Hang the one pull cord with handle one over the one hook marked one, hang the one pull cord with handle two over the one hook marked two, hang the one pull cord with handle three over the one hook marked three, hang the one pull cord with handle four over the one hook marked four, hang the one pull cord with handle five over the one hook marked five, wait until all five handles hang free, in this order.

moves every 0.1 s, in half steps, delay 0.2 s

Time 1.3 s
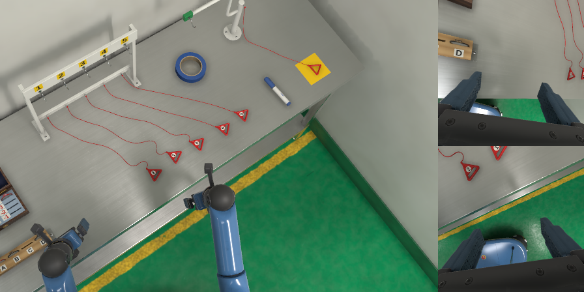C569 R536925358486596524593504537094e560895271 L439924328505586550577465553094e460896226

hold
B502497503
B507488510
B514476519
B520465528
B526457535
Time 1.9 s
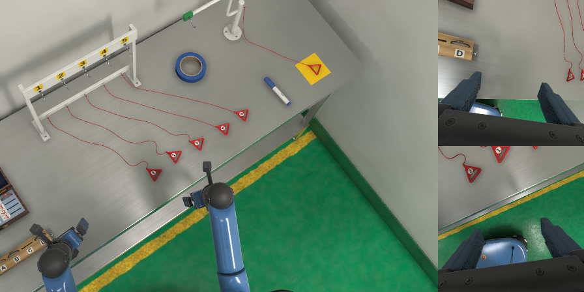C569 R535924362486596524592503540094e562895276 L438924329504586551576464555094e463896229

B530451540
B532449542
B531449543
B529452541
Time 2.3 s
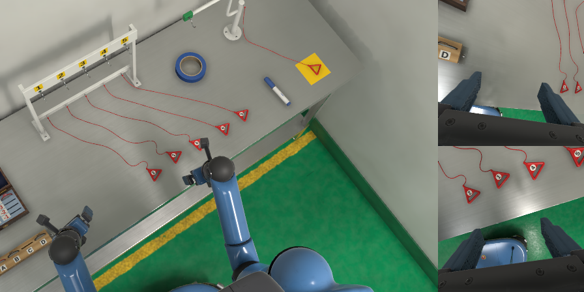C569 R534925384483596521586504550094e570895300 L442924340498587550569465564094e477896242

B526458536
B521466528
B514476520
B507488511
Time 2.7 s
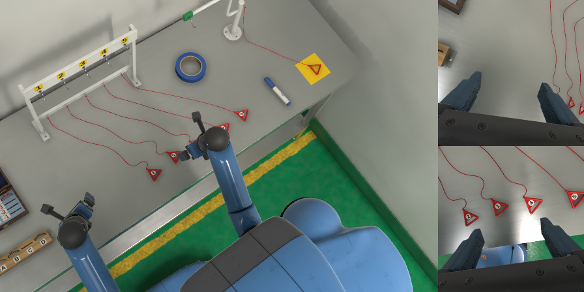C569 R529925402481596519580504560094e574895323 L442924348492587549561465571094e488896254

hold
hold
hold
hold
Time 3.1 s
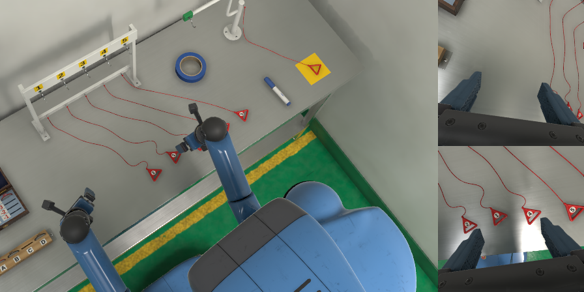C569 R527925404481596519579504561094e574895327 L441924349491587549560465572094e490896256

hold
hold
hold
hold
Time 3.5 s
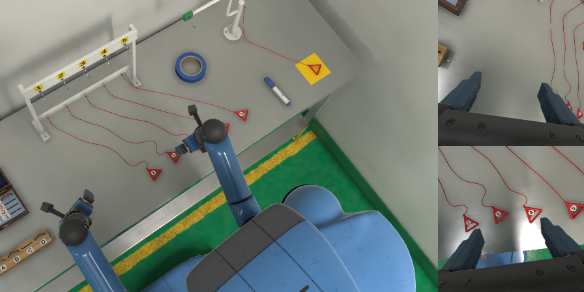C569 R528925405480596519579504561094e574895326 L442924349491587549560465572094e490896256

hold
hold
E494510
E480536
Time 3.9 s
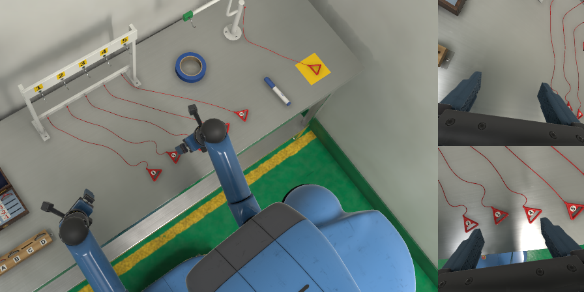C569 R527925404481596519579504561094e574895326 L441924349491586550560465572094e490896256

E463567
E451588
E450590
E461569
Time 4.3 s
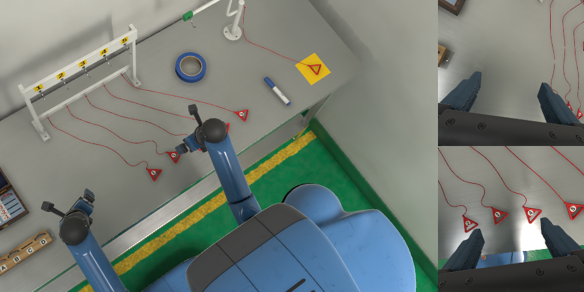C569 R528925404480596519579504561094e574895327 L442924349491586549560465572094e490896256

hold
hold
hold
hold
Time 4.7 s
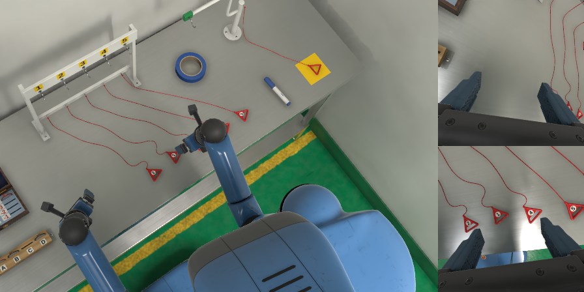C569 R527925404481596519579504561094e574895326 L441924349491586549560465572094e490896256

hold
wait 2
R500502500501496503472
R498504499502492505500
R497508497506484511500
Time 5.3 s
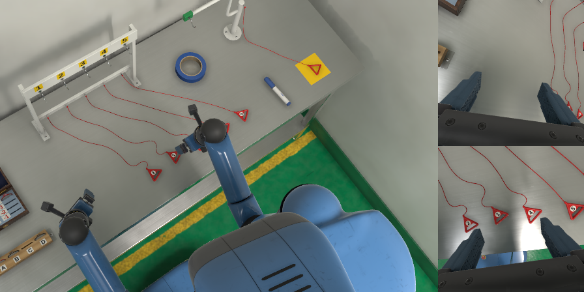C569 R527925404480596519578504562094e574896326 L441924349491586549560465572094e490896256

R496512494509478515500
R494516493508474517500
R492516492509470519500
R492518492511470520500
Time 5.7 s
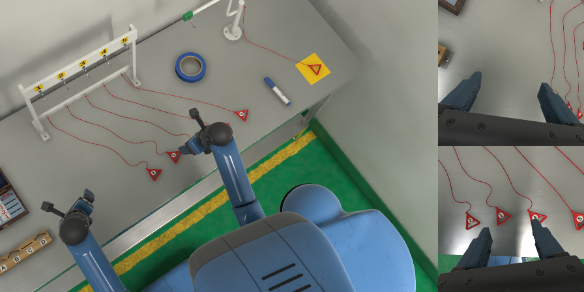C569 R526928403467592520567508574066e577896322 L442924349491586549560465572094e490896256

R494518493511470520500
R495516491509470519500
R495514491509470519500
R495516491511470520500
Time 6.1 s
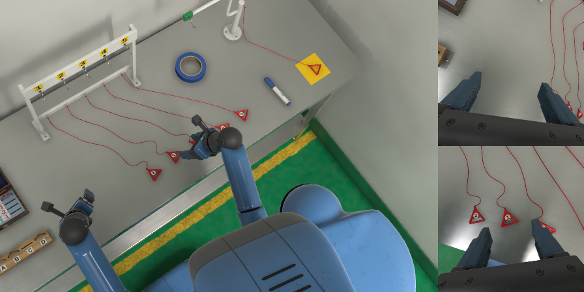C569 R525932402449585517547511588066e580896317 L442924349491586549560465572094e490896256

R493516490511470520500
R493516490509470519500
R495516491509470519500
R496516489511470520500
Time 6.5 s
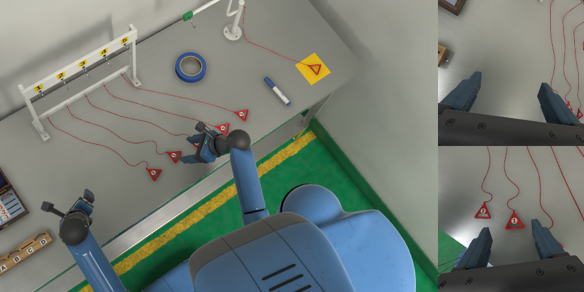C569 R524935400434575509524509597066e580897317 L442924349491586549560465572094e490896256

R496514489511470520500
R498514490510472517500
R498512490509476515500
R499508493506482511500
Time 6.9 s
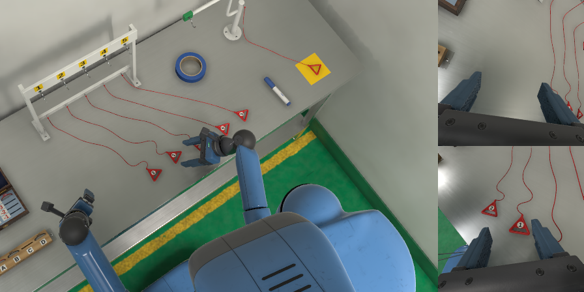C569 R523939397423564498501503600066e580896319 L442924349491586549560465572094e490896256

R500506496503490508500
R499502497501494503500
R500500500500498500500
R500500500
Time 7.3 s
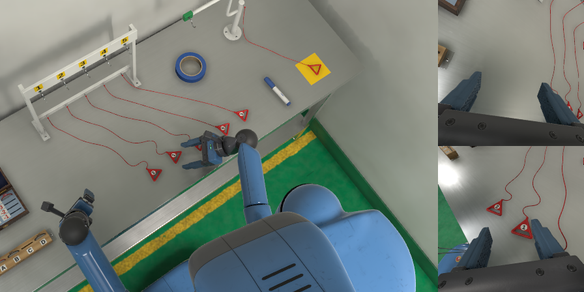C569 R522940396420559493491500600066e580896322 L442924349491586549560465572094e490896256

hold
hold
R495504502
R489512506500498500500
R479524513500496500500
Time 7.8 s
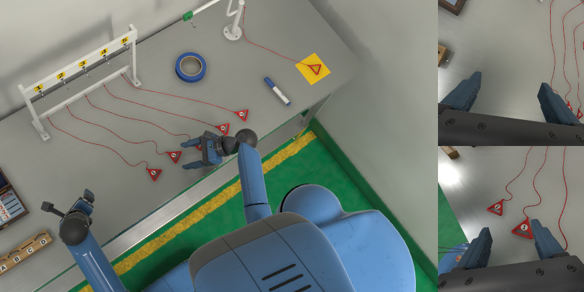C569 R522940396420559493491500600066e580896322 L442924349491586549560465572094e490896256

R473532516500494500500
R475536513
R480534506
R485526500500500500500
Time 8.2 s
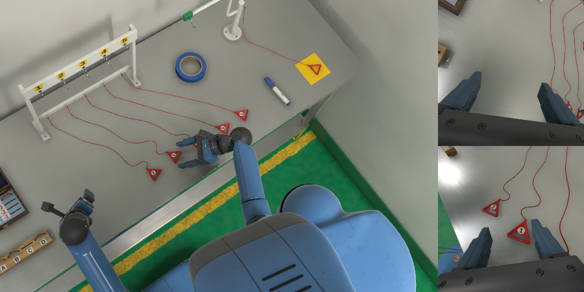C569 R517946399420559490488500599066e578895328 L442924349491586549560465572094e490896256

R490518498500500500460
R496512498500500500460
R500506500500500500460
R502502501500500500460
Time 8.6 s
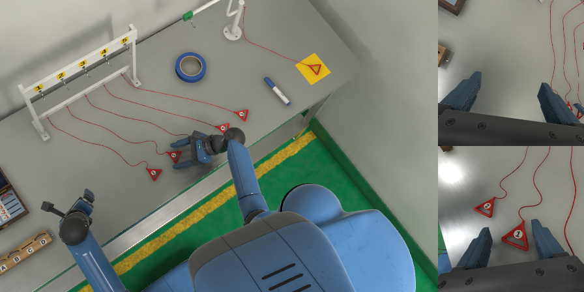C569 R514952399420559490487500599063e577895330 L442924349491586549560465572094e490896256

R502500501500500500460
R500500500500500500490
R500500500500500500490
R500500500501500498490
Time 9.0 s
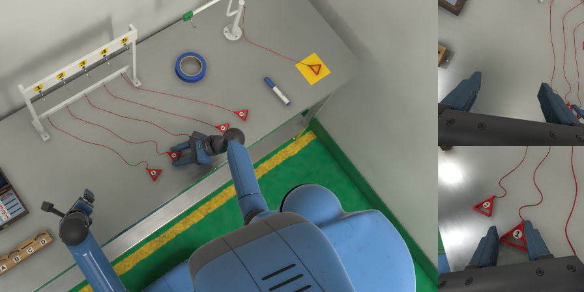C569 R514952399420559489487500599042e577895330 L442924349491586549560465572094e490896256

hold
R500500500500500500500
hold
hold
R494490499
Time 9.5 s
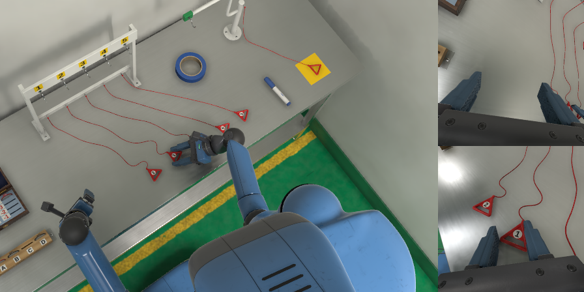C569 R514952399420559490487500599042e577895330 L441924349491586549560465572094e490896256

R487476499500502500500
R474454499
R461434500499504502500
R447424501501506503500
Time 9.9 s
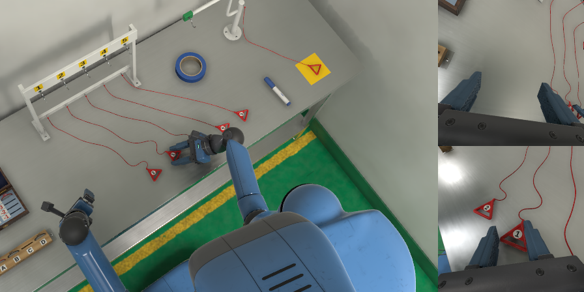C569 R513949399420559490488500599042e577895329 L442924349491587549560465572094e490896256

R439422499500508504500
R432422500500510504500
R429422501500510504500
R428422501500510504500
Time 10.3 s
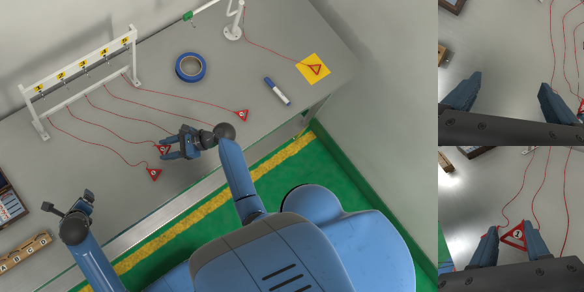C569 R501932400419558495493500600042e575895328 L441924349491586549560465572094e490896256

R428424501500510504500
R427424502500510504500
R427424502501510503500
R428424501501510503500
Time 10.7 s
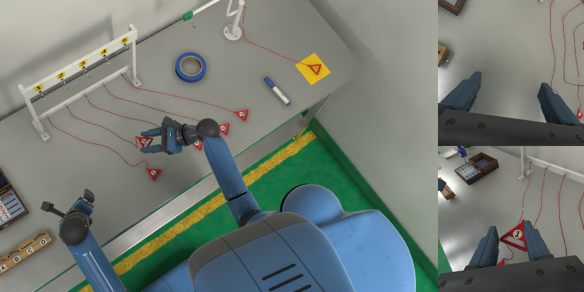C569 R484915400417556501501500600042e571894331 L442924349491586549560465572094e490896256

R428426501500510504500
R427426502500510504500
R427424502500510504500
R428426501500510504500
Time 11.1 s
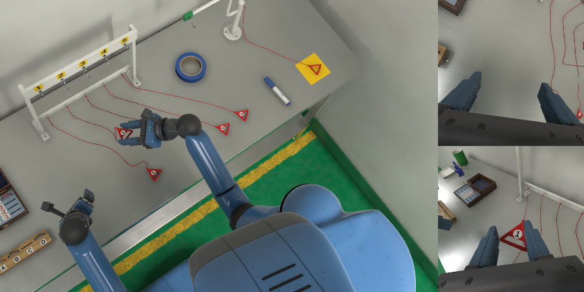C569 R468899400416554508509499600042e563892337 L441924349491586549560465572094e490896256

R428426501501510503500
R427426502499510502500
R429426501498510504500
R434430501500510504500
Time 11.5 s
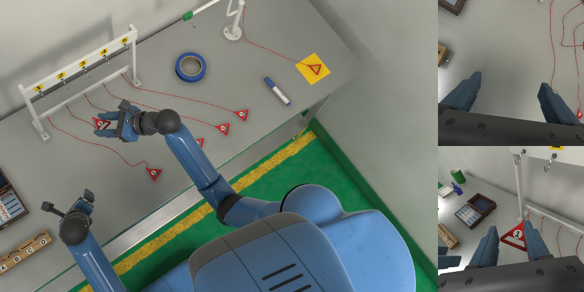C569 R452882401416552514516500599042e551886343 L442924349491586549560465572094e490896256

R443440501501510503500
R461456500
R477472498502504501500
R491486500
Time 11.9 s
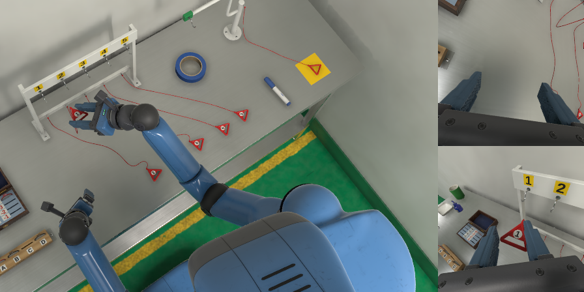C569 R438868401416550520523500597042e540880347 L441924349491586549560465572094e490896256

hold
hold
hold
hold
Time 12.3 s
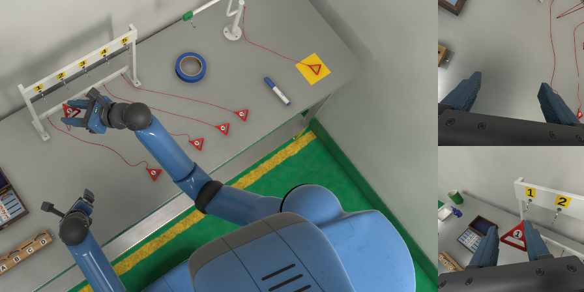C569 R436866401416550521525500597042e539879347 L442924349491586549560465572094e490896256

R491502509
R483502523
R469502539500498500500
R455502546
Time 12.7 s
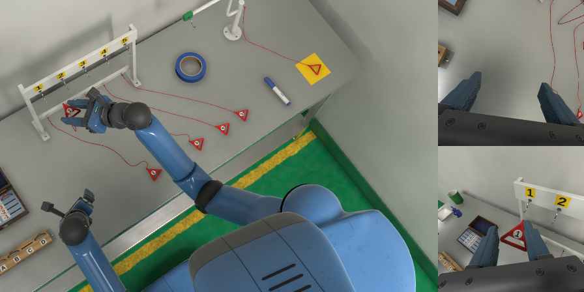C569 R435866403416550521525500597042e537878348 L442924349491586549560465572094e490896256

R442502531
R436500506
R442502478
R456508456
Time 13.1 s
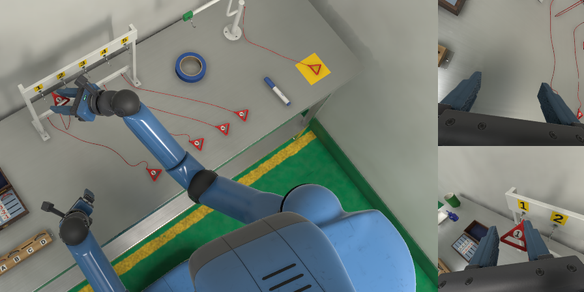C569 R424867410416550520524500597042e530870353 L442924349491587549560465572094e490896256

R485518445499500502500
R513528447
R523548462
R522566481
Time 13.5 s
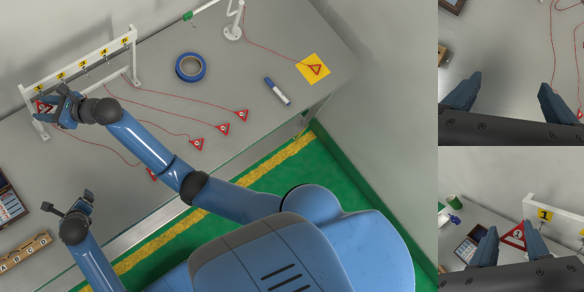C569 R417870401416550520524500597042e529873347 L441924349492586550560465572094e490896256

R515584496
R511598505
R508606512
R507608518
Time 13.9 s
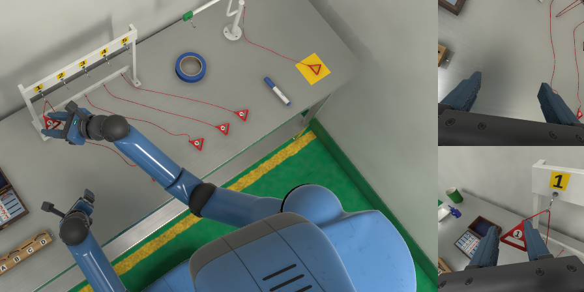C569 R421886397416550520523500597042e536879343 L442924349491586549560465572094e490896256

R505606522
R505606524
R502598525
R501588522
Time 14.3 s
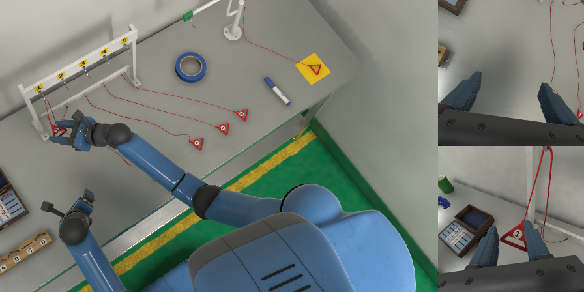C569 R422910401415549520523501597042e537880344 L441924349491586549560465572094e490896256

R500564515
R500538509
R501516503
R502502501
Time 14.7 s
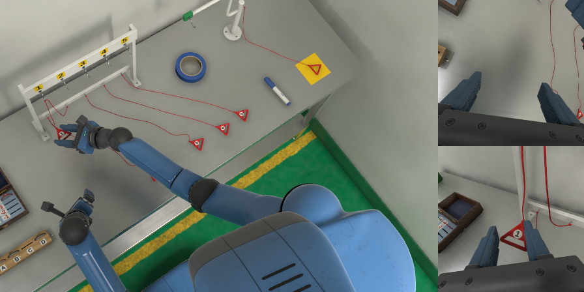C569 R422927406415549520524501597042e534876348 L441924349491587549560465572094e490896256

hold
hold
R500500500
hold
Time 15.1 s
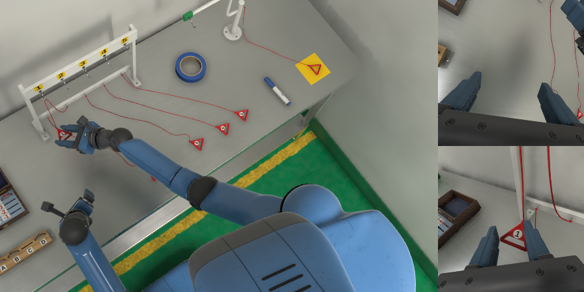C569 R423928406416550520524500597042e534876349 L442924349491586549560465572094e490896256

hold
hold
R501500498500500500524
R500502500
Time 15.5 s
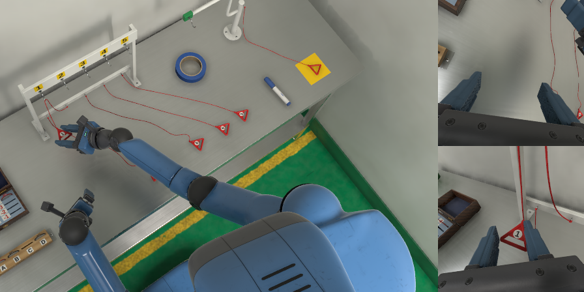C569 R423928406416550520524500597042e534876349 L441924349491586549560465572094e490896256

hold
R500500500
hold
hold
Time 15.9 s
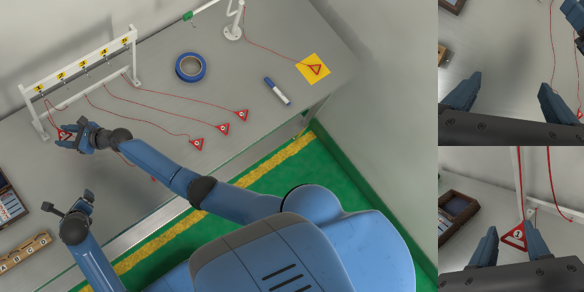C569 R423928406416550520524500597058e534875349 L441924349491586549560465572094e490896256

hold
hold
hold
hold
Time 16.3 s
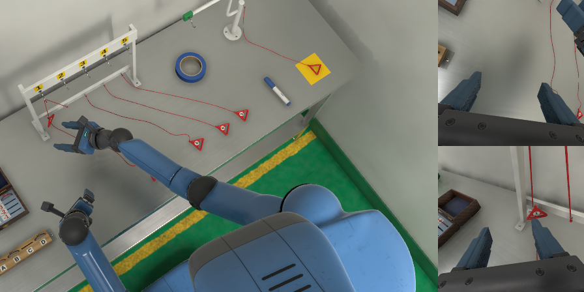C569 R423928406416550520524500597066e534875349 L441924349491586549560465572094e490896256

hold
hold
hold
hold
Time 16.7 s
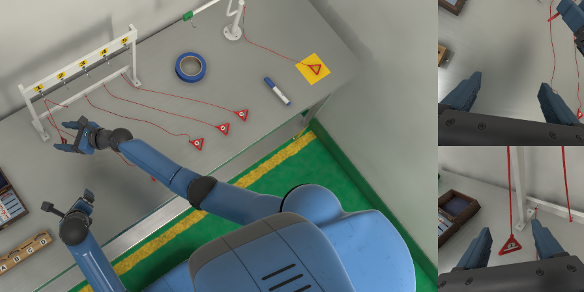C569 R423928406416550520524500597066e534875349 L441924349491586549560465572094e490896256

hold
R510500491
R523500482
R542500469501498498500
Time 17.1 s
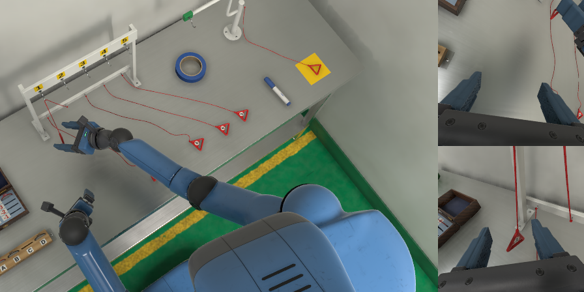C569 R423928406416550520524500597066e535877348 L441924349491586549560465572094e490896256

R563500458501496498500
R582506458499496497500
R593512463499494497500
R597518469499492497500
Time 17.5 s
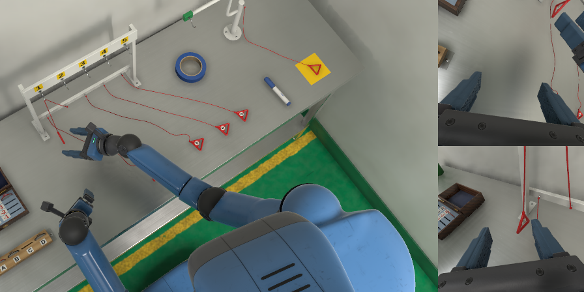C569 R434929398416551519522500598066e549887338 L441924349492586549560465572094e490896256

R599522474500490496500
R602524478500490496500
R603526480500490496500
R603526480500488496500
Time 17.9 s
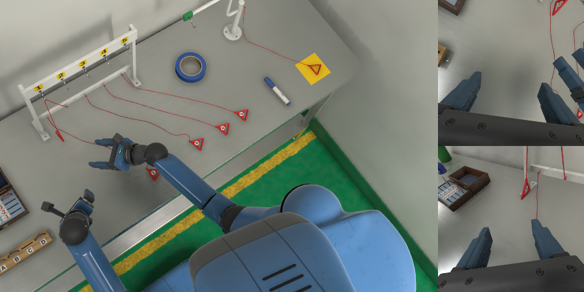C569 R456933392417554514516500599066e565894329 L442924349492586549560465572094e490896256

R603524480500488496500
R603526480498490495500
R600526481498490495500
R593524482499490497500
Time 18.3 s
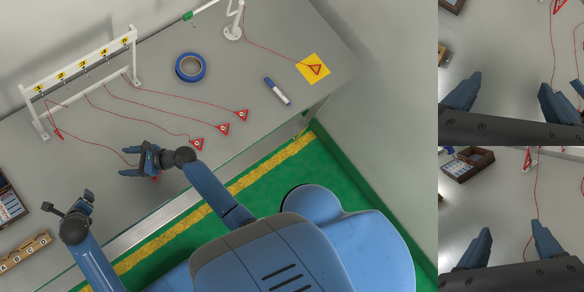C569 R478938387418557507508500600066e577896319 L442924349492586550560465572094e490896256

R584522483499492497500
R560516487499494497500
R536510492501496498500
R517504497
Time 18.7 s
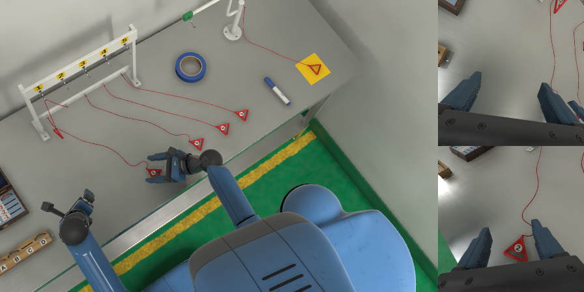C569 R498943383419559502502501600066e582897312 L442924349491586550560465572094e490896256

hold
hold
hold
R500500500
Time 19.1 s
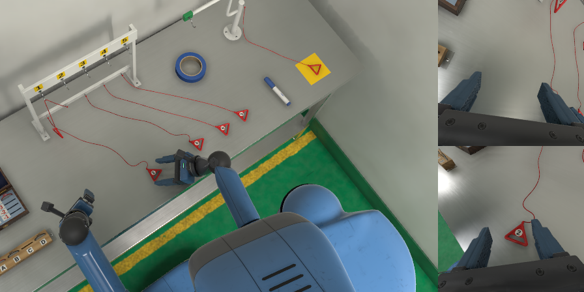C569 R501944383419559501501500600066e582896311 L441924349491586549560465572094e490896256

hold
R497506501
R493512501
R489522500500498500500
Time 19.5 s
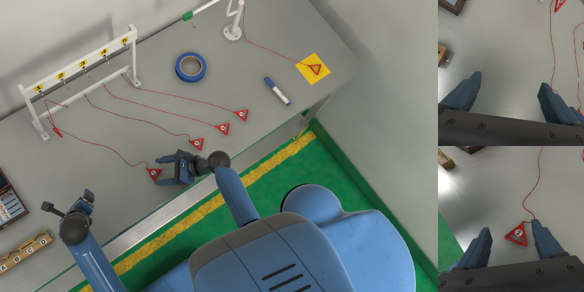C569 R501944383419559501501500600066e582896311 L442924349491586549560465572094e490896256

R487530501
R488528501500498500500
R490522502500498500460
R496514500500498500460
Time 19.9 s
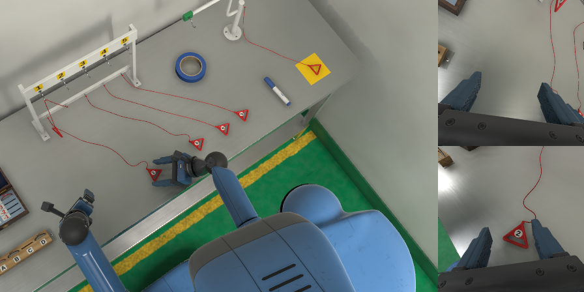C569 R498949383419559500500500600066e581897314 L441924349491586549560465572094e490896256

R498508499500500500460
hold
R500500500500500500460
R500498500500500500490
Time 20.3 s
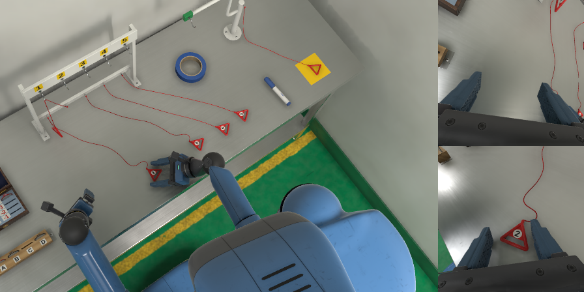C569 R497952383419559499499500600049e580897315 L441924349491586549560465572094e490896256

R500498500500500500490
R500500500500500500490
hold
hold
hold
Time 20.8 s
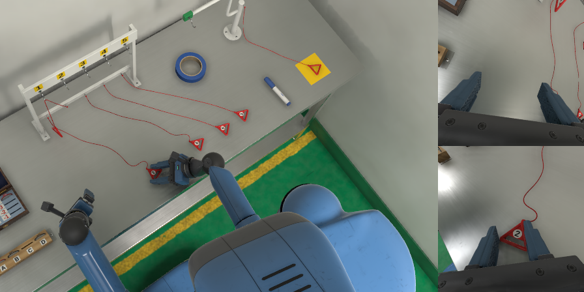C569 R497952383419559499499500600042e580897315 L442924349491586549560465572094e490896256

hold
R495488502
R488474503
R476454509500502500500
R464434512500504500500
R451420516501506503500
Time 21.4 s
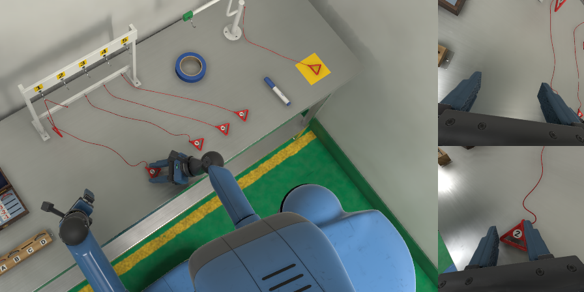C569 R495948384419559499499500600042e580897316 L442924349491586549560465572094e490896256

R445416521500508504500
R442414522500508504500
R440414521501508503500
R440416521501510503500
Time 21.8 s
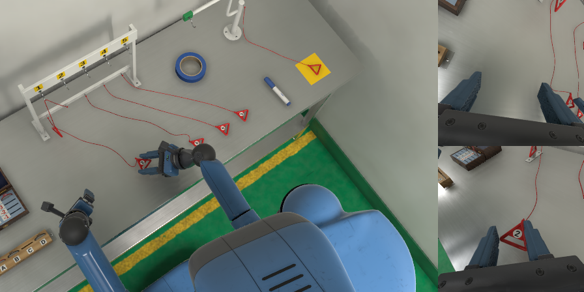C569 R484931388418558504505500600042e576896320 L442924349491586549560465572094e490896256

R440416521500510504500
R438414521500510504500
R438416521500510504500
R437416522500510504500
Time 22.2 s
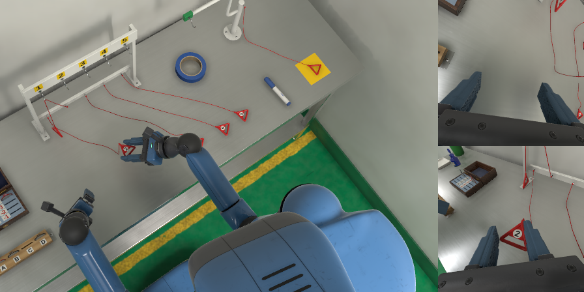C569 R471912393418556510512500599042e569895328 L442924349491586549560465572094e490896256

R439416523501510503500
R438414521501510503500
R438416521500510504500
R440418521500510504500
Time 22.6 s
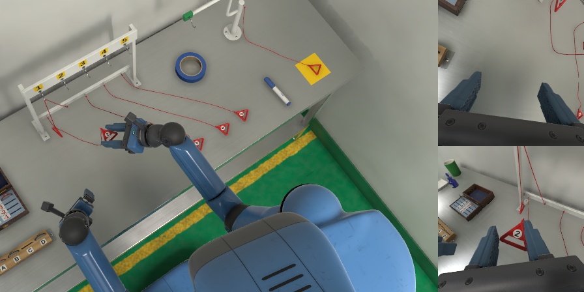C569 R457894398417554517520500598042e557891337 L441924349491586549560465572094e490896256

R440416521501510503500
R445422519501510503500
R451432516501508503500
R466450513501506503500
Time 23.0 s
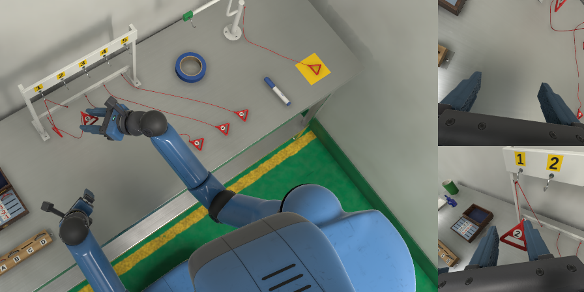C569 R444875403417552523527500596042e544883345 L441924349491586549560465572094e490896256

R482470507
R492486503
hold
hold
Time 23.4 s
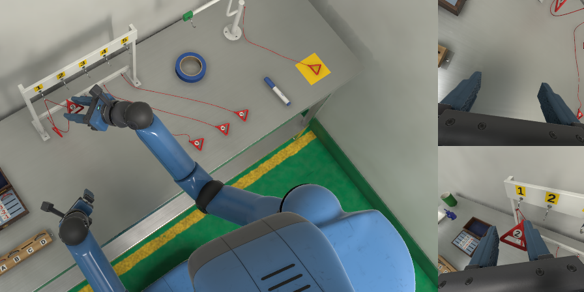C569 R437866405418550526530500595042e539879348 L441924349491586549560465572094e490896256

hold
hold
hold
R493500510
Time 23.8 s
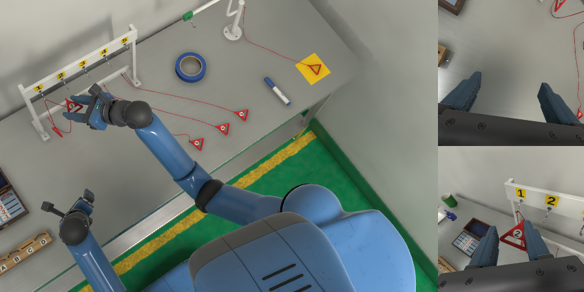C569 R437866405418550526530500595042e539879348 L442924349491586549560465572094e490896256

R486500522
R478500539
R478502554
R497502560
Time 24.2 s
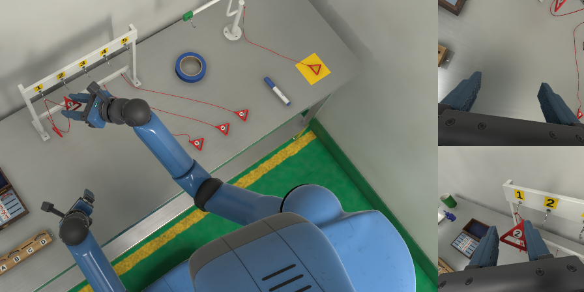C569 R435866408418550526530500595042e536876350 L442924349491586550560465572094e490896256

R523500561
R544504544
R554510522
R552518491
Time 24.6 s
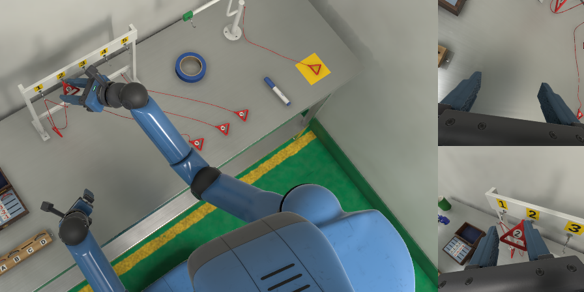C569 R436867421418550526530500595042e537873357 L441925349492586549560465572094e490896256

R542530469 L501498498
R525552468
R511570476
R498586486
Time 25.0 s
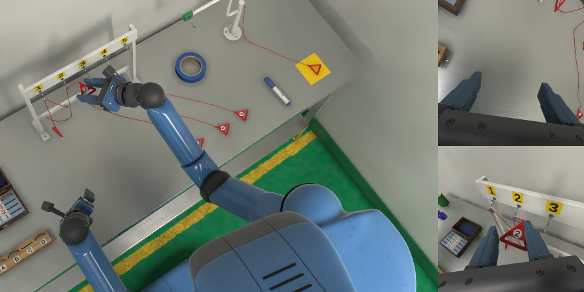C569 R447873419418550526530500595042e545881351 L442924349491586549560465572094e490896256

R489596491
R485602495
R482604501
R479604504
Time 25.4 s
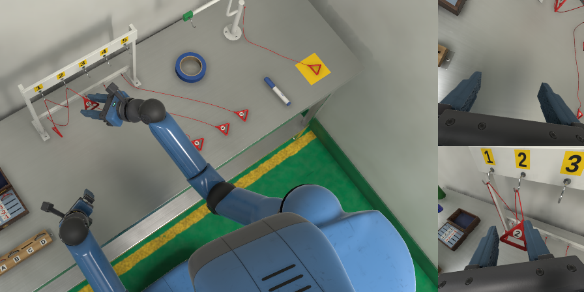C569 R445892416418550526530500595042e549885346 L442924349491586549560465572094e490896256

R476602505
R477596507
R480584506
R488562503
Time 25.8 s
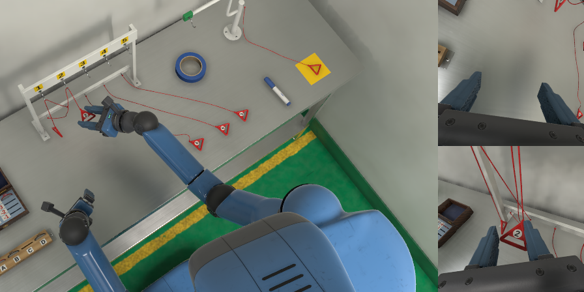C569 R441915416418550526530500595042e546883347 L442924349491586549560465572094e490896256

R492536503
R497516501
hold
hold
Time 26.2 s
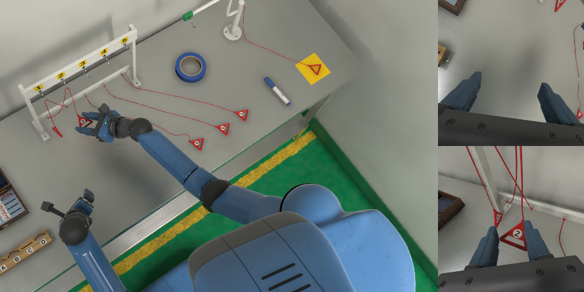C569 R438927417418550526530500595042e544881349 L441924349491587549560465572094e490896256

hold
hold
hold
R500500500500500500524
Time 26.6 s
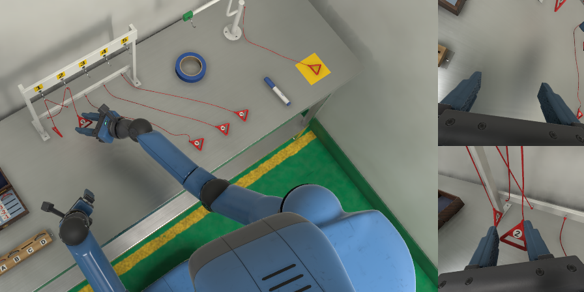C569 R438927417418550526530500595042e544881349 L442924349491586549560465572094e490896256

R500502500
hold
hold
hold
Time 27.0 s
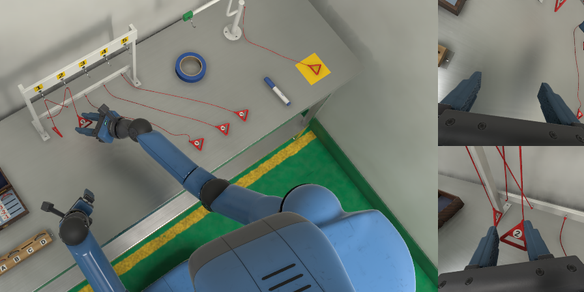C569 R438928417418550526530500595042e543881349 L442924349491586549560465572094e490896256

hold
hold
hold
R511500494
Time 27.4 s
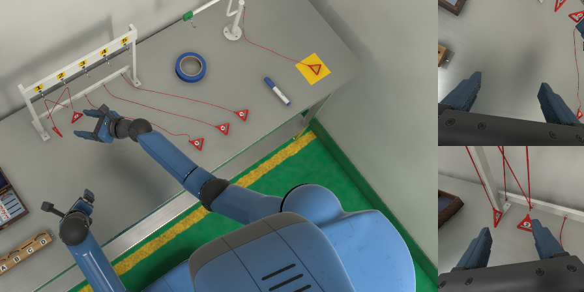C569 R438928418418550526530500595066e543881349 L442924349491586549560465572094e490896256

R528500486
R554500478
R578500473501500498500
R597504480499500497500
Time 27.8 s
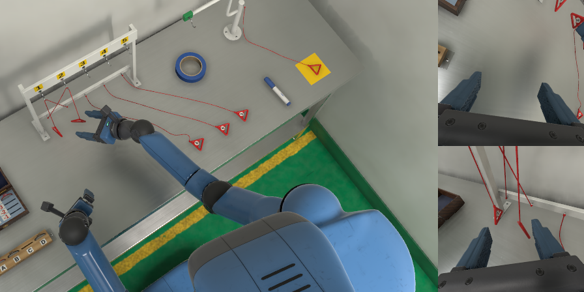C569 R442928416418550526530500595066e549885344 L441924349492587549560465572094e490896256

R605506490499498497500
R608510502499498497500
R610512514
R607514519499500497500
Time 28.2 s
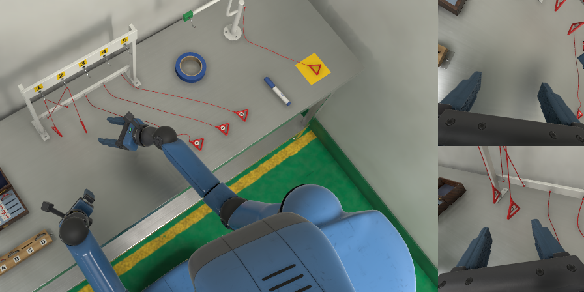C569 R463929412419552526530500595066e564892335 L442924349491586550560465572094e490896256

R608514524498498495500
R607514526
R609514527499500497500
R608514528500500496500
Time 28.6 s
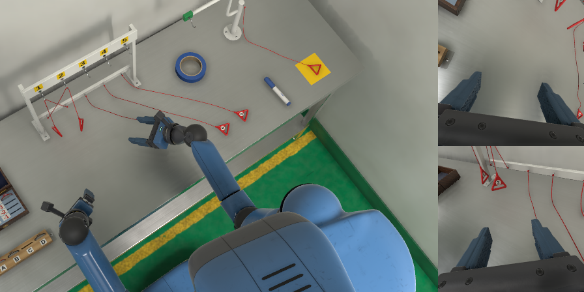C569 R487931416420555524529500596066e572895331 L441924349492586550560465572094e490896256

R607514530500498496500
R606516532497498497500
R606516532
R606514532500500496500
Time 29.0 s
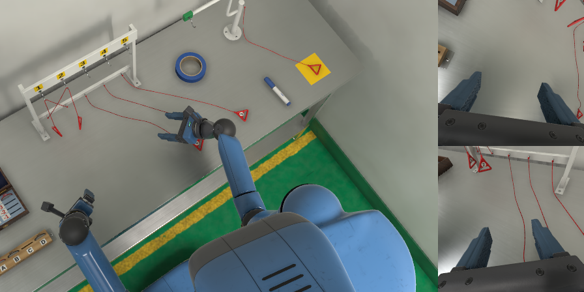C569 R511934422421556523528500596066e577895332 L442924349491586550560465572094e490896256

R606514532500500496500
R608514533500498496500
R608514533498498495500
R608514533498500495500
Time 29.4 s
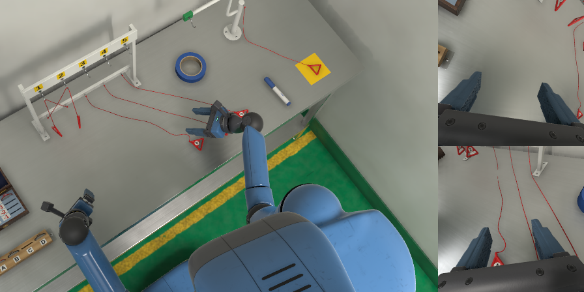C569 R534938429422558523528500596066e581894337 L442924349492586550560465572094e490896256

R606516532500500496500
R607514530500498496500
R605512529498498495500
R600512527
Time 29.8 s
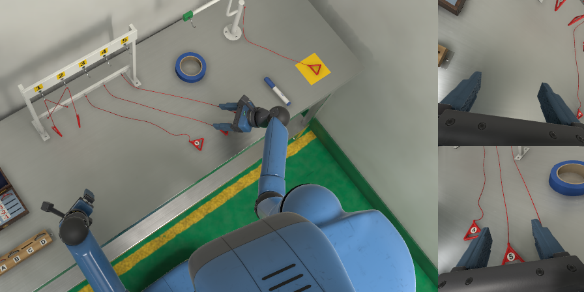C569 R557941436423561522527500596066e588890347 L442924349491586550560465572094e490896256

R589512522500500496500
R563508515
R538504508499500497500
R518500504
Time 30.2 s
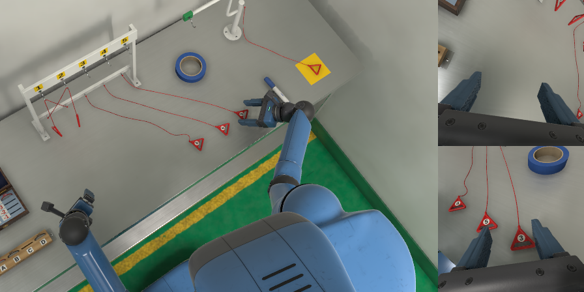C569 R578944441425563521526500596066e597884357 L442924349491586549560465572094e490896256

hold
hold
hold
hold
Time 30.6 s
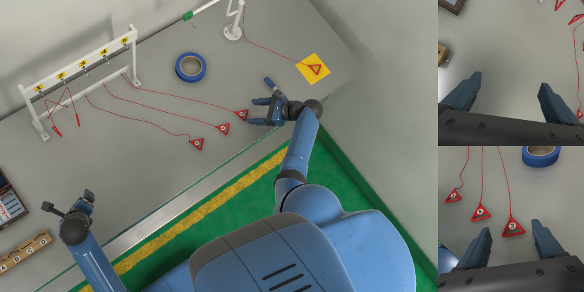C569 R581944442425563520526500597066e598883359 L442924349491586549560465572094e490896256

R496508500
R490516502
R488524503500498500500
R485530504501496498500
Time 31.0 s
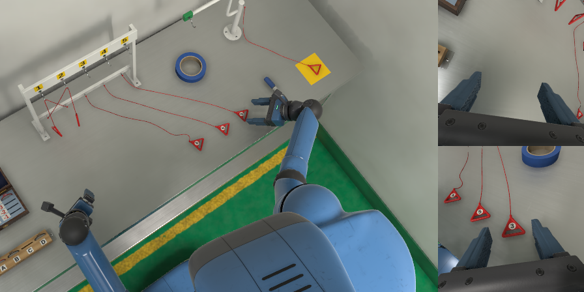C569 R581945442425563520526500597066e598883359 L442924349491586549560465572094e490896256

R486528502
R490520502498498499460
R495512502498500499460
R500506500500500500460
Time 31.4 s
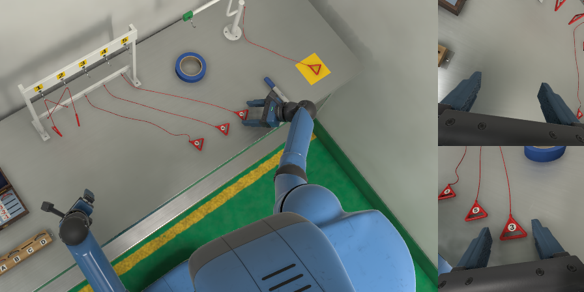C569 R578951443425564519524500597066e598880363 L442924349491586549560465572094e490896256

hold
R500498500500500500460
R500500500500500500490
R500500500500500500490
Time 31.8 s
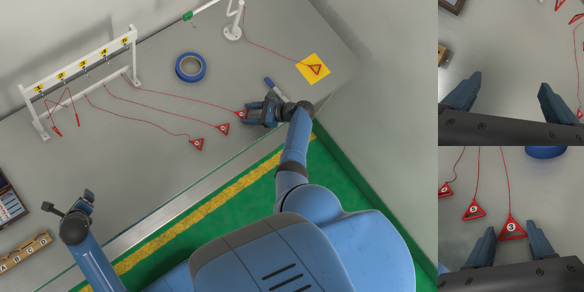C569 R577952443425564518524500597048e598880364 L442924349491586549560465572094e490896256

R500500500500500500490
R500500500
hold
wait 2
R494488499
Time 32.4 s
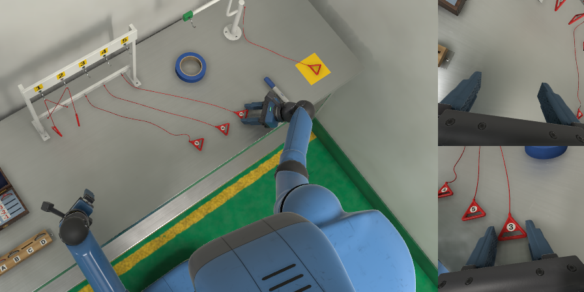C569 R577952443425564518524500597048e598879364 L442924349491586549560465572094e490896256

R486476498500502500500
R473456497
R459436495501502503500
R441426491501502503500
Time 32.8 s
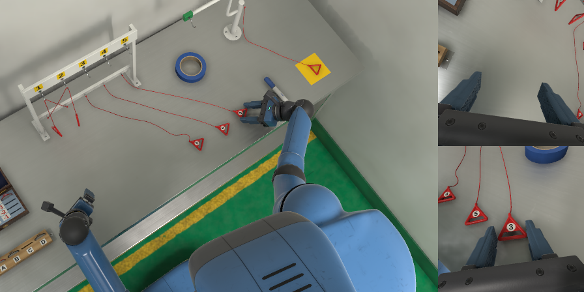C569 R574947443426564519525500597048e595883359 L442924349491587549560465572094e490896256

R429426488500504504500
R422430489502504505500
R418434487502504505500
R416436487502504505500
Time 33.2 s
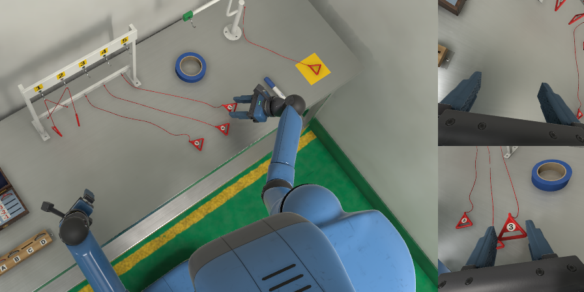C569 R560931441425562522528500596048e588889350 L442924349491586549560465572094e490896256

R415436489502504505500
R415438489502504505500
R414440486500504504500
R414440486500504504500
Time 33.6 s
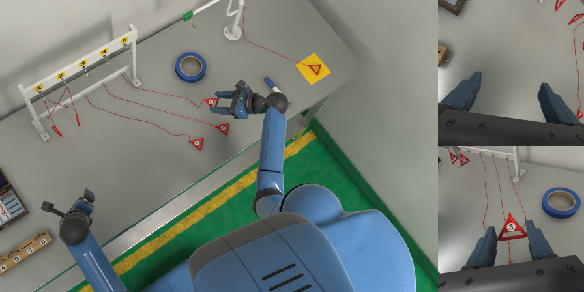C569 R541918438424560525531499595048e582891344 L442924349491587549560465572094e490896256

R414440488502504505500
R414442488502504505500
R414440486502504505500
R414440486502504505500
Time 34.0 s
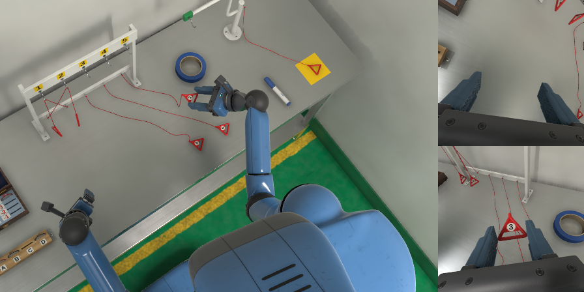C569 R522905435423558528534499594048e577892342 L442924349491586549560465572094e490896256

R414442488500504504500
R414442488501504503500
R414442488503504503500
R414442486502506505500
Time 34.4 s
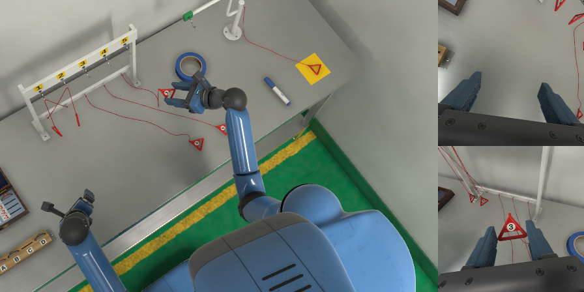C569 R503892432423555531537500593048e571891344 L442924349491586549560465572094e490896256

R414440486502506505500
R414440486503504503500
R416440487501504503500
R422444487500504504500
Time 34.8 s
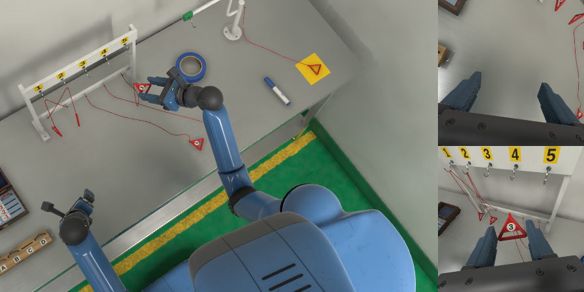C569 R484879430422552535541499591048e562888348 L442924349491586549560465572094e490896256

R432452490500504504500
R453466492
R474478495
R488488497502500501500
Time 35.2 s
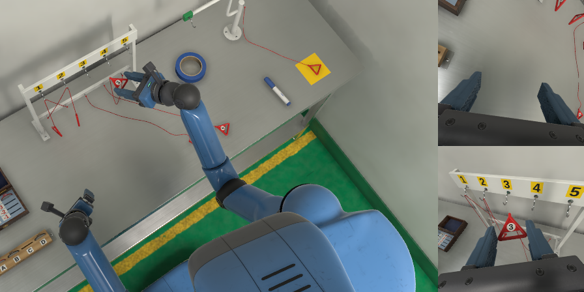C569 R469869427422551537543500590048e554884352 L441924349491586549560465572094e490896256

hold
hold
hold
hold
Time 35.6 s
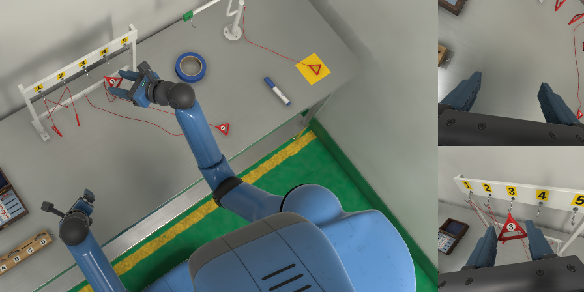C569 R468867427422550538543500590048e553883352 L442924349491586549560465572094e490896256

hold
R493500510
R486500522
R473500532
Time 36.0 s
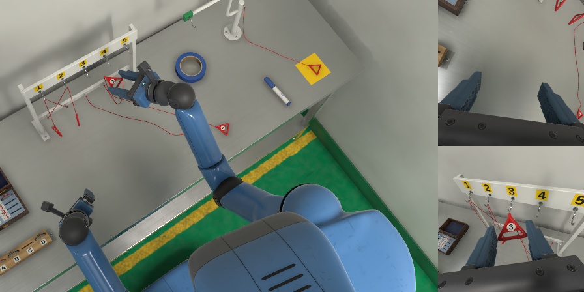C569 R467867428422550538543500590048e552883353 L442924349491586549560465572094e490896256

R461502538499500502500
R447502525
R440502502
R445502476
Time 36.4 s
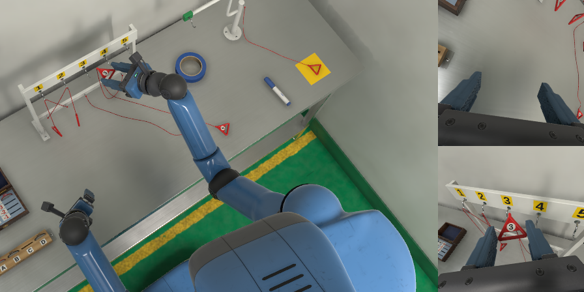C569 R459868435422550537543500590048e547878358 L442924349491586549560465572094e490896256

R460506458
R487516450
R509524449
R520538461
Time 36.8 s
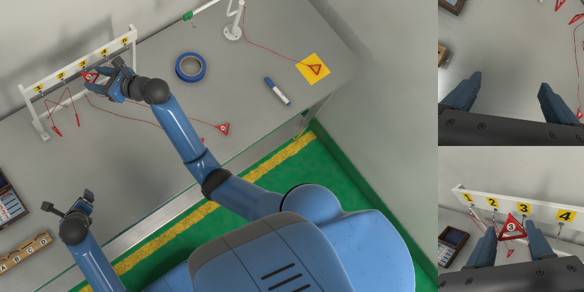C569 R450870427422550538544500590048e544879354 L441924349492586549560465572094e490896256

R520554474
R517574490
R512586503
R510594513
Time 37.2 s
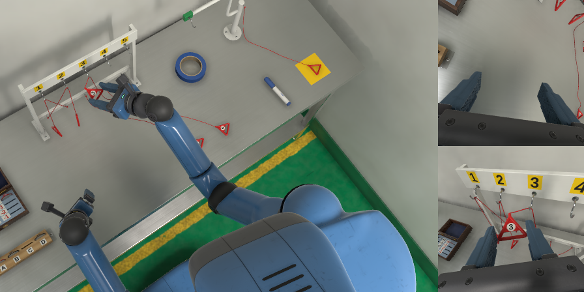C569 R455882421422550538543500590048e550885346 L442924349491586549560465572094e490896256

R507598518
R505600522
R504596526
R502588525
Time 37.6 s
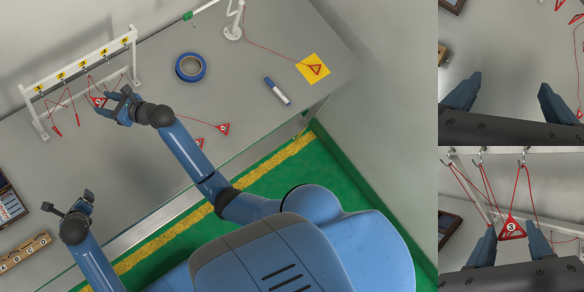C569 R456903425422550537543500590048e554887344 L441924349491586549560465572094e490896256

R501574522
R501552518
R502534510
hold
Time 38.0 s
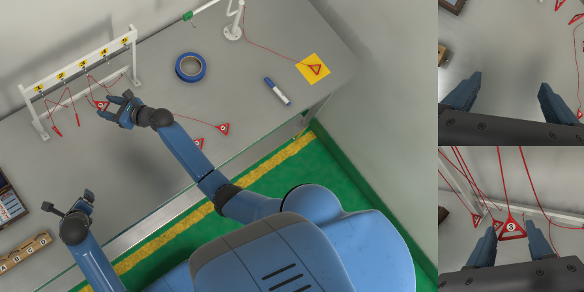C569 R456920430422550537543500590048e553886347 L442924349491586549560465572094e490896256

R502502501
hold
hold
hold
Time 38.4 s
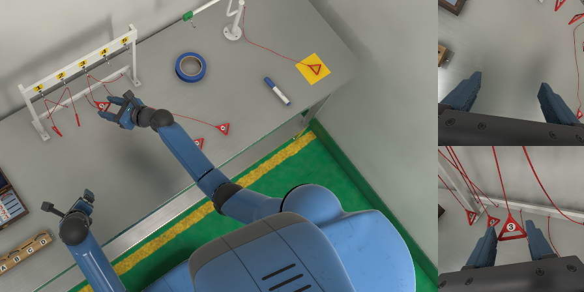C569 R456922431422550538543500590048e553886347 L442924349491586549560465572094e490896256

hold
hold
R498500499500500500518
R498502499
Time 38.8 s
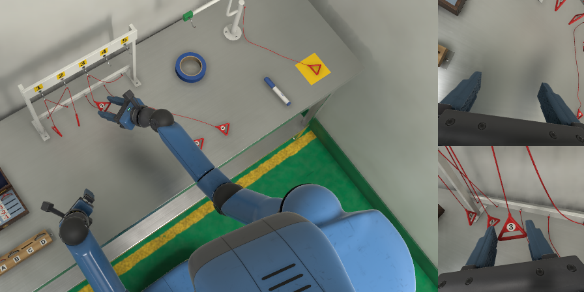C569 R456922431422550538543500590048e553886347 L442924349491586549560465572094e490896256

hold
hold
hold
hold
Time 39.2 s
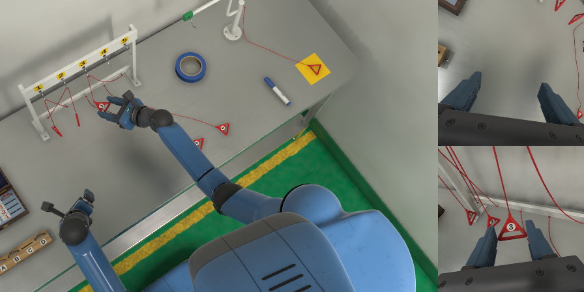C569 R456922431422550538543500590061e553886347 L442924349491586549560465572094e490896256

hold
R512500492
R524500485
R543500471501498498500
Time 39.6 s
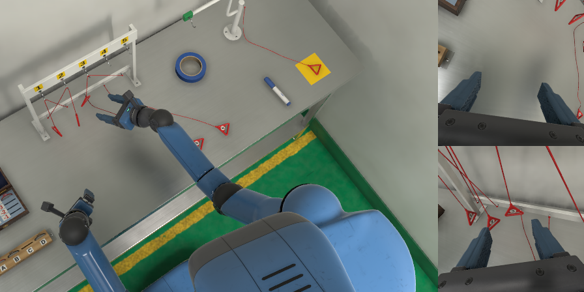C569 R457922430422550538543500590066e554886347 L441924349491586549560465572094e490896256

R560500463
R576506462498496499500
R585512468498492499500
R592520475499492497500
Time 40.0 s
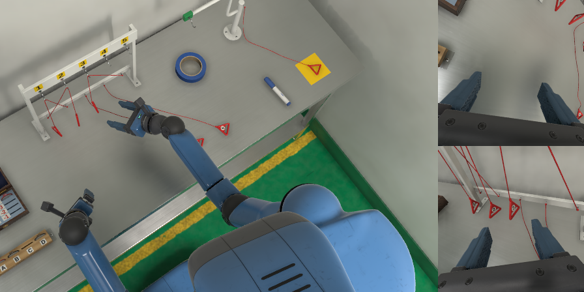C569 R469923423422551536542500591066e563892338 L442924349492586549560465572094e490896256

R598526482500492496500
R598530487500490496500
R597532489497490497500
R599530489497490497500
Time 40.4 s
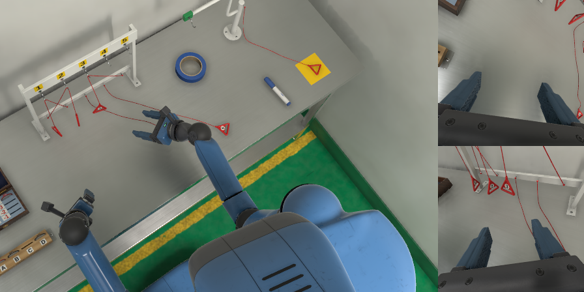C569 R490928418421553531536499593066e573895329 L442924349492586550560465572094e490896256

R599530489500490496500
R598532491500490496500
R598532491497490497500
R598532491497492497500
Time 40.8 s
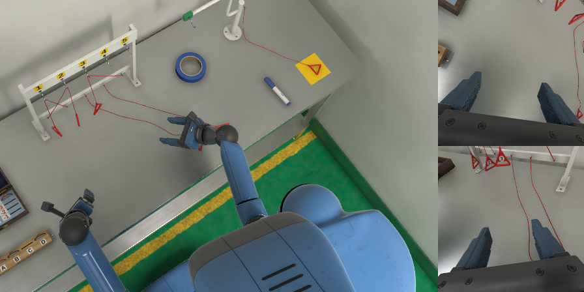C569 R512935416420555524529499596066e578896324 L442924349491586550560465572094e490896256

R598532491500492496500
R592530491500492496500
R578524491497492497500
R555518494497494497500
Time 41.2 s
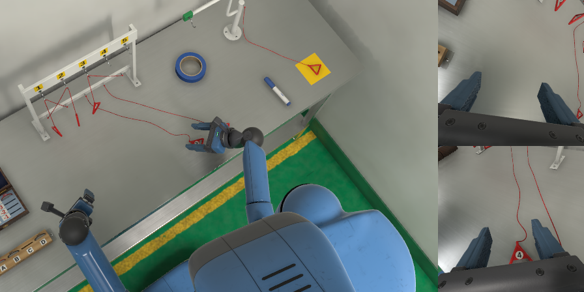C569 R533941414420558519523499597066e581896323 L442924349491586550560465572094e490896256

R534512498499496497500
R518506499
hold
hold
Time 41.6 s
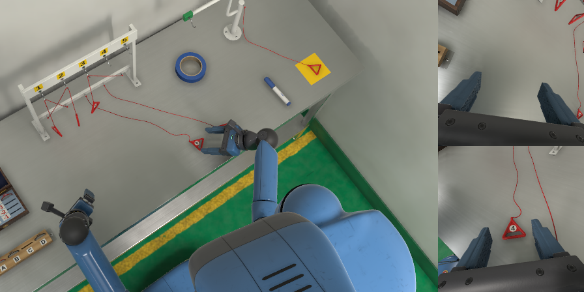C569 R541944413421559516519500598066e582896325 L442924349491586549560465572094e490896256

hold
R496506500
R490516502
R486524502500502500500
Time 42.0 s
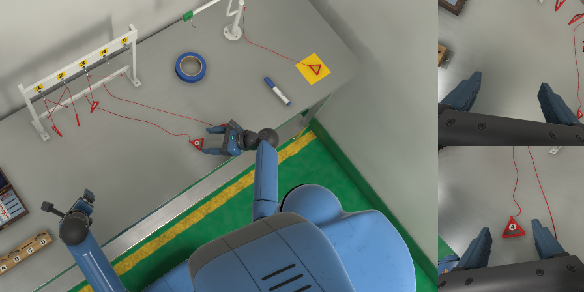C569 R541944413421559516519500598066e582896325 L442924349491586549560465572094e490896256

R484528502
R487526501500502500500
R490520502500502500460
R496512500500502500460
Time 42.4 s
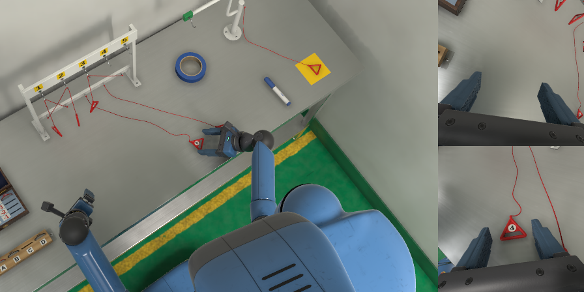C569 R538950413421559517521500598066e581896326 L442924349491586549560465572094e490896256

R500506500500500500460
R501502498500500500460
R500502500500500500490
R500506500500500500469
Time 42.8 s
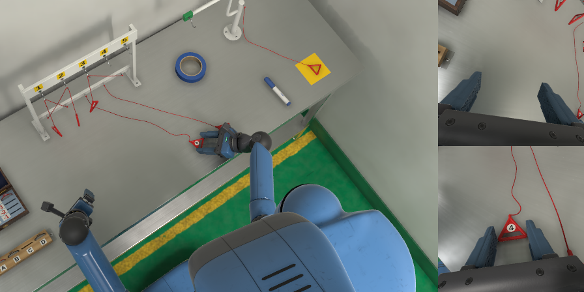C569 R537951413421558517521500598031e581896326 L442924349491586550560465572094e490896256

hold
R500504500499500497500
hold
hold
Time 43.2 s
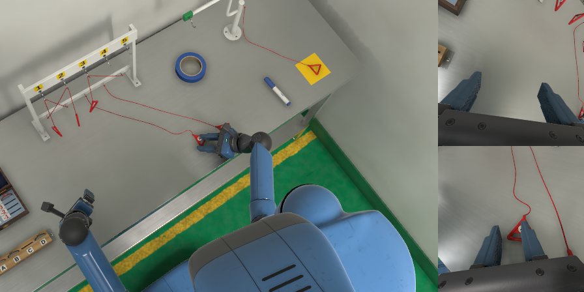C569 R537952413421559517521500598019e581896326 L442924349491586549560465572094e490896256

hold
R498508499
hold
hold
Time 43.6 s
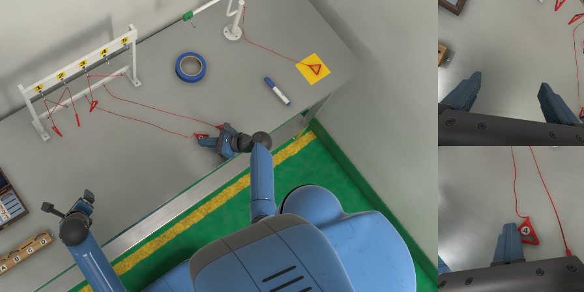C569 R537951413421559517521500598000e581896326 L442924349491586550560465572094e490896256

R503500497498500499540
R506490496498500499540
R512472497501500498540
R517458497501500498540
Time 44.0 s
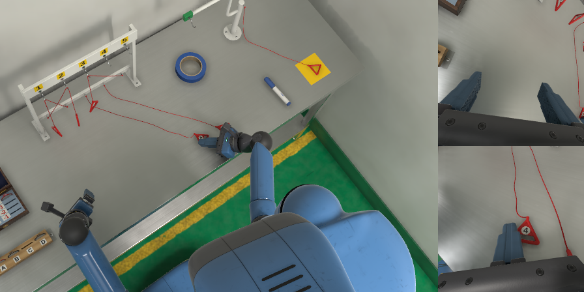C569 R538950413421559517521500598000e581896326 L442924349491587549560465572094e490896256

R515462496498500499540
R508476497498500499540
R503488499500500500528
hold
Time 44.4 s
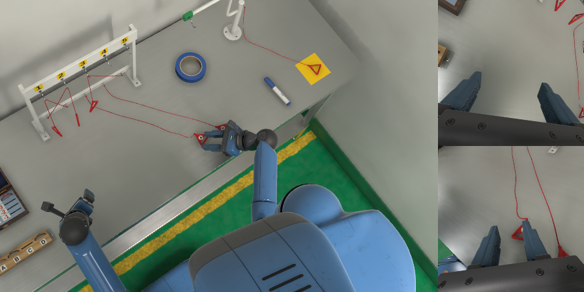C569 R541943412422560517521500598052e581896324 L442924349491586550560465572094e490896256

hold
hold
R501502503500504500500
R502504505500510500500
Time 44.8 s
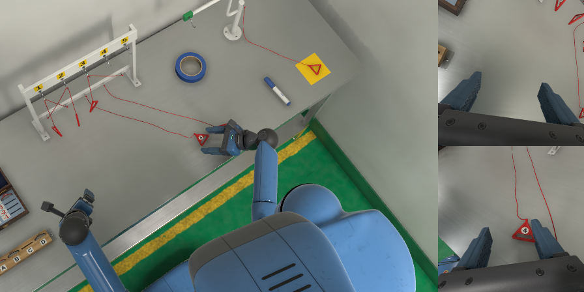C569 R541943412421560517521500598066e581896324 L442924349491586549560465572094e490896256

R503506508501518503500
R506508511501526503500
R507508514502530501500
R505512513500530500500
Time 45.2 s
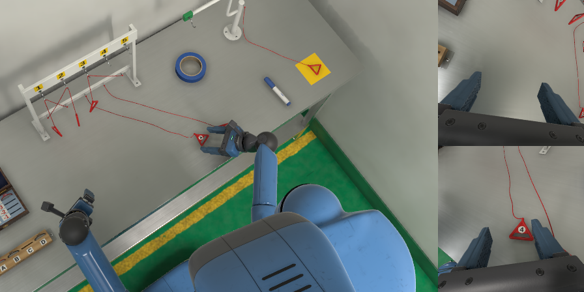C569 R542944414424559527534500594066e581896320 L442924349491586549560465572094e490896256

R501516512500524500500
R498522510502516501500
R494522508502510501500
R493520506500504500460
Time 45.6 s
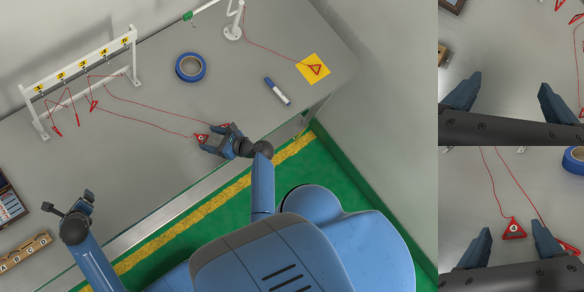C569 R542948417429558540550500587066e581897315 L442924349491586550560465572094e490896256

R494514504500500500460
R499506502500500500460
R500502500
R500500500500500500460
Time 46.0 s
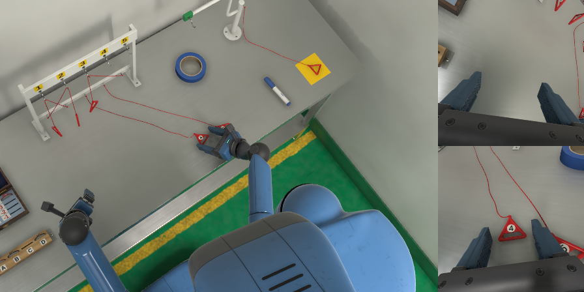C569 R541951418430558542551500586060e581897316 L442924349491586549560465572094e490896256

R500500500500500500460
R500498500500500500468
hold
hold
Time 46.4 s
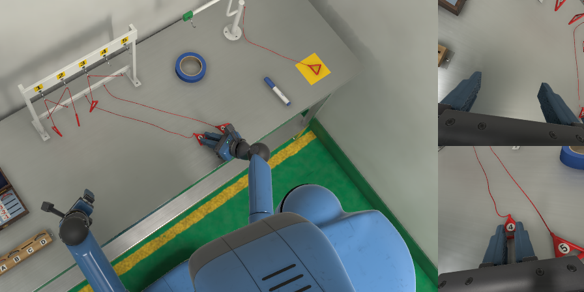C569 R541951418430558542551500586003e581897316 L442924349491586549560465572094e490896256

hold
R503492497500500500540
R508484497500500500540
R511474494500500500540
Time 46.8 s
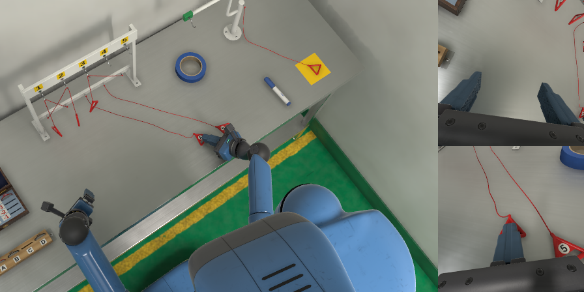C569 R541950418430558542551500586000e581897316 L442924349491586549560465572094e490896256

R513466490500500500540
R512470492501500498540
R509480495500500500540
R503490497500500500540
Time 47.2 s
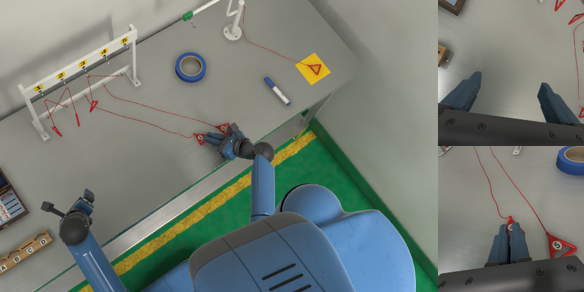C569 R544944416431558542551500586022e581897313 L442924349491586549560465572094e490896256

R500496500500500500530
hold
hold
R496508500
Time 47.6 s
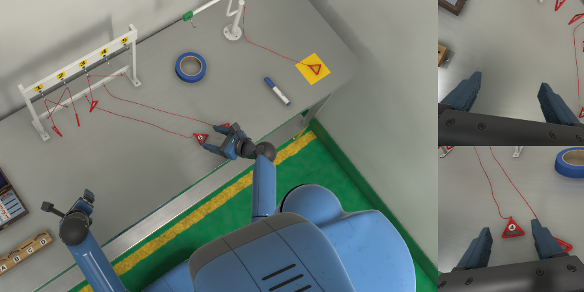C569 R544943416430558542551500586066e581897313 L442924349491586549560465572094e490896256

R492516503
R489524506
R486530507
R487526505
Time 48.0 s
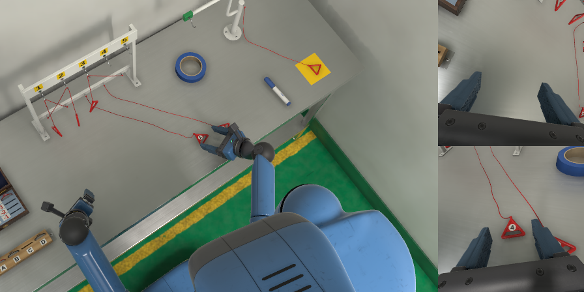C569 R543946417430558542551500586066e581897314 L442924349491586550560465572094e490896256

R491520505500500500460
R497512503500500500460
R500506500500500500460
R501502498500500500460
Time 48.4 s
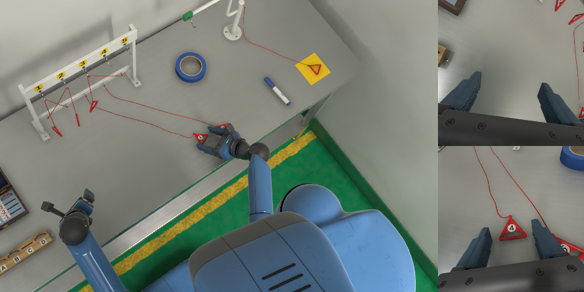C569 R541951418430558542551500586065e581897316 L442924349491586549560465572094e490896256

R500500500500500500460
R500498500500500500464
hold
hold
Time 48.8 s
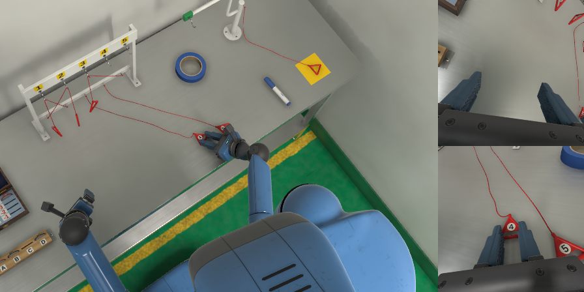C569 R541951418430558542551500586026e581897316 L442924349491586549560465572094e490896256

R500500500
hold
hold
R503492499500500500540
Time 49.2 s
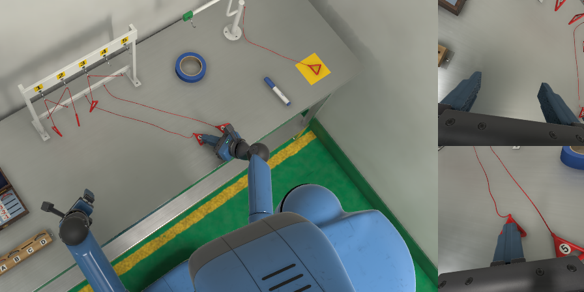C569 R541951418430558542551500586000e581897316 L442924349491586549560465572094e490896256

R506486496500500500540
R512476492498500499540
R513468490498500499540
R510472491500500500540
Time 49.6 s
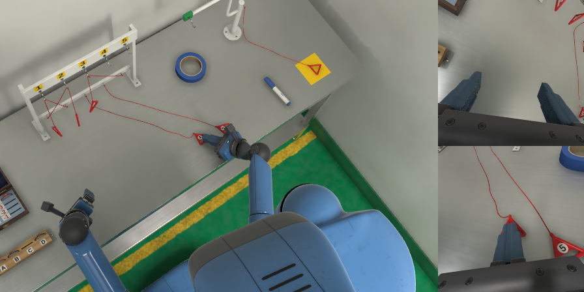C569 R542948417430559541551500586011e581897315 L442924349491586549560465572094e490896256

R507484494500500500540
R504492500500500500527
hold
hold
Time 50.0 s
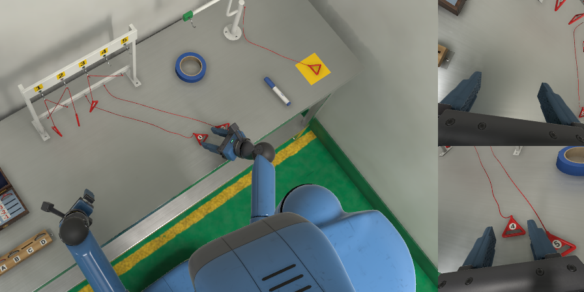C569 R544944416431559541551500586066e581897313 L442924349491586550560465572094e490896256

hold
R496506500
R492516503
R489524506
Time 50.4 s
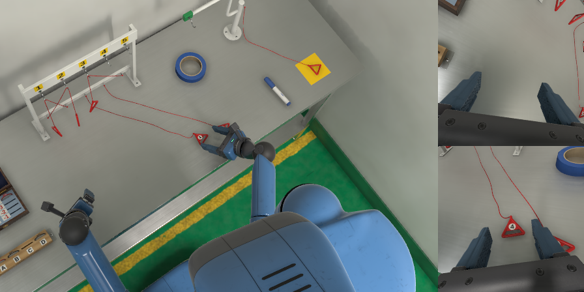C569 R543944416431559541551500586066e581897313 L442924349491586549560465572094e490896256

R485530509
R486526507502500501500
R489520504501500503460
R495512502500500500460
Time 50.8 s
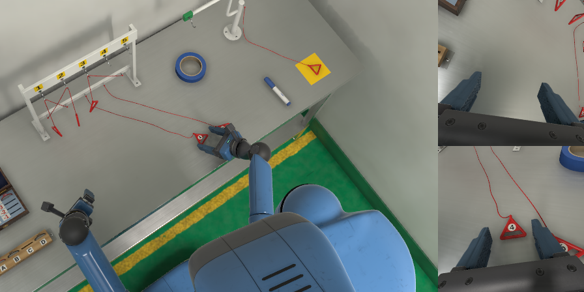C569 R540950418430558542551500586066e581897316 L442924349491586549560465572094e490896256

R500506500500500500460
hold
R500500500500500500460
R500498500500500500490
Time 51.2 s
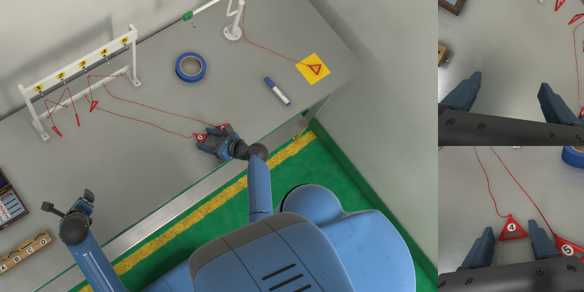C569 R540952418430558542551500586049e581897316 L442924349491586549560465572094e490896256

R500498500500500500490
R500500500500500500490
hold
hold
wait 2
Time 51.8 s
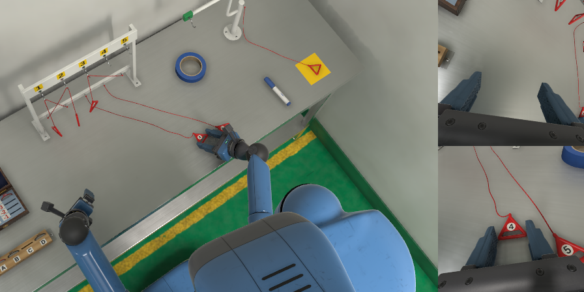C569 R540952418430558542551500586048e581897316 L442924349491586549560465572094e490896256

R494488499
R487472501
R472450503
R460432506
R446420509501498503500
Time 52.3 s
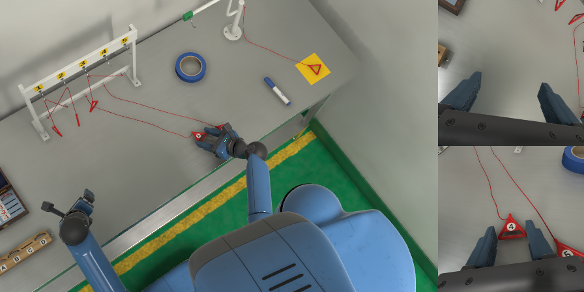C569 R537946418430558542551500586048e581897315 L442924349491586549560465572094e490896256

R439414510
R434414510503500503500
R432416511503500503500
R432418511
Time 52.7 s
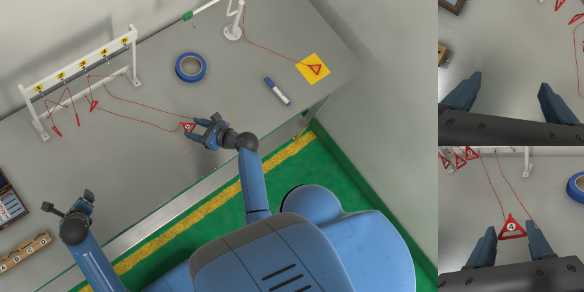C569 R524928420429557542551500586048e580896317 L442924349491586549560465572094e490896256

R430416510501498503500
R430416510502498505500
R429418512
R429418512501500503500
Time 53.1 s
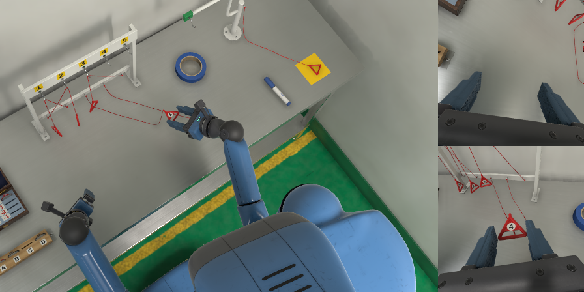C569 R508910423428555542550500586048e577896325 L442924349491586549560465572094e490896256

R430418510501500503500
R430418510503498503500
R430418510503498503500
R430418510
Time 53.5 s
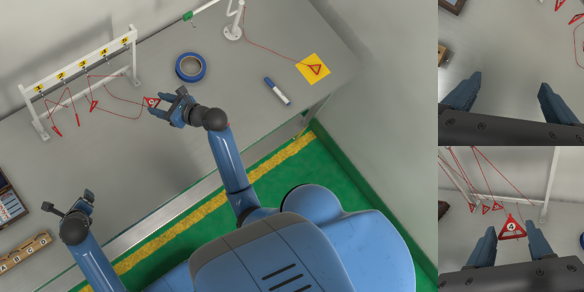C569 R493892426427553543550500586048e569893336 L442924349491586549560465572094e490896256

R430418510501500503500
R434422510
R444432508501498503500
R460450506
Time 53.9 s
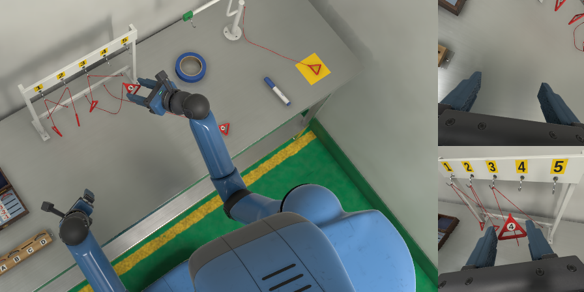C569 R477874428426551543550500587048e558887347 L442924349491586549560465572094e490896256

R476470505502500501500
R488484501
hold
hold
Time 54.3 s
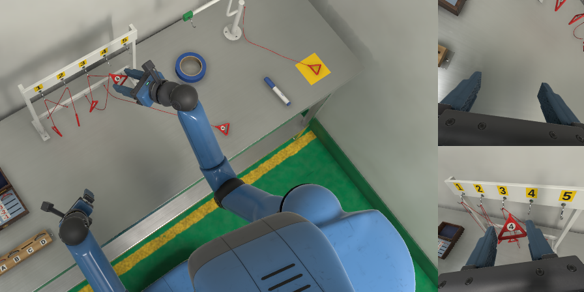C569 R471867429425550543550500587048e553884351 L441924349491586549560465572094e490896256

hold
hold
hold
R493502510
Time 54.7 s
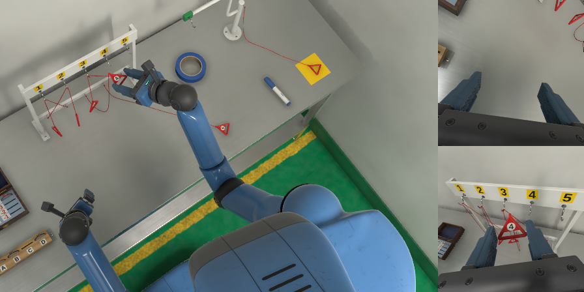C569 R471866429425550543550500587048e553884351 L442924349491586549560465572094e490896256

R486502522
R478502539499500502500
R478502554
R499502561
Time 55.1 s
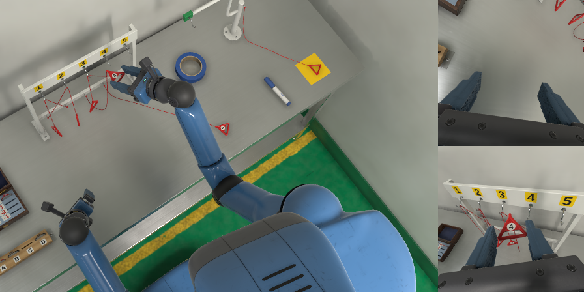C569 R468867434425550543549500587048e551882355 L442924349491586550560465572094e490896256

R526502560
R544504544
R554510522
R552520491
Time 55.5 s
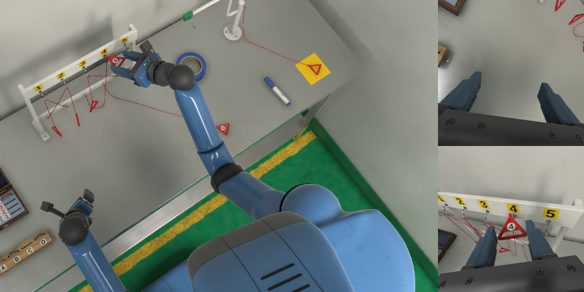C569 R471868446424550543549501587048e552878361 L441924349492587549560465572094e490896256

R545532468
R525550468
R508568477
R496588485
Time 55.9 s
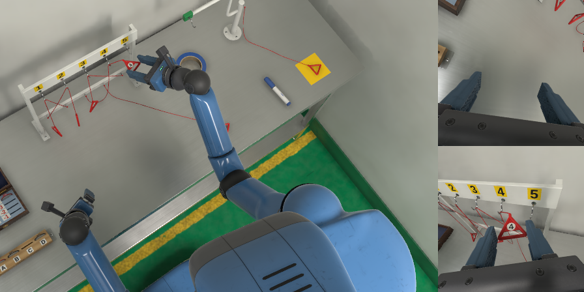C569 R481875442425550543550500587048e559884355 L442924349491586549560465572094e490896256

R489598491
R485602495
R482604501
R479606504
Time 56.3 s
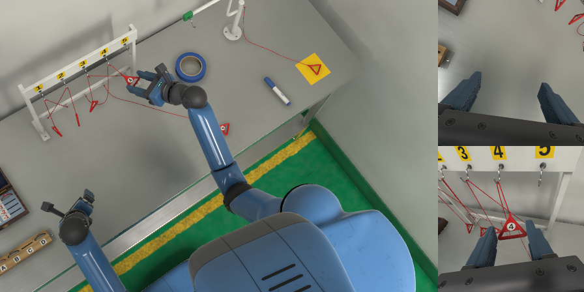C569 R479896440424550543549500587048e561888348 L442924349491587549560465572094e490896256

R478602505500500500462
R478594505
R482570505
R492534503
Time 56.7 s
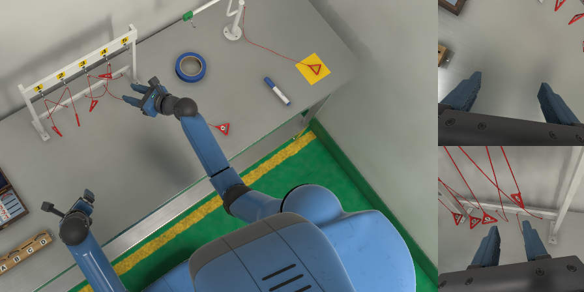C569 R474918441424550542549501587033e560888347 L442924349491586549560465572094e490896256

hold
hold
R501498498
hold
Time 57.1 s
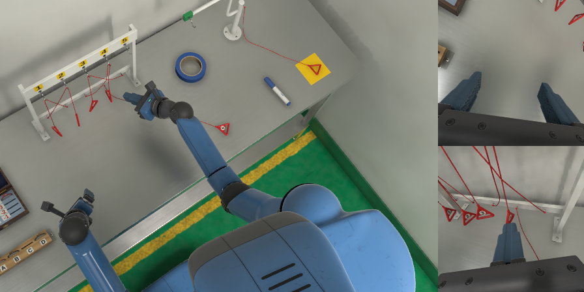C569 R473923441424550543549501587000e559887348 L442924349491586549560465572094e490896256

hold
hold
R500500500
hold
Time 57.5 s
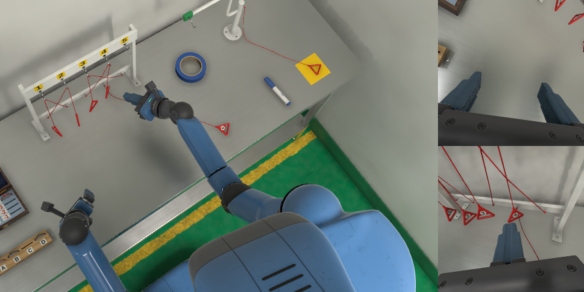C569 R473923441424550543549501587000e559887348 L442924349491586549560465572094e490896256

hold
hold
hold
hold
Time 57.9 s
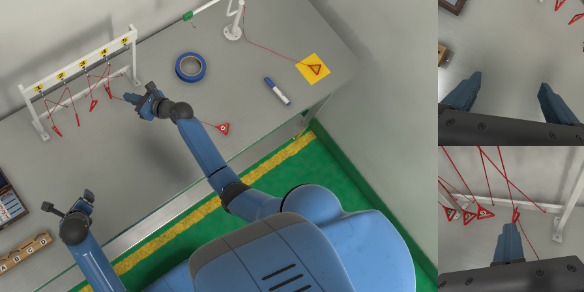C569 R473923441424550543549501587000e559887348 L442924349491586549560465572094e490896256

hold
hold
hold
hold
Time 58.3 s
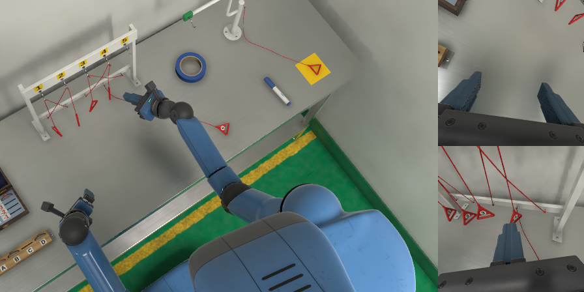C569 R473923441424550543549501587000e559887348 L442924349491586549560465572094e490896256

hold
hold
hold
hold
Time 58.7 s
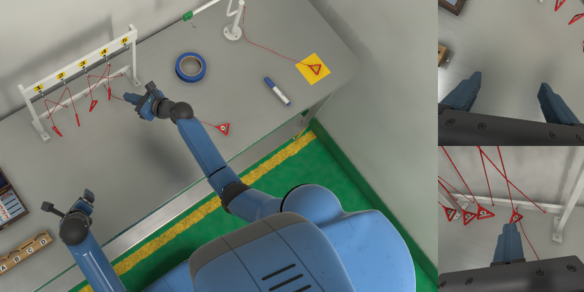C569 R473923441424550543549501587000e559887348 L442924349491586549560465572094e490896256

hold
hold
hold
hold
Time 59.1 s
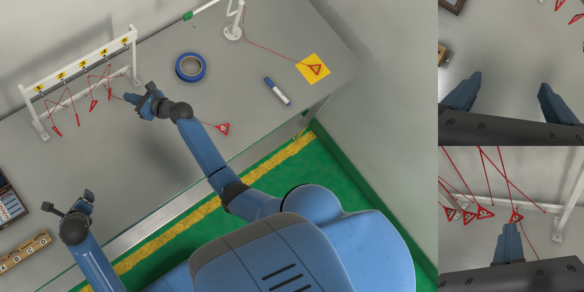C569 R473923441424550543549501587000e559887348 L442924349491586549560465572094e490896256

hold
hold
hold
R497490501500500500515
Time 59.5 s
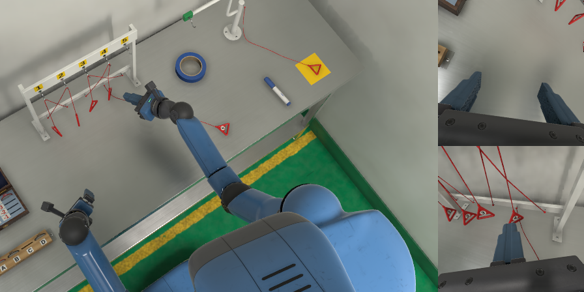C569 R473923441424550543549501587000e559887348 L442924349491586549560465572094e490896256

R494476499500502500500
R487456499500504500500
R483440499500506500500
R479426502500508500500
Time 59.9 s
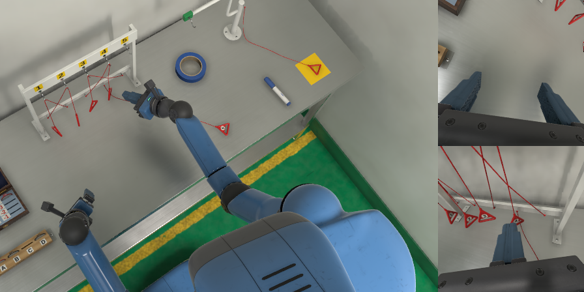C569 R472918441425550544551501586013e559887348 L442924349491586549560465572094e490896256

R478422501500508500500
R478424499500508500500
R482432501501508498500
R487450501
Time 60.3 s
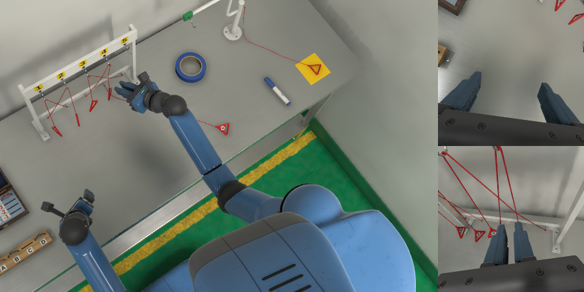C569 R467902441428550548556501583015e556886349 L442924349491586549560465572094e490896256

R491470500500502500500
R496488500
hold
hold
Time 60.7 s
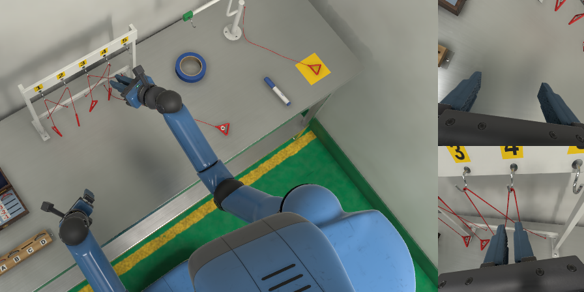C569 R465894441429550550558500582015e553884350 L441924349491586549560465572094e490896256

R493498506
R482498512
R473500516500502500500
R470502517
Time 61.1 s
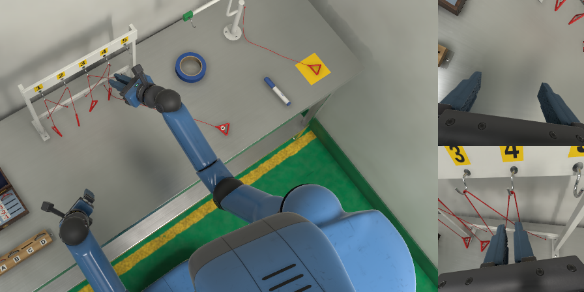C569 R463894442429550550558500582015e552883352 L442924349491586549560465572094e490896256

R473498516
R481498513
R490498509
hold
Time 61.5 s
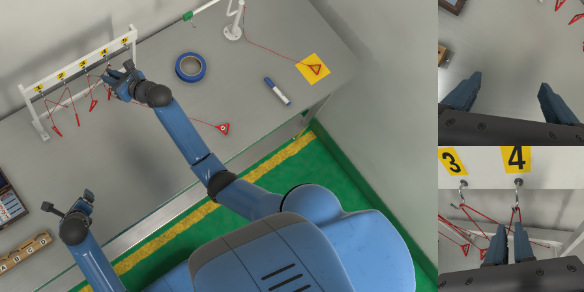C569 R457894446430550551559500581015e548880355 L441924349491586549560465572094e490896256

hold
R501500498502500501485
hold
R500500500500500500500
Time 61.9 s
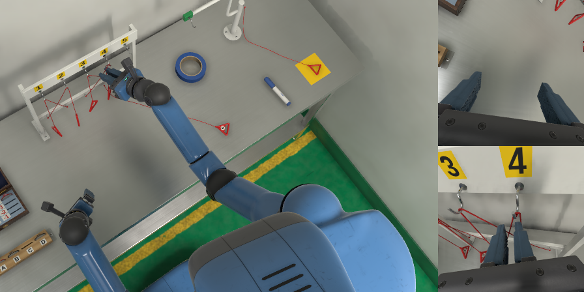C569 R457894446430550551559500581015e547879355 L442924349491586549560465572094e490896256

hold
hold
hold
hold
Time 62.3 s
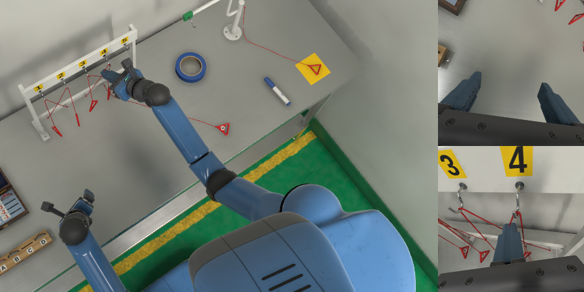C569 R457894447430550551559500581000e547879355 L442924349491586549560465572094e490896256

hold
hold
hold
hold
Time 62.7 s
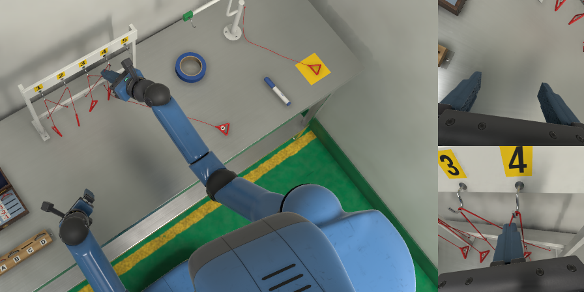C569 R457894447430550551559500581000e547879355 L442924349491586549560465572094e490896256

hold
hold
hold
R505504494
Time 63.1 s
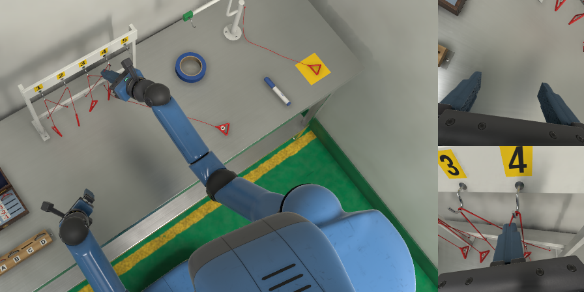C569 R457894447430550551559500581000e547879355 L442924349491586549560465572094e490896256

R510510487
R519520478
R527528468
R531532466
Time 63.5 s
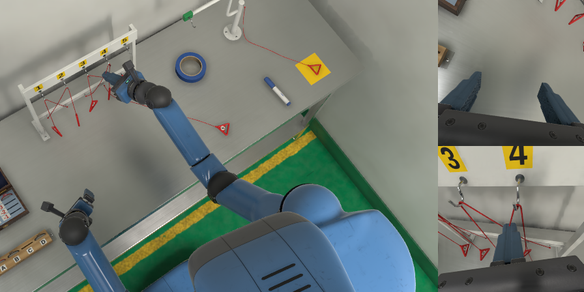C569 R459897444430550551559500581000e549882353 L441924349491586549560465572094e490896256

R531534466
R528536467
R525538469
R523540473
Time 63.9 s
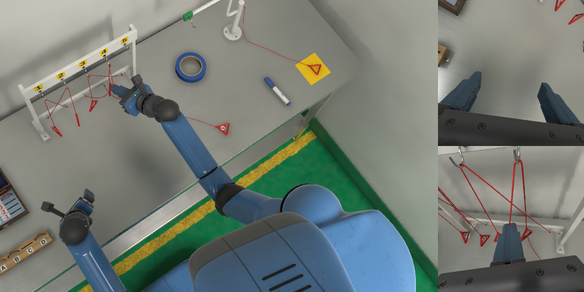C569 R465904436430550551559500581000e556888345 L442924349491586549560465572094e490896256

R520540476
R518542480
R517544481
R517544481
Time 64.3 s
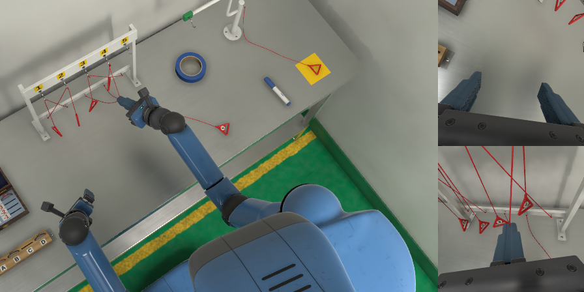C569 R470913431430550551559500581000e561891339 L442924349491586549560465572094e490896256

R517544481
R516544483
R514542484
R511532485
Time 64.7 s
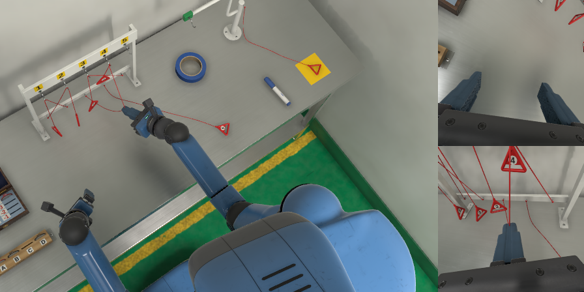C569 R473923427430550551559500581000e564893334 L442924349491586549560465572094e490896256

R509520491
R504510495
hold
hold
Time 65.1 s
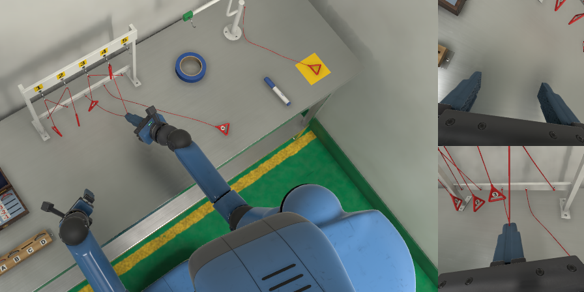C569 R475928425430550551559500581000e566893332 L442924349491586549560465572094e490896256

hold
hold
hold
hold
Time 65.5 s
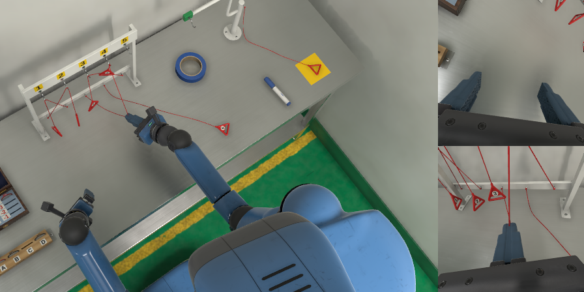C569 R475928425430550551559500581000e566893332 L442924349491586549560465572094e490896256

hold
hold
hold
hold
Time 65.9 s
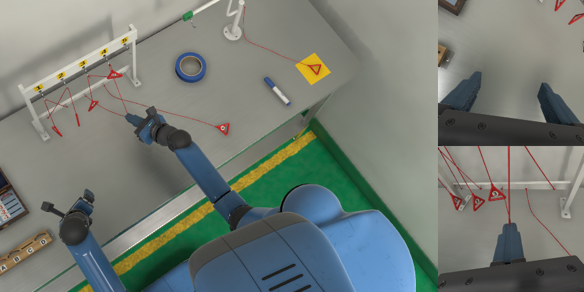C569 R475928425430550551559500581000e566893332 L442924349491586549560465572094e490896256

hold
hold
hold
hold
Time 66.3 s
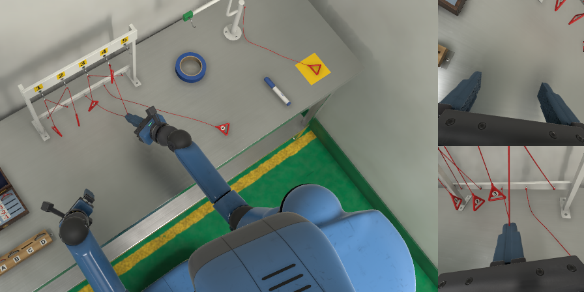C569 R475928425430550551559500581000e566893332 L442924349491586549560465572094e490896256

hold
hold
hold
hold
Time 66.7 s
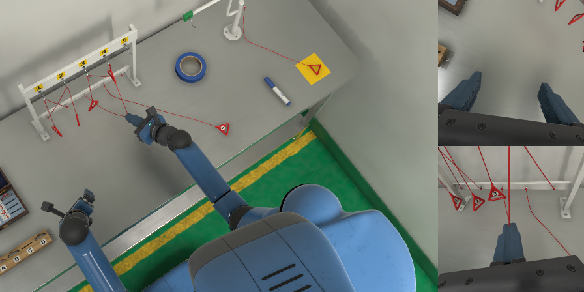C569 R475928425430550551559500581000e566893332 L442924349491586549560465572094e490896256

hold
hold
hold
hold
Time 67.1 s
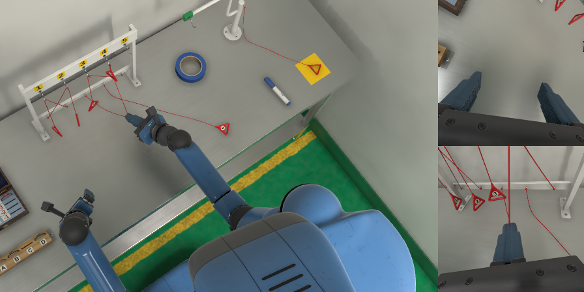C569 R475928425430550551559500581000e566893332 L442924349491586549560465572094e490896256

hold
hold
hold
hold
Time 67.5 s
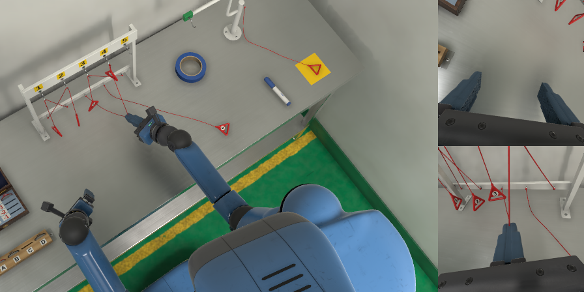C569 R475928425430550551559500581000e566893332 L442924349491586549560465572094e490896256

hold
hold
hold
hold
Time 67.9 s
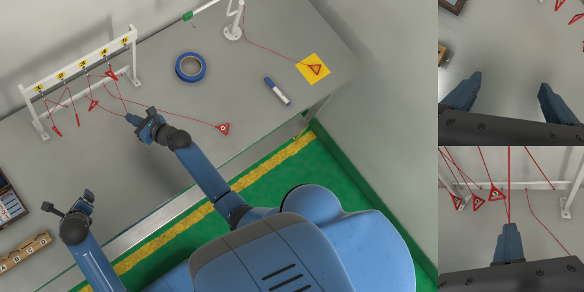C569 R475928425430550551559500581000e566893332 L442924349491586549560465572094e490896256

R500492504
R498484510
R496472520498498499500
R493464525
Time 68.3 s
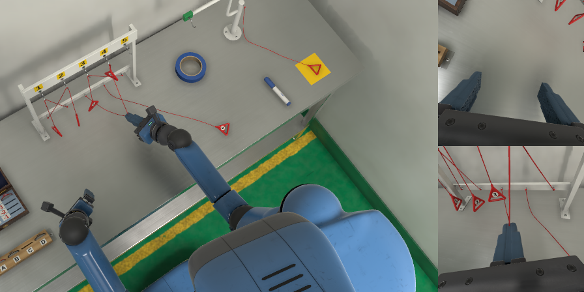C569 R475927426430550551559500581000e566893333 L442924349491586549560465572094e490896256

R490456526
R488454523
R482448520
R477448516
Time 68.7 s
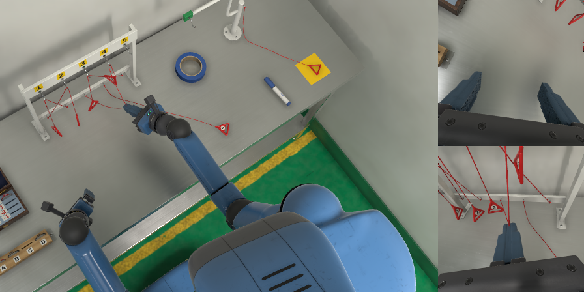C569 R473918431429550550558500582000e563891338 L442924349491586549560465572094e490896256

R474450515
R472450518
R473456521
R472462523
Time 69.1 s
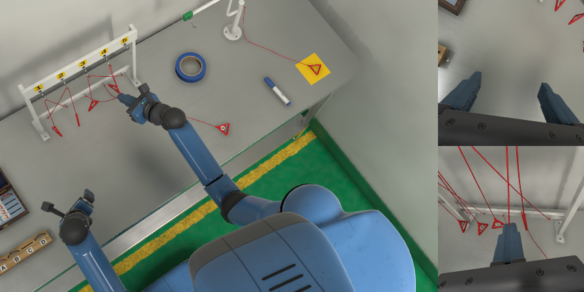C569 R468907435430550550558500582000e558889344 L442924349491586549560465572094e490896256

R472466525
R473468525
R480476520
R488484512
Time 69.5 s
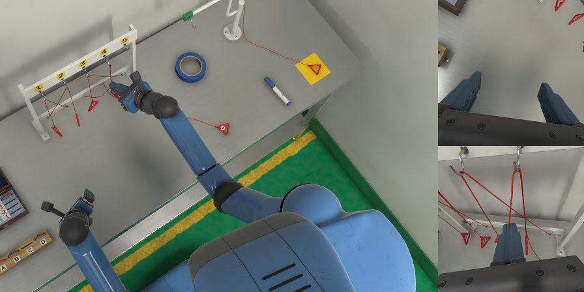C569 R461899441429550550558500582000e552884350 L442924349491586549560465572094e490896256

R496492505
R499496502
hold
hold
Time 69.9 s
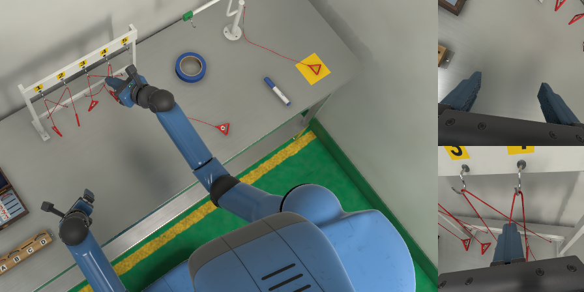C569 R460897442430551550558500582000e550883352 L442924349491586549560465572094e490896256

hold
hold
hold
hold
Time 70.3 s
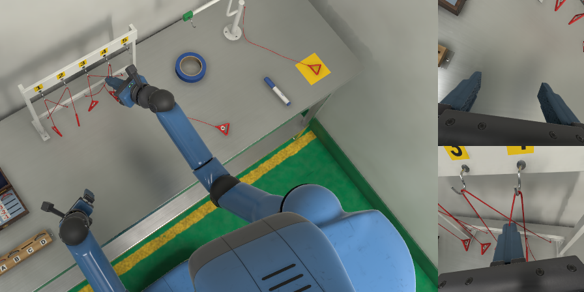C569 R460897442429550550558500582000e550883352 L442924349491586549560465572094e490896256

hold
hold
hold
hold
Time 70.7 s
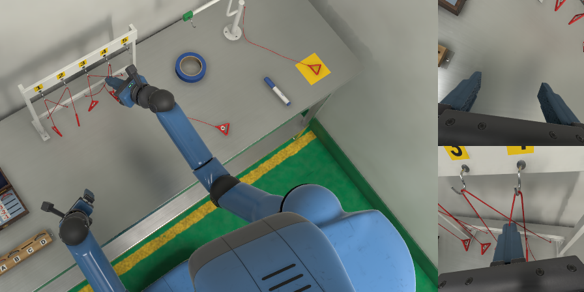C569 R460897442429550550558500582000e550883352 L442924349491586549560465572094e490896256

hold
hold
hold
hold
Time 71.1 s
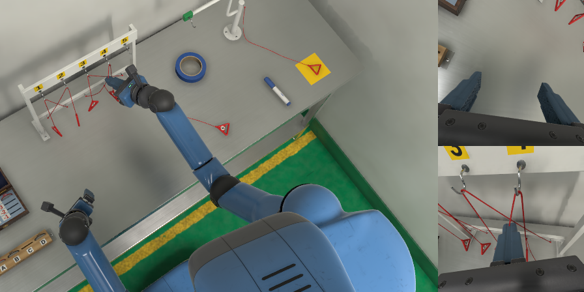C569 R460897442429550550558500582000e550883352 L442924349491586549560465572094e490896256

hold
hold
hold
hold
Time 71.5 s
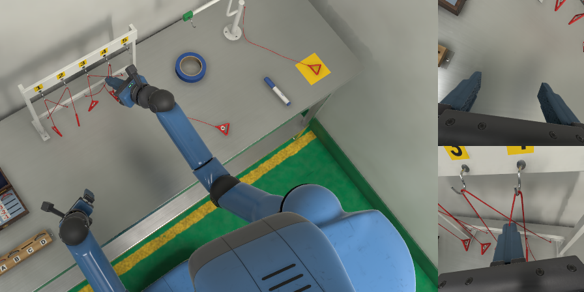C569 R460897442429550550558500582000e550883352 L442924349491586549560465572094e490896256

hold
hold
hold
hold
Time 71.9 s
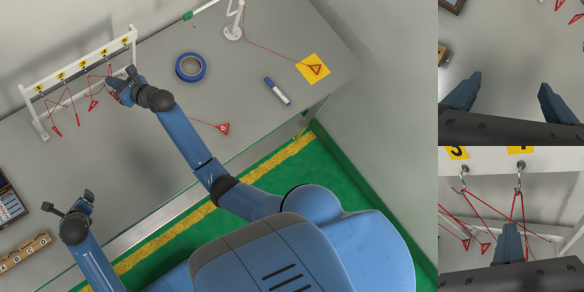C569 R460897442429550550558500582000e550883352 L442924349491586549560465572094e490896256

hold
hold
hold
hold
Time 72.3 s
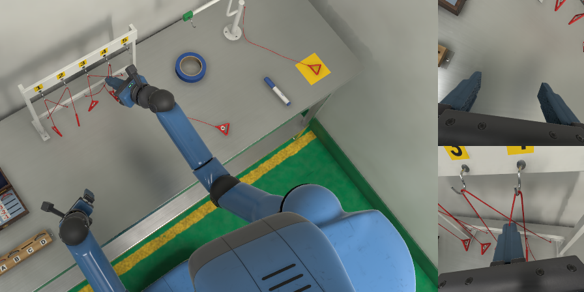C569 R460897442429550550558500582000e550883352 L442924349491586549560465572094e490896256

hold
hold
hold
hold
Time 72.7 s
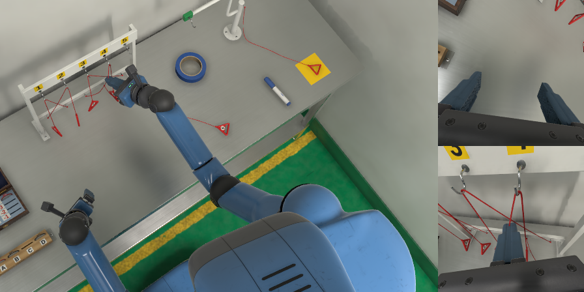C569 R460897442429550550558500582000e550883352 L442924349491586549560465572094e490896256

hold
hold
R500498500500500500514
hold
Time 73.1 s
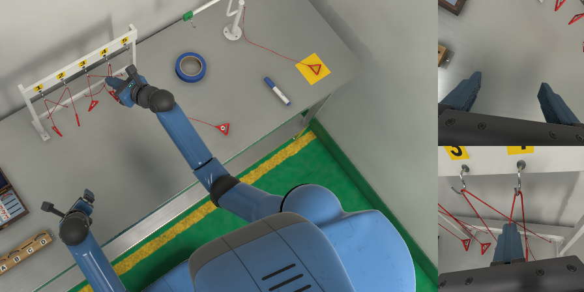C569 R460897442429550550558500582000e550883352 L442924349491586549560465572094e490896256

hold
hold
hold
hold
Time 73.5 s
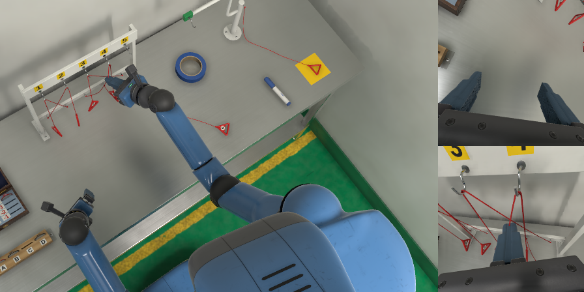C569 R460897442429550550558500582014e550883352 L442924349491586549560465572094e490896256

hold
hold
R510500491
R524500485
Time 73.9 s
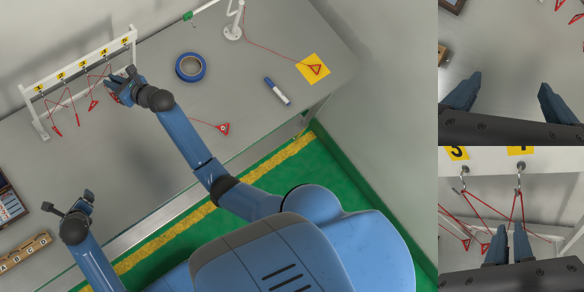C569 R460897442429550550558500582014e550883352 L442924349491586549560465572094e490896256

R545500472501496498500
R565502461501494498540
R581512462498492499540
R588522469498490499540
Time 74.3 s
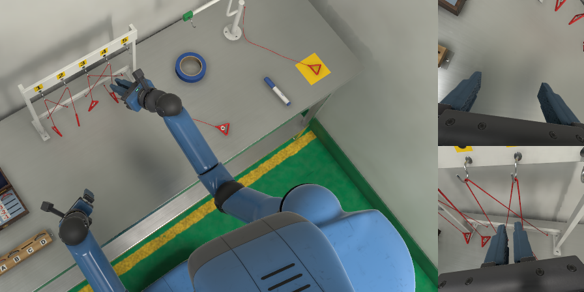C569 R469897437429551548556499583014e557887346 L441924349492587549560465572094e490896256

R593532478499490497540
R596542486499488497529
R594548490499488497500
R595548492499488497500
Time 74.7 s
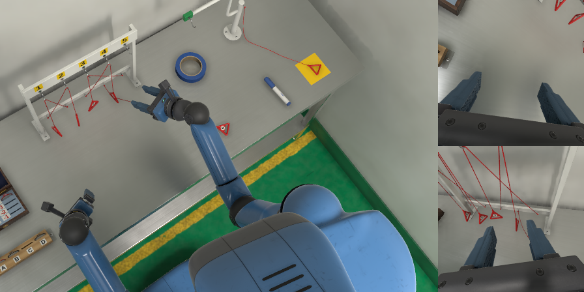C569 R489904431426552542549500587054e568893338 L442924349492586550560465572094e490896256

R595548494499488497500
R594550496499488497500
R591550497499488497500
R593552498499488497500
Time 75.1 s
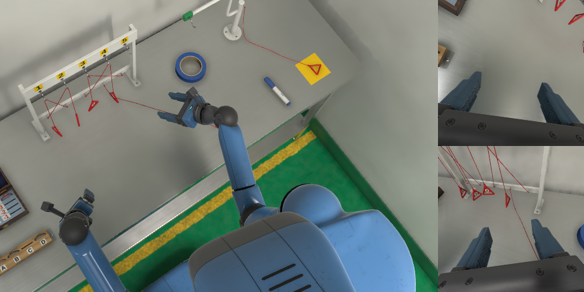C569 R510914430423554535541499591066e576894333 L442924349491586550560465572094e490896256

R593552498499488497500
R593552498499488497500
R593550498499488497500
R593550498497488497500
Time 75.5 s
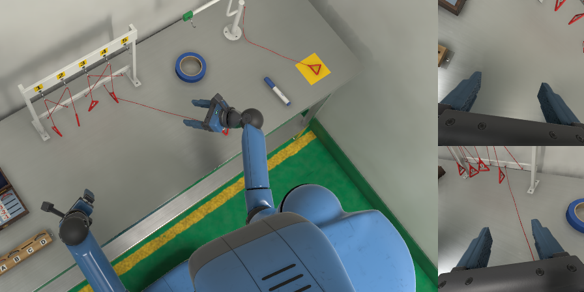C569 R531926429421555528533499595066e580895333 L442924349492586550560465572094e490896256

R593550498497488497500
R591550497500488496500
R585546496500488496500
R576540497499490497500
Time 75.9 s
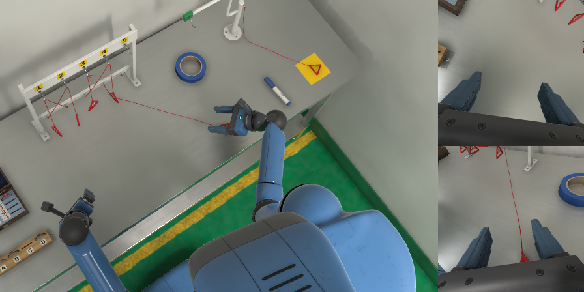C569 R551937429420557520524499597066e585893339 L442924349491586550560465572094e490896256

R554528496499494497500
R535516496499496497500
R516506498
hold
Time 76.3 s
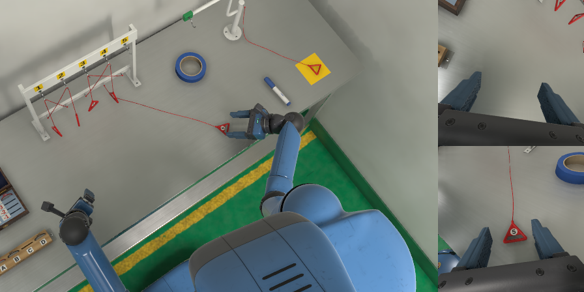C569 R564944428420557515518500598066e589891344 L442924349491586549560465572094e490896256

hold
hold
hold
R496508500
R491516500
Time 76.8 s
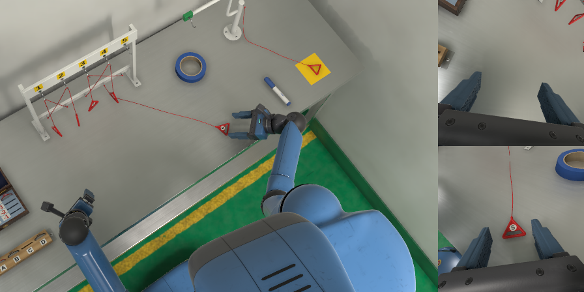C569 R564944428420558515518500598066e590891344 L442924349491586549560465572094e490896256

R488524503
R485528504
R488526503
R491520500498500499460
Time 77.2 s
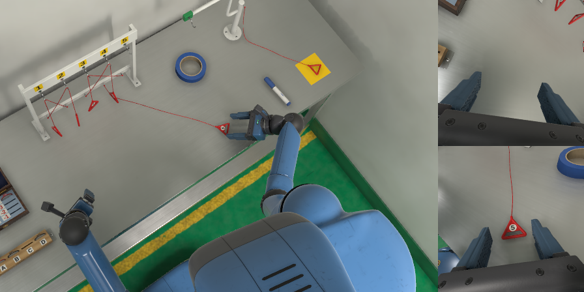C569 R562948428420558515518500598066e589890346 L442924349491586549560465572094e490896256

R496512500498500499460
R498506499500500500460
hold
R500500500500500500460
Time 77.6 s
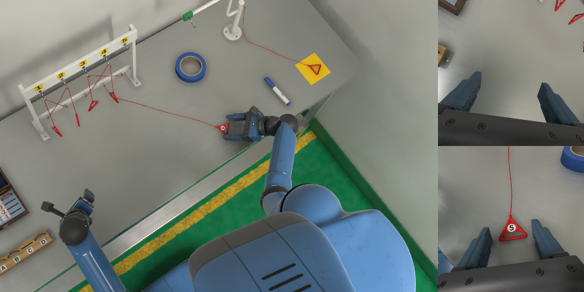C569 R560952429420558514518500598060e589890348 L442924349491586549560465572094e490896256

R500500500500500500490
R500500500500500500490
R500500500500500500490
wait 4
R496488500
R487476501500502500500
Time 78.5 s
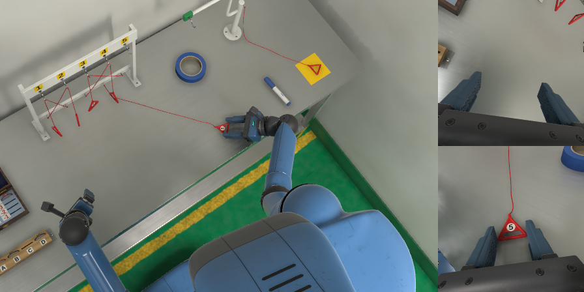C569 R560952429420558514518500598048e589890348 L442924349491586549560465572094e490896256

R475456502500504500500
R463438505502504501500
R449426506501506503500
R438420507501508503500
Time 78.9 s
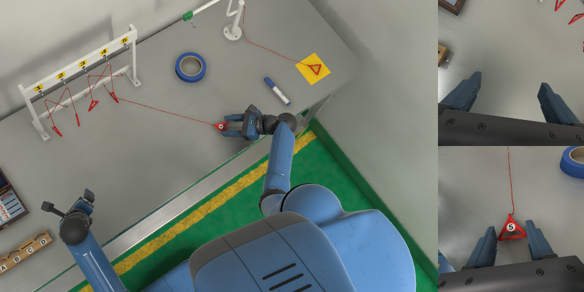C569 R557945429420558516520500598048e587892343 L442924349491587549560465572094e490896256

R432420509501510503500
R432422509500510504500
R432424509502510505500
R430424510503512503500
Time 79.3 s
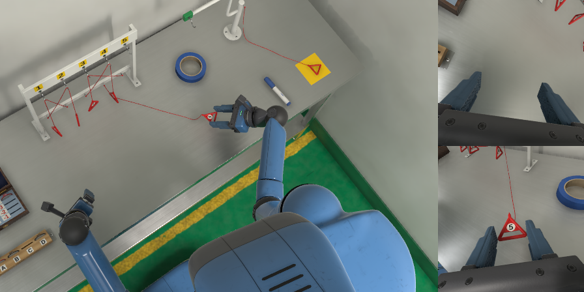C569 R543928431421557522526500597048e582893338 L442924349491586549560465572094e490896256

R430424510501512503500
R431426508500510504500
R430426510503510503500
R430426510503512503500
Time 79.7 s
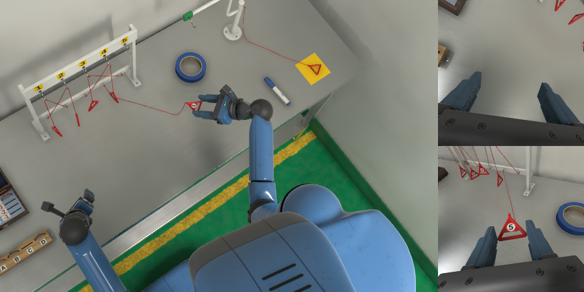C569 R528911433422556529534500594048e578893338 L442924349491586549560465572094e490896256

R430424510501512503500
R429426508501512503500
R430426510501512503500
R430426510501510503500
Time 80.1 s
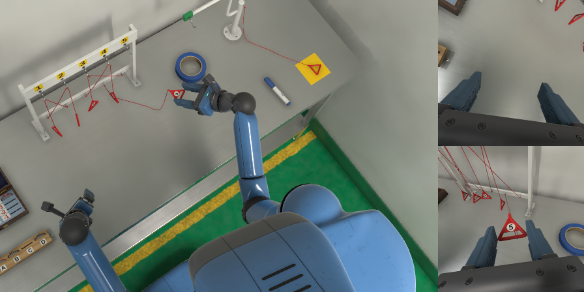C569 R512895435424554536543499590048e573892342 L442924349491586549560465572094e490896256

R431424508503510503500
R431426508503512503500
R437432509501512503500
R447440507501508503500
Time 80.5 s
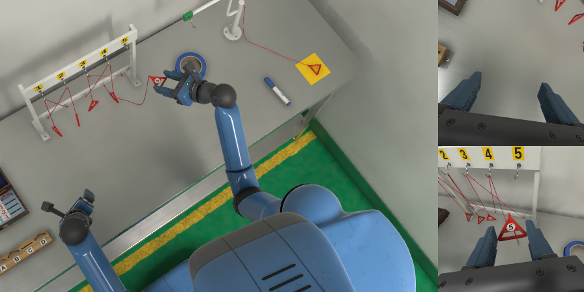C569 R496879438426552543550499586048e565888349 L442924349491586549560465572094e490896256

R462458503501506503500
R477474503
R491488500
hold
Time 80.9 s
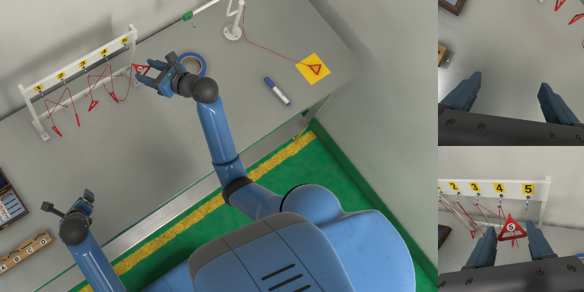C569 R486868439428550548555500583048e559884354 L441924349491586549560465572094e490896256

hold
R500498500
hold
R498500504
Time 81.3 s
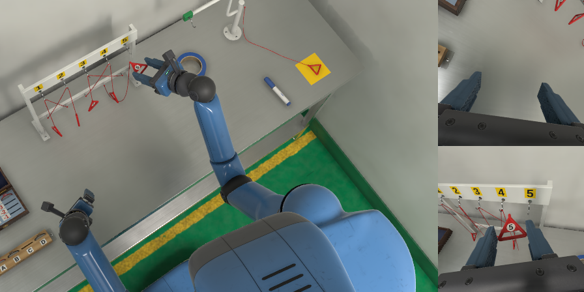C569 R485867439428550548555500583048e559884354 L442924349491586549560465572094e490896256

R492500512
R485500524
R478502539
R481500553
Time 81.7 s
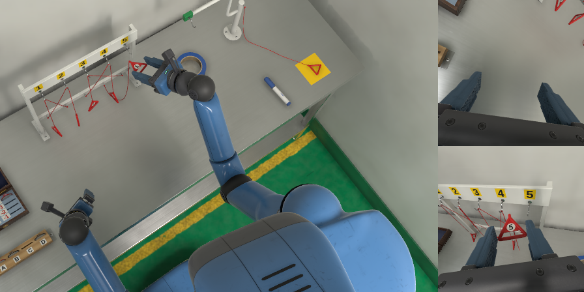C569 R484867441428550548555500583048e557883356 L442924349491586549560465572094e490896256

R501500562
R526502560
R547506541
R555510518
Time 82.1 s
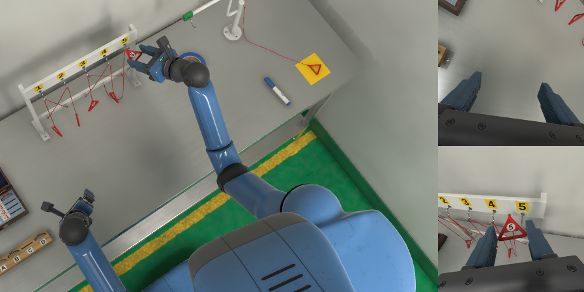C569 R482867453428550548555500583048e556878364 L441924349491586549560465572094e490896256

R551520488
R541532466
R524554467500502500500
R507572479
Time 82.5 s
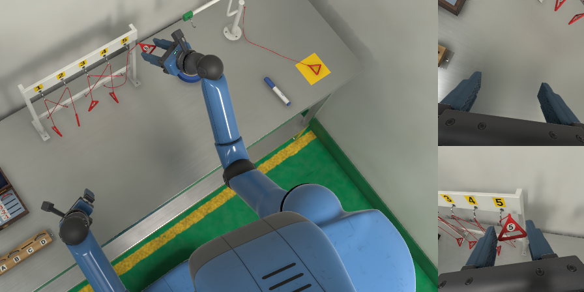C569 R493871455428550548555500583048e562882360 L442924349491587549560465572094e490896256

R495586487
R488598492
R484604497
R482604501
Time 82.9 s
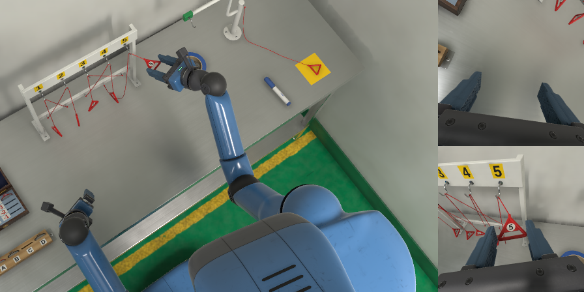C569 R494888450428550549556500583048e565887352 L441924349491586549560465572094e490896256

R479604502
R476602505500500500500
R478594505
R482582505
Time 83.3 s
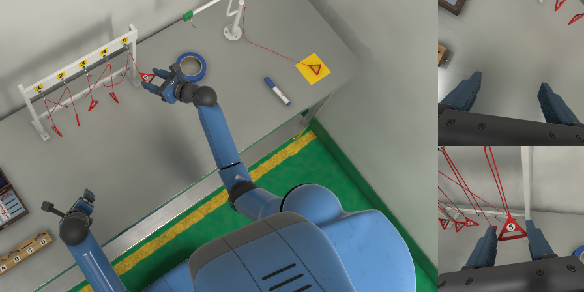C569 R490911450428550548556500583048e564888349 L442924349491586549560465572094e490896256

R488558503
R492534503
R496514500
hold
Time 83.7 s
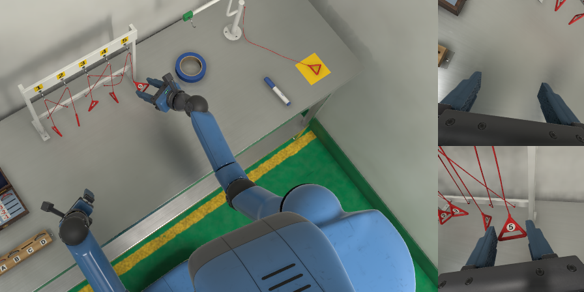C569 R486927451428550548556500583048e563886352 L441924349491587549560465572094e490896256

hold
hold
hold
R502500501500500500518
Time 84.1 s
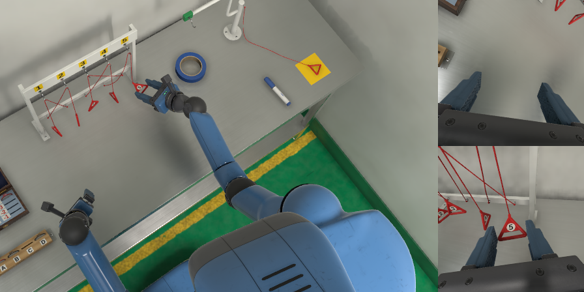C569 R486928451428550549556500583048e562886352 L442924349491586549560465572094e490896256

hold
hold
hold
hold
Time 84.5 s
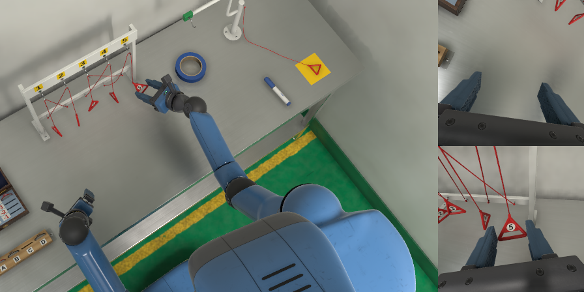C569 R486928451428550548556500583048e562886352 L442924349491586549560465572094e490896256

hold
hold
hold
R504498495
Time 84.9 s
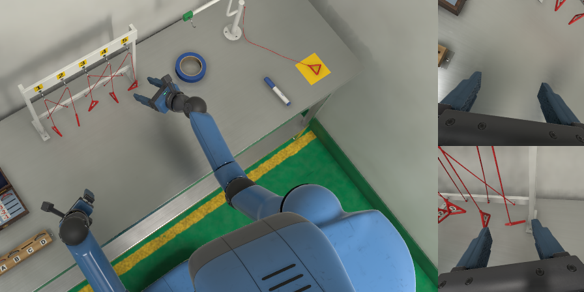C569 R486928451428550548556500583066e562886352 L442924349491586549560465572094e490896256

R512494488
R524488476
R539480461
R552476447
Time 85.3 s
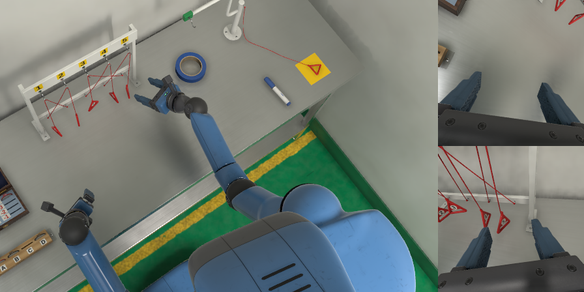C569 R488927450428550549556500583066e565888348 L441924349491587549560465572094e490896256

R559474441
R560474439
R558474443
R547480453
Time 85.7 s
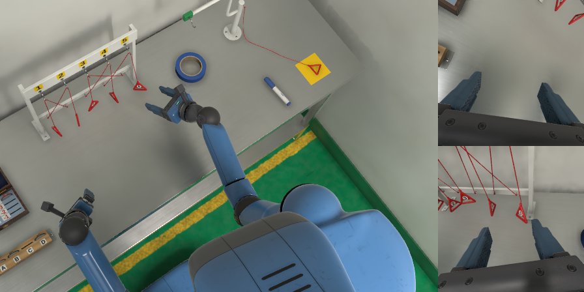C569 R499922438428550549556500583066e573894334 L442924349491586549560465572094e490896256

R532486468
R517492481
hold
hold
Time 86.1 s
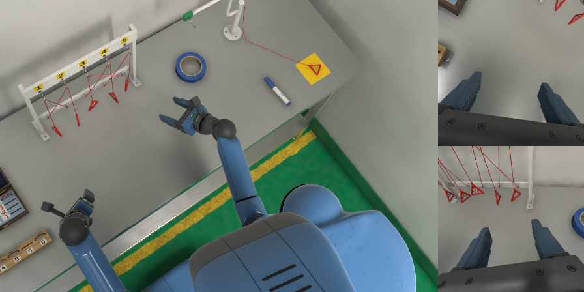C569 R509918429428550549556500583066e577896325 L442924349491586550560465572094e490896256

hold
hold
hold
hold
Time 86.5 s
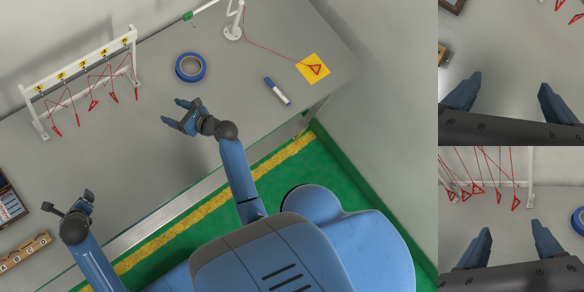C569 R509918429428550549556500583066e577896325 L442924349491586549560465572094e490896256

hold
hold
hold
hold
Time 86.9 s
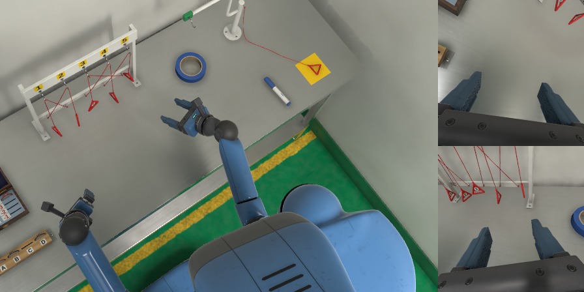C569 R509918429428550549556500583066e577896325 L442924349491586549560465572094e490896256

hold
hold
hold
hold
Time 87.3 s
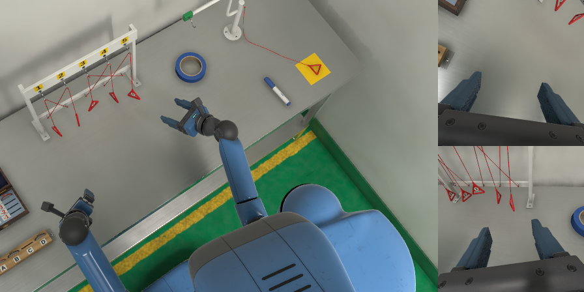C569 R509918429428550548556500583066e577896325 L442924349491586549560465572094e490896256

hold
hold
hold
hold
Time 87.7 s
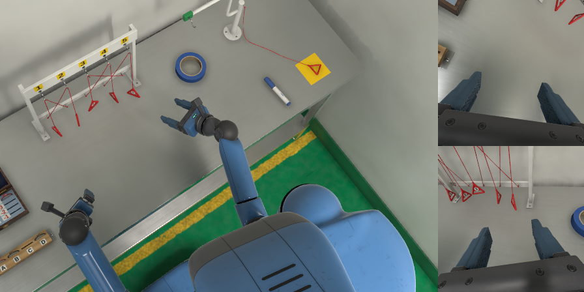C569 R509918429428550548556500583066e577896325 L442924349491586549560465572094e490896256

hold
hold
hold
hold
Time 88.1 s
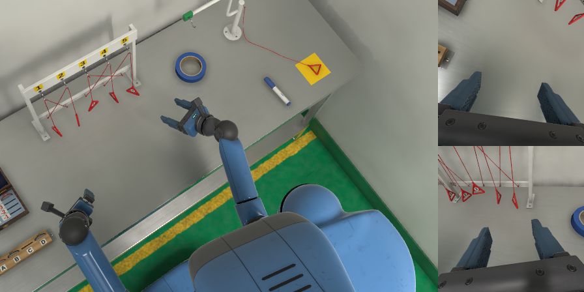C569 R509918429428550548556500583066e577896325 L442924349491586549560465572094e490896256

hold
hold
hold
hold
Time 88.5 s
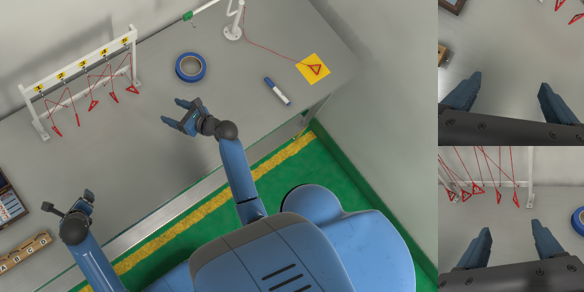C569 R509918429428550548556500583066e577896325 L442924349491586549560465572094e490896256

hold
hold
hold
hold
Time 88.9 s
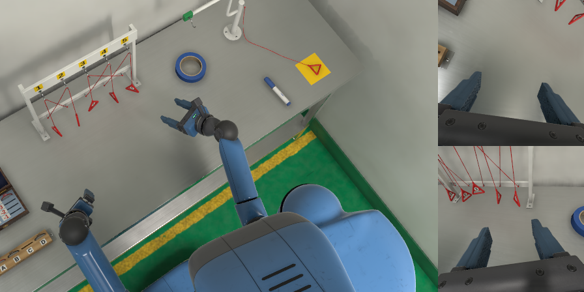C569 R509918429428550548556500583066e577896325 L442924349491586549560465572094e490896256

hold
hold
hold
hold
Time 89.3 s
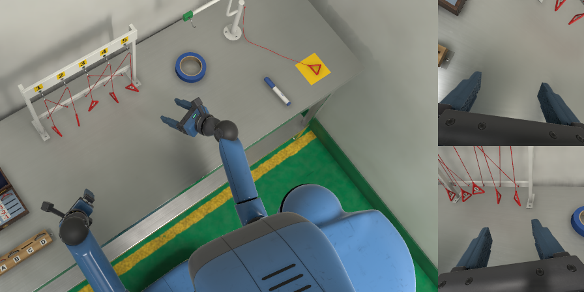C569 R509918429428550548556500583066e577896325 L442924349491586549560465572094e490896256

hold
hold
hold
hold
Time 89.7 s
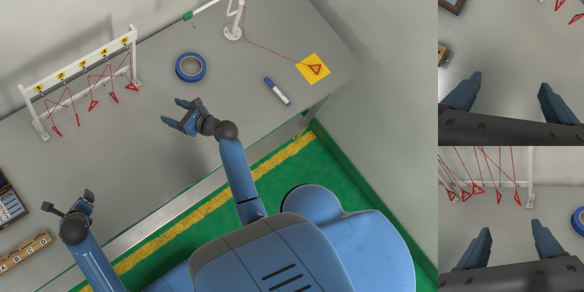C569 R509918429428550548556500583066e577896325 L442924349491586549560465572094e490896256

hold
hold
hold
hold
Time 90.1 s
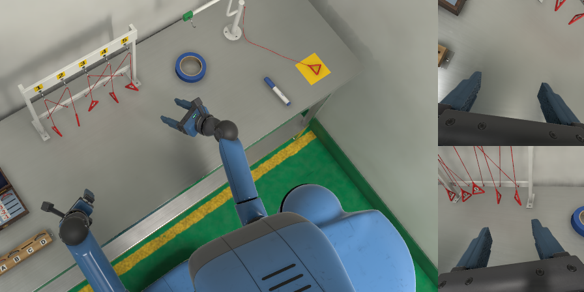C569 R509918429428550548556500583066e577896325 L442924349491586549560465572094e490896256

hold
hold
hold
hold
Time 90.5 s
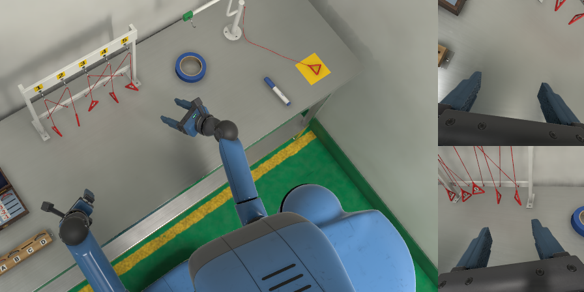C569 R509918429428550548556500583066e577896325 L442924349491586549560465572094e490896256

hold
hold
hold
hold
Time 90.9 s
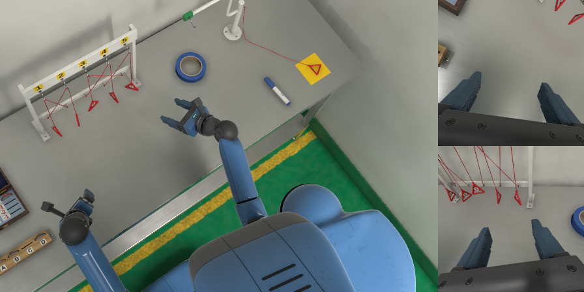C569 R509918429428550548556500583066e577896325 L442924349491586549560465572094e490896256

hold
hold
hold
hold
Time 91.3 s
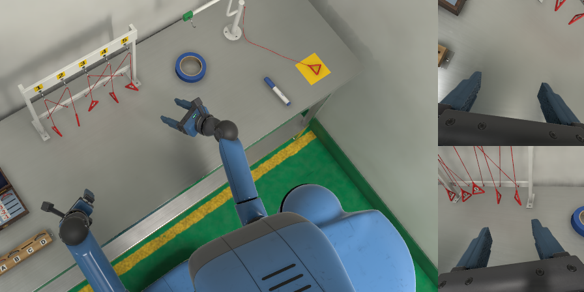C569 R509918429428550548556500583066e577896325 L442924349491586549560465572094e490896256

hold
hold
hold
hold
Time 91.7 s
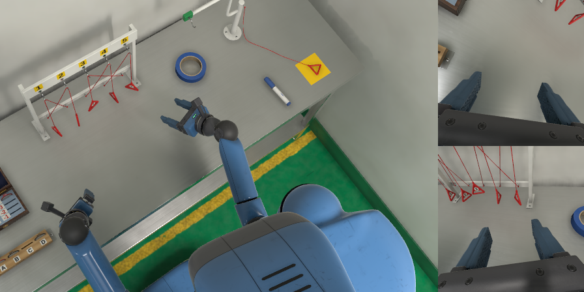C569 R509918429428550548556500583066e577896325 L442924349491586549560465572094e490896256

hold
hold
hold
hold
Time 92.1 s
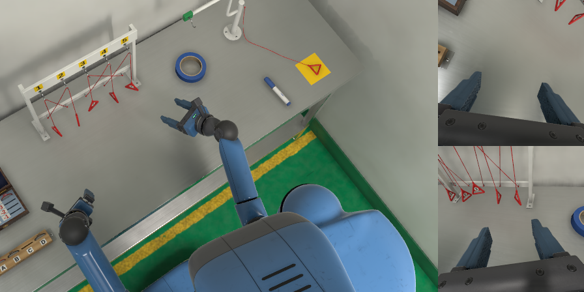C569 R509918429428550548556500583066e577896325 L442924349491586549560465572094e490896256

done
